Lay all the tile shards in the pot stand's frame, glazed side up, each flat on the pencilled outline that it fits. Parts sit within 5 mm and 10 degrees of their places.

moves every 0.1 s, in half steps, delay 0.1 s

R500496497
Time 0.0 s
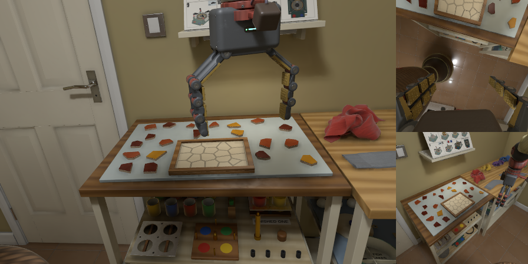C525 R519548353501600500598499522132e448421300

B502495500
B507484500
R500498500 B514469500
R505502504 B520458500
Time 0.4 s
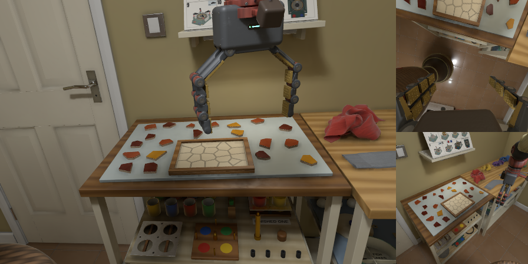C525 R523547356501600500598499522132e454421305

B523452500
B522453500
B518460500
B512474500
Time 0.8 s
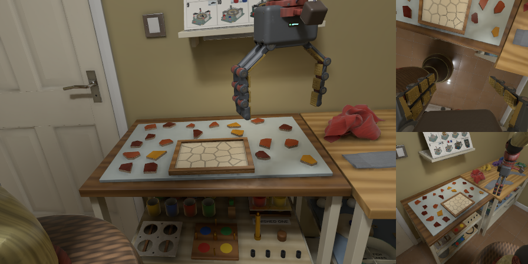C525 R541549370500600499598500522132e470421317

hold
hold
hold
hold
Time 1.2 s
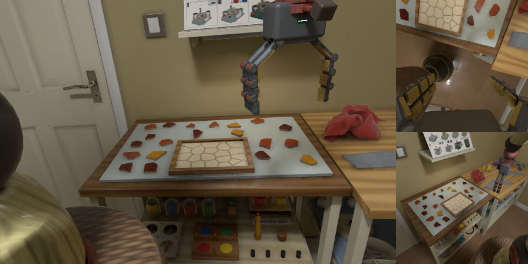C525 R541547370501600500598499522132e471421318

hold
hold
hold
hold
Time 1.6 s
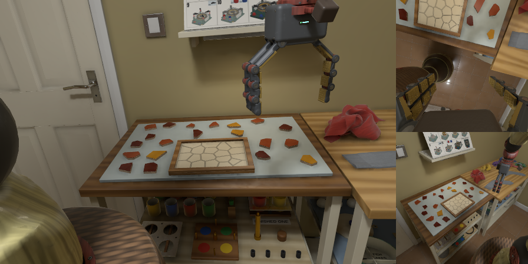C525 R543548371500600500598500522132e472421319

hold
hold
hold
R500502497
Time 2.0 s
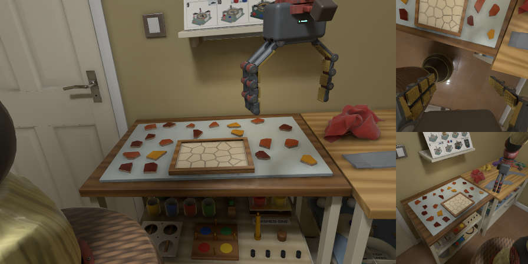C525 R543548371501600500598499522132e472421319

R500514497e502518501
R497530498e502536501
R497546498e503548502
R497552498e506548505
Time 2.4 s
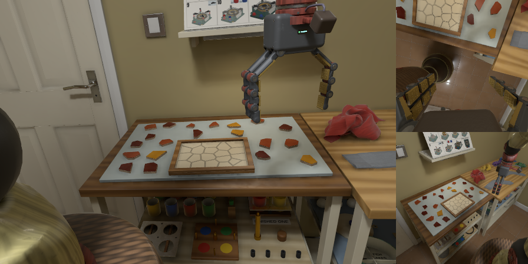C525 R542554371501600500598500522132e472427319

R498548496e506546505
R500540497e503544502
R500534497e500544500
R497540498e502546501
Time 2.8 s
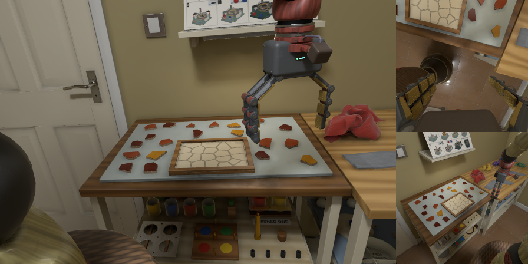C525 R543564371501600500598500522132e473436319

R497542498e503546502
R498540499e503544502
R500536497e502542501
R500528497e498540499
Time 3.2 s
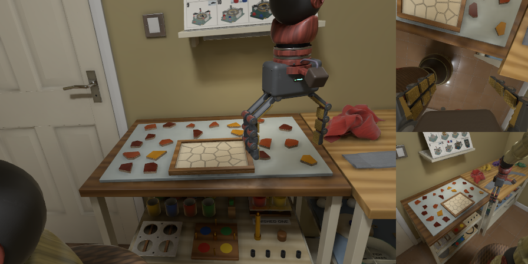C525 R542573371501600500598500522132e473445319

R498514496e497528498
hold
hold
R498498499
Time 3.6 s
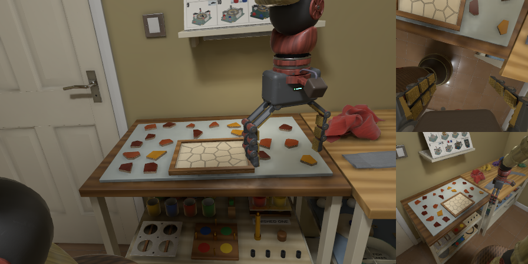C525 R542575370501600500598499522132e472449318

hold
R498498499500500500460
R494500518503494500460
R487506548506486499460
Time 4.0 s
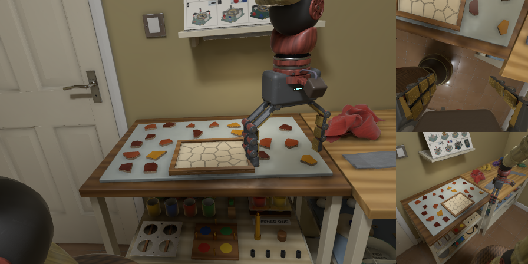C525 R542575372501600500597499523132e472449319

R478512582510478497500
R473514605514472498460
R471516618517470498460
R470516620517468498460
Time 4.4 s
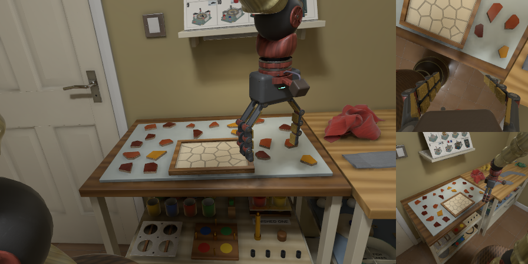C525 R537579395501600509590495542100e474451326

R470516620516468495460
R468514621516468495460
R468516621516468495460
R470516620518468493460
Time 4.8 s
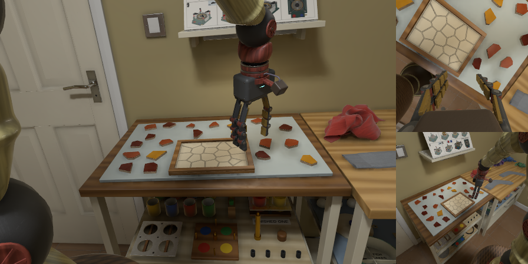C525 R531583417502598518580488559068e476456337

R470516620516468492460
R470514620516468492460
R468516621517468490460
R470516620517468490460
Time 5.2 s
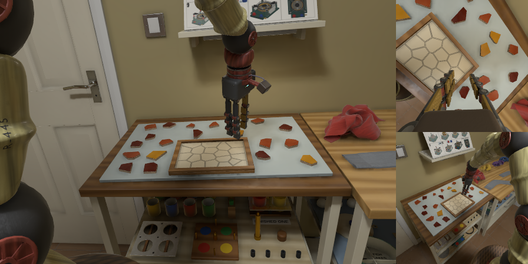C525 R525587443502596528564478574032e477462349

R470514620518468489500
R471514621517470488500
R470516620517470488500
R470514623517470488500
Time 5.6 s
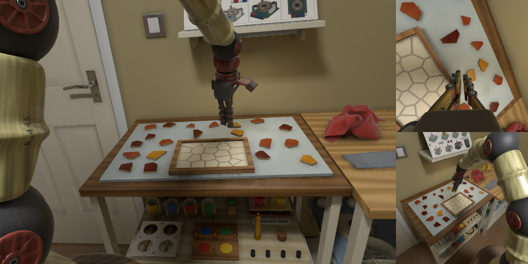C525 R519591468502593537544466583000e477471362

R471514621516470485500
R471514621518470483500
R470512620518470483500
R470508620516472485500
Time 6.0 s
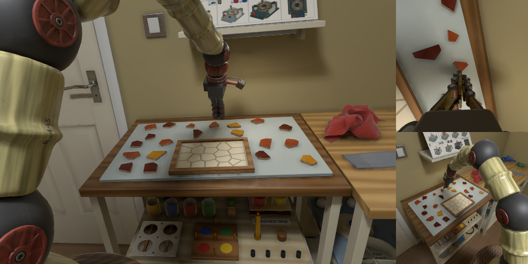C525 R513595493503588547522454586000e476482375

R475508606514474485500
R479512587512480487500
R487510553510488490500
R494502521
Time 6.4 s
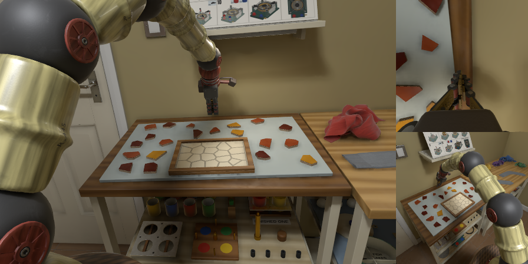C525 R508598512503585553505447584000e475493385

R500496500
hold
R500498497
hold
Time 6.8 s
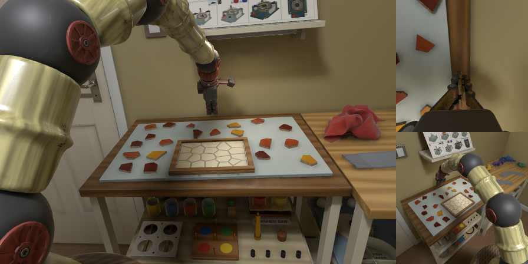C525 R508598512503584554505445584000e475493385

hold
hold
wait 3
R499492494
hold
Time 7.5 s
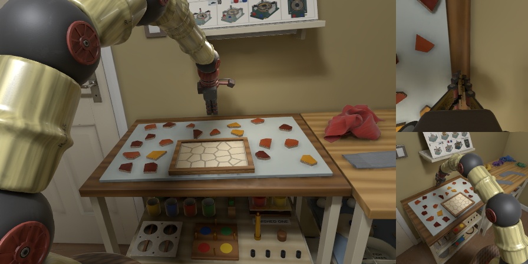C525 R508598512503584554505445584000e475493384

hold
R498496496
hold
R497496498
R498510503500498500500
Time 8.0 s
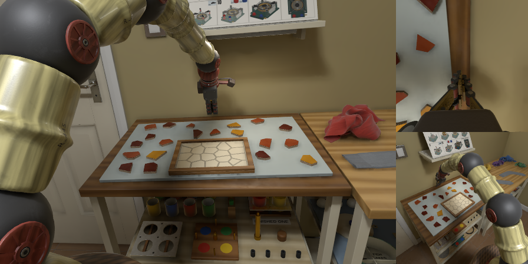C525 R508598512503584554505445584000e475492384

R498528509
R498538509
R498530503
R498516496503500500500
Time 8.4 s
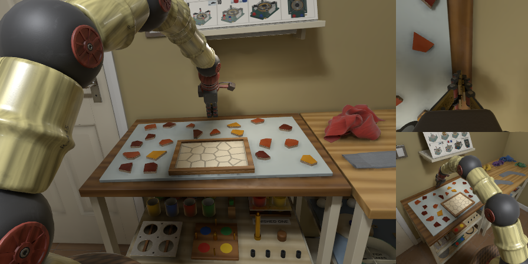C525 R508604514503584554504446584000e476497387

R498506493
R498500489
R498498483
R498498476497500500500
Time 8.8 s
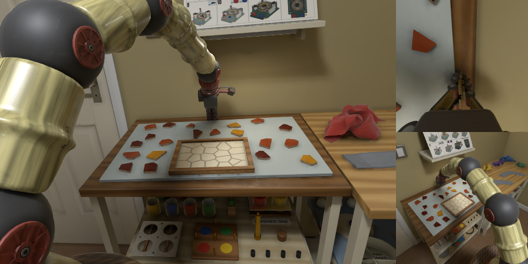C525 R508606513503583555504445583000e476497386

R497500468494500501500
R496504449489500502500
R495504434484498501500
R494504422482498501500
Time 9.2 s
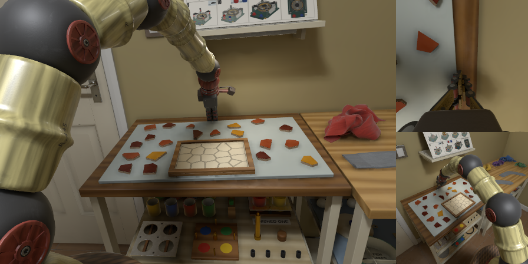C525 R508605507503585553505447585000e476492383

R493504420479500502500
R492504421479500502500
R494504422482500501500
R493504422482498501500
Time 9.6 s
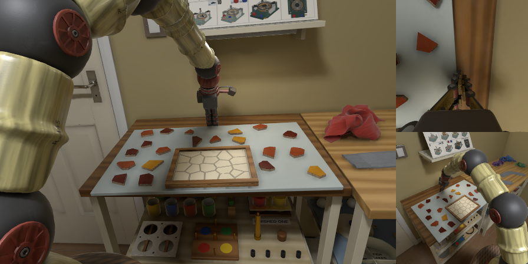C525 R507605493503591542505458591000e475486378

R493502422480498503500
R493502422479500502500
R495502424482500501500
R495502441486500502500
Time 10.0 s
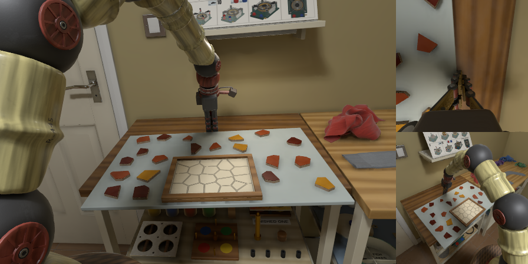C525 R506605479502595531505469595000e474481374

R496502462
R497500490494500501500
R498496506
R499484512
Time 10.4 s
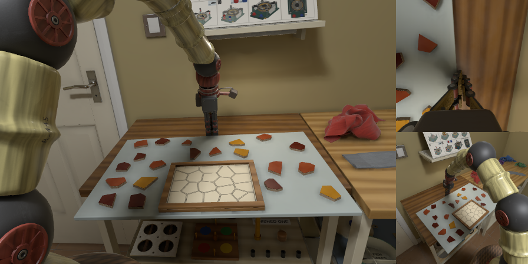C525 R506606474501596527505473596000e474481374

R500464513
R499450504
R499444502
R498460496
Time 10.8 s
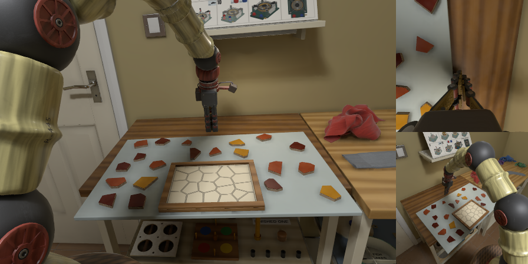C525 R506599477501597526505474596000e473478373

R498480499
hold
hold
hold
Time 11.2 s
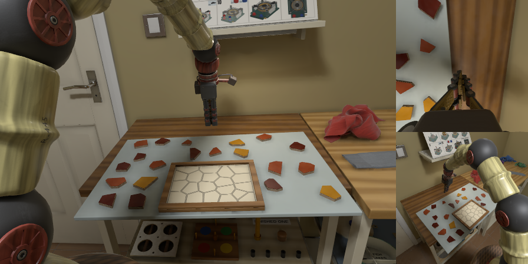C525 R506596477501597526505474596000e473478372

hold
R478478473497492498540
R457466447492484497540
R434468422489476494540
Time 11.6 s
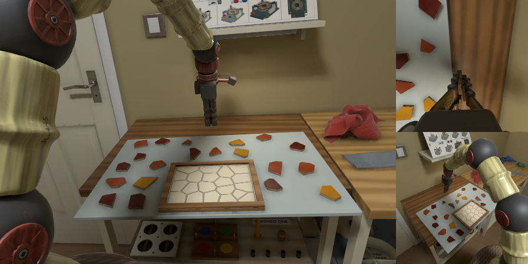C525 R504594474501597524501476597000e471474369

R420488407486470495540
R414502402486468495540
R414504402485468496540
R415506400482468497540
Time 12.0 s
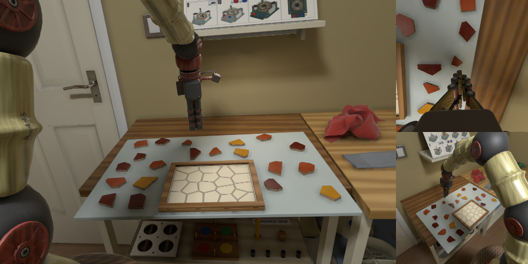C525 R488592456501599517481484597000e462465358

R415506400482466497540
R413508399484466498540
R416506402484468501540
R427510415486472502538
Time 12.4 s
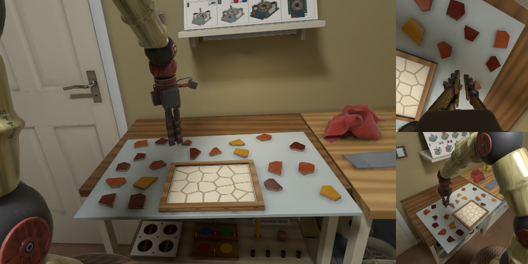C525 R471594435501600507459494591019e454459349

R444516435489478502500
R468520463
R488520486
R498512496
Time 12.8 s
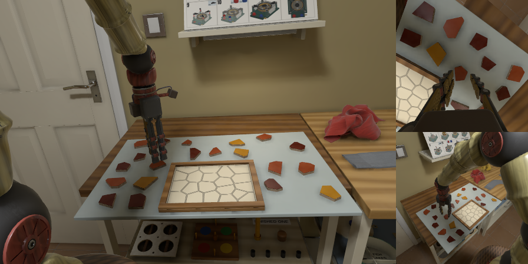C525 R461597424501600501448500585052e451458347

R501504498
hold
hold
hold
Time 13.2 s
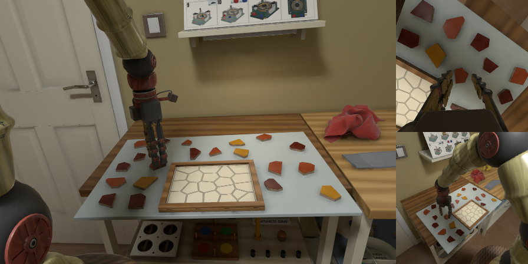C525 R461599424500600500448500585052e451458348

R498498499
hold
R498500499
hold
hold
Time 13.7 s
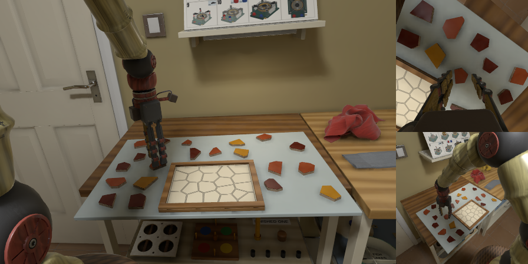C525 R461599424500600500448500585052e451459348

hold
R501502498
R504506498500498497500
R502512497
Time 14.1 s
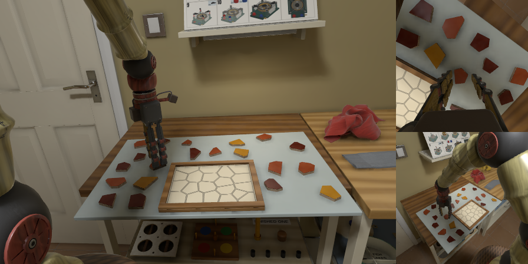C525 R461600424501600500447500585052e451459349

R500512497
R500510497
hold
hold
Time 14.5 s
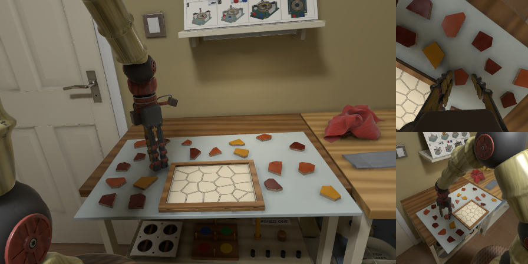C525 R461603424501600500447501585052e452460350

R500498497502500501483
hold
R500498497500500500500
hold
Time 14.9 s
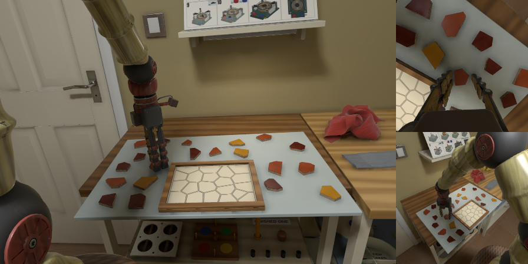C525 R461603424501600500447500585052e452460350

Re501500516
hold
hold
hold
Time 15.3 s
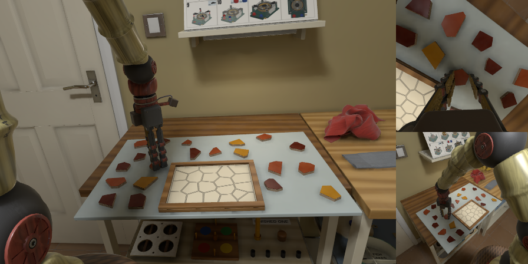C525 R461603424501600500447500585039e452460350

R500494497
R500478497
R502462497
R521452486500506500500
R545456471500512500500
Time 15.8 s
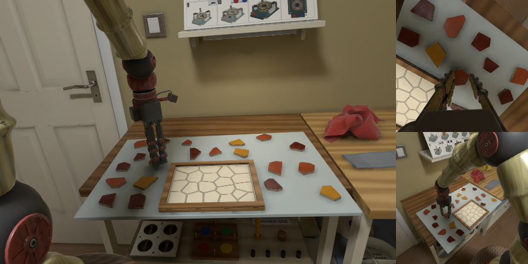C525 R463597423501600500448500585039e452457346

R570468457500516500500
R585486451500518500500
R591498446500520500500
R591500446498522499500
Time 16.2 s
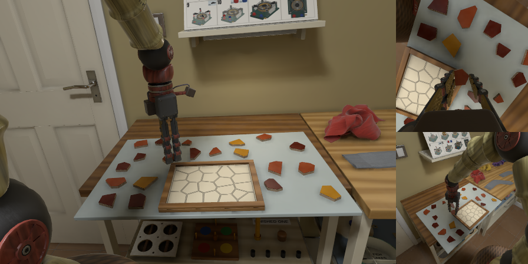C525 R481594413500600501461499592039e457454339

R591496446498522499500
R591498443500522497500
R592498444500522497500
R589500445500520497500
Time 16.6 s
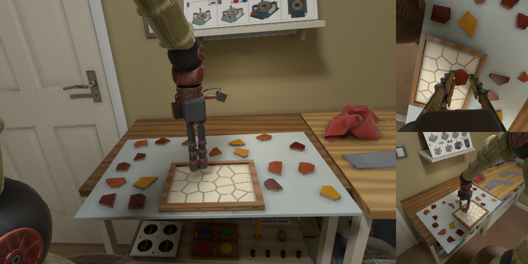C525 R498594403500600501474499597039e463454334

R576502452498518499500
R558504463498514499500
R533508480
R512514491500502497500
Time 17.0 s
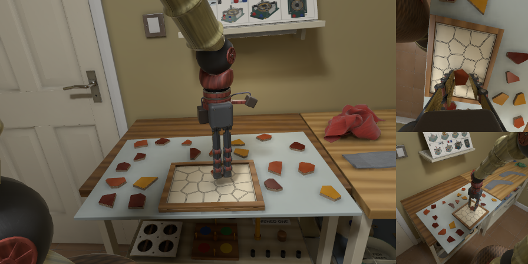C525 R511595396500600501484499599039e468454333

R500512497
hold
R498498499
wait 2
R498498496500502500500
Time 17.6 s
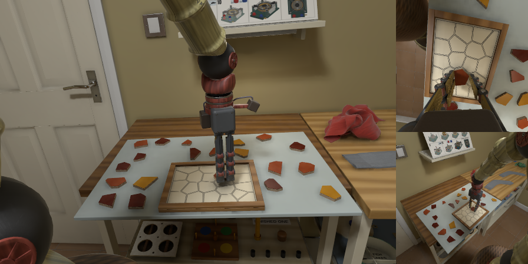C525 R511597396501600500484500599039e469455333

R498502496
R498506496
R500508497
R500508497
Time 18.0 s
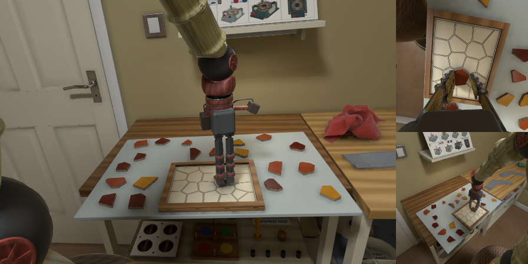C525 R511599396501600500484500599039e469455334

R500508497
R498504499
R498502499500500500510
R498498499500500500506
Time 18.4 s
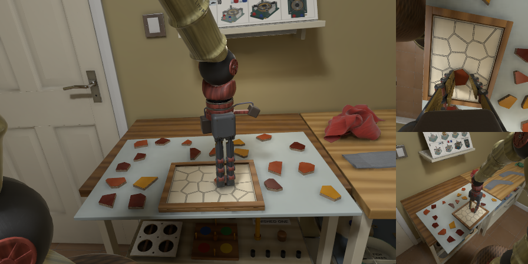C525 R511601396501600500484500599039e470456335

hold
hold
R500494497
R500480497
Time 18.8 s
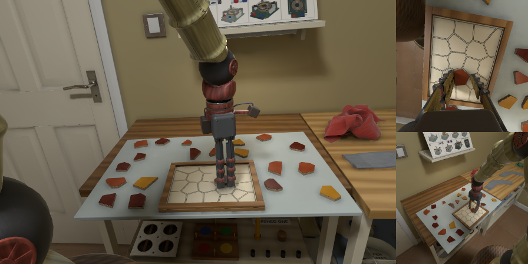C525 R511601396500600500484500599045e470456335

R494466498500502500513
R470462503500512500500
R440470503500522500500
R411482508500534500500
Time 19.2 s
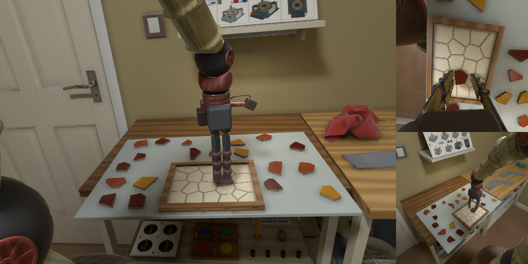C525 R503594396501600500495500600048e465453331

R393490509500542500500
R384496510500544500500
R383498512500546500500
R383498512502546501500
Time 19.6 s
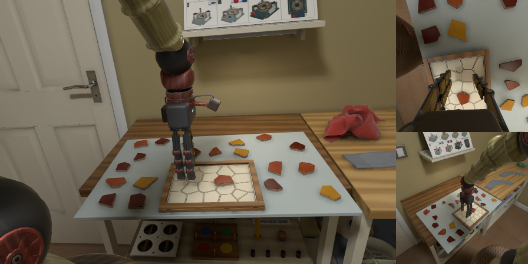C525 R483594399502600500523500597058e456451329

R382498511500546503500
R383496509500546503500
R384498510500546503500
R383500512502546501500
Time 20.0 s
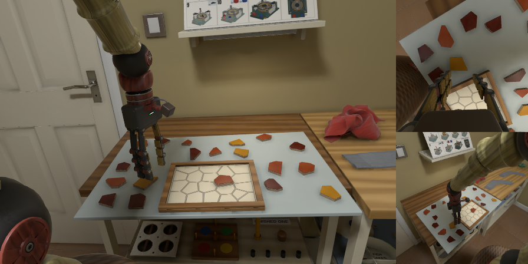C525 R459594401502600500553499585058e448450328

R386504512500544503500
R403510509500538503500
R425518506500530503500
R458520503500518503500
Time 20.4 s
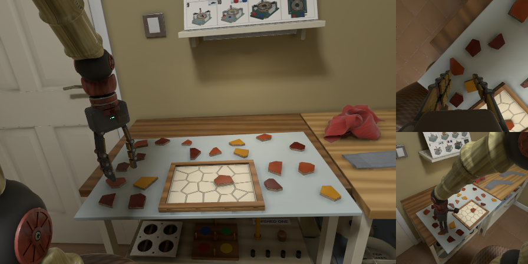C525 R438596403502600500574498567058e442452331

R484518501
R500512500
hold
hold
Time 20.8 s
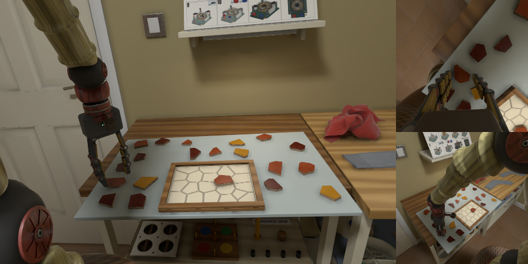C525 R436599404501600500576499565058e442453333

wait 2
R503498500
R504498498
R504496498
hold
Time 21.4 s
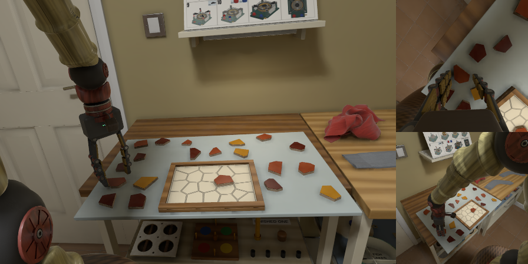C525 R437599404501600500576499565058e442453333

hold
hold
R501504498
R501512498502502501500
R501516498
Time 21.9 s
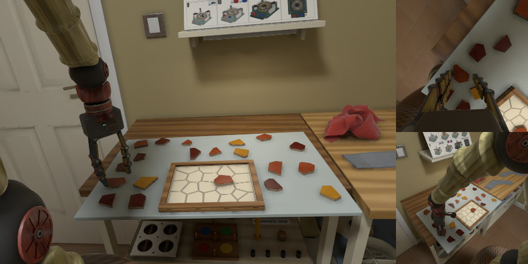C525 R437600404501600500576499565058e442453334

R501514498
R501508498
R501504498500500500484
hold
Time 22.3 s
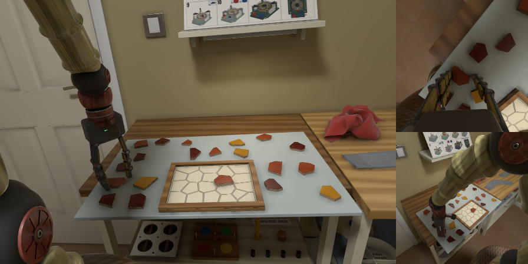C525 R437603404500600501577499564058e442454336

hold
hold
hold
hold
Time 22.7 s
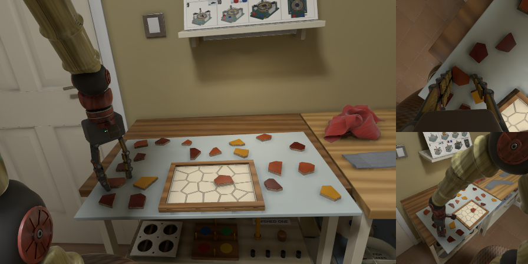C525 R437603404501600501577499564050e442454336

hold
hold
R501494498500500500496
R501478498
R507462498502502501500
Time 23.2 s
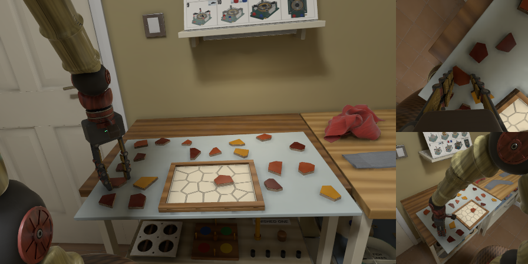C525 R437603404501600500577499564046e442454335

R530452497502512501500
R560456497500526500500
R592470502498540499500
R612488502498548499500
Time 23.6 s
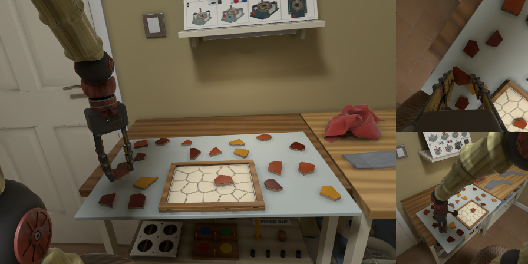C525 R444594404500600501584499554046e446451329

R622498502498552499500
R623498500498554499500
R623498500500554497500
R623498500500554497500
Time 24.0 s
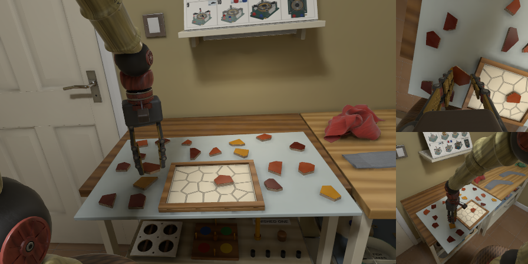C525 R469594404499600500598501520046e454452331

R623498500500554497500
R622498502500554497500
R620500500500554497500
R618502499500554497500
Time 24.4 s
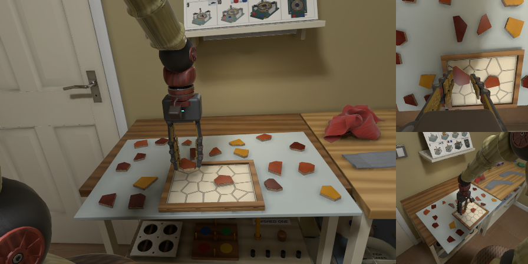C525 R494594405499600500598501482046e463454335

R601502499500546497500
R578502499498536496500
R543508500499520494500
R516514499
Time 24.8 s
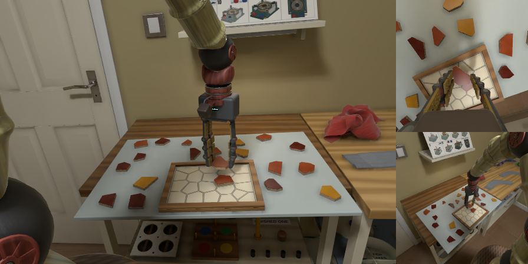C525 R513595405500600500589500454046e471457339

R498512499501500498500
hold
hold
R500498497
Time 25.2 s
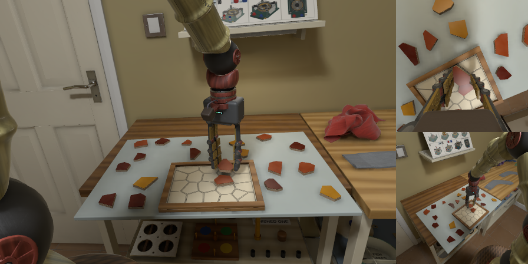C525 R514597405501600500588499453046e472458340

hold
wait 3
R497496498
hold
R497496498
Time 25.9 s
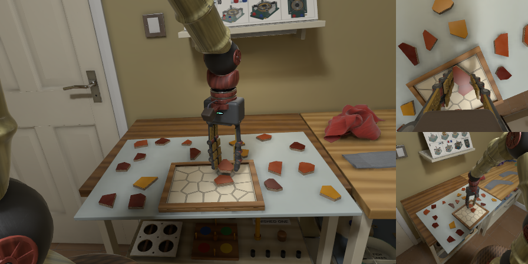C525 R514597405501600500588499453046e471458340

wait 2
R498498499
R498500499
R498504499
R497508498
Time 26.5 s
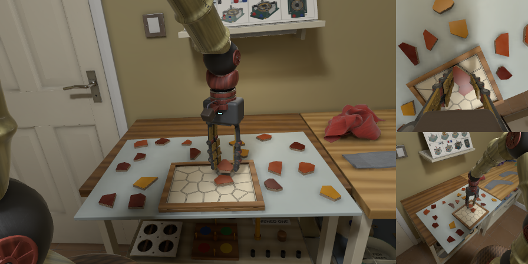C525 R514598405501600500588499453046e472458340

R498510496
R498508496
R500504497
R498502499500502500510
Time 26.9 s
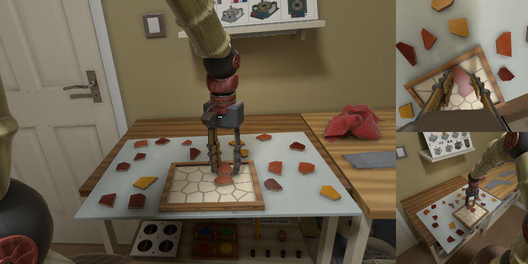C525 R514600405501600500588500453046e472459341

R498498499500502500506
R498498499500500500500
R500496497
hold
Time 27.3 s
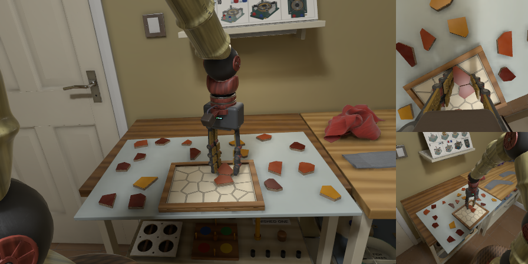C525 R514600405501600500588500453052e473459341

hold
R497494498
R497482498
R499468502500500500495
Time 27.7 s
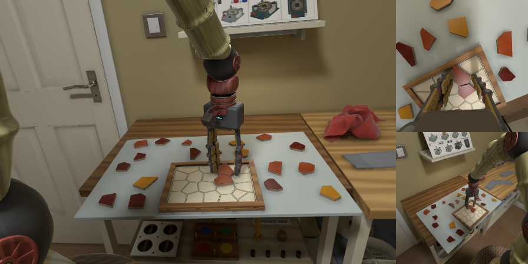C525 R513599405500600500588500453052e472459341

R496462522500498500500
R492466547502496501500
R486480572500494500500
R484492588500492500500
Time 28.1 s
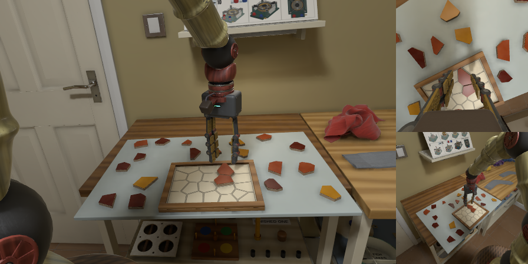C525 R512593414500600500589500455047e471459343

R483500595500492500500
R484502594503492500500
R487510578503494500500
R487516560503496500500
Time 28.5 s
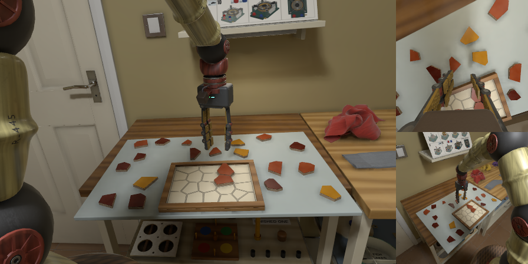C525 R509595433501600499592499460047e472465356

R493518532
R497516510
R500510497
hold
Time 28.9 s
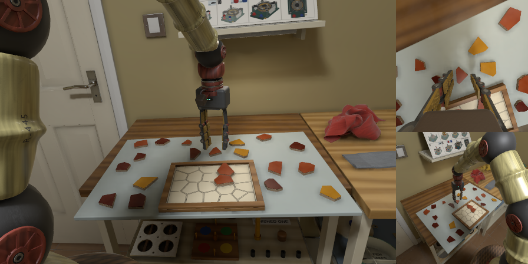C525 R508599438501600500592500461047e473468360

R500498497
hold
hold
R498504499500498500500
R498510499
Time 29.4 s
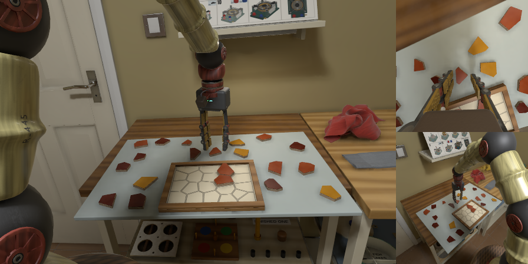C525 R508599438501600500592500461047e473468360

R498512499
R500510497
R500506497
R500502497
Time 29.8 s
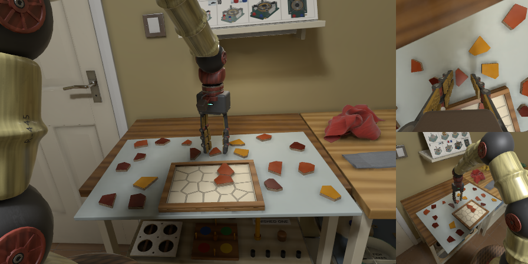C525 R508603438500600500592500462047e474470361

R498498499
R497498498500500500484
hold
hold
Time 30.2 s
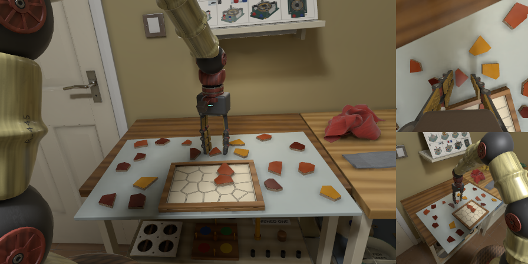C525 R508603438500600500592500462047e474470361

hold
hold
hold
hold
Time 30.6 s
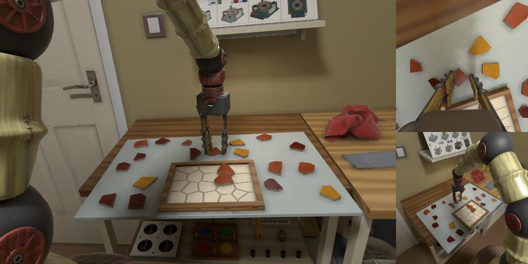C525 R508603438500600500592500462035e474470361

hold
R500492497
R500476497500500500496
R500460493
R505452471500506500500
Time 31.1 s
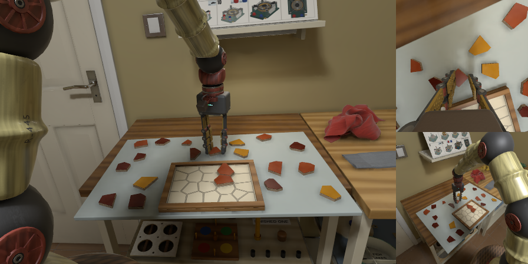C525 R508600438500600500592500462035e473468360

R512456441500512500500
R522470411500518500500
R528486391500522500500
R528496383499524502500
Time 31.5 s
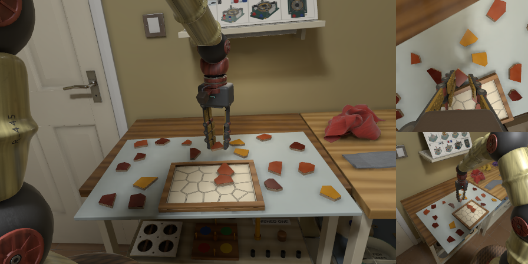C525 R512593425500600501588500453035e472461347

R528498383497524500500
R528496383498524499500
R528498383498524499500
R529498382498524499500
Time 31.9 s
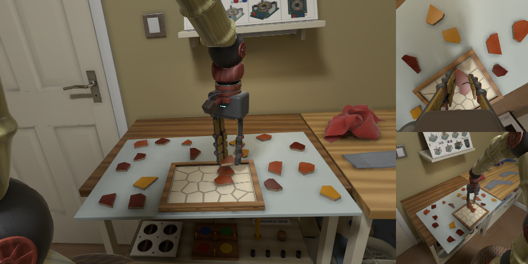C525 R518594401500600501579501438035e472455334

R527500385497524500500
R525500401498522499500
R518502423497516498500
R511508456497508498500
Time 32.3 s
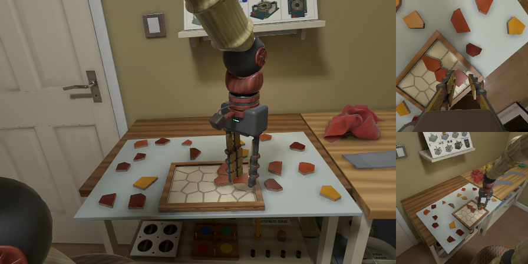C525 R524594379500600501568501427035e470453324

R502514484
R501510498
R500504500500500500500
hold
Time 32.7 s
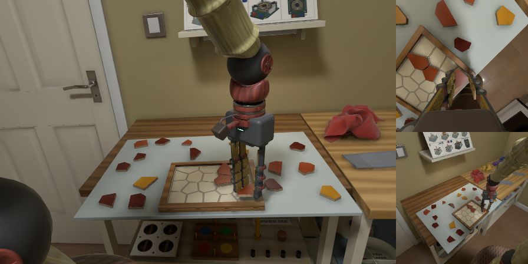C525 R525597376501600500566499425035e472453324

hold
hold
hold
R498500499
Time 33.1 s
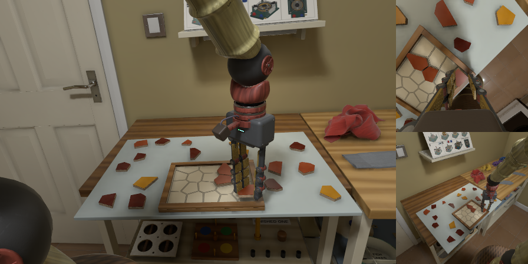C525 R525597376501600500566500425035e472453324

R497502498
R497506498
R500508497
R500508497
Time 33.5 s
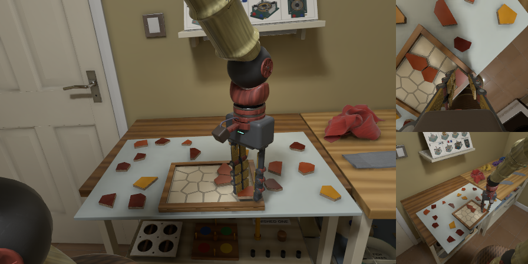C525 R525598376501600500566500425035e472454325

R500502497500500500510
R498498499500500500506
hold
hold
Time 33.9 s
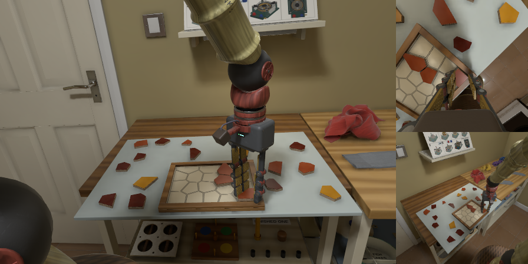C525 R525599376500600500566500425035e473454326

hold
hold
R500494497
R500486497
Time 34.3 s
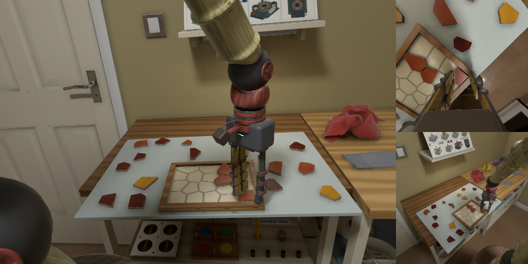C525 R525599376500600500566500425041e473454325

R494474498500498500511
R467470500500488500500
R435472503500476500500
R400482507500462500500
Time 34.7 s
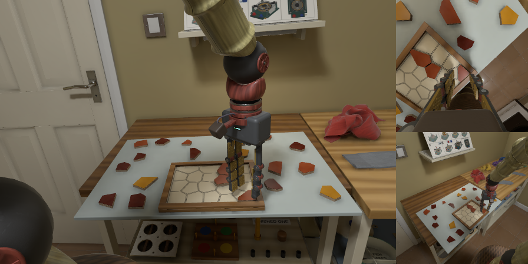C525 R519594376501600500572499431045e467452322

R380492510502454501500
R370498509502450501500
R372498511502448501500
R372498511500448503500e459488481
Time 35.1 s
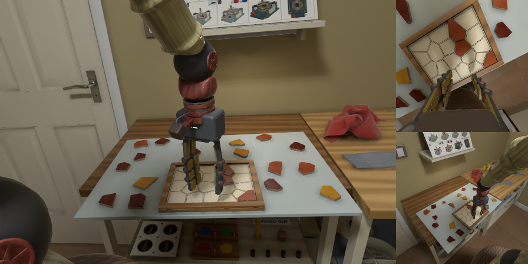C525 R493594379502600501591499459052e455449317

R372498511500448503500
R372500511500448503500
R373506509500448503500
R390512507500456503500
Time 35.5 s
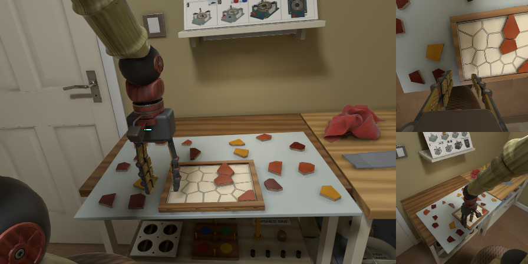C525 R467594381502600500600498495052e448448313

R415516506500466503500
R453518502499482504500
R484518501
R500512500502498504500
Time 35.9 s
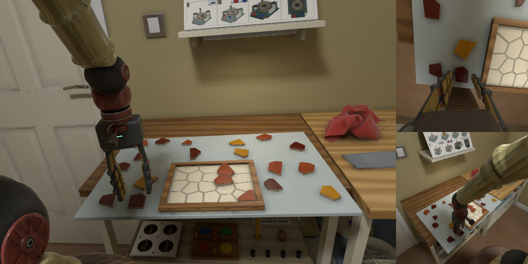C525 R456598382501600500599499510052e447448316

R501506498
hold
hold
hold
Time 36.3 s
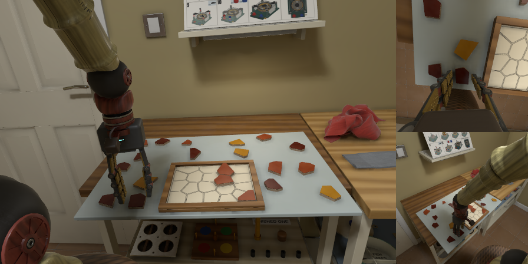C525 R456599382500600501599500511052e447449316

hold
R503498500
hold
R503498500
hold
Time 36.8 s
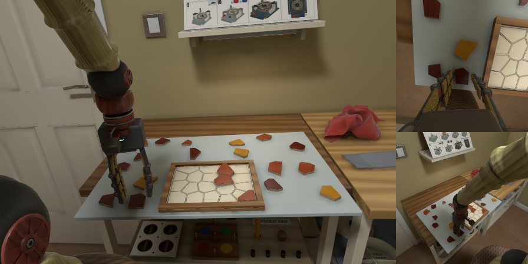C525 R456599382500600501599500511052e447449317

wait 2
R502502497500502500500
R501508496
R501512496
R501512498
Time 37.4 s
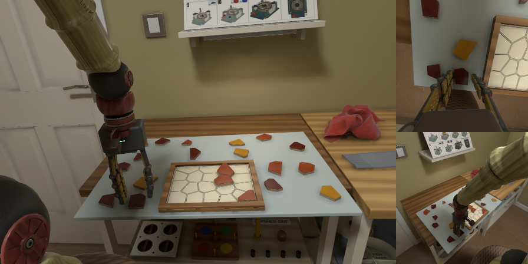C525 R456601382500600501599500510052e447449318

R501508498
R500502500500500500484
hold
R501498498
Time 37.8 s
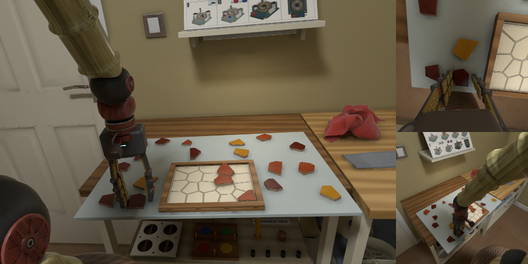C525 R456603382500600500599500510052e448450320

hold
hold
hold
hold
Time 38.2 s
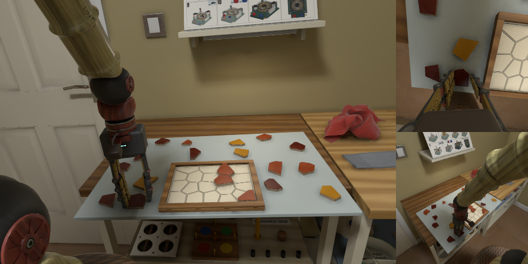C525 R456603382500600500599500510040e448450320

hold
R501494498500500500496
R501478498
R506462499500496500500
R529454505500480500500
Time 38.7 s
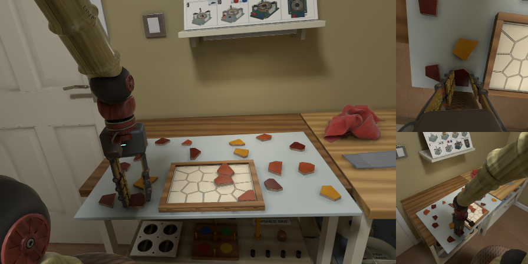C525 R456600382500600501599500510039e447449317

R560458513500460500500
R593472523500438500500
R617490528498424499500
R627500528500416497500
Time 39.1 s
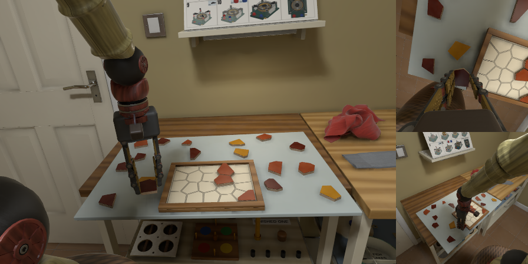C525 R470593385499600501591500542039e451448318

R628500529500414497500
R628498526502414497500
R628498527502416497500
R625500527502416497500
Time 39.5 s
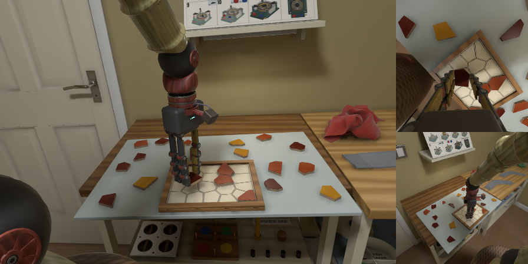C525 R496594392499600500551500586039e462451328

R622500527500416497500
R605502524500428497500
R581502519501444496500
R544508508502466497500
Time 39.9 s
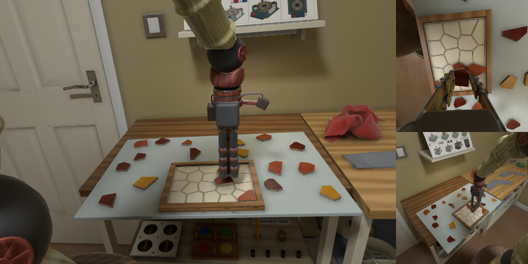C525 R519594397499600500500500600039e473456335

R514512501
R500512497
hold
R498500499
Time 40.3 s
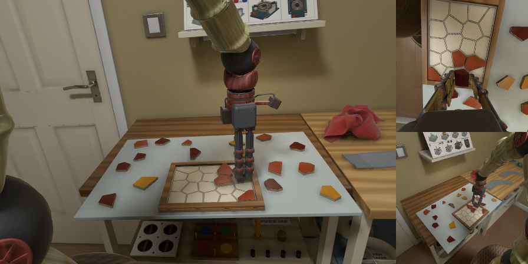C525 R523597398500600501490499599039e475457337

hold
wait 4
R497496498
hold
hold
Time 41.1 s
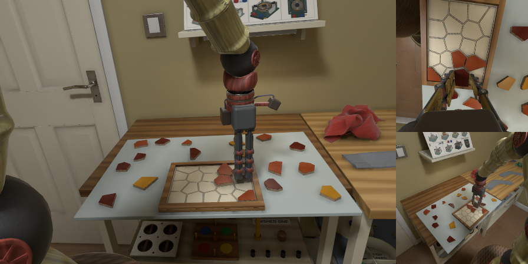C525 R523597398500600501490499599039e475457337

hold
R500498497
R500500497500502500500
R498504496
R498508496
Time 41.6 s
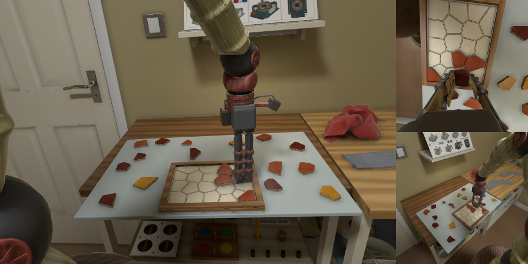C525 R523598398500600500491500600039e475458337

R498508496
R500508497
R498504499
R498502499500500500510
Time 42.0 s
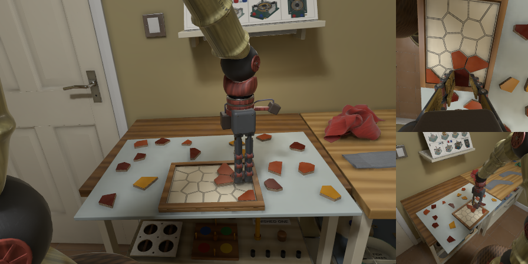C525 R523600398500600500491500600039e476459338

R498498499500500500506
hold
hold
hold
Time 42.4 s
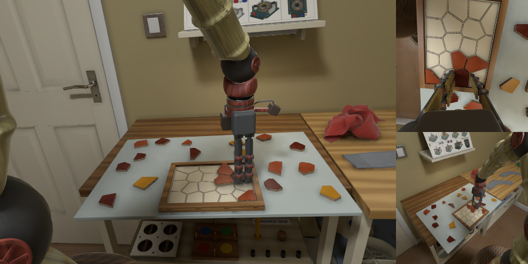C525 R523600398500600500491500600046e476459338

hold
R500494497
R500480497
R494466498498502499511
R471462495498504499500
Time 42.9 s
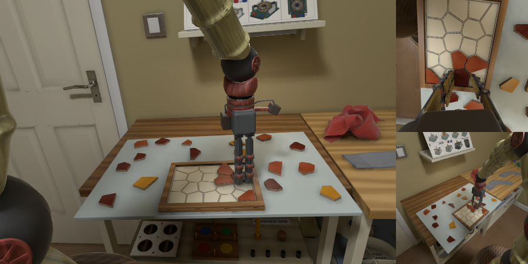C525 R523598398500600500491500600046e475457337

R440470490500510500500
R411482485500514500500
R393492482500518500500
R384498480500520500500
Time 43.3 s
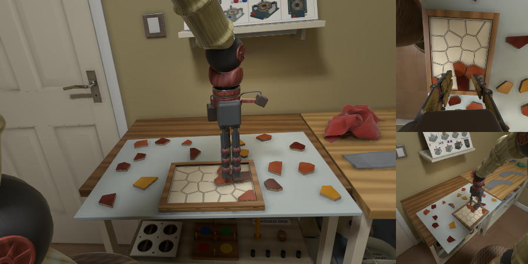C525 R510594396501600500498500600057e465453331

R383498479502520501500
R382498481500518503500
R382498481500518503500
R383498482499520502500
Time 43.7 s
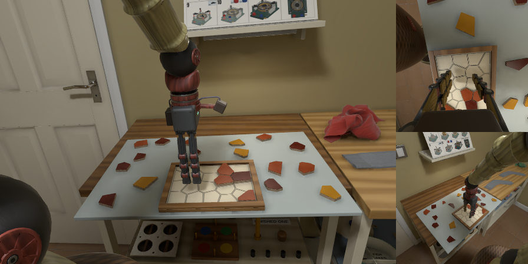C525 R486594392501600500512500599056e455450324

R383498482500520503500
R383498482500520503500
R384498480500520503500
R384500480500520503500
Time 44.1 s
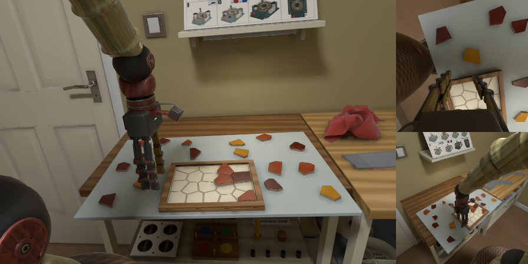C525 R462594389502600501526499596057e447448318

R386504482500518503500
R401512485500516503500
R423518489499512504500
R458520493499508504500
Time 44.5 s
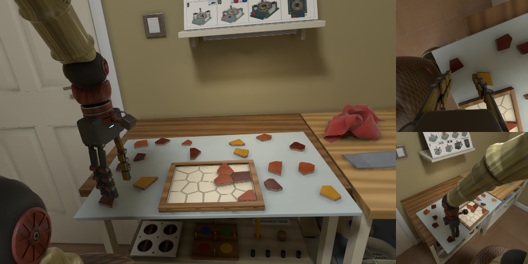C525 R440596386502600501538498592056e443448317

R485518496
R501512498
hold
hold
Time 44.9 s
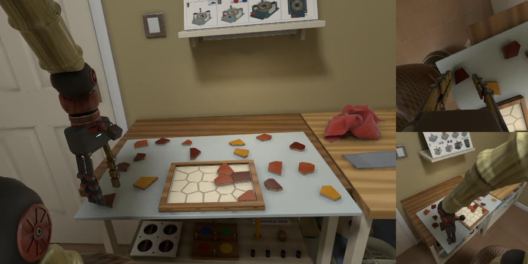C525 R437599385501600501540499591057e443449319

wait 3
R503498500
hold
R503500500
hold
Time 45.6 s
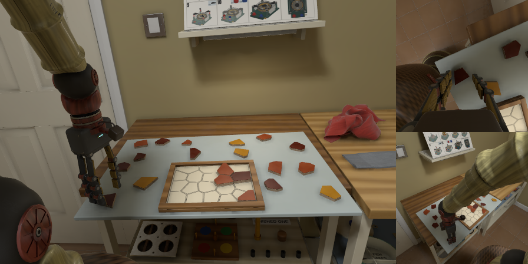C525 R437599385500600501540499592057e443449319

hold
hold
R502500497
R502504497
R501510498500498500500
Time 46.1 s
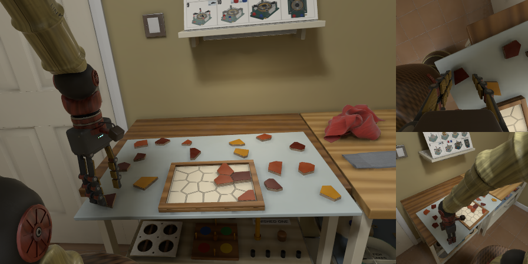C525 R437600385500600501540499592057e443449320

R501512498
R501508498
R501502498500500500484
hold
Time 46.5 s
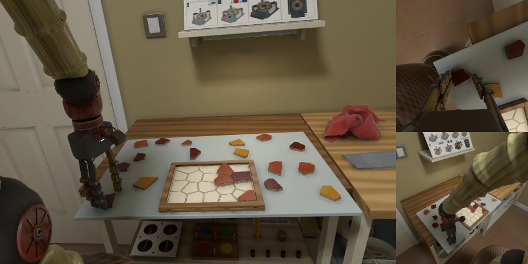C525 R437602385500600500539500592057e443450322

hold
hold
hold
hold
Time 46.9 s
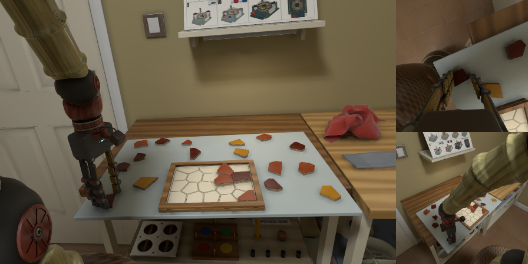C525 R437602385500600500539500592044e443450322

R501494498
R501480498500500500496
R503462500500504500500
R510454503500520500500
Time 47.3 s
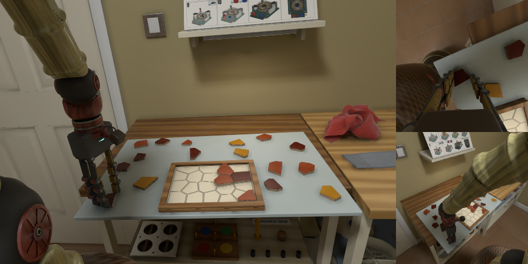C525 R437600385501600500540499592044e443449319

R519458504500540500500
R530474510500562500500
R538490513500574500500
R541498516500580500500
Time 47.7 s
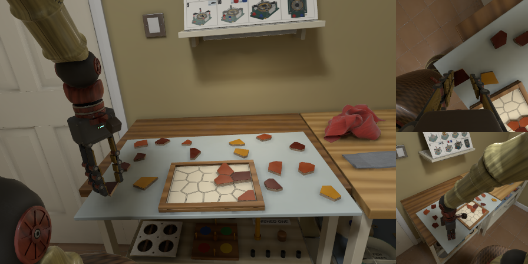C525 R441593387500600500567500574044e444448316

R538498516500582500500
R538498513500582500500
R539498512501582498500
R539496515500582497500
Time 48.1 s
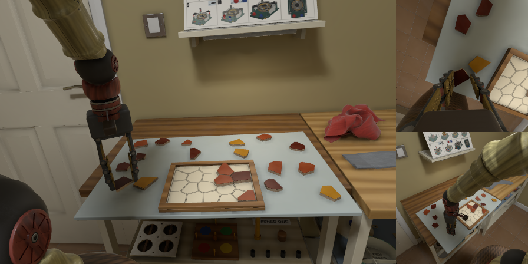C525 R449594390500600500597500525044e446448319

R539496515500582497500
R539498515500584500500
R539498515500584500500
R539496515501582498500
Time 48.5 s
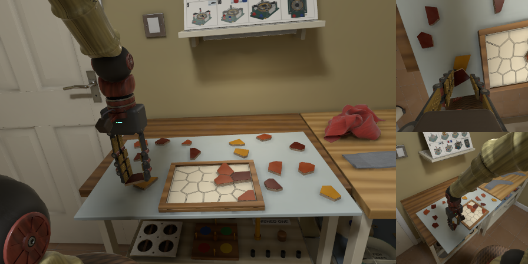C525 R457594394500600500594500466044e448449323

R539496515501582498500
R536496515501582498500
R538498513500582500500
R538498513500582500500
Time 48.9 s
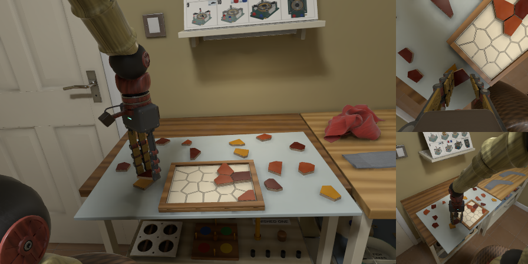C525 R465594397500600500559500420044e451450326

R539498515501582498500
R538496513500582497500
R538496513501582498500
R536498515501582498500
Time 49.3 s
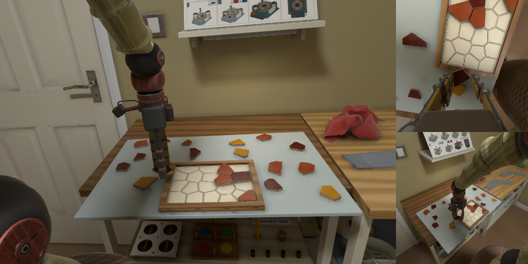C525 R473594401500600500505500400044e453451329

R536502512500580500500
R532500511500570500500
R524502508501554498500
R512508504501530498500
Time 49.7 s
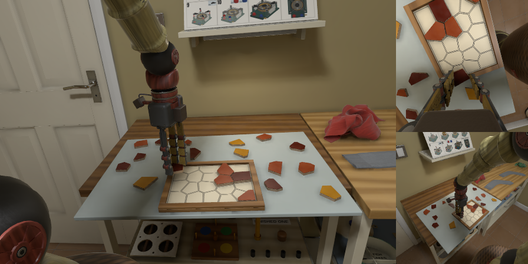C525 R480594403500600500453500412044e456452332

R503512500501512498500
R500510497
hold
hold
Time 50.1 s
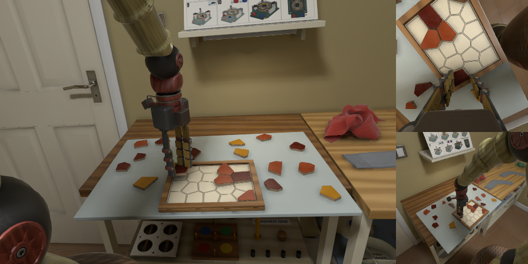C525 R481597404501600500445501416044e457453334

hold
R498498499
hold
R497498498
hold
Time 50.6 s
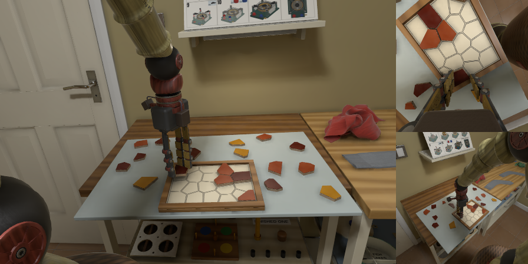C525 R481597404501600501446501416044e457453334

hold
hold
R498500499
R496502499500498500500
R497504498
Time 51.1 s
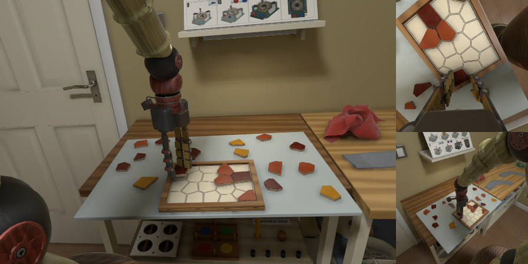C525 R480597404501600501446501416044e457453334

R498506499
R500504497
R500502497500500500510
R500498497500500500506
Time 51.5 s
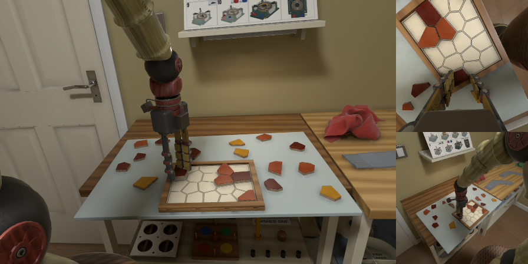C525 R480599404501600500446501416044e457454335

hold
hold
hold
hold
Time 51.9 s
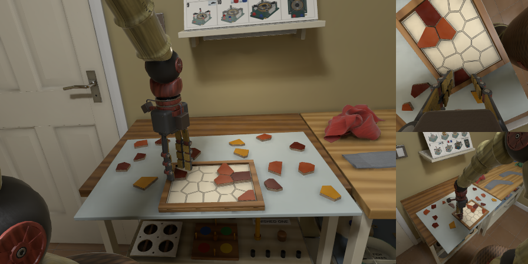C525 R480599404501600500446501416054e457454335

hold
R498486499
R499474502500502500500
R501470528500506500500
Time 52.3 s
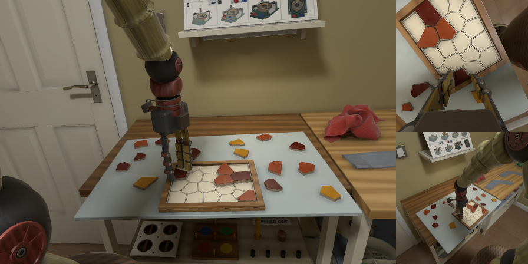C525 R480598404501600500446501416050e457453334

R503474560500510500500
R504484594499516502497
R504494614500520500500
R506498622500520500500
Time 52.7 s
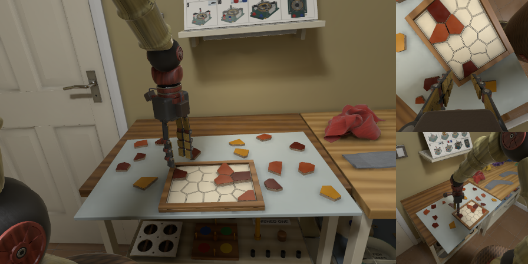C525 R481594418500600500439500421050e459457345

R506498622503520500500
R506498622503522500500
R505504619503522500500
R504510604503518500500
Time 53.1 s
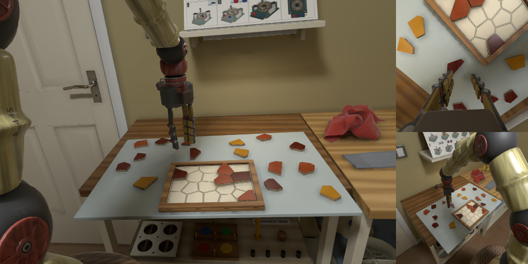C525 R482594444500600499428499431047e461467363

R502516580503514500500
R500518543
R500516513
R500508497
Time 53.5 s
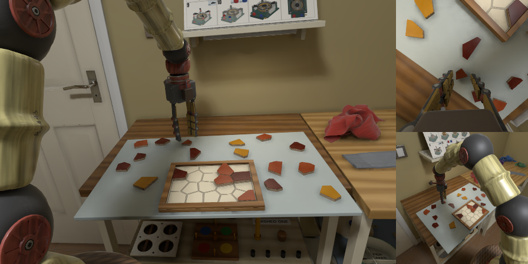C525 R483598459500600499422499437047e462474372

R499502494
hold
hold
hold
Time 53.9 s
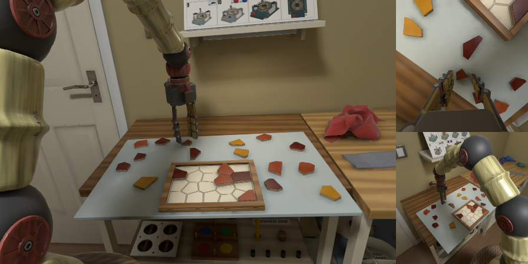C525 R483600458500600500422500437047e463474372

hold
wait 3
R498494496
hold
hold
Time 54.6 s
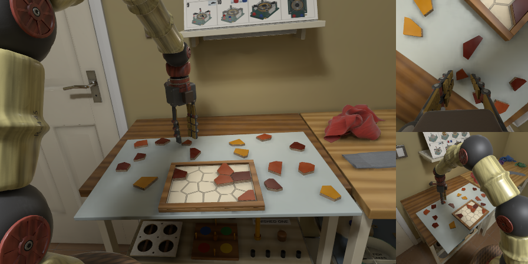C525 R483599458500600500422500437047e462474371

hold
R498502499501502498500
R497508498503502500500
R498512496
R498510496
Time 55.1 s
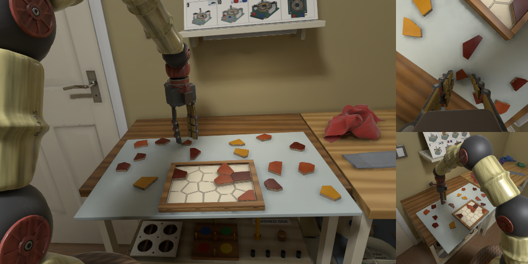C525 R482601458500600501422501438047e462474372

R500508497
R497504498500500500484
hold
hold
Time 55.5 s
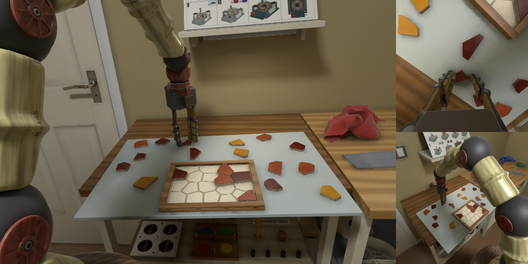C525 R482603458500600501422501438047e463475372

R500496497
hold
hold
hold
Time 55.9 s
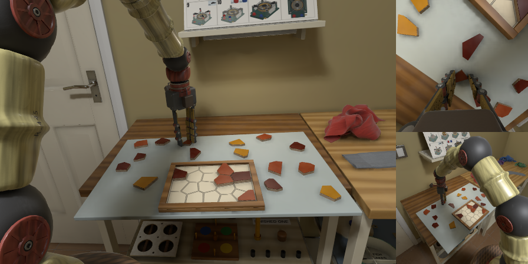C525 R482603458500600501422501438035e463475372

hold
R500492497
R500478497
R499460494500498500500
R507452478500480500500
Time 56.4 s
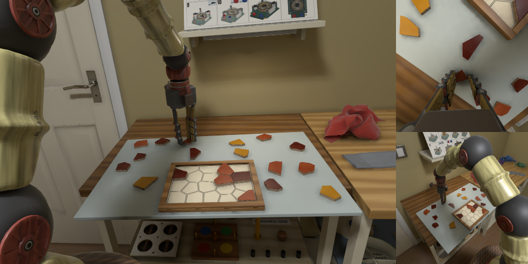C525 R483599458500600501422501437035e462473371

R517456458500458500500
R530470437500434500500
R535486424498418499500
R539498419498412499500
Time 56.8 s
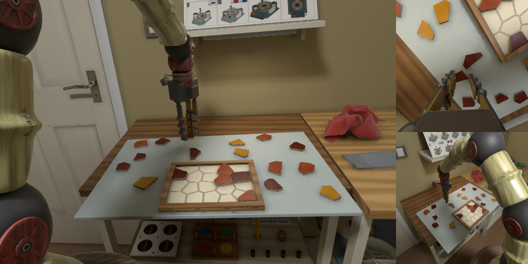C525 R488594447500600501455501411035e464466361

R537498418498412499500
R537496418498412499500
R538496416498410499500
R540496417498410499500
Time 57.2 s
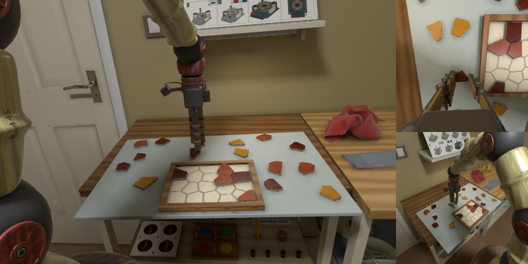C525 R496594430500600501516501401035e466461351

R538496416498410499500
R537496418498410499500
R537496418498410499500
R538496416498410499500
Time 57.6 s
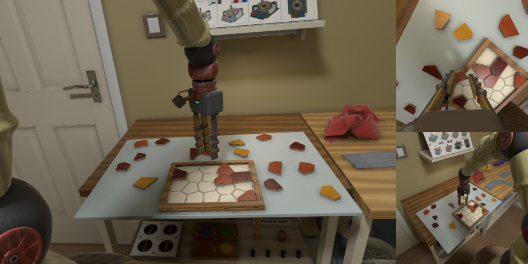C525 R505594413500600501572501430035e467457341

R538496416498410499500
R537496418498410499500
R537498418498412499500
R539498419498412499500
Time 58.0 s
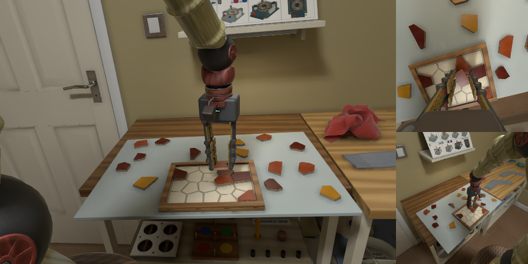C525 R513594397500600501599500486035e469454332

R538500421498412499500
R530500430498424499500
R524502445498440499500
R514508468498466499500
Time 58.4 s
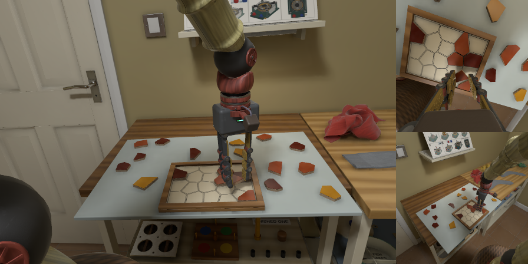C525 R520594382500600500592500539035e469453326

R506512489
R500510500
R498504499
hold
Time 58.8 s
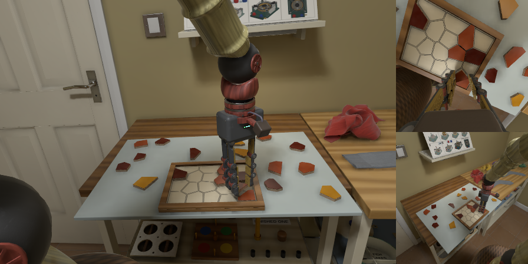C525 R520597381500600500590500544035e471454327

hold
hold
hold
hold
hold
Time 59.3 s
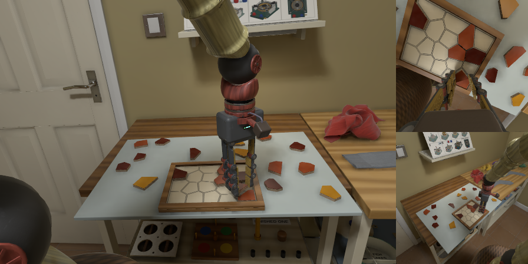C525 R520597381500600500590500544035e471454327

R498498499
R496502499
R496506499
R498508499
R500504497
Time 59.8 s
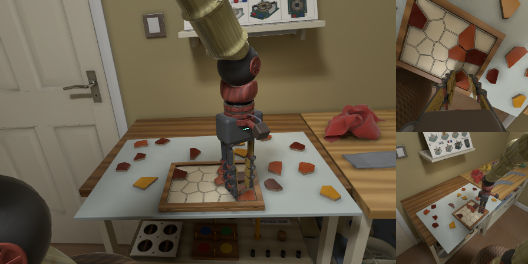C525 R520599381500600500590500544035e471454328

R500502497500498500510
R500498497500498500506
hold
hold
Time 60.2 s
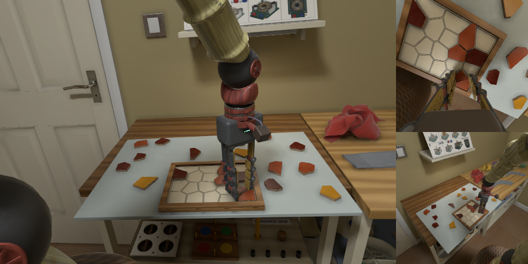C525 R520599381500600500590500545036e472454328

hold
hold
R498494499
R498486499
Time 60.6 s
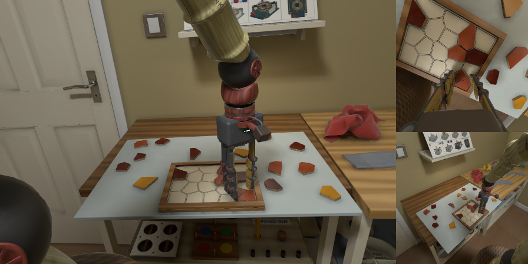C525 R520599381500600500590500544041e472454328

R499474502503504500510
R500470523503518500500
R503474550500534500500
R507484580499550502500
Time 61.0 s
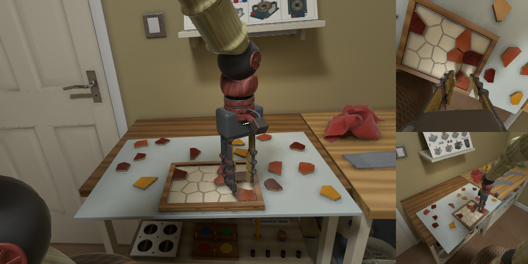C525 R521594386501600501594499533044e471454328

R510494600500560500500
R510498606500566500500
R509496604500568500500
R509496604503570500500
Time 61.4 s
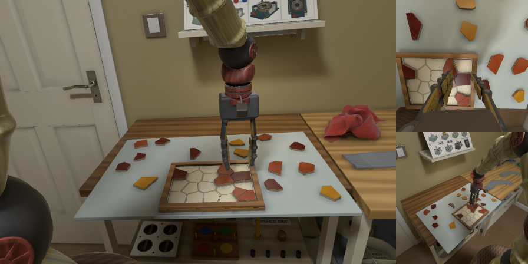C525 R523594408500600499599500489051e476459341

R509496604503568500500
R509496604503568500500
R510496606501568498500
R510498606501568498500
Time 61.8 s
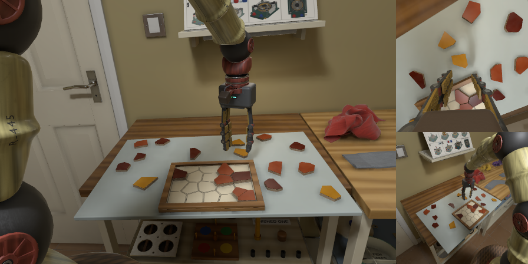C525 R525594430500600499582499443051e479467355

R510504603503566500500
R508510589503558500500
R507514568503546500500
R501516536503526500500
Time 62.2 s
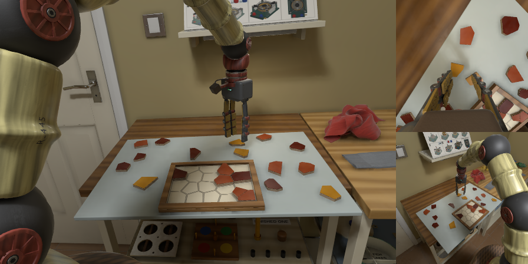C525 R527596449500600499552499415051e483477368

R500516510
R498510496
hold
R500498497500500500500
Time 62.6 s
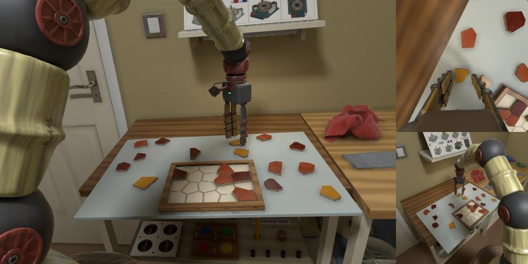C525 R527599451500600500549500413051e483479369

hold
hold
hold
R497500498
R497506498
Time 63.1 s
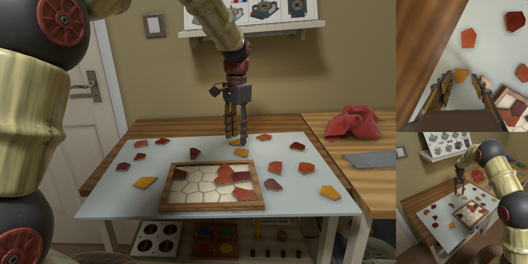C525 R527599451500600500549500413051e484479369

R497510498
R500510497
R500506497
R498502496
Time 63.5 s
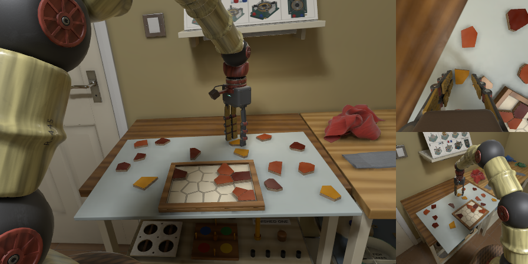C525 R527602451500600500549500413051e484480370

R497498498
hold
R498496499501500498483
hold
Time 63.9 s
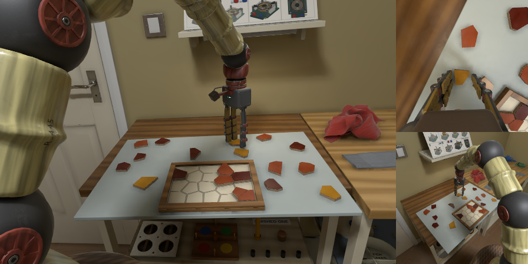C525 R527602451500600500549500413051e484480370

hold
hold
hold
hold
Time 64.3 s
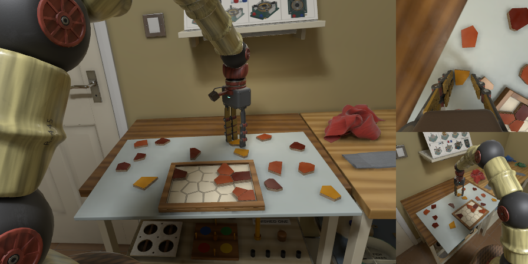C525 R527602451501600501549500413041e484480370

hold
hold
R500494497
R500478497
R498460493
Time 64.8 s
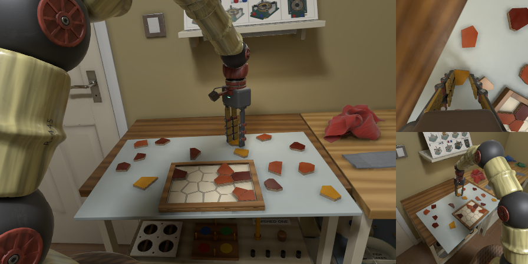C525 R527602451501600500549500413038e484479370

R496450469500506500500
R496456439500512500500
R495470411500516500500
R492486391499518502500
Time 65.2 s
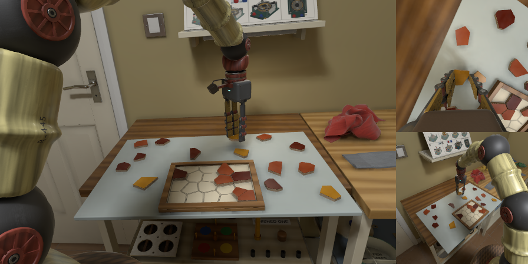C525 R526594440501600501543501410038e481471360

R492496381499520502500
R492498381499522502500
R492498381497522500500
R492498381497522500500
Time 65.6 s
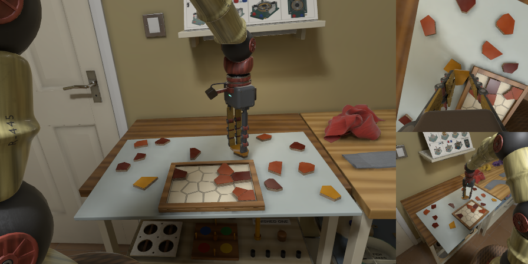C525 R525594419500600501531501405038e478462346

R492498381497522500500
R494498382498522499500
R494500398498518499500
R495502421497514500500
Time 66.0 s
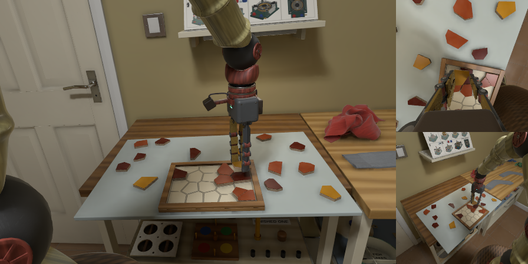C525 R524594393501600501514501401038e473455332

R495508456497508500500
R499514484
R500510500
R499504502
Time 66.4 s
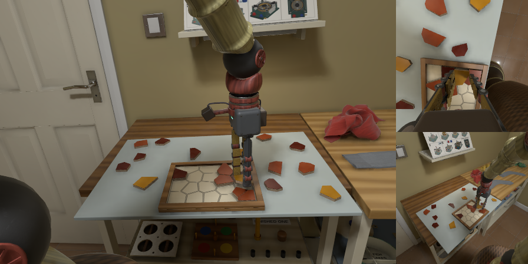C525 R524597387500600500511500401038e473455331

hold
R498496496
hold
hold
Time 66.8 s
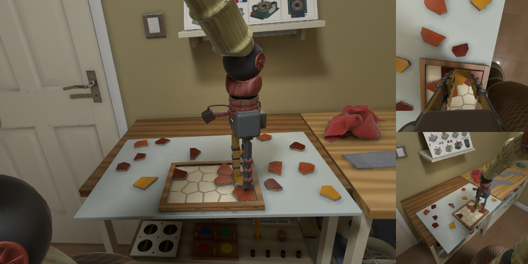C525 R524597387501600500511500401038e473455331

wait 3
R498496499
hold
hold
R498500499
R500502497
R500504497
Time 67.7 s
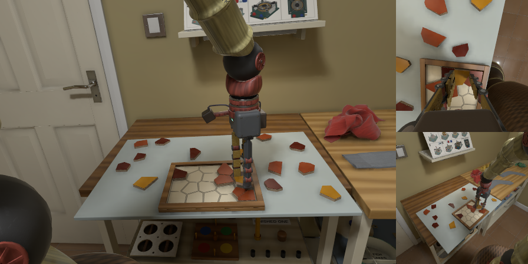C525 R524597388501600500511500401038e474456331

R500506497
hold
R497502498500500500510
R497498498500500500506
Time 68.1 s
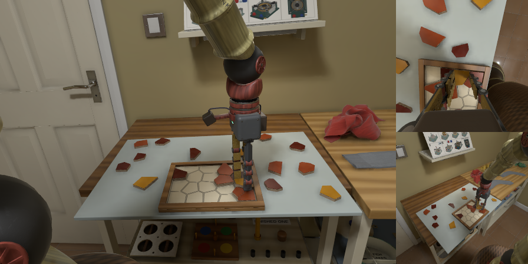C525 R524599388501600500511500401038e474456332

hold
hold
hold
R500498497
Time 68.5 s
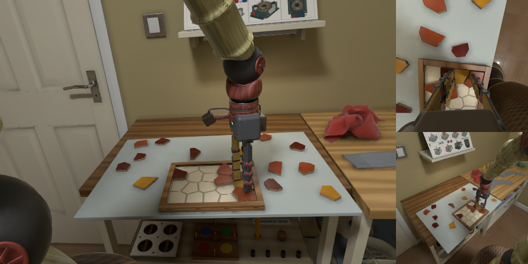C525 R524599388500600500511500401045e474456332

R500496497
R500486497
R503474500502502501525
R522470507503508500500
R548474519500518500500
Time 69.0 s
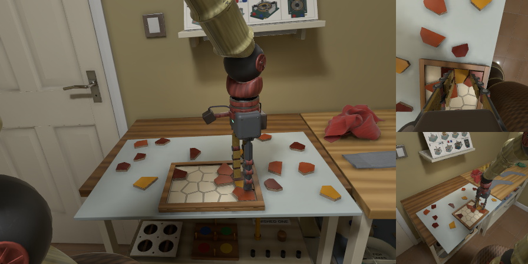C525 R524596388500600501510501400045e474455330

R575484529500528500500
R594494538500534500500
R603496540500536500500
R603496540498536499500
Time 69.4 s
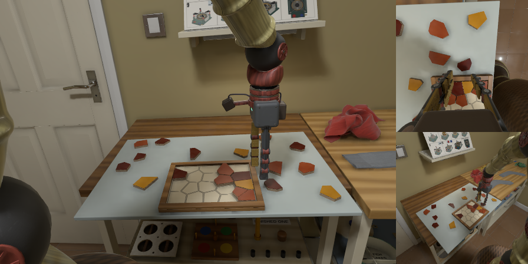C525 R541594395500600500489500401056e485461337

R601498539500536497500
R597502538501534498500
R583508533501530498500
R566516525501524498500
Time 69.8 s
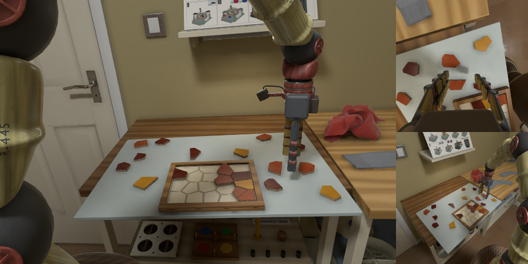C525 R562594404499600500465500406070e498470345

R536518512502514497500
R510516503
R497508498
hold
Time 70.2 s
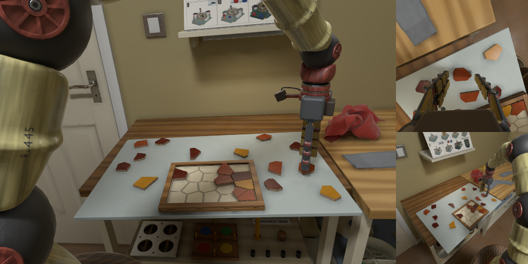C525 R569599406500600500457500410070e501474347

hold
hold
R500506497
R498512496
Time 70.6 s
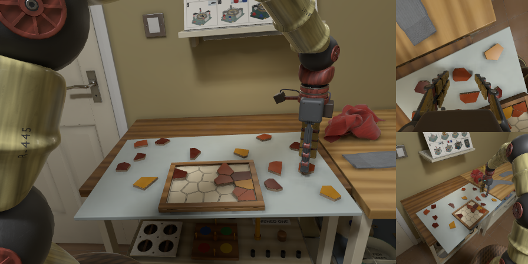C525 R568599406501600501457501410070e501474347

R498516496
R498512499
R498508499
R498502499498500499483
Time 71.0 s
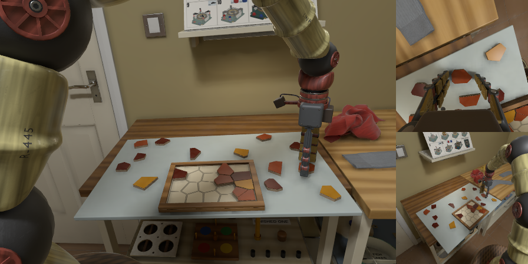C525 R568603406500600501457501410070e502475348

hold
hold
hold
hold
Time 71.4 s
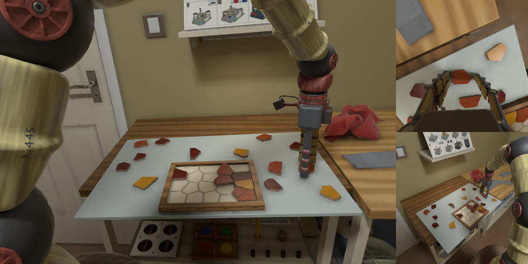C525 R568603406501600500457500410064e502476348

hold
hold
hold
R498494496
R498478496
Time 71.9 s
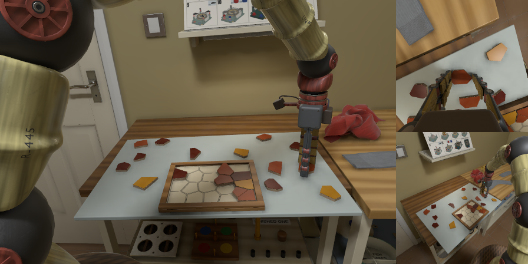C525 R568603406501600500457500410057e502476348

R497460498502496501500
R484450498502480501500
R465456496500458500500
R448470496500438500500
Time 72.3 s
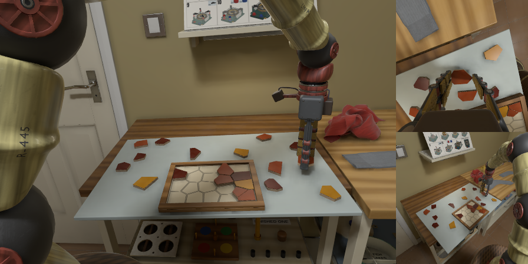C525 R565595406501600501471501404057e498471346

R437486497500424500500
R435496496499418502500
R434496498500416500500
R435496496500416500500
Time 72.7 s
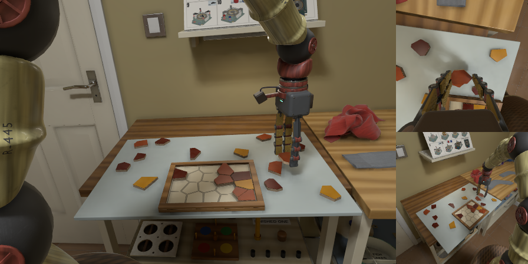C525 R553594406501600500527500404057e491466344

R434496495500416500500
R434494495499416502500
R432496497499416502500
R432496497499416502500
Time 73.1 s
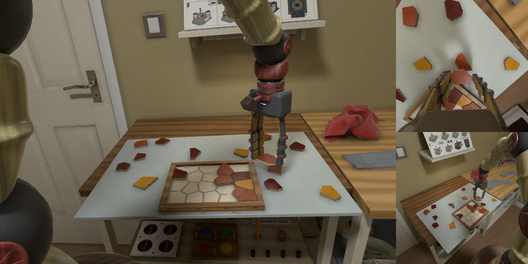C525 R539594405501600500577499436057e483462342

R434496498502416501500
R435494496502416501500
R434496495500416500500
R434496495500416500500
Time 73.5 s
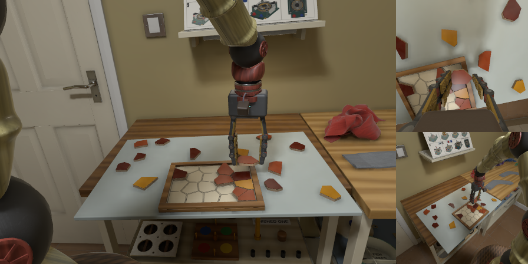C525 R525594405501600500600499490057e476459339

R432496497499416502500
R432496497499416502500
R434496498499416502500
R435496496502416501500
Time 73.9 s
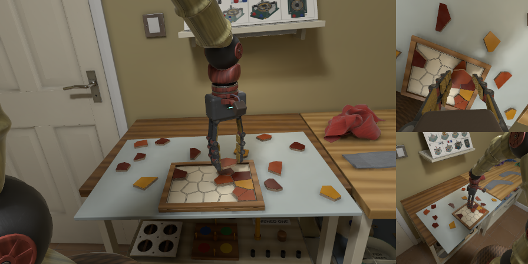C525 R512594405501600500587499549057e469456337

R434496495502416501500
R434498495502416501500
R435500496499418502500
R444502498499430502500
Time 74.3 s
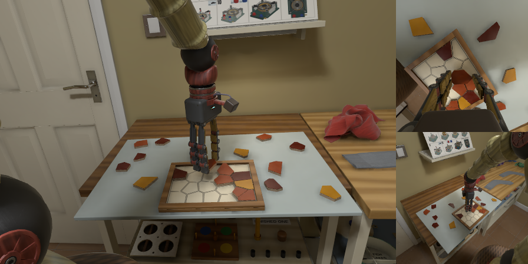C525 R497594404501600500539500592057e463454335

R457502497499446502500
R475508496502468501500
R490512497502488501500
R500510497
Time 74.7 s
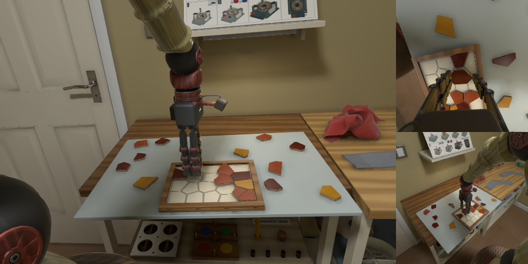C525 R492596404501600500520500598057e461454335

R501504498
hold
hold
hold
R498498499
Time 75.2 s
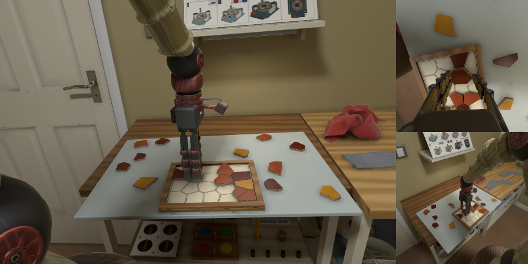C525 R493597404500600500520500598057e462455335

R498502496
R498506496
R498508496
R498508499
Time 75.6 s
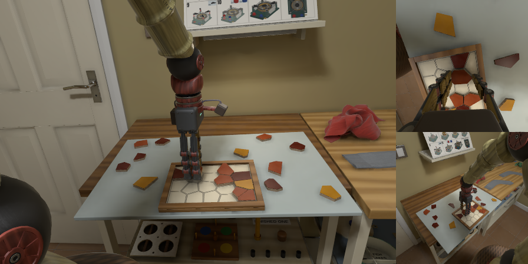C525 R493599404500600500520500598057e462455336

R498508499
R498506499
R500502497500500500510
R500498497500500500506
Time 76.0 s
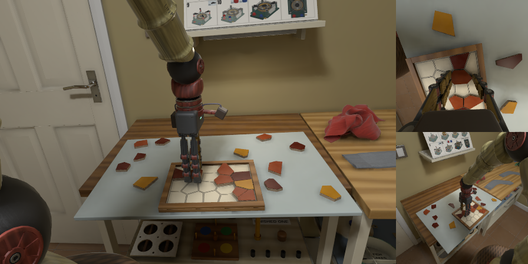C525 R493601404500600500520500598057e463456337

hold
hold
hold
hold
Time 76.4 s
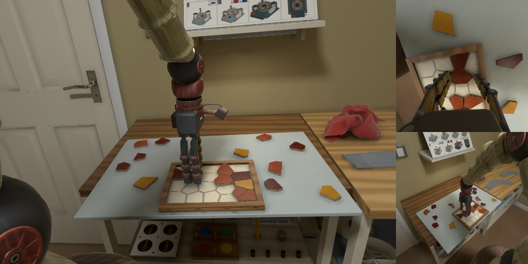C525 R493601404500600500520500598064e463456337

R498494499
R498482499
R494468501501504498482
R478462513501520498500
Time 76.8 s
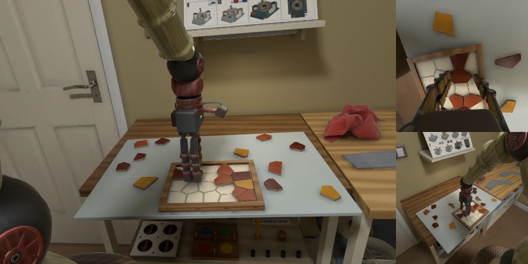C525 R492598404501600500521499598060e462455336

R457466527500538500500
R434478548500556500500
R418492558500570500500
R412498564500576500500
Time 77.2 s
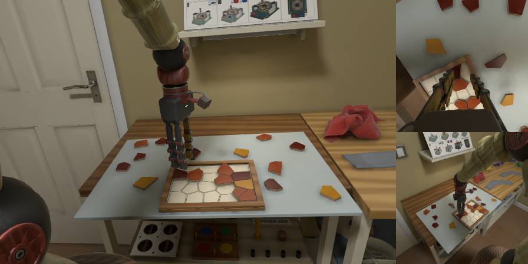C525 R480593413501600500555499584045e457454338

R412498564500578500500
R413496562502578501500
R411498561502578501500
R413500562502578501500
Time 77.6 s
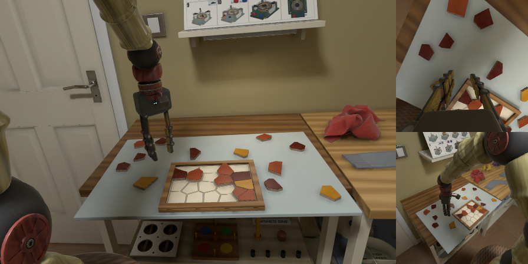C525 R462593426502600500591499542045e451457346

R416504562502578501500
R426512555503566502500
R441518541503552502500
R469520521502530501500
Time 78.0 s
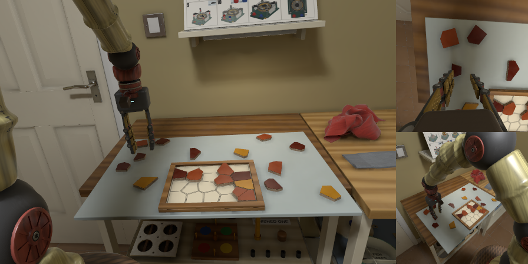C525 R447596437501600500600499496045e446461355

R491518506
R501512498
hold
R501498498
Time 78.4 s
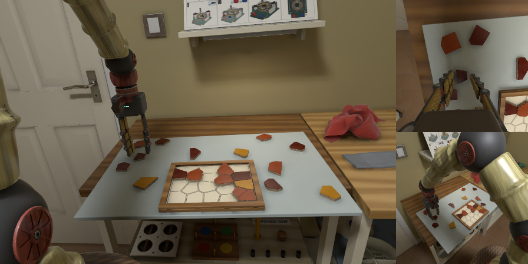C525 R445599438501600500600499491045e445463357

hold
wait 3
R502498497
hold
hold
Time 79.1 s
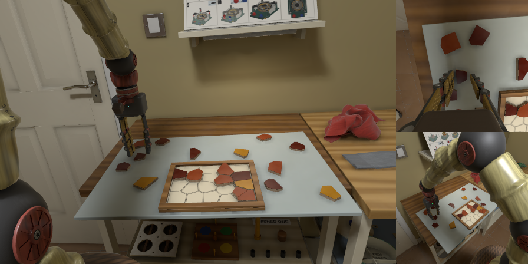C525 R446599438501600500600499491045e445463357

hold
R498502499
R497506498502500501500
R498512499
R500510497
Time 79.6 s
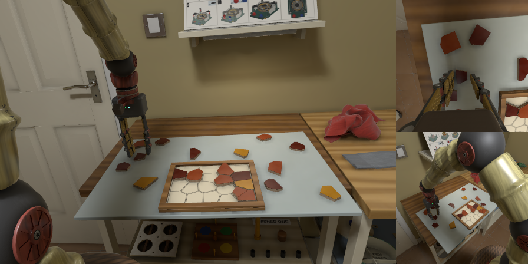C525 R445601438501600501600500491045e445464358

R501508498
R500502497500500500483
R501500498
hold
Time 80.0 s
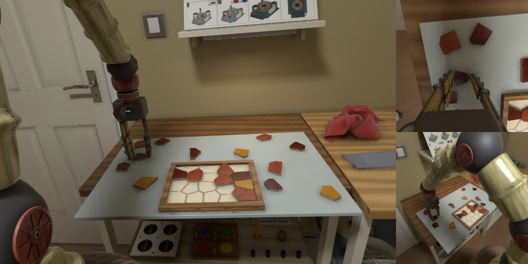C525 R445602438500600501600500491045e445464359

hold
hold
hold
R500494497
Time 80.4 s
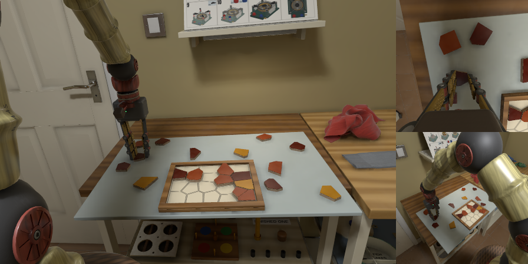C525 R446603438500600501600500491032e445464359

R500478497
R504460495500498500500
R521452478500486500500
R543456457500470500500
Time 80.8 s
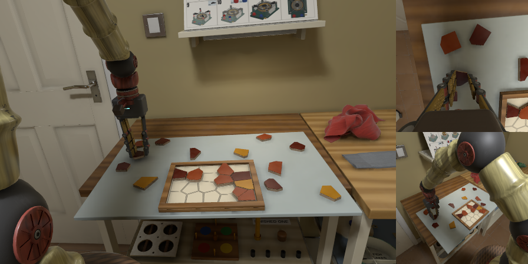C525 R446598438501600501600500493031e446461355

R567474435499454502500
R582488424500444500500
R590498418498438499500
R590498418500438497500
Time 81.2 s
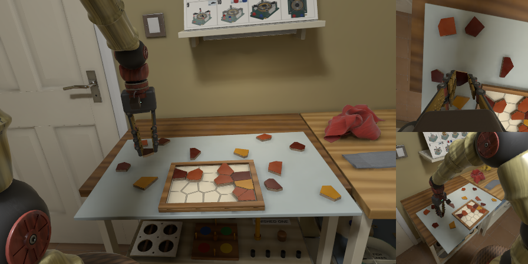C525 R460594425499600501597500526031e451456343

R590498415498438499500
R590498415498438499500
R588496416500436497500
R588498416500436497500
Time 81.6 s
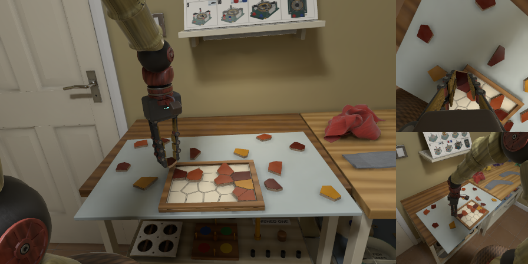C525 R479594408499600501576500565031e457453333

R588498416500438497500
R590498415498438496500
R590498415498436496500
R586502417498438499500
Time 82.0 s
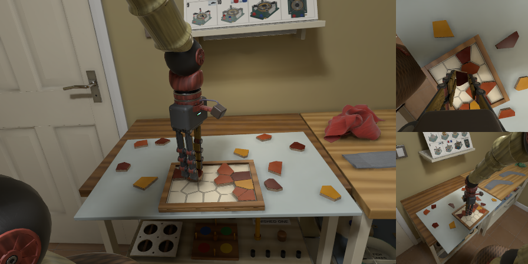C525 R497594391500600501540499592031e461451325

R573502430498448499500
R558504443498460496500
R533508467498476496500
R512514487
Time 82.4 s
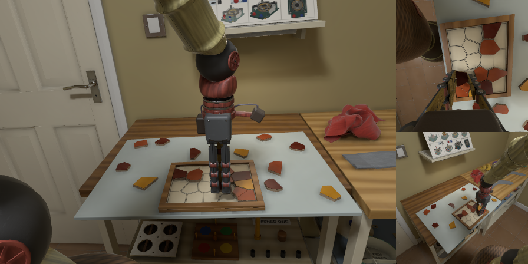C525 R511595378500600501507499600031e464451321

R501512498
hold
R498498499
hold
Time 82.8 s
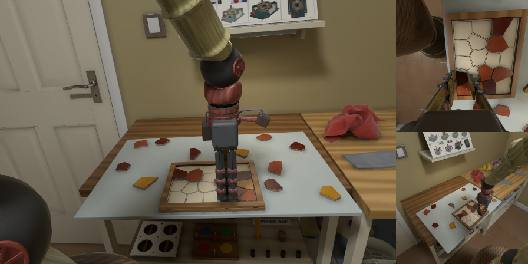C525 R512597378501600500505500600031e465452323

hold
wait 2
R497496498
hold
hold
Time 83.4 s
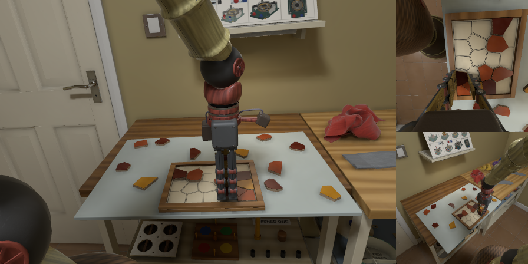C525 R512597378501600500505500600031e465452323

hold
R498500499
R497502498
R497506498
R498508496
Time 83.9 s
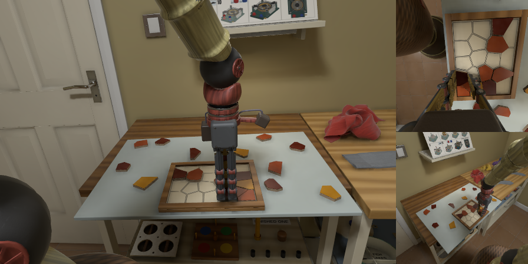C525 R511598378500600500505500600031e465452323

R498506496
R500502497500500500510
R498498499500500500506
hold
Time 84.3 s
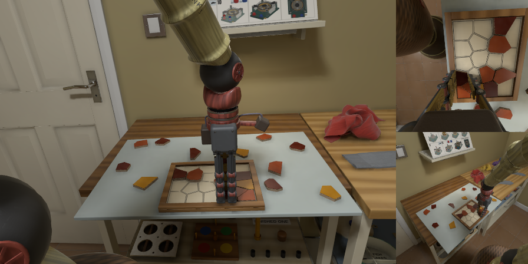C525 R511599377500600500505500600031e466453324

hold
hold
hold
R500496497
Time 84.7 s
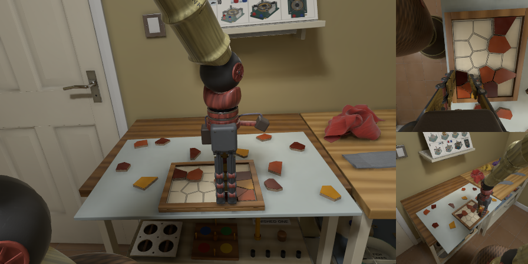C525 R511599378500600500505500600038e466453324

R500486497
R503474500500498500522
R521468508501492498500
R545472517500486500500
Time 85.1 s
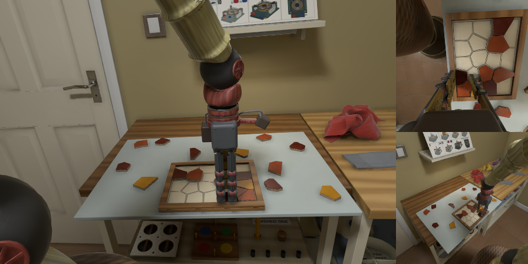C525 R512596378500600500504500600038e465452322

R572482527500478500500
R589494535500472500500
R595500537500470500500
R592504537501472498500
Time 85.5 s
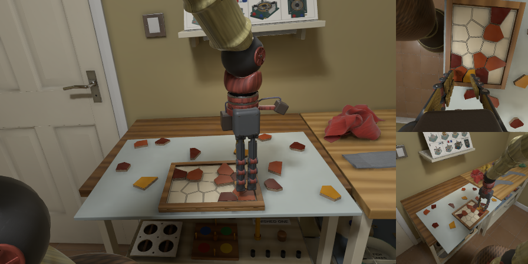C525 R527594384500600500488500599052e475455329

R580508530501476498500
R560514523501480498500
R534516511501488498500
R510516503
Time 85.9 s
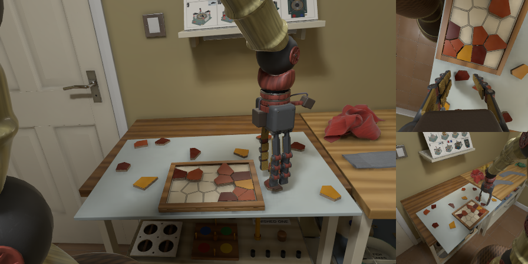C525 R543597391500600500471500596060e485461335

R497510498
R495504496
hold
R498498499
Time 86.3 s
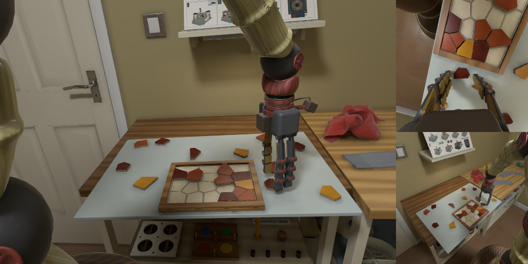C525 R543599391500600500471500596060e485461336

hold
hold
R498502496
R498506496
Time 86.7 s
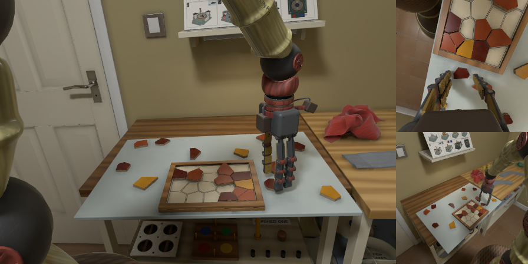C525 R543599391500600500471500596060e485462336

R498510496
R498510499
R498508499
R498504499501502498484
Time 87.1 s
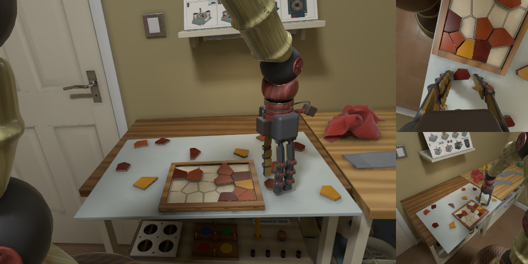C525 R543602391500600500471500596060e486463337

hold
R498496496500500500500
hold
hold
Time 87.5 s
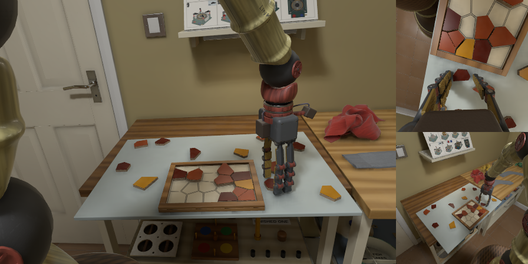C525 R543602390501600500471500596059e486463337

hold
hold
hold
R498494499
R498478499500500500496
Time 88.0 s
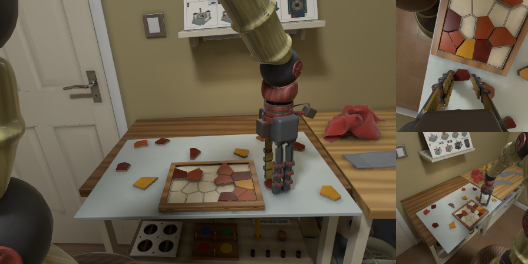C525 R543602390501600500471500596047e486463337

R498462499500504500500
R494452498500522500500
R488458496500542500500
R482472497500564500500
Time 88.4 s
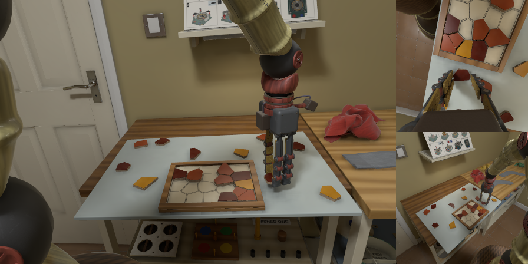C525 R542596390501600500481500598047e483459334

R480488497500580500500
R480496497500588500500
R480498497500590500500
R478496496500590500500
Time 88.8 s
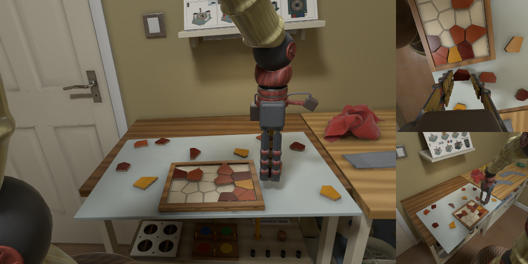C525 R539594390501600500537500593047e480458333

R478496496500590500500
R478496496500588500500
R478498496500588500500
R478496496500590500500
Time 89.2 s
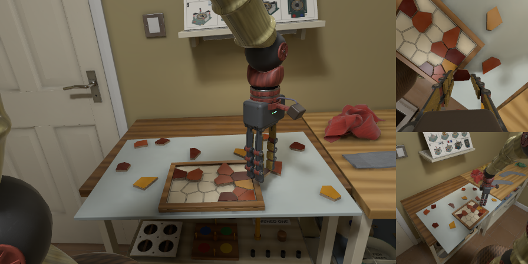C525 R534594390501600500585499553047e478457332

R481496496502590501500
R481496496502590501500
R478498496500590500500
R477498498500590500500
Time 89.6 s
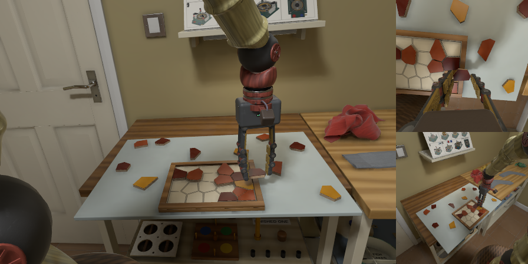C525 R531594389501600500600499491047e476456331

R477496498500588500500
R478496496500590500500
R479496494500590500500
R479498494502590501500
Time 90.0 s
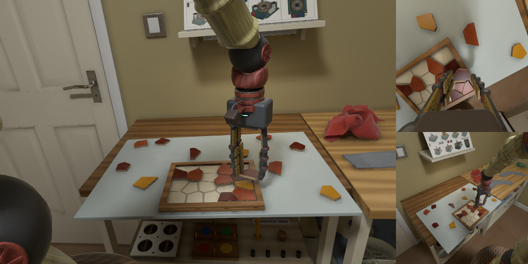C525 R526594389501600500575499434047e473455330

R480496497502588501500
R480496497500590500500
R478496496500590500500
R478498496500590500500
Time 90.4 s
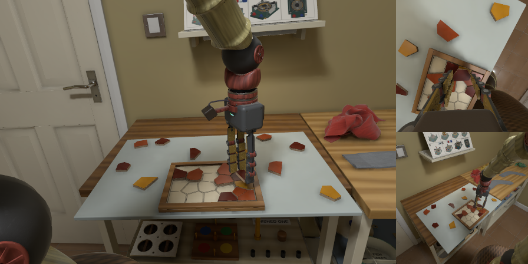C525 R522594389501600500521500402047e471454329

R478496496500590500500
R480496497500590500500
R477496498502588501500
R478496496502588501500
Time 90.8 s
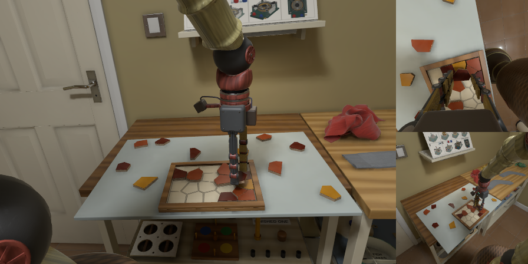C525 R518594389501600500458500409047e469454328

R478496496500590500500
R478498496500590500500
R480500497500588500500
R482500497500576500500
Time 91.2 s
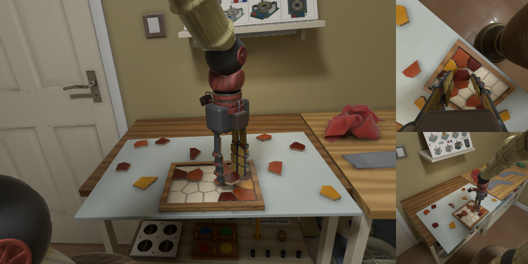C525 R514594388501600500412501452047e467453327

R485502496500558500500
R490508497500534500500
R497512498
R500510497
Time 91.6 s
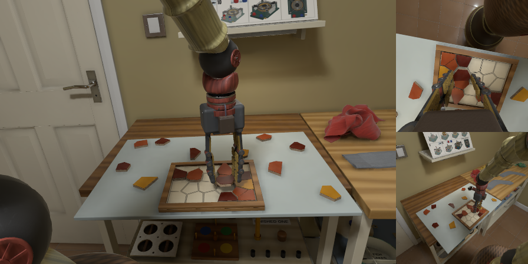C525 R511596388501600500401500485047e467453328

R500504497
hold
R498496499
hold
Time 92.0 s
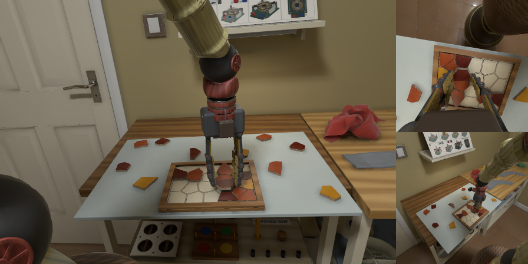C525 R511597388500600500401500485047e467454329

hold
R500500497500502500500
R500502497
R500504497
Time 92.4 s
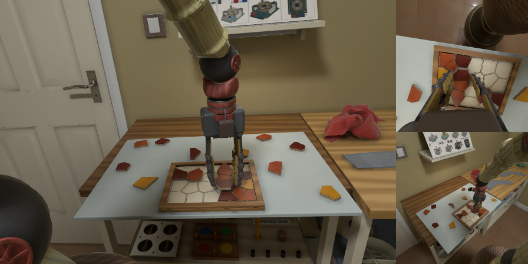C525 R511598388500600500401500486047e468454329

R500504497
R500504497
R498502499501500498510
R498498499501500498506
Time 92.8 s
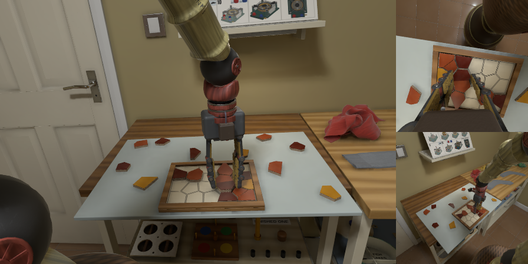C525 R512599388501600500401501486047e468455330

hold
R498496496
R498496496
R500486497
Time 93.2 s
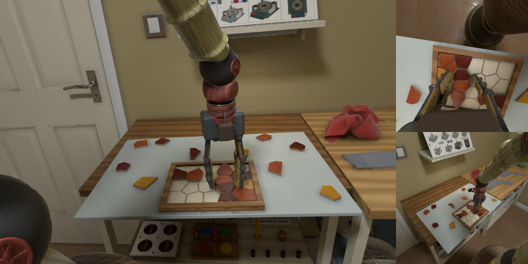C525 R511599388501600500401501486053e468454329

R504474498
R526470495
R553474490
R582486487
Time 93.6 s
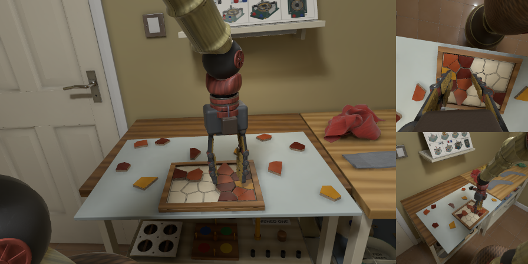C525 R517594387501600500401501486053e469453328

R602494484500500500497
R610498483
R612496482
R610496480
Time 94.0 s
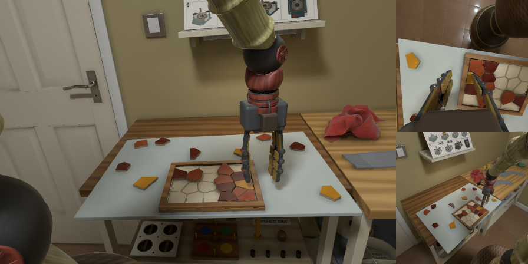C525 R539594384500600500401500486053e480457330

R610496480
R609500482
R608504484
R594512486
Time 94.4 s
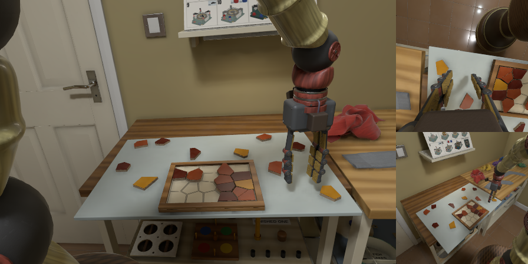C525 R562594381500600500401500486050e493463332

R572516487
R536518492
R512516497
R498510499
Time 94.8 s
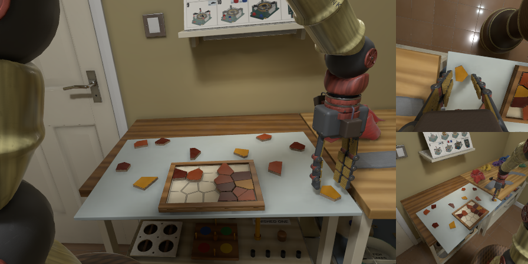C525 R572598380500600500401500486050e500467334

hold
R498498499500502500500
R498498499
R498498499500500500500
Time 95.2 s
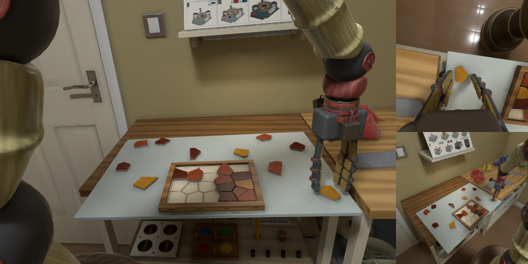C525 R572599380501600500401501487050e501468334

hold
hold
R498500496
R498506496
R498512496
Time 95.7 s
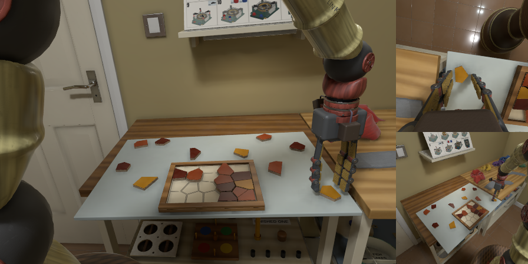C525 R572600380501600500401501486050e501468334

R498512499
R498508499
R498504499501500498484
hold
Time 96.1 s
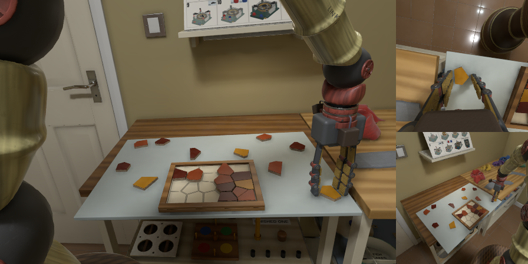C525 R572603380501600500401501486050e502469335

hold
hold
hold
hold
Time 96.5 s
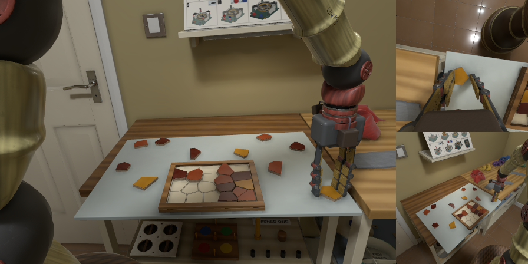C525 R572603380501600500401501486039e502469334

hold
hold
R498492496
R497478498
R494460498500496500500
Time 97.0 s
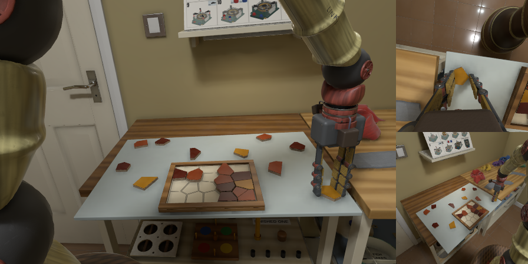C525 R572602380501600500401501486038e501468334

R476452502500480500500
R452454504500458500500
R425470506499438502500
R410486507499424502500
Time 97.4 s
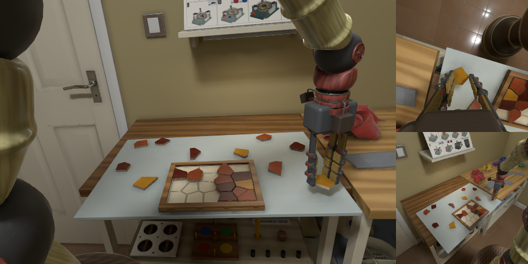C525 R563593381502600500408502461038e493462332

R403498509499416502500
R403498509499414502500
R403498509499414502500
R403496509500416503500
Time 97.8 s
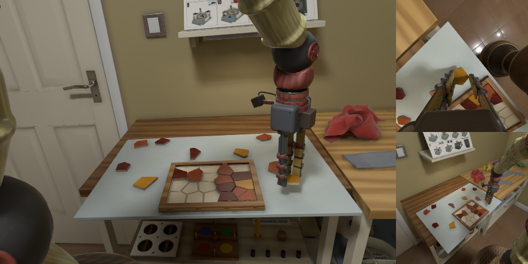C525 R543594383502600500447501415038e481458330

R403496509500416503500
R403496509500416503500
R403498509499414502500
R403496509502414501500
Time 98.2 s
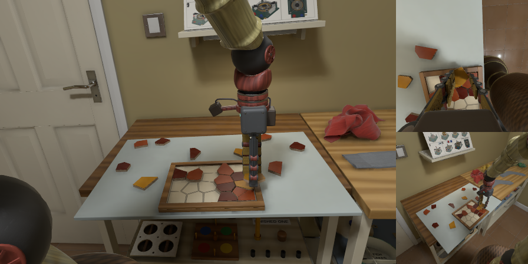C525 R523594385501600500504500400038e471454328

R403496509502416501500
R401496508500416503500
R403500509499414502500
R404502510499416502500
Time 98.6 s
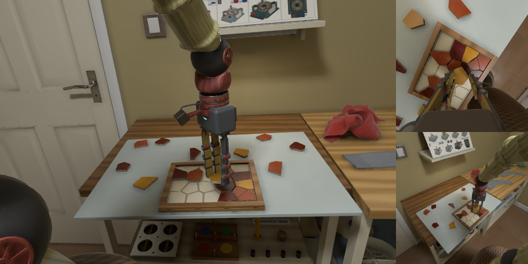C525 R503594387502600500561499421038e462452325

R418502508500428503500
R435502506500446503500
R463508502500470503500
R487512500
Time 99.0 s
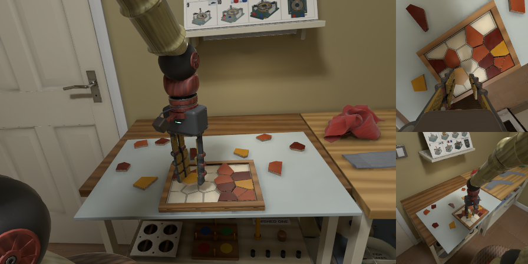C525 R490595389501600500587499451038e457451324

R501512498502498501500
hold
hold
hold
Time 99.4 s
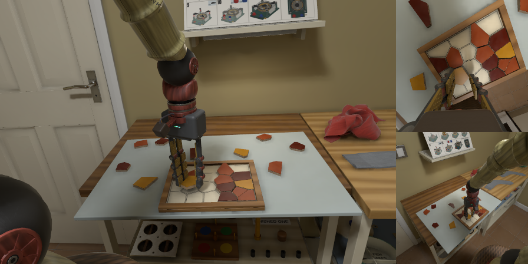C525 R490597389501600500588500452038e458451325

hold
R498500499
R498502499
R498506499500502500500
R500508497
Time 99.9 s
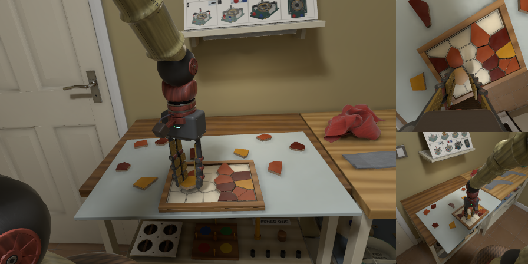C525 R490598389501600500588500452038e458452326

R500510497
R500510497
R498506499
R498502499500500500510
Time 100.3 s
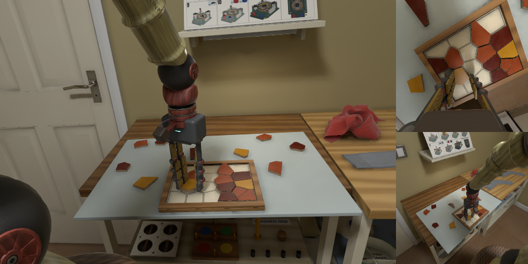C525 R490601389501600500587500451038e459453327

R498498499500500500506
R500498497
hold
R500494497
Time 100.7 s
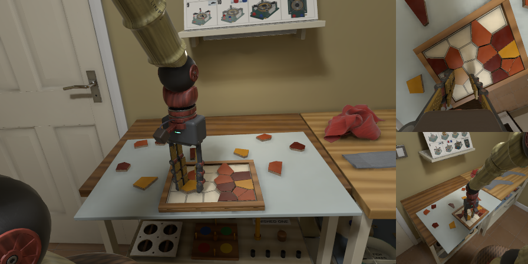C525 R490601389501600500587500451046e459453327

R498482499
R498468503500500500504
R488462526
R476466555500502500500
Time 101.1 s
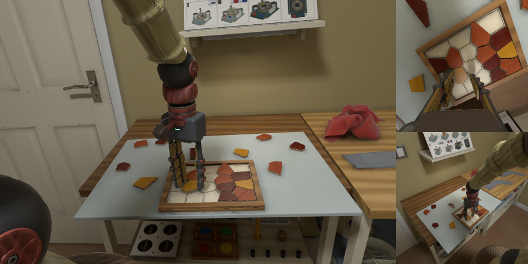C525 R489597390501600500587500451045e458451326

R465480586
R458492606500504500500
R453498615502504501500
R453498615502504501500
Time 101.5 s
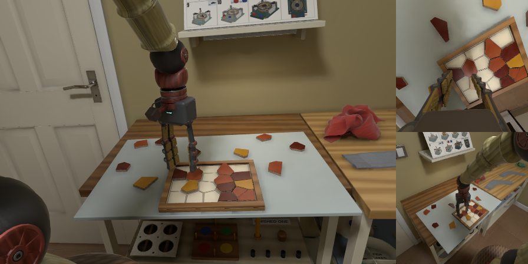C525 R482594408501600499586499449052e457455338

R454496613502504501500
R453496612502504501500
R452496614503504500500
R453498615504504501500
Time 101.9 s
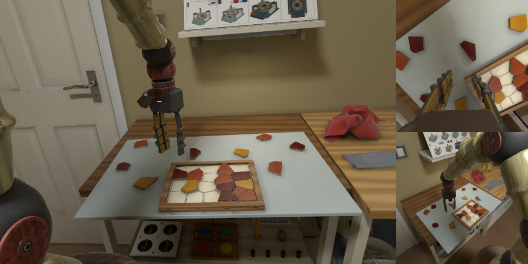C525 R472594432501600499585499447052e455461354

R453502615504504501500
R456504612502504501500
R460510595
R469516574503502500500
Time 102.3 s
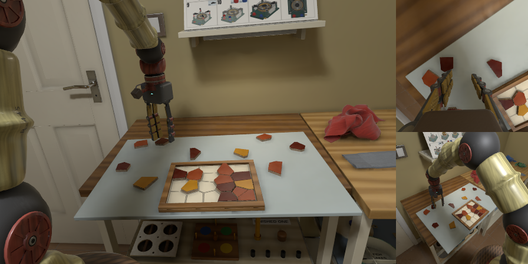C525 R463595456501600499583499444052e453471369

R484518541504502501500
R494516511
R502510497
hold
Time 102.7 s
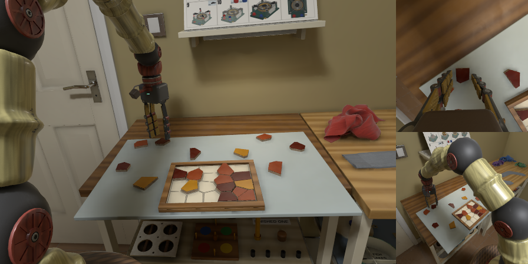C525 R460599463501600500582500443052e452475374

hold
R498498499
hold
hold
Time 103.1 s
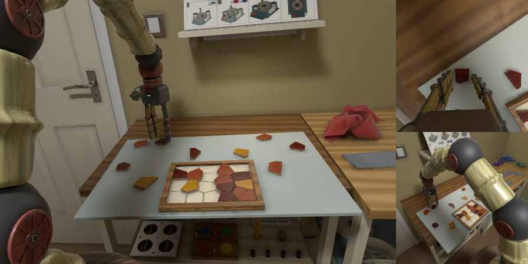C525 R460599464500600501582500443052e452475374

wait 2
R500502497
R501506496499500502500
R499512494
R500512497
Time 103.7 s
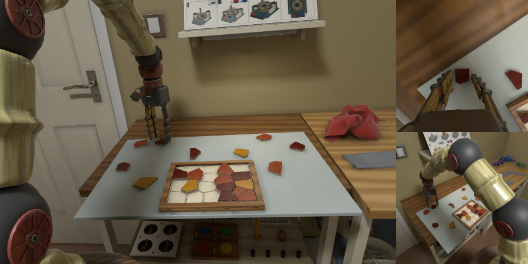C525 R460601463500600500582500443052e452476374

R500508497
R500502497501500498484
hold
hold
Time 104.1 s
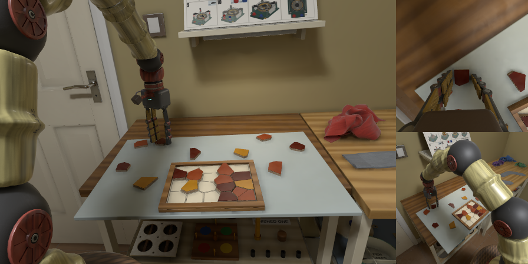C525 R460603463500600500582500443052e452476375

hold
hold
hold
hold
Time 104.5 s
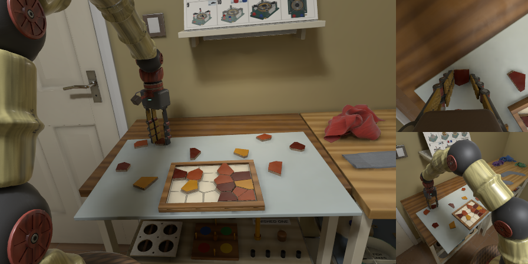C525 R460603463500600500582500443040e452476375

hold
R498494499
R498478499500500500496
R501460496500504500500
R509450474500520500500
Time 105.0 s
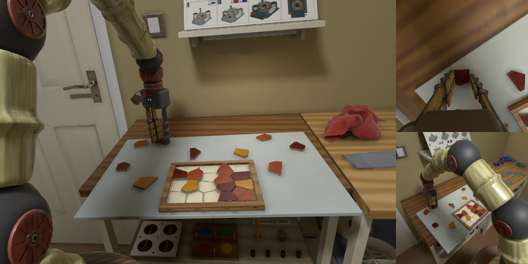C525 R460601463500600500582500443039e452474373

R517456448500542500500
R526472422500564500500
R533486407498580499500
R538496401497586500500
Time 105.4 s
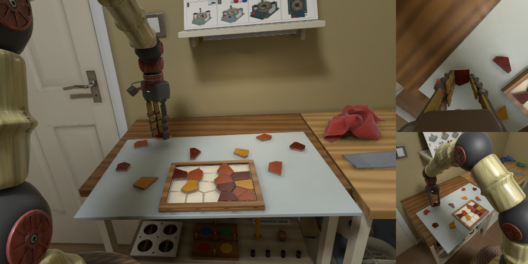C525 R464594452500600501558501419039e454466362

R538498401497588500500
R538498401498588499500
R536498399498588499500
R536496399498588499500
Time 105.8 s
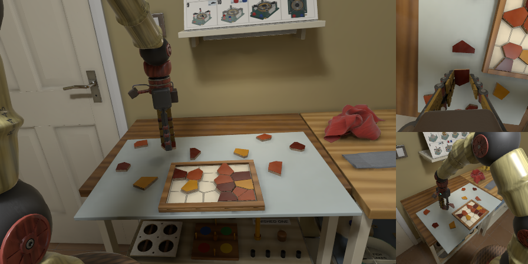C525 R472594432500600501500501400039e456459349

R536496399498588499500
R535496401498588499500
R535496401498586499500
R536496402498586499500
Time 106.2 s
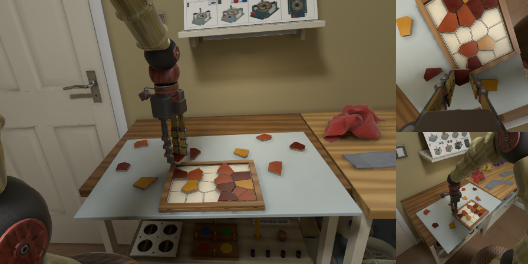C525 R480594412500600501441501419039e457454335

R538498401498588499500
R536500399498588499500
R536500402498586499500
R531500416498574499500
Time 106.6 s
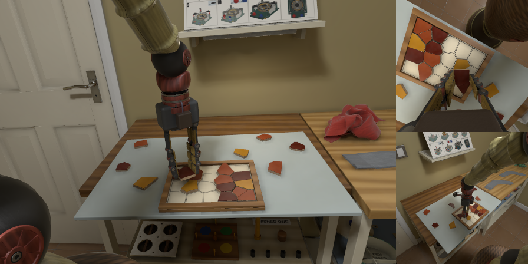C525 R488594391500600501405501469039e456451322

R524502435498556499500
R512510464498532499500
R505514486
R501512498
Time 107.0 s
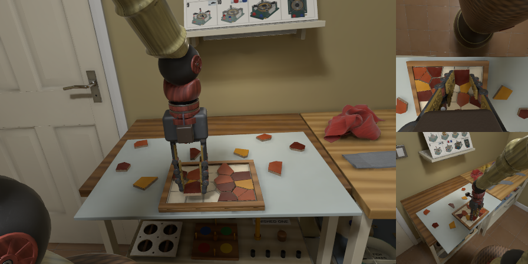C525 R492596380500600501400500504039e457450319

hold
R498498499500500500500
hold
hold
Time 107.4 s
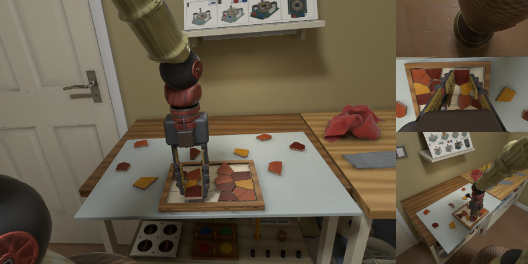C525 R492597380501600500400501503039e457451320

hold
R501500498
R501502498
R501504498500498500500
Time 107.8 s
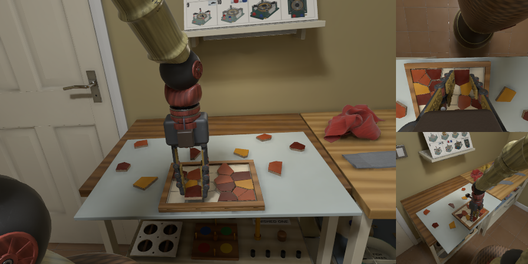C525 R492598380501600500400501503039e457451320

R500506500
R498508499
R500508497
R500504497
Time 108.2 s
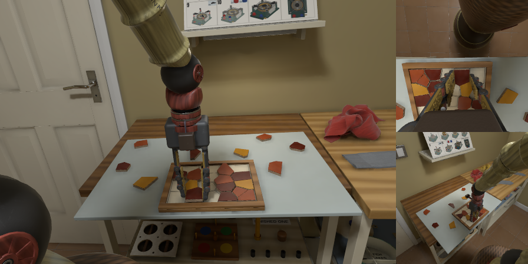C525 R492600381501600500400501503039e458451322

R500500497500500500510
R498498499500500500506
Re504494505
hold
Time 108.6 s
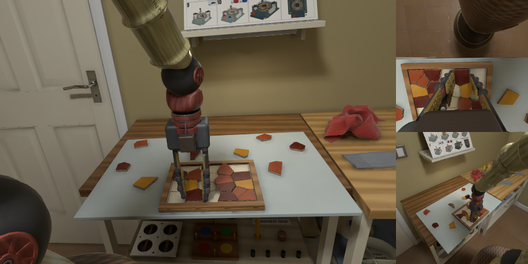C525 R492600381500600500400500502042e458451322

hold
hold
R500494497
R500482497
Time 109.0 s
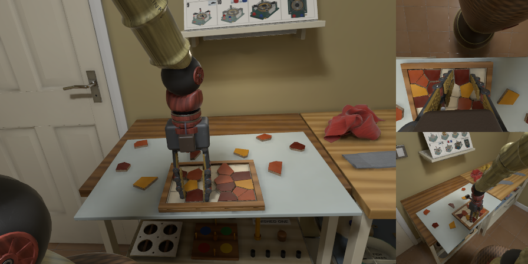C525 R492600381500600500400500502045e458451322

R503468500503502500500
R524464511503504500500
R549470525500508500500
R579482542498512499503
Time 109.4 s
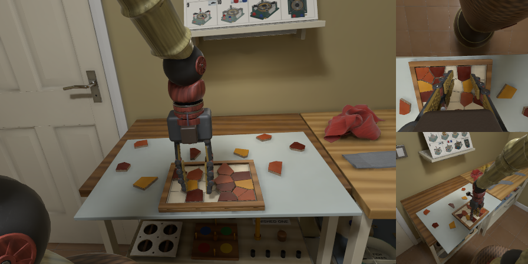C525 R497594383501600501400501505045e459450321

R599492552500514500503
R606498555500516500503
R606498555500516500503
R605496554500516497500
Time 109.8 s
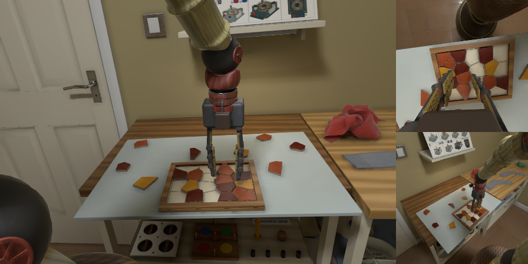C525 R518594395500600500401500516048e471455332

R603498553501516498500
R605500554501516498500
R603504553501516498500
R588510546501514496500
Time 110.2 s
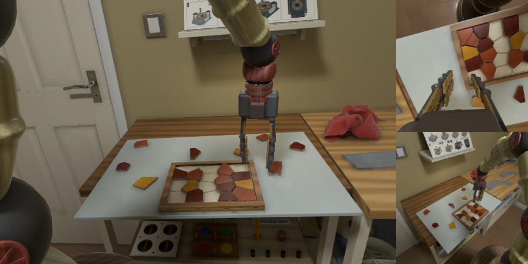C525 R540594406499600500404499527048e485463343

R566516535501510496500
R537518518
R512516504501502498500
R497508498
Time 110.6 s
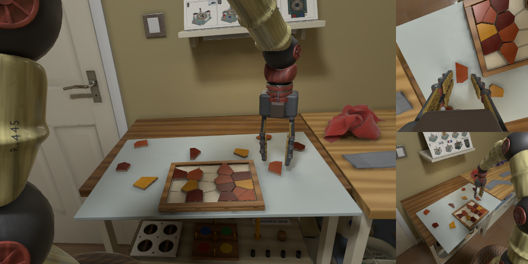C525 R549599411500600499405500532048e491469348

R497502498
hold
hold
hold
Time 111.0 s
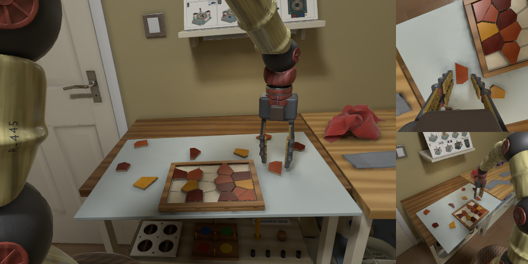C525 R549599411501600500405501532048e491469348

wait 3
R497500498
R497506498503500500500
R497510498
R498510496
R500506497
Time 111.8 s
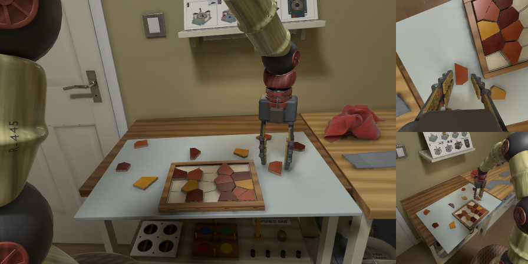C525 R549601411501600501405500532048e491470348

R498504499500500500482
hold
hold
R498496496
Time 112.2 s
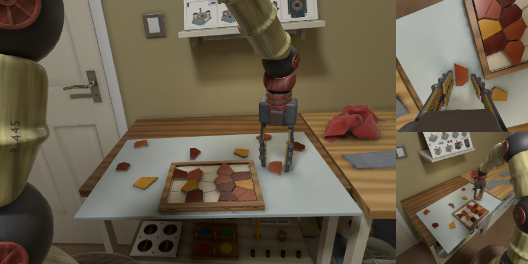C525 R549603411501600501405500532048e492470349

hold
hold
hold
hold
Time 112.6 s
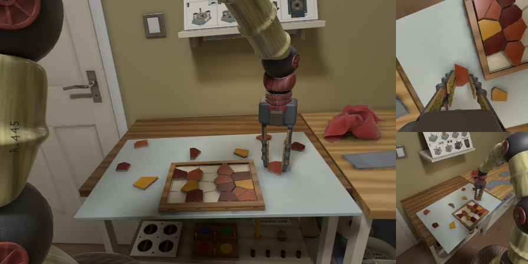C525 R549603411501600501405500532035e492470349

R498494499
R498478499
R497460498500496500500
R481450498500480500500
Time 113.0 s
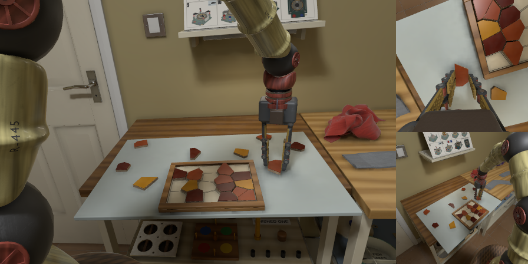C525 R549599411501600501405500531035e491468348

R461454498500460500500
R441472498498438499500
R431488498500424500500
R426498499500418500500
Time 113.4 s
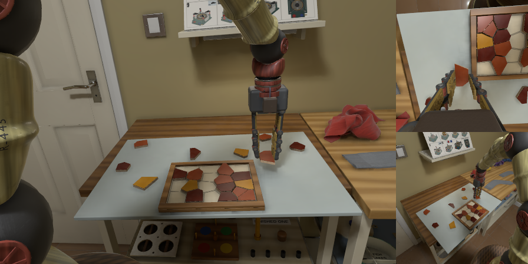C525 R538594411501600500400501492035e483463345

R426496499499418502500
R424496498499418502500
R424496498499418502500
R424496498499416502500
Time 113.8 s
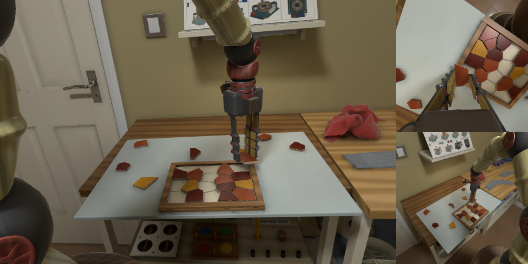C525 R523594411501600500422501438035e475460343

R424496498500416500500
R425498496500416503500
R427500497500420503500
R438500499499430502500
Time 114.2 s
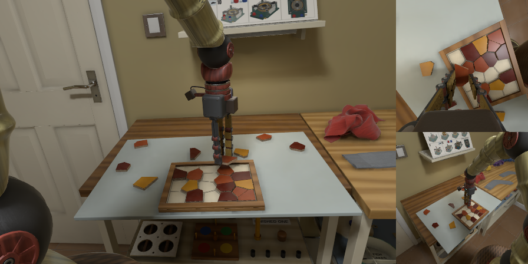C525 R508594411501600500470501405035e468457341

R451502498500446500500
R473508499502470501500
R490514497
R498512496499498502500
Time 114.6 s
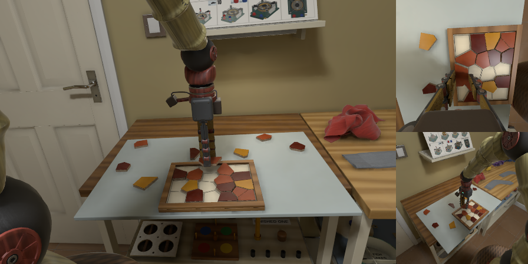C525 R501596411501600500495500400035e466457341

hold
hold
hold
hold
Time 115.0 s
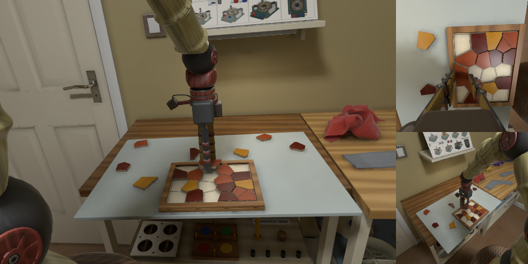C525 R501597411501600500495500400035e466458341

hold
R500500497
R500502497500502500500
R500506497
R498508499
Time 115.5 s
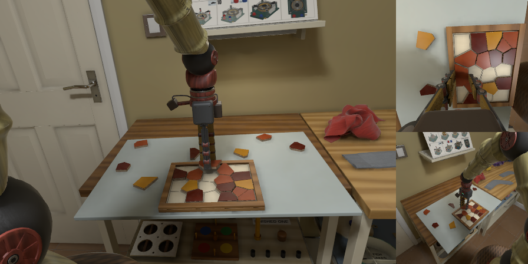C525 R501598411500600500495500400035e467458342

R498506499
R498502499501500498510
R500498497501500498506
hold
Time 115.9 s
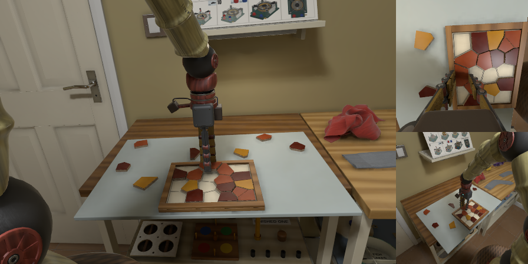C525 R501599411501600500494500400035e467458342

hold
hold
hold
R498494499
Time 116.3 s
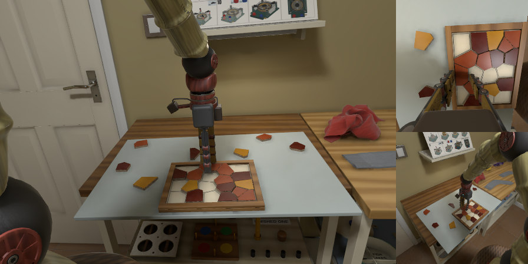C525 R501599411501600500494500400041e467458342

R498484499
R503474500502502501516
R525470506502510501500
R552472517500522500500
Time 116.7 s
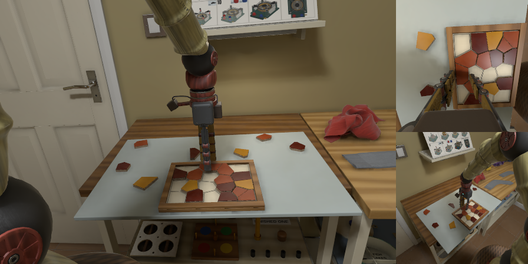C525 R502596411500600501493501400041e467457341

R583482530500534500500
R602492537500542500500
R611498539500544500500
R611498539501544498500
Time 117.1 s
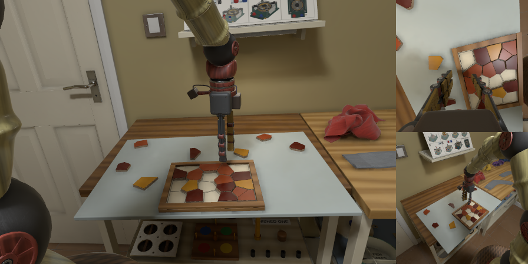C525 R523594419500600500465500406057e477463348

R611496539501546498500
R609496538501546498500
R611496539500546497500
R611496539500544497500
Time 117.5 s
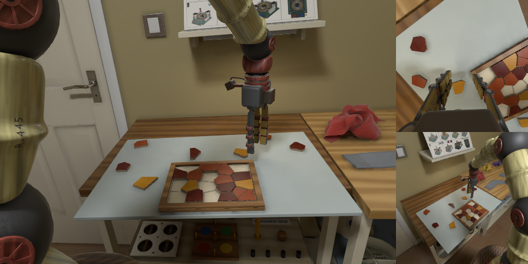C525 R546594428500600500437500422057e490472356

R611500539501544498500
R608504536502544497500
R591510532502538497500
R571514526502530497500
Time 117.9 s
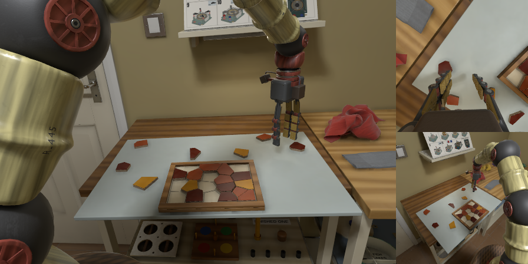C525 R566595435500600500418500443057e503485363

R538516513501516498500
R512514504501506498500
R498508499
R497502498
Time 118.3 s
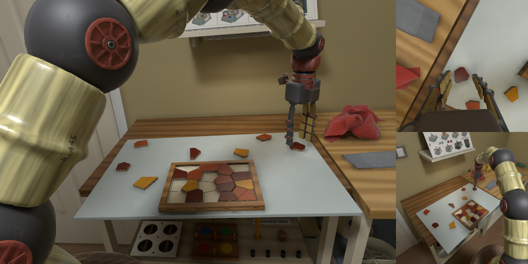C525 R573599438500600500412500452057e507490365

hold
hold
R498504499
R497510498498500499500
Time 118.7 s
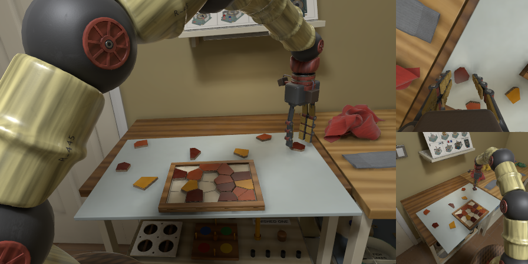C525 R573599438500600501413501451057e507491365

R498512496
R500510497
R500506497
hold
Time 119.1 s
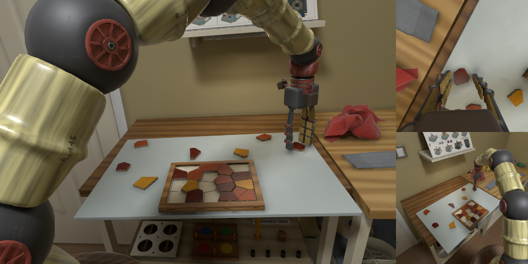C525 R573602438501600500413501451057e507492366

R497498498
R497496498501500498484
hold
hold
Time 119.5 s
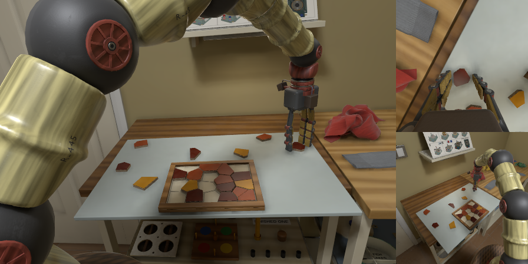C525 R573603438501600500413501451057e507492366

hold
hold
hold
hold
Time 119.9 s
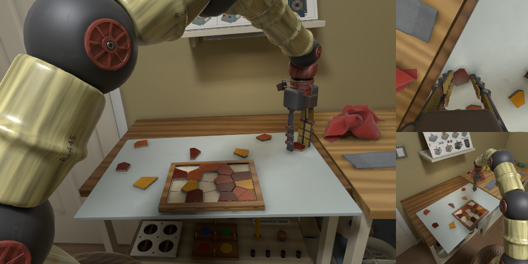C525 R573603438501600500413501451045e507492366

hold
R500494497500500500495
R500478497
R494460495500498500500
R473450482500492500500
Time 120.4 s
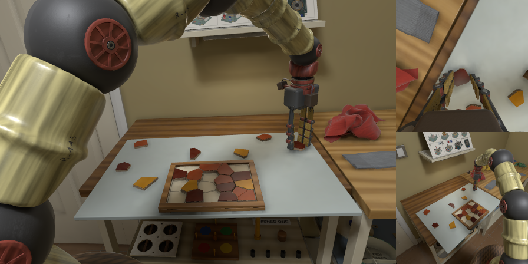C525 R573599438501600500413501451044e506490365

R448456466500486500500
R425470451500478500500
R407484440499472502500
R399496434499468502500
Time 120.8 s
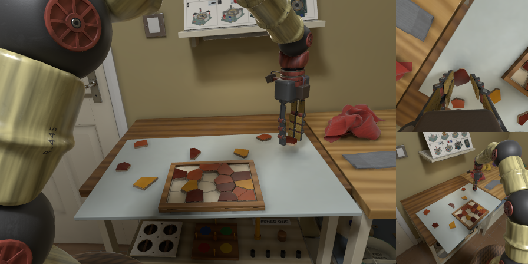C525 R559594429502600500421502439044e497476357

R401496435499468502500
R401496435499468502500
R400496437498470503500
R398496436499470502500
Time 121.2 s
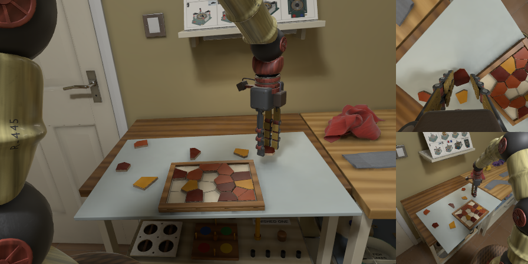C525 R539594416502600500437501423044e484465347

R399496434499468502500
R399496434499468502500
R401496435499468502500
R400498437499470502500
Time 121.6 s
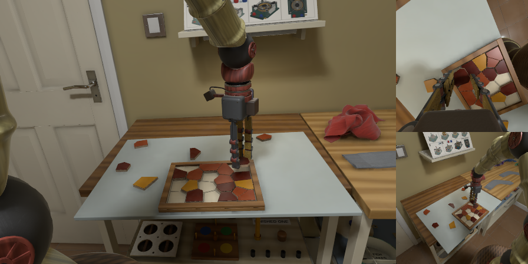C525 R518594402502600501456502410044e471457336

R403500436498470503500
R415500446499474502500
R435500456500480503500
R464506475500488503500
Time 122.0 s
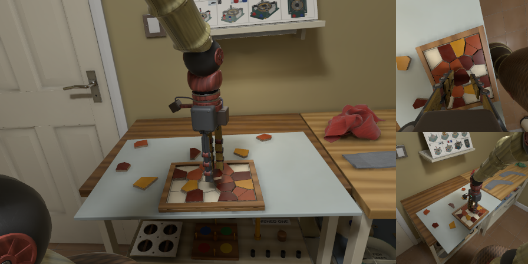C525 R501595391502600501473501404044e462452327

R487512490
R500512500
hold
R498498499
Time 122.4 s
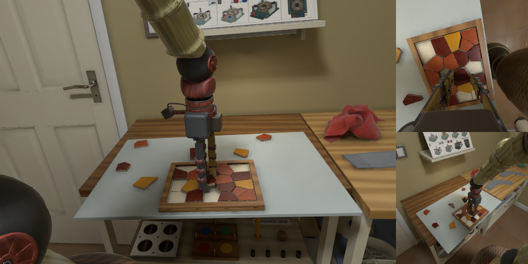C525 R500597390500600500475500403044e462453327

hold
hold
hold
R500500497
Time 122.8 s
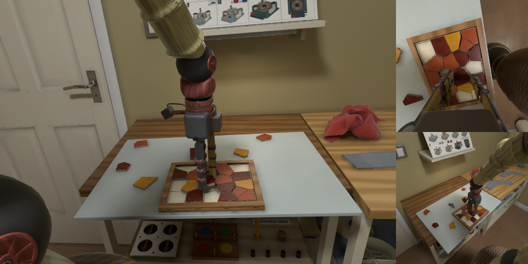C525 R499597390500600501475501403044e462453327

R500502497
R500506497
R498506499
R498504499
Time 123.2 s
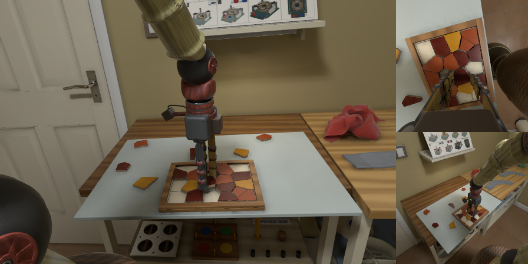C525 R499599390500600501475501403044e463453328

R500500497500500500510
R498498496500500500506
hold
hold
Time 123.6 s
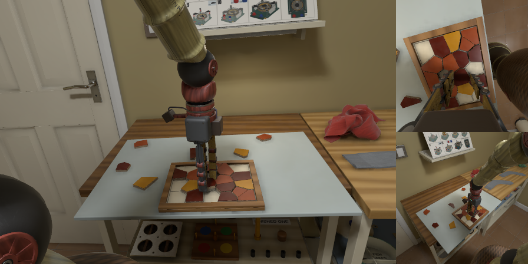C525 R499599390500600500475500403046e463453329

hold
hold
R498496499
R498486499
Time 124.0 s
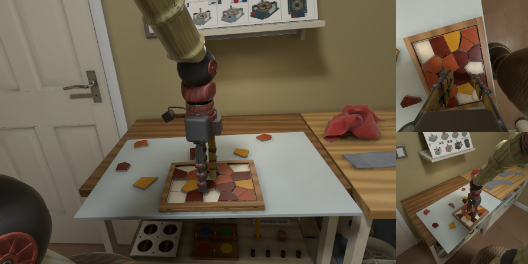C525 R499599390500600500475500403051e463453329

R502474501500504500507
R512470517500520500500
R525474536500542500500
R540484560500562500500
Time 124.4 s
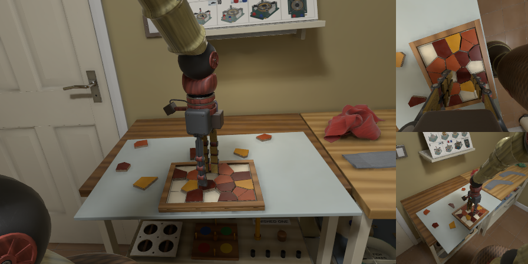C525 R502594394500600500461500408055e463453329

R549492575500578500500
R552498580500584500500
R552498580501586498500
R551496579501586498500
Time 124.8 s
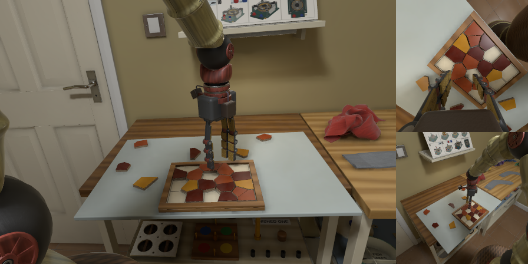C525 R512594410500600500417500444058e471458341

R551496579501586498500
R551498579501586498500
R549504577501582498500
R542510567502572497500
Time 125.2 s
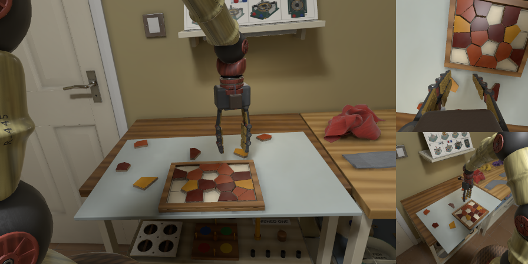C525 R523594427500600499400500501058e478466353

R533516550502556497500
R518516526503532500500
R505514506503512500500
R500510497
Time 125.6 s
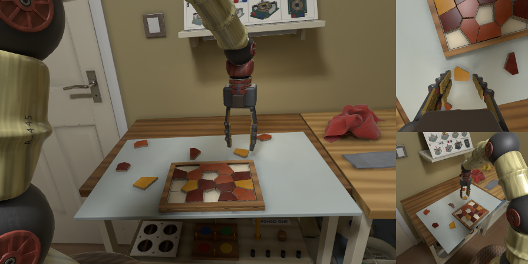C525 R528599434500600500404500528058e482471359

hold
hold
hold
R497502498
R497508498498498499500
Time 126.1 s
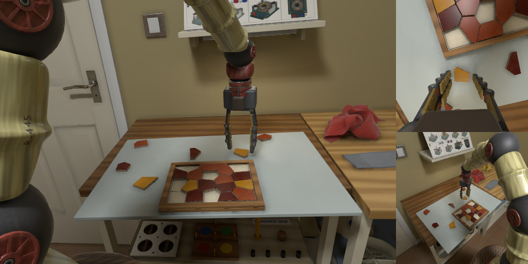C525 R528599434501600501404500527058e482472359

R497512498
R498510499
R500506497
R500502497503500500483
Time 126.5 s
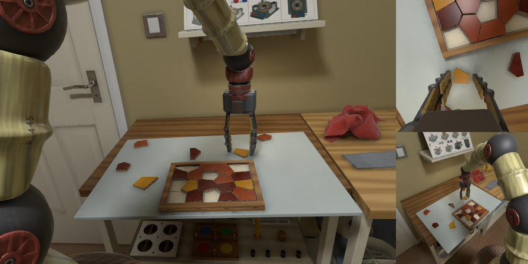C525 R528602434501600500404501527058e483473360

hold
hold
hold
hold
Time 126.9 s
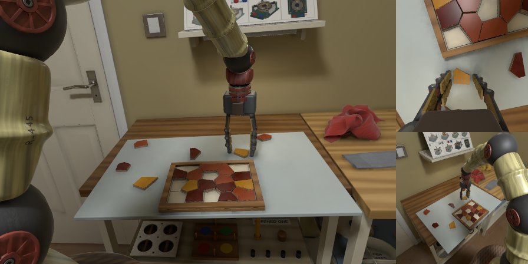C525 R528603434501600501404501527052e483473360

hold
hold
hold
R500494497
R500478497
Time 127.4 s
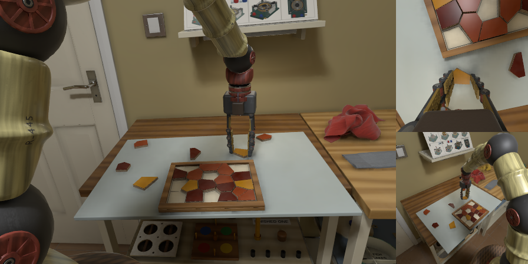C525 R528603434501600501404501527045e483473360

R496460495500496500500
R480450483500480500500
R461458465498460499500
R442472451498438499500
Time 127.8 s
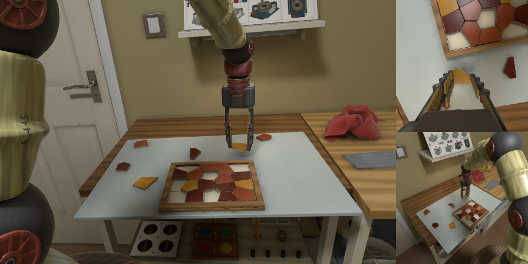C525 R524595431501600501401501513045e479467355

R430486440499422502500
R427496435499416502500
R428498433499416502500
R427496435499414502500
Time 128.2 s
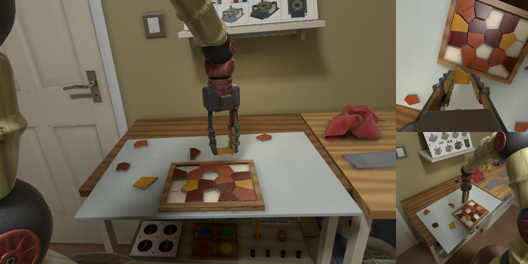C525 R510594419502600501410502457045e470460345

R425498436499414502500
R425496436497416500500
R427496435497416500500
R427498435499414502500
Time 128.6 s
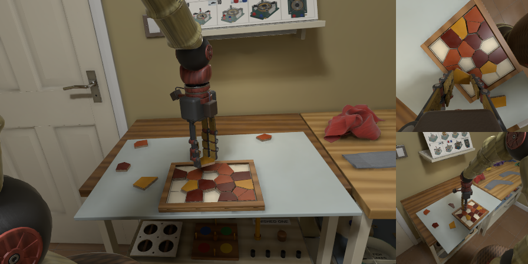C525 R493594404502600501458501409045e462454335

R428500436499416502500
R438500443499428502500
R453502457499444502500
R472508477499468502500
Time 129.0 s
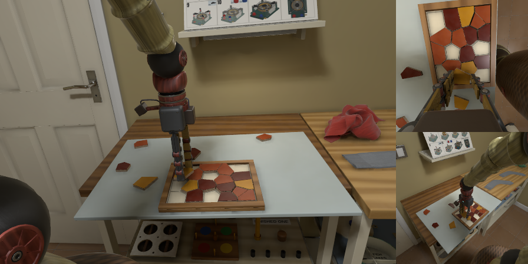C525 R482594394501600501500501400045e455451325

R490514493
R500510500
R501504498
hold
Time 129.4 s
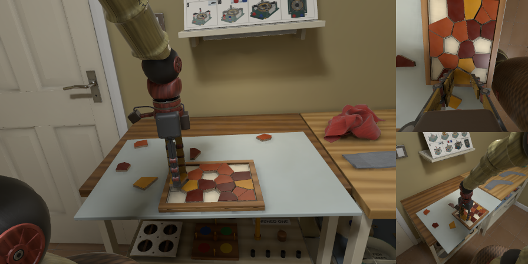C525 R481597394501600500505500400045e455452326

hold
hold
hold
R501500498
R501502498500502500500
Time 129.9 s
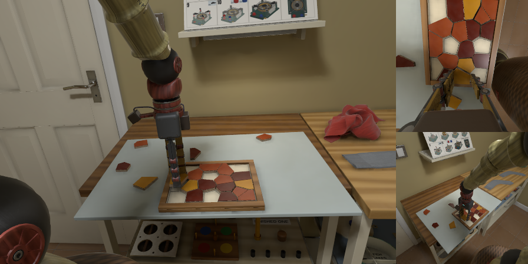C525 R481597393501600500505500400045e455452326

R501506498
R498506499
R498504499
R498500499500500500510
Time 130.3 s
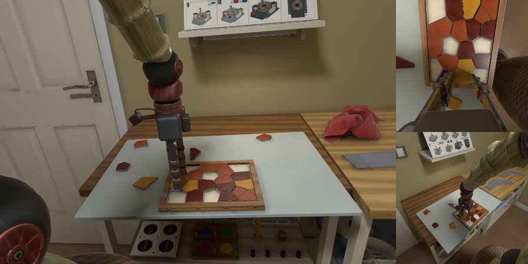C525 R481599394501600500504500400045e456452328

R500498497500500500506
R500498497
hold
hold
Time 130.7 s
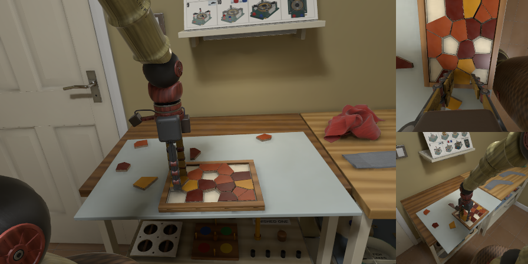C525 R481599393501600500504500400049e456452328

hold
hold
R500486497
R496474499502500501515
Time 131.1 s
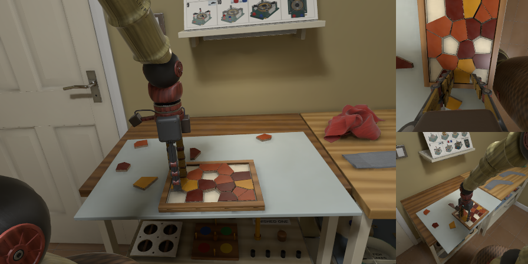C525 R481599393501600500504500400051e456452327

R474470505502504501500
R446474512500510500500
R419488521498514499500
R405500526500516500500
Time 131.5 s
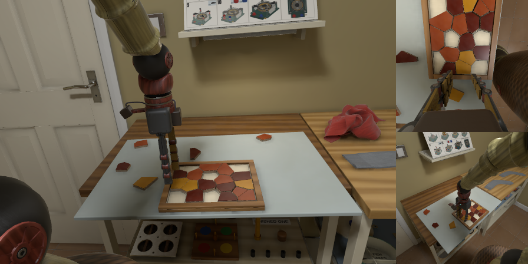C525 R472594396501600500498500400053e452451325

R410512522500516500500
R430516517502512501500
R461518508500506503500
R486516502
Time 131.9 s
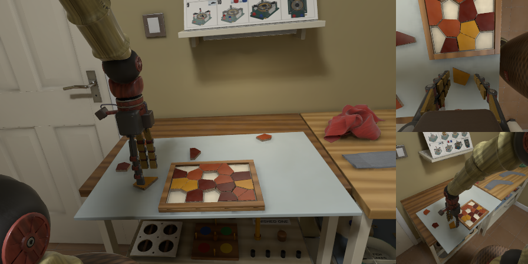C525 R457597400501600500490500401066e448452329

R501512498
R501506498
R501500498
hold
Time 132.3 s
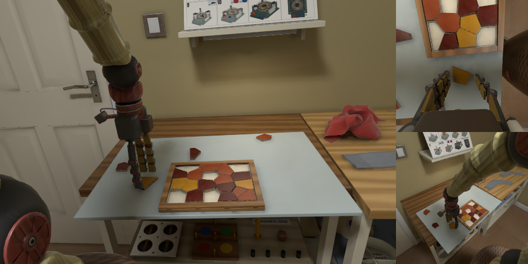C525 R457599400500600500490500401066e449453330

hold
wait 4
R501502498500502500500
R501506498
R500510497
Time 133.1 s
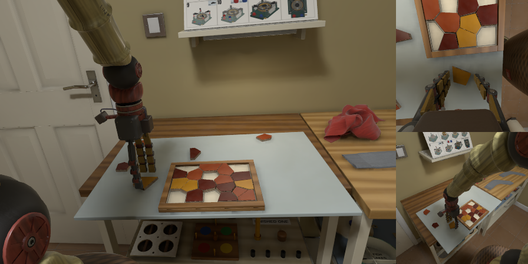C525 R457600400500600500489500401066e449453331

R500510497503500500500
R500508497
R501504498500500500483
hold
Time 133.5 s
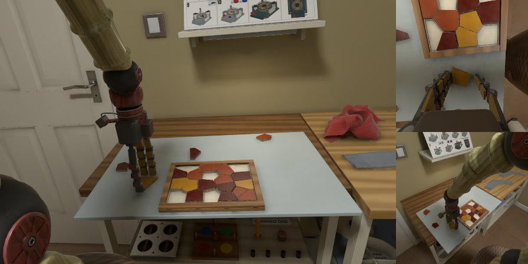C525 R457602400500600501489501401066e449454332

R501498498500500500500
hold
hold
hold
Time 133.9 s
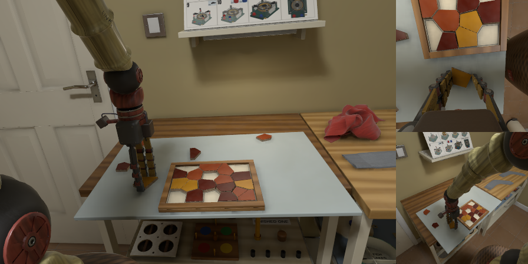C525 R457602400500600501489501401053e449454332

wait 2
R500494500
R500480497
R504462498500496500500
R522454501500482500500
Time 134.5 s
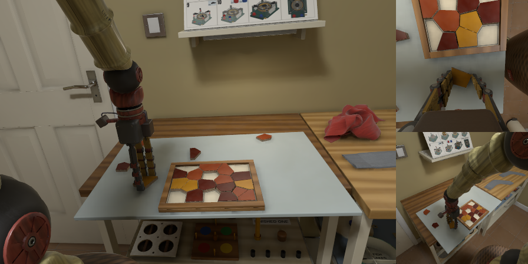C525 R457600400501600501489501401053e449452330

R544458505500462500500
R568474509500442500500
R584488511500428500500
R592496512498422499500
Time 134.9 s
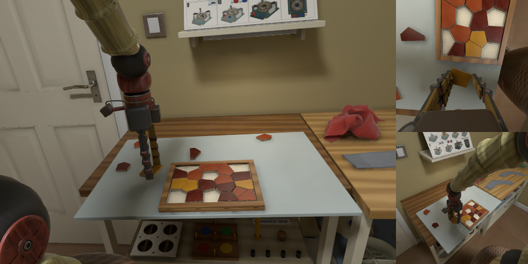C525 R467594402500600501520501402053e452451329

R593498510500420497500
R593498510500420497500
R591498509501418498500
R592498512501418498500
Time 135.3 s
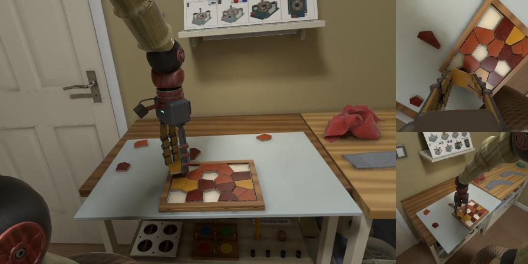C525 R486594404499600500569501428053e459453333

R590498510502420497500
R590496510501420496500
R590496510500420497500
R589498512500420497500
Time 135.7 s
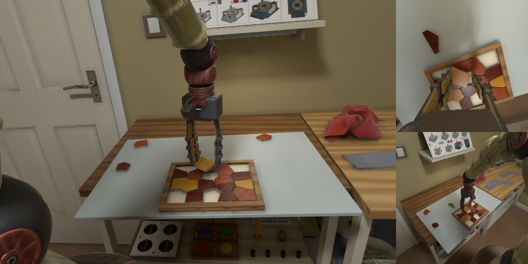C525 R505594407500600501597500477053e468456338

R587502511501422498500
R574500508501432498500
R558500506500448497500
R530506503501470496500
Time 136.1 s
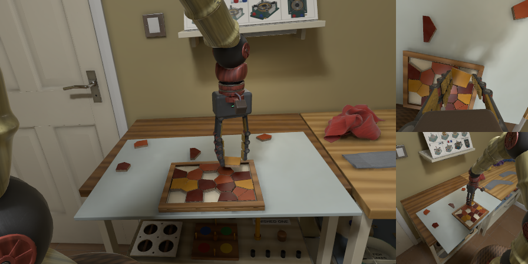C525 R523594410500600500595500532053e476460342

R510512500501488498500
R497510498
R497504498
hold
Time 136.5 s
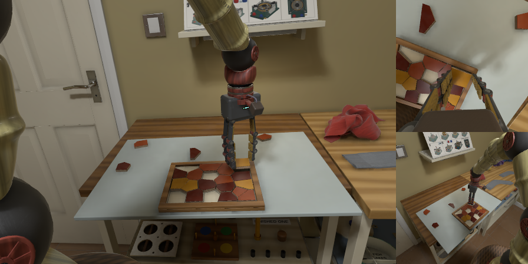C525 R525597410500600500593499537053e477461343

hold
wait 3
R497494498
hold
hold
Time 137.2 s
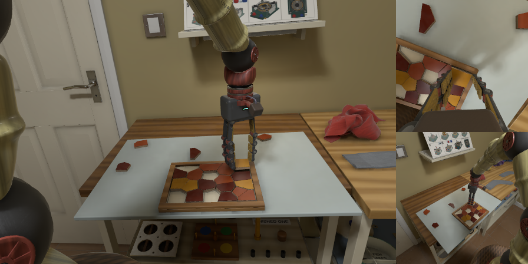C525 R524597410500600500593499537053e477461343

hold
R498500499
R498502499500502500500
R498506499
R498506499
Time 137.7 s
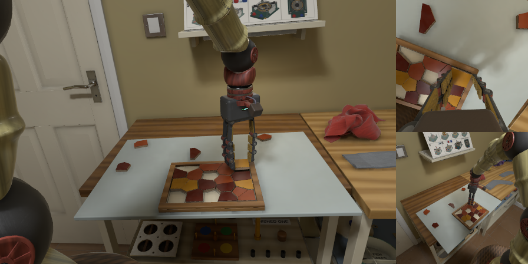C525 R524598410500600500593500536053e477462344

R498504499
R500500497501500498510
R500498497501500498506
hold
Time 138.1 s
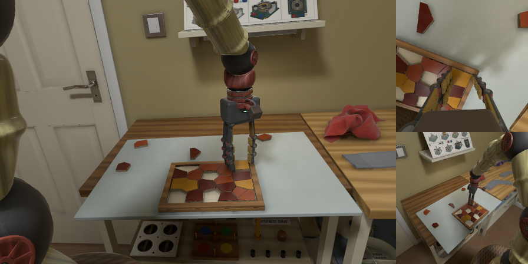C525 R524599410501600500593499536053e478462344

hold
R498494499
R498486499
R500474500500504500493
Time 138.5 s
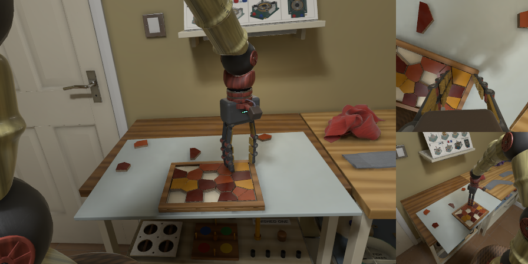C525 R524599410501600501593499536059e477462344

R511470518500518500500
R526474542500536500500
R539486567499554502500
R548494582500568500500
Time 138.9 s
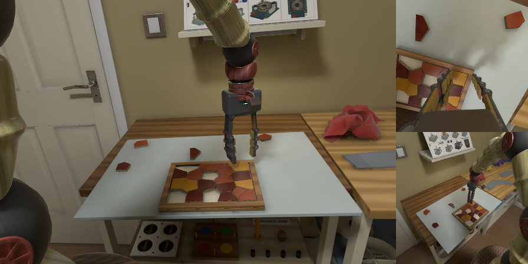C525 R528594416501600500598499519052e480464348

R554496588500574500500
R552496587501574498500
R552496587501574498500
R551496589501574498500
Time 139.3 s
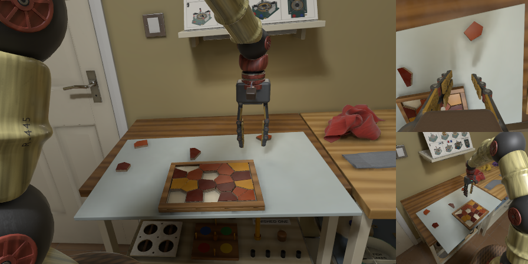C525 R539594435500600499595499468052e488474361

R552498590501576498500
R550504586502574497500
R543510573504562498500
R533514555503548500500
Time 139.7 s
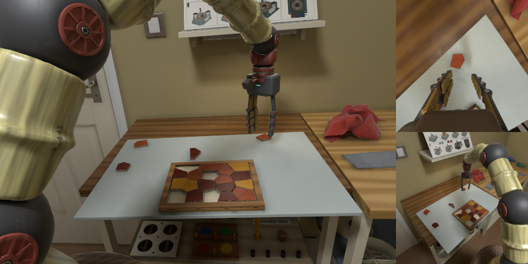C525 R550595453501600499565499424052e496489373

R518516529503528500500
R506516509
R497510498
hold
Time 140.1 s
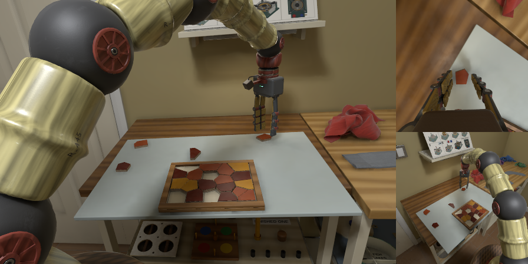C525 R553599459500600500552500414052e498494376

hold
hold
R501502498
R501508498
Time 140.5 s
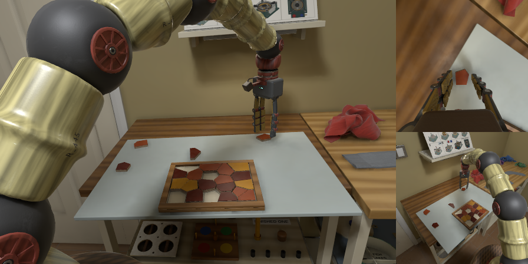C525 R553599459501600500552500415052e498495376

R500512497500502500500
R500512497
R498506496500500500500
R498502496500500500483
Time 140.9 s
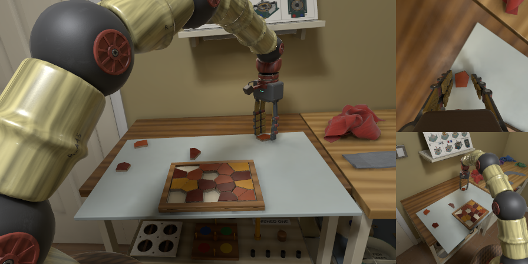C525 R554603459500600500551500414052e498496377

R498498499500500500500
hold
hold
hold
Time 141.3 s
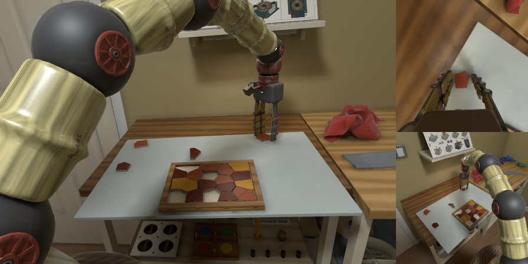C525 R554603459500600500551500414049e499497377

R498494496
hold
hold
R498494496
R497478498
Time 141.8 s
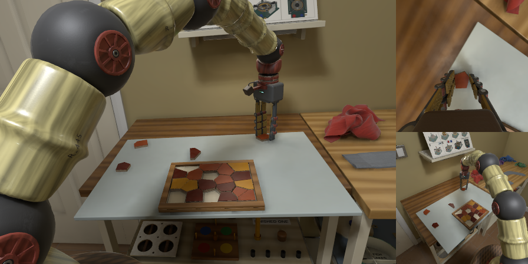C525 R554603459500600500551500414039e498496377

R495460494500498500500
R482450474500490500500
R464456445500482500500
R447468417500472500500
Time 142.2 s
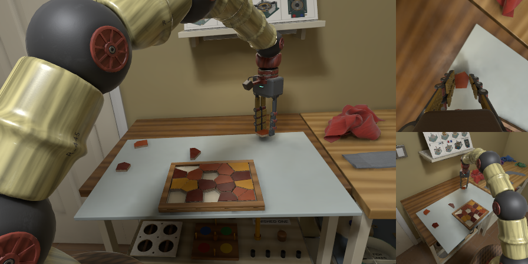C525 R551596456500600500555500417039e495488372

R436482402500464500500
R431496395499462502500
R430498394499462502500
R430498394497462500500
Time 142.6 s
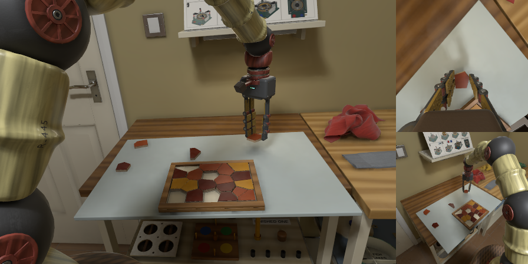C525 R539594436501600501574500432039e486471358

R430496394497462500500
R430496394499460502500
R430496394499460502500
R431496393499462502500
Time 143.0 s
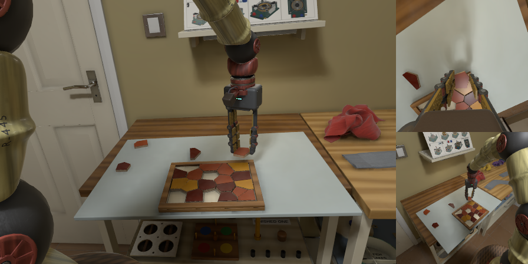C525 R524594415501600501590500456039e475460343

R430496394497462500500
R431498395497462500500
R433500397497462500500
R442500411499468502500
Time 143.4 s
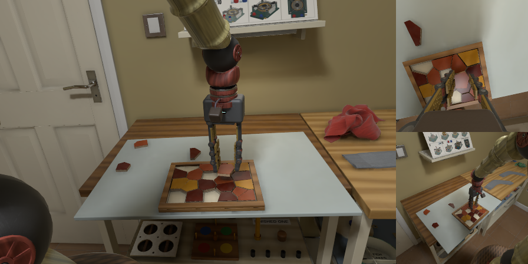C525 R510594393501600501598499481039e465453327

R455502431499474502500
R475508461
R491514486
R500510500
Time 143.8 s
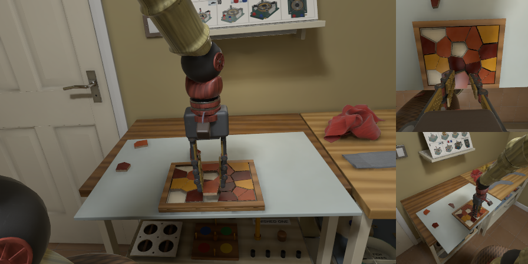C525 R502596381501600501600499496039e461451322

R502504501500500500500
hold
R498496496
hold
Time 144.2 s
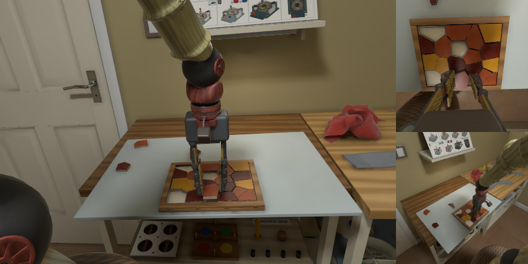C525 R503597382501600500600499496039e462452322

hold
R500498500
R500502500
R498504499
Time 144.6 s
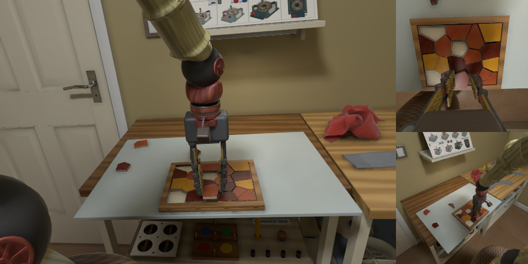C525 R503597382501600500600499496039e462452323

R498506499
R500504497
R500502497500500500510
R500498497500500500506
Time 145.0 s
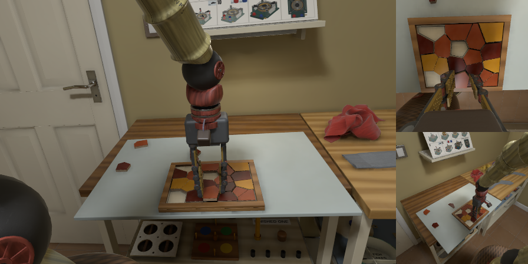C525 R503599382501600500600499496039e462452324

hold
hold
hold
hold
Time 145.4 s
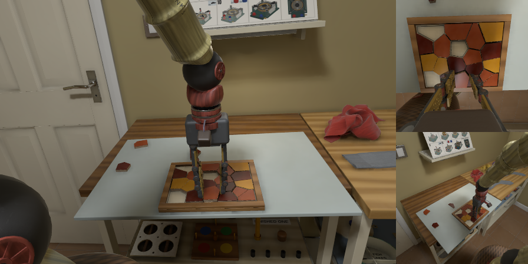C525 R503599382500600500600500496044e463452324

R497496498
R497486498
R494474501500498500512
R474470515500484500500
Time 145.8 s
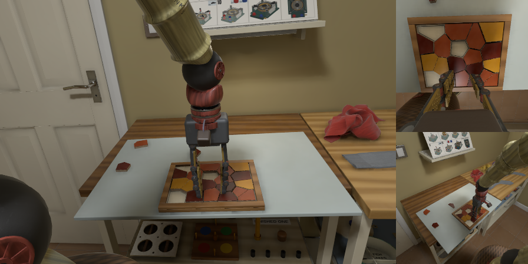C525 R503598382501600500600499496045e461452323

R447474530500466500500
R418484548500448500500
R403492559500436500500
R393498565502430501500
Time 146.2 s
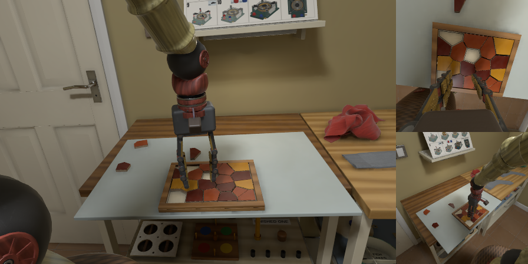C525 R491594389501600500597499523057e456451324

R393498565500430503500
R393498565500430503500
R395498566502428501500
R393498565503428502500
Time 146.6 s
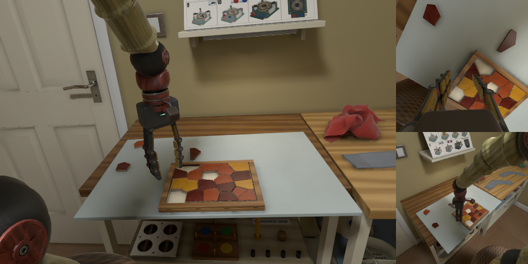C525 R469594403502600500574499567057e451452331

R393498565502430504500
R393500565500430503500
R396504564500430503500
R411512555500440503500
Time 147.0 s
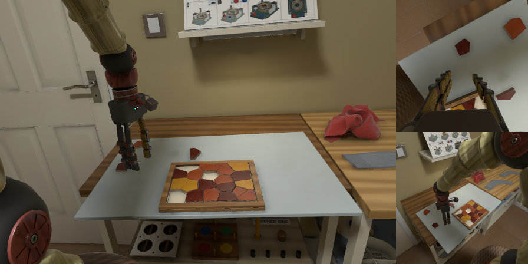C525 R447594417502600500533499594057e444455340

R430518543500454503500
R462518524502474501500
R488516509503490502500
R504512498
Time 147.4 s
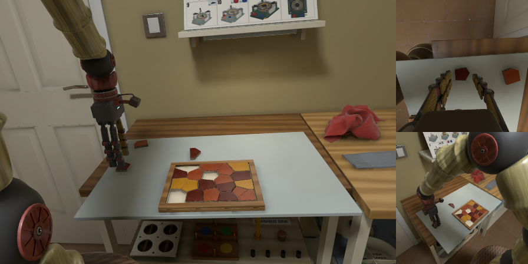C525 R434598425502600500506500600057e441458347

hold
R501500498
hold
hold
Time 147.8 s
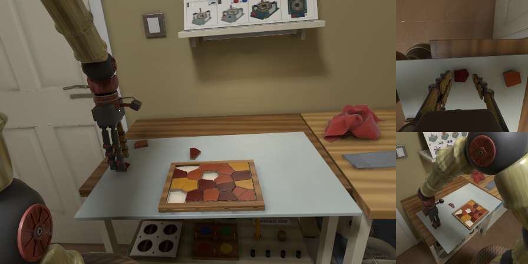C525 R435599424500600501506499600057e441459347

hold
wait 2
R504498498
hold
hold
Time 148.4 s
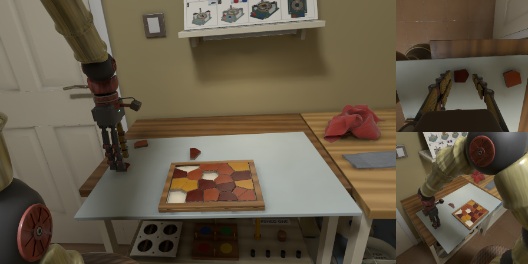C525 R435599424500600501506499600057e441459347

hold
R502502497
R502506497
R501512498499498502500
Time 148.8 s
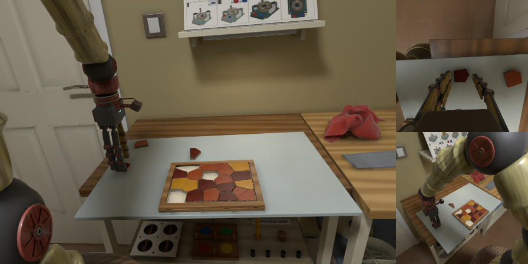C525 R435601424500600501506499600057e441459348

R500512500
R501508498500500500500
R501502498500500500483
R500498497500500500500
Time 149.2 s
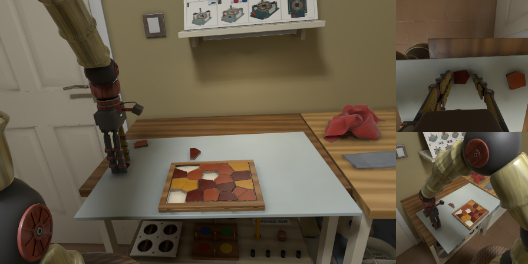C525 R435603424500600500505500600057e441460349

hold
R501498498
hold
hold
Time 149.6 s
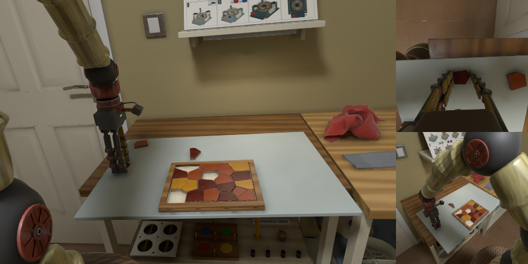C525 R435603424500600500505500600045e441460349

hold
hold
R501494498
R501478498
R505460496500504500500
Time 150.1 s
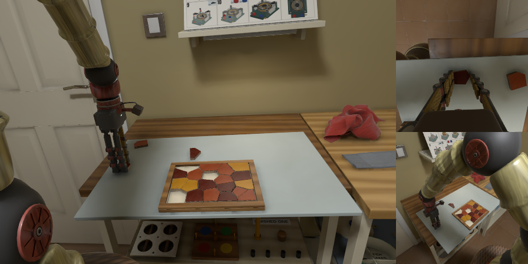C525 R435602424500600500505500600044e441460349

R526452489500518500500
R551458479500536500500
R580474470500556500500
R599488465500570500500
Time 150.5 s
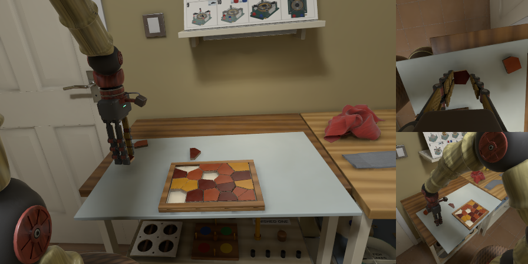C525 R444594421500600501528499596044e445455342

R606496462498576499500
R608498464500576497500
R606498462500576497500
R607498461500576497500
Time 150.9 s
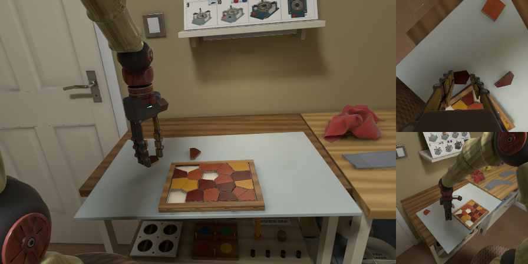C525 R466594414499600501574500568044e452454337

R607496461498576499500
R606498460498576499500
R605500461498576496500
R602502462498574496500
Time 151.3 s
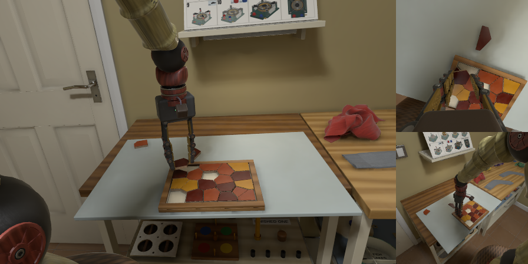C525 R488594406499600501598500520044e459454334

R590502468500564497500
R569504475500550497500
R539508485500530497500
R512514494
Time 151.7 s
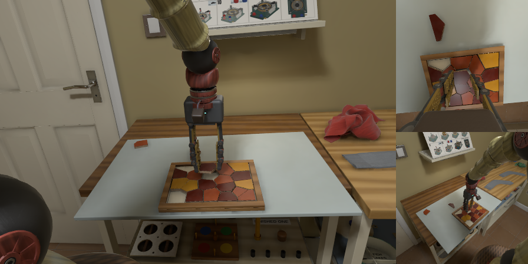C525 R503595401500600501599500483044e465455334

R498510499
R496504499
hold
R500498497
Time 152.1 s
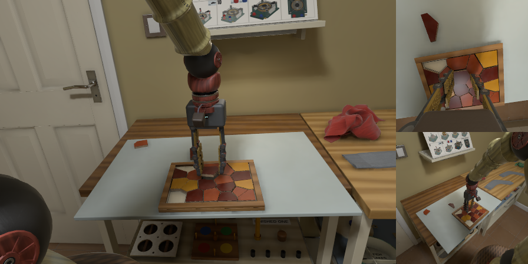C525 R503597401501600500598499483044e465456335

hold
hold
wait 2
R497496498
hold
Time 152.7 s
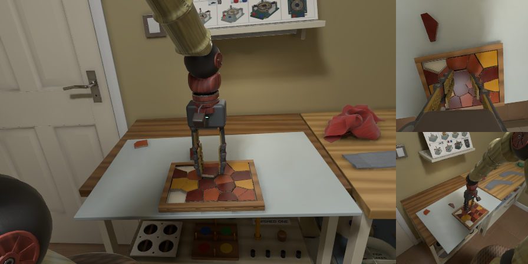C525 R503597401501600501598499483044e466456335

R497496498
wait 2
R498496499
hold
R498500496
R496502495
R496504495
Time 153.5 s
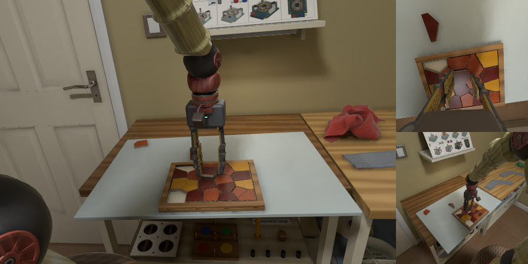C525 R503598401501600501598499483044e465456335

R497502498
R498502499
R498500499500500500510
R500498497500500500506
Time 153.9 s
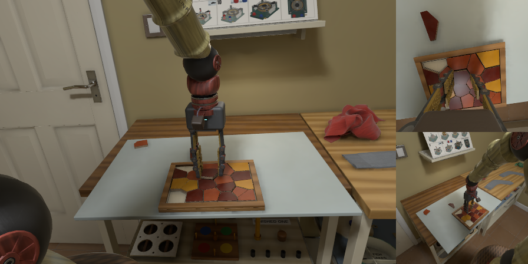C525 R503599401501600501598499483044e466456335

hold
hold
hold
hold
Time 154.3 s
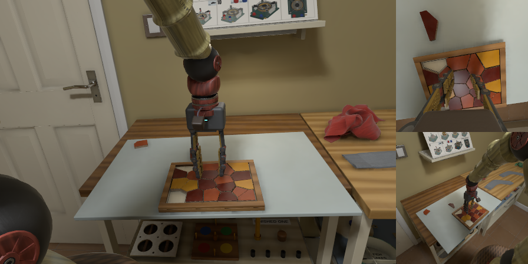C525 R503599401501600500598499483050e466456335

R498492499
R498480499499500502500
R493472512499498502500
R487470538500492500497
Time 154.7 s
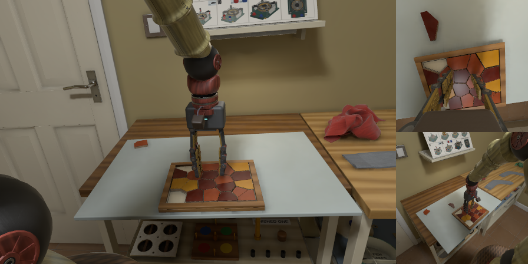C525 R503597401500600500599500483050e465455335

R478480569500488500500
R470490595500484500500
R465498609500480500500
R464502613503480500500
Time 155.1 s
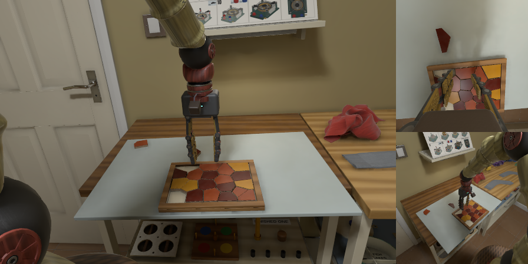C525 R498594417500600499600499492047e465459345

R468506601503482500500
R473512582503484500500
R482518554503490500500
R492518524
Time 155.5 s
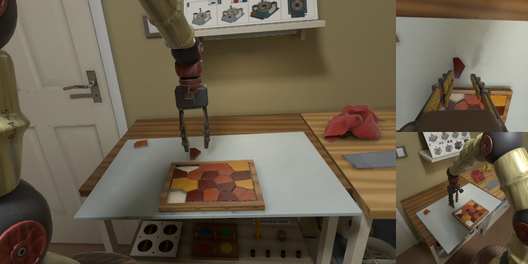C525 R492596437501600499600499504047e465465358

R499512502
R501506496
hold
hold
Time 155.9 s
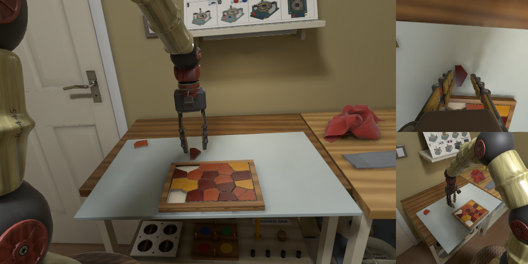C525 R491599438501600500600499505047e465466359

hold
hold
R498502496500498503500
R496506495
R498510496
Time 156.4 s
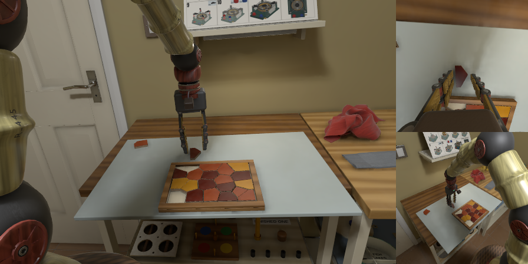C525 R491600438500600500600500506047e465467359

R498510499
R498508499
R500504497500500500485
hold
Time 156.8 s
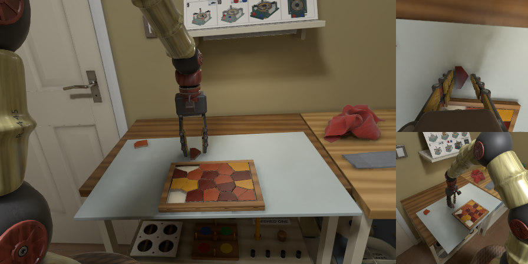C525 R491602438500600500600500506047e466468360

hold
hold
R497496498
hold
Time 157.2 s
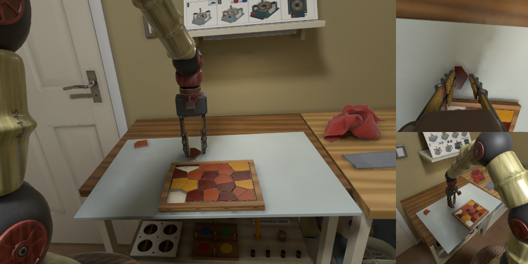C525 R491603438500600500600500506036e466468360

R498494499
R500478497501500498496
R498460496501502498500
R497450488500518500500
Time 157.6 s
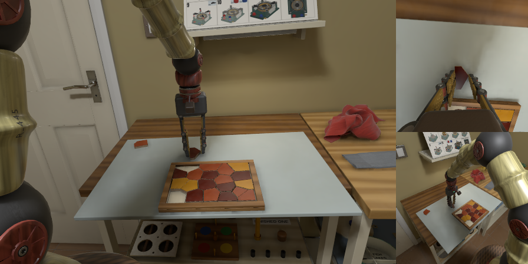C525 R491600438500600501600500506035e465466358

R494456478499536502500
R493474467500556500500
R492488461498568499500
R491496456498574499500
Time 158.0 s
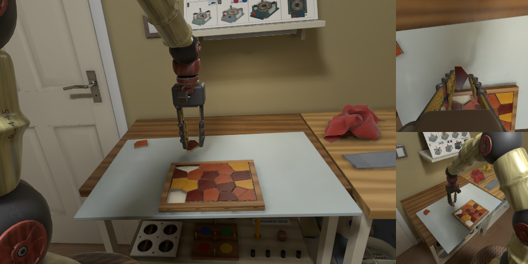C525 R490594433500600501597500476035e463462352

R490496457500576500500
R491496456500576500500
R491496456499576502500
R491496458499576502500
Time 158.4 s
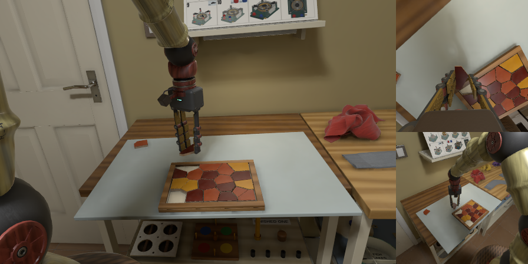C525 R489594425500600501571500430035e462459346

R490498457498576499500
R490498457498574499500
R490498457500572500500
R492500464500564500500
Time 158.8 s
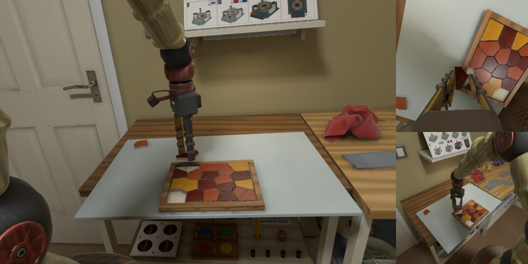C525 R487594416500600500525500403035e460456341

R493502470500550500500
R496508482498528499500
R498512493500510500500
R498510499500502500500
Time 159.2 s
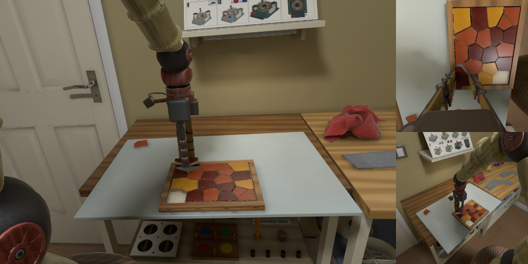C525 R486596411501600500496500400035e460456339

R498504499
hold
hold
hold
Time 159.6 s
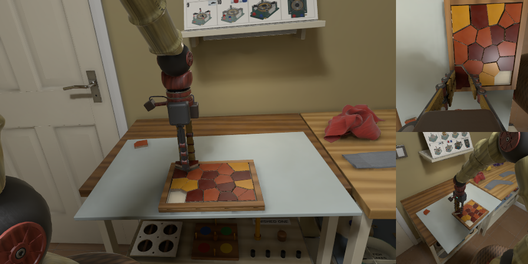C525 R486597412500600500495500400035e460456340

hold
R500498497
R500502497500502500500
R500504497
R498506499
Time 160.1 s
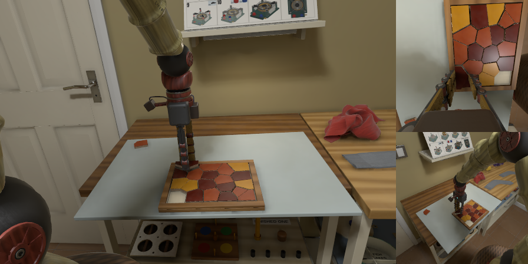C525 R486598412500600500494500400035e460457340

R498504499
R500502497500500500510
R500498497500500500506
hold
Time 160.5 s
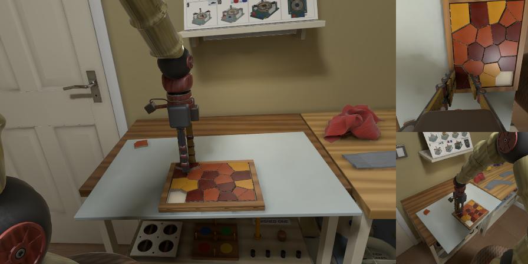C525 R486599412500600500494500400035e460457341

hold
hold
hold
R498496499
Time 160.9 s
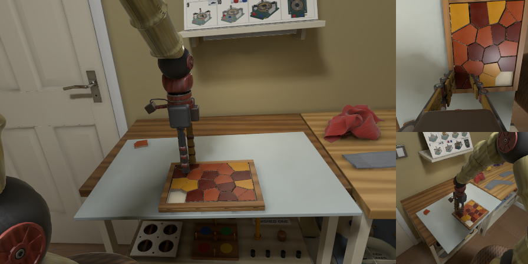C525 R486599412500600500494500400042e460457341

R498486499503500500500
R496474502503498500526
R478468519501484498500
R457474543500468500500
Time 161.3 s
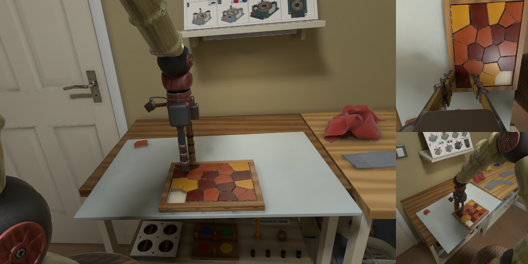C525 R486596412500600501496501400042e459456339

R435484569500450500500
R423494585500440500500
R418498591500434500500
R417498590500432500500
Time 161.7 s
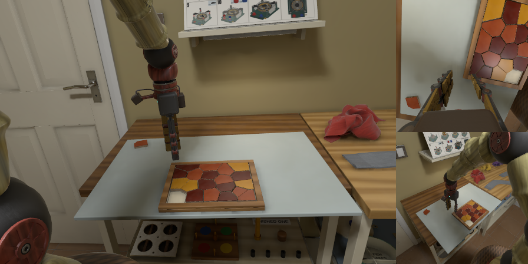C525 R472594427501600500532500405058e455459349

R417496590502432501500
R417496590500434503500
R418500591500434503500
R420504590502436501500
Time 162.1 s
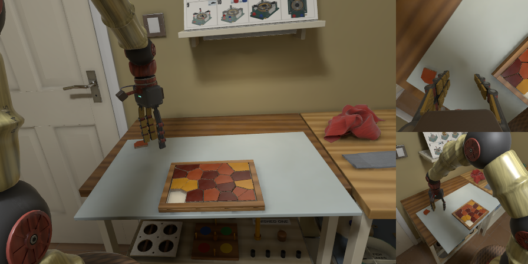C525 R455594446501600500572499431068e449466362

R431512575502444501500
R447516557502456501500
R471518531502474501500
R492516511
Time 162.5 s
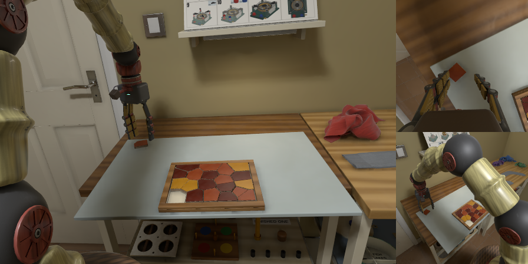C525 R442597461501600499592499461068e443473372

R501510498
hold
hold
R501498498
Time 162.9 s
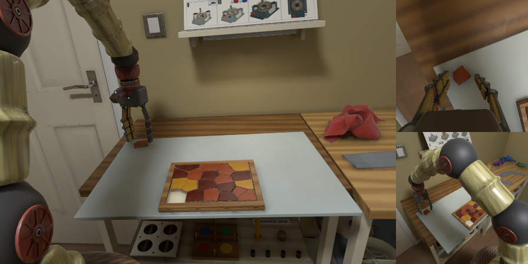C525 R441599462501600500593499463068e444474373

hold
hold
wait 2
R501496496
R502496497
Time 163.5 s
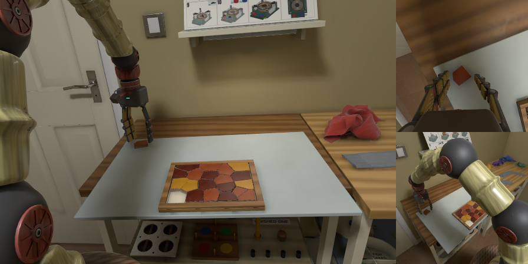C525 R442599462500600500593500463068e444474372

hold
hold
hold
R500502497502500501500
R498508496
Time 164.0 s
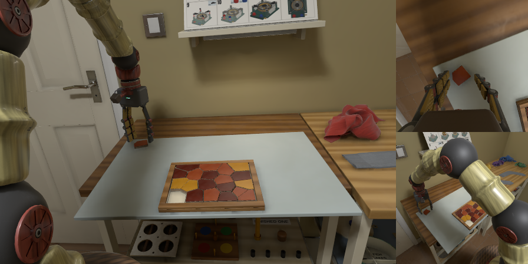C525 R442599462500600500593500463068e444474372

R498512496
R498512499
R500508500
R501504498500500500483
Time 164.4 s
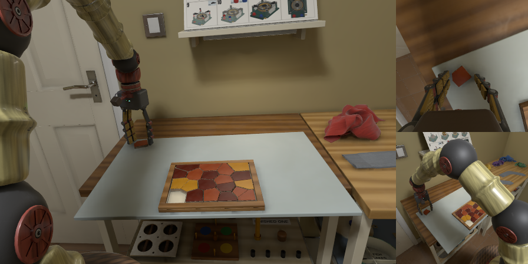C525 R442602461500600501593500462068e444475373

hold
hold
hold
hold
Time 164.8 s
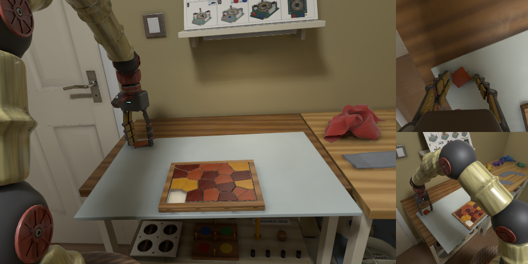C525 R442603461500600501593500462060e444475373

hold
R500494497
R500478497
R502460494500504500500
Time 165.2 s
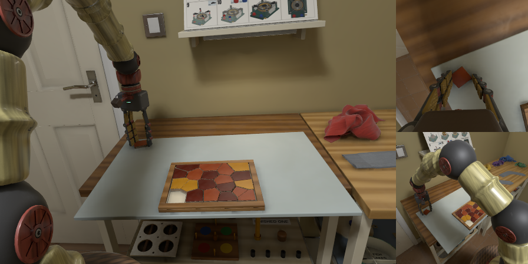C525 R442603461500600500593500462054e444474373

R512450474500518500500
R525456444500536500500
R540472415500554500500
R547486398499566502500
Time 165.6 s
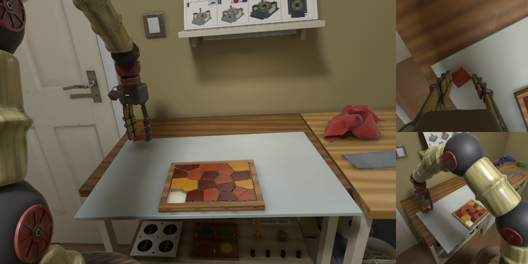C525 R445594454500600501585501447054e446466363

R550496390497572500500
R553498390497574500500
R553498390498574499500
R552496389498572499500
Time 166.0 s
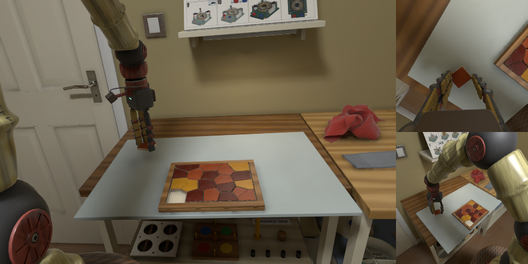C525 R456594432499600501548502412054e450458347

R550496387497572498500
R552496389497572498500
R552498391498574499500
R552498389497574500500
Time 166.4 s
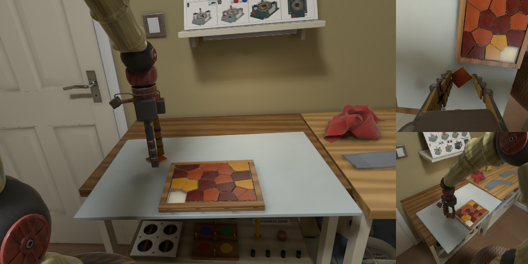C525 R466594409500600501498501400054e452452331

R552498389497574500500
R551498393498570499500
R543500407497560498500
R533502427497548498500
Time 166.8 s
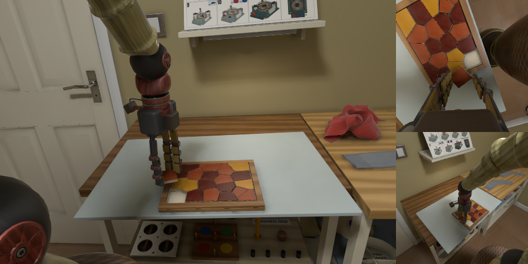C525 R477594387499600502449501414054e452449317

R519510459497528498500
R509514484
R503512500
hold
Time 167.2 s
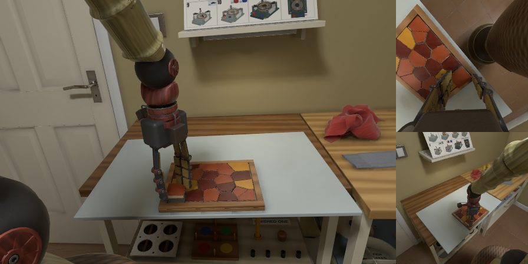C525 R481597380501600500435500424054e453450317

hold
hold
hold
hold
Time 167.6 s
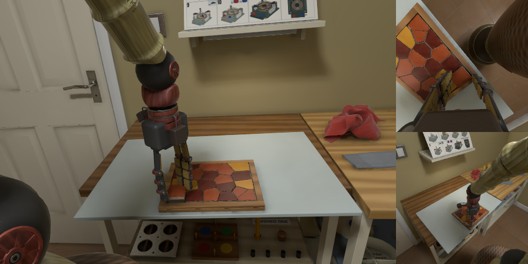C525 R481597380501600500435501424054e453450317

hold
hold
R498498499
hold
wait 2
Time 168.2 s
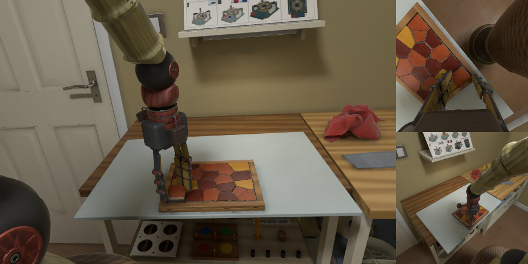C525 R480597380501600500435501424054e453450317

R498500499
R498502499
R500504497
R500506497
R500504497
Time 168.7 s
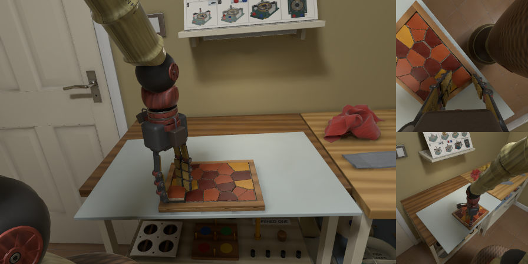C525 R480598380501600500435500424054e453450318

R498502499500500500510
R500498500502500501506
hold
hold
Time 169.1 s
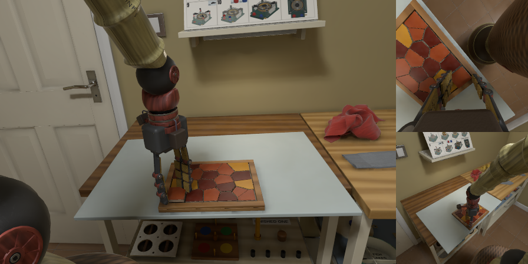C525 R480599381500600501435500424057e453450318

R500498497
R500498497
R500496497
R500486497
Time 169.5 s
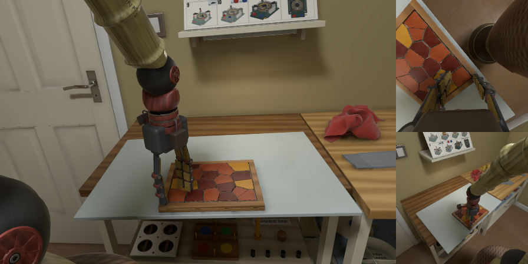C525 R480599380500600501435500424060e453450318

R501474496501500498460
R510470490501492498460
R519474482500482500460
R531484473499474502460
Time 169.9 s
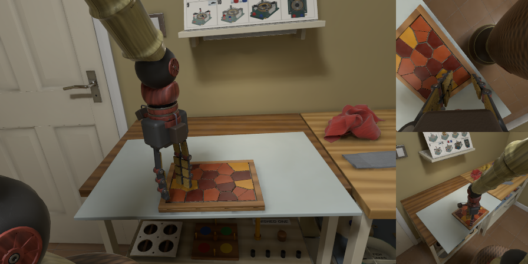C525 R482594379501600501440501420042e452449314

R537492468500468500460
R539498465500466500467
R541498463498464499500
R541498463498464499500
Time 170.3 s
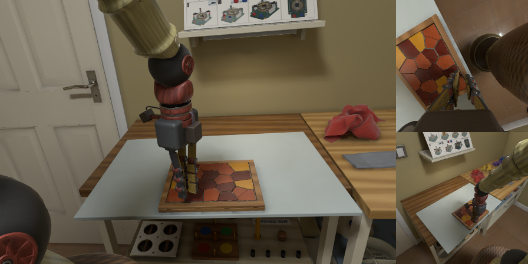C525 R490594372500600501460501408006e452448311

R539498465500464497500
R539500465500464497500
R539506465498466499500
R533520470498470499500
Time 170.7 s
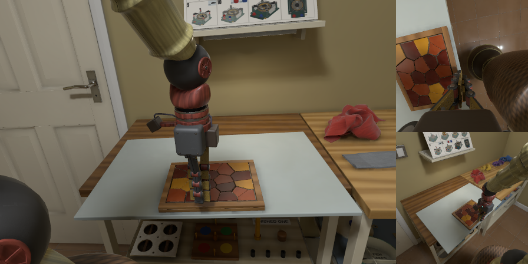C525 R498594365500600501484501401000e454448310

R525534476500476500500
R514534485
R505524494500496497500
R500510497
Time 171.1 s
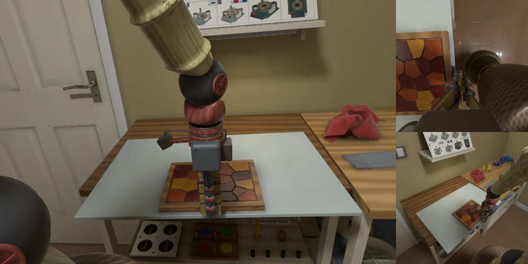C525 R502601362500600501495501400000e458450313

R498504499
R500500497500500500500
R500498497
hold
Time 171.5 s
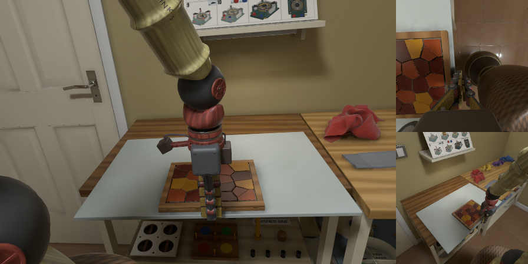C525 R502602362501600500495500400000e459451314

hold
hold
R497506500
R497516500
R497520500
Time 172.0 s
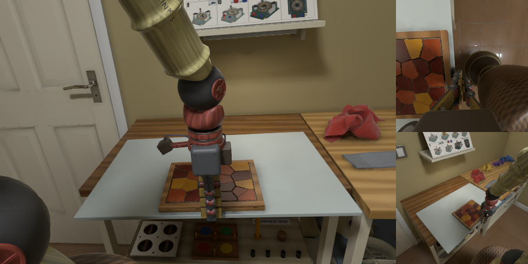C525 R502604362501600500495500400000e460451315

R498514499
R498508499
R500504500
R500502507
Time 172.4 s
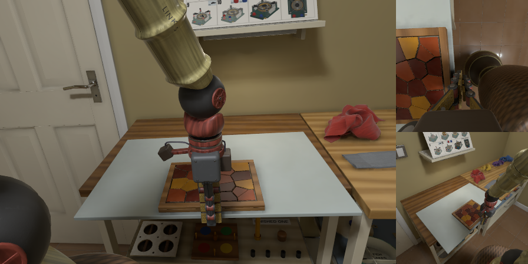C525 R502607363501600500495500400000e461452317

R499498514
R500498520
R502496527
R503498550
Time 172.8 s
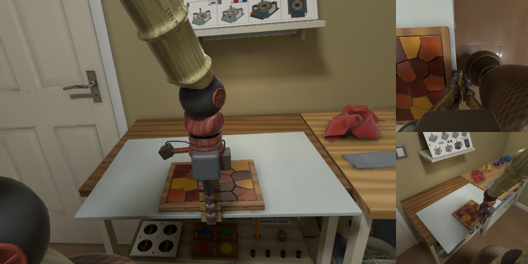C525 R502607365501600500495500400000e462453320

R503498565
R505498576
R505498576
R506498575503500500500
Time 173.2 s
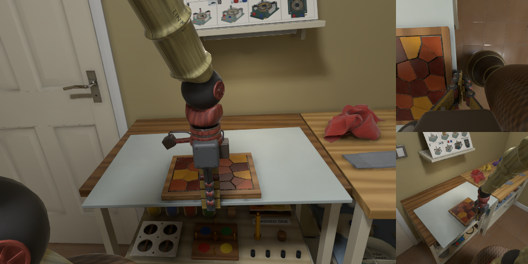C525 R502607378500600499495499400000e465455327

R505498574
R505498574
R505498574
R505498574
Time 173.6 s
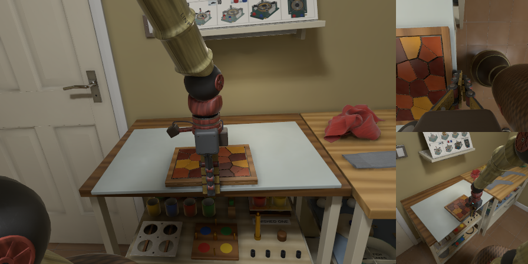C525 R503606392500600499495499400000e467458335

R504498571
R503498552
R502498527
R500498500
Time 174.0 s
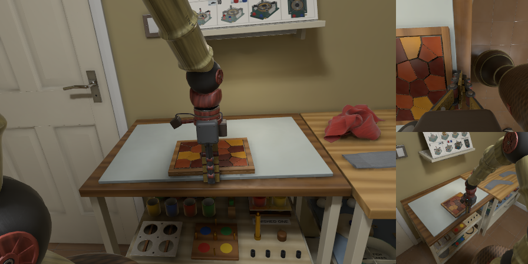C525 R503606402500600499495499400000e469460341

R500492487
R499478482
R499460484
R497448490
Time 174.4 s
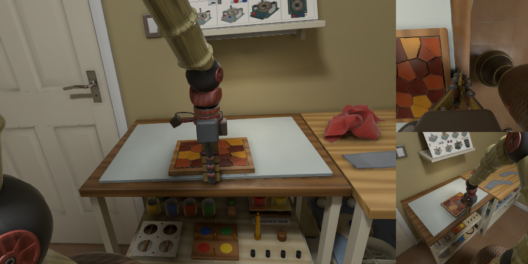C525 R503603400501600501495501400000e467458337

R498446496
R498466499
R498486499
hold
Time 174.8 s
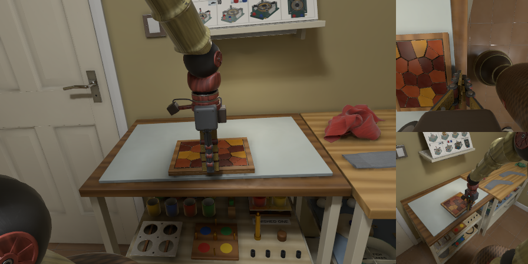C525 R503596399501600500495501400000e465455333

hold
R496470492500500500540
R492442487500500500540
R490432483500500500540
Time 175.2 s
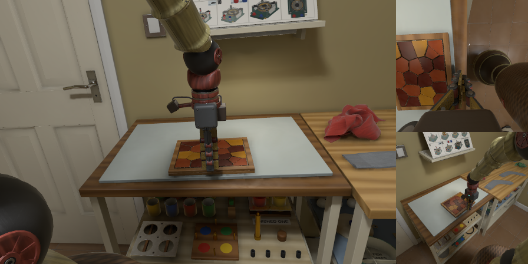C525 R503591399501600501495501400000e463453330

R487440478500500500540
R488438479500500500540
R490430480500500500540
R490436480499500502540
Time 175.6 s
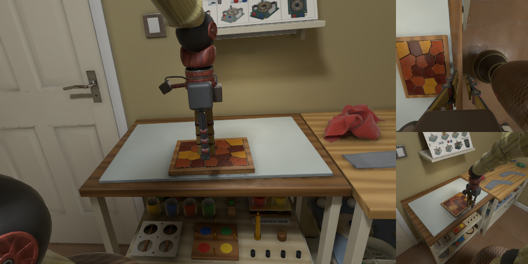C525 R500578395501600501495501400027e457448320

R492448484499500502534
R494472491
hold
hold
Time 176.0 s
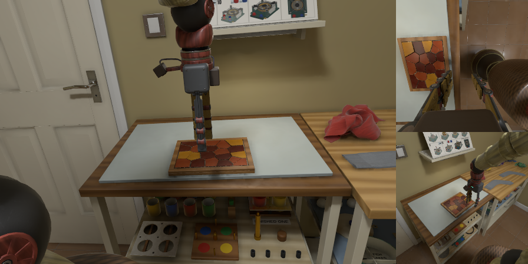C525 R499572393500600501495501400061e455447316

hold
R500496497
hold
hold
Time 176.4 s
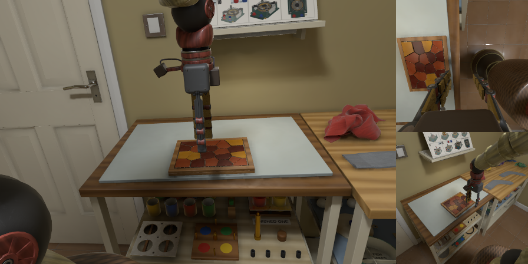C525 R500572393500600500495500400060e455447316

hold
hold
hold
hold
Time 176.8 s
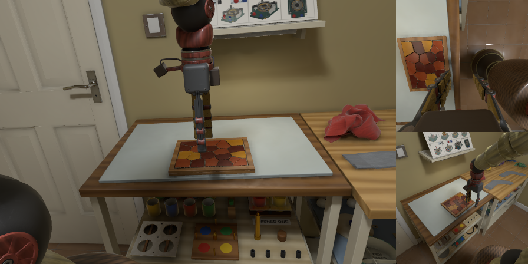C525 R500572393500600500495500400060e455447316

hold
hold
hold
hold
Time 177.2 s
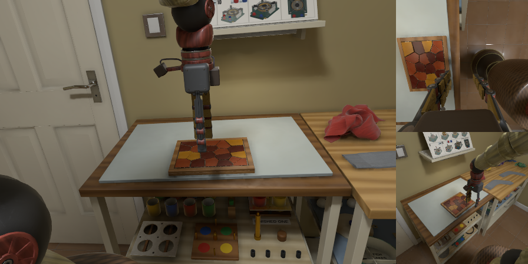C525 R500572393500600500495500400060e455447316

done
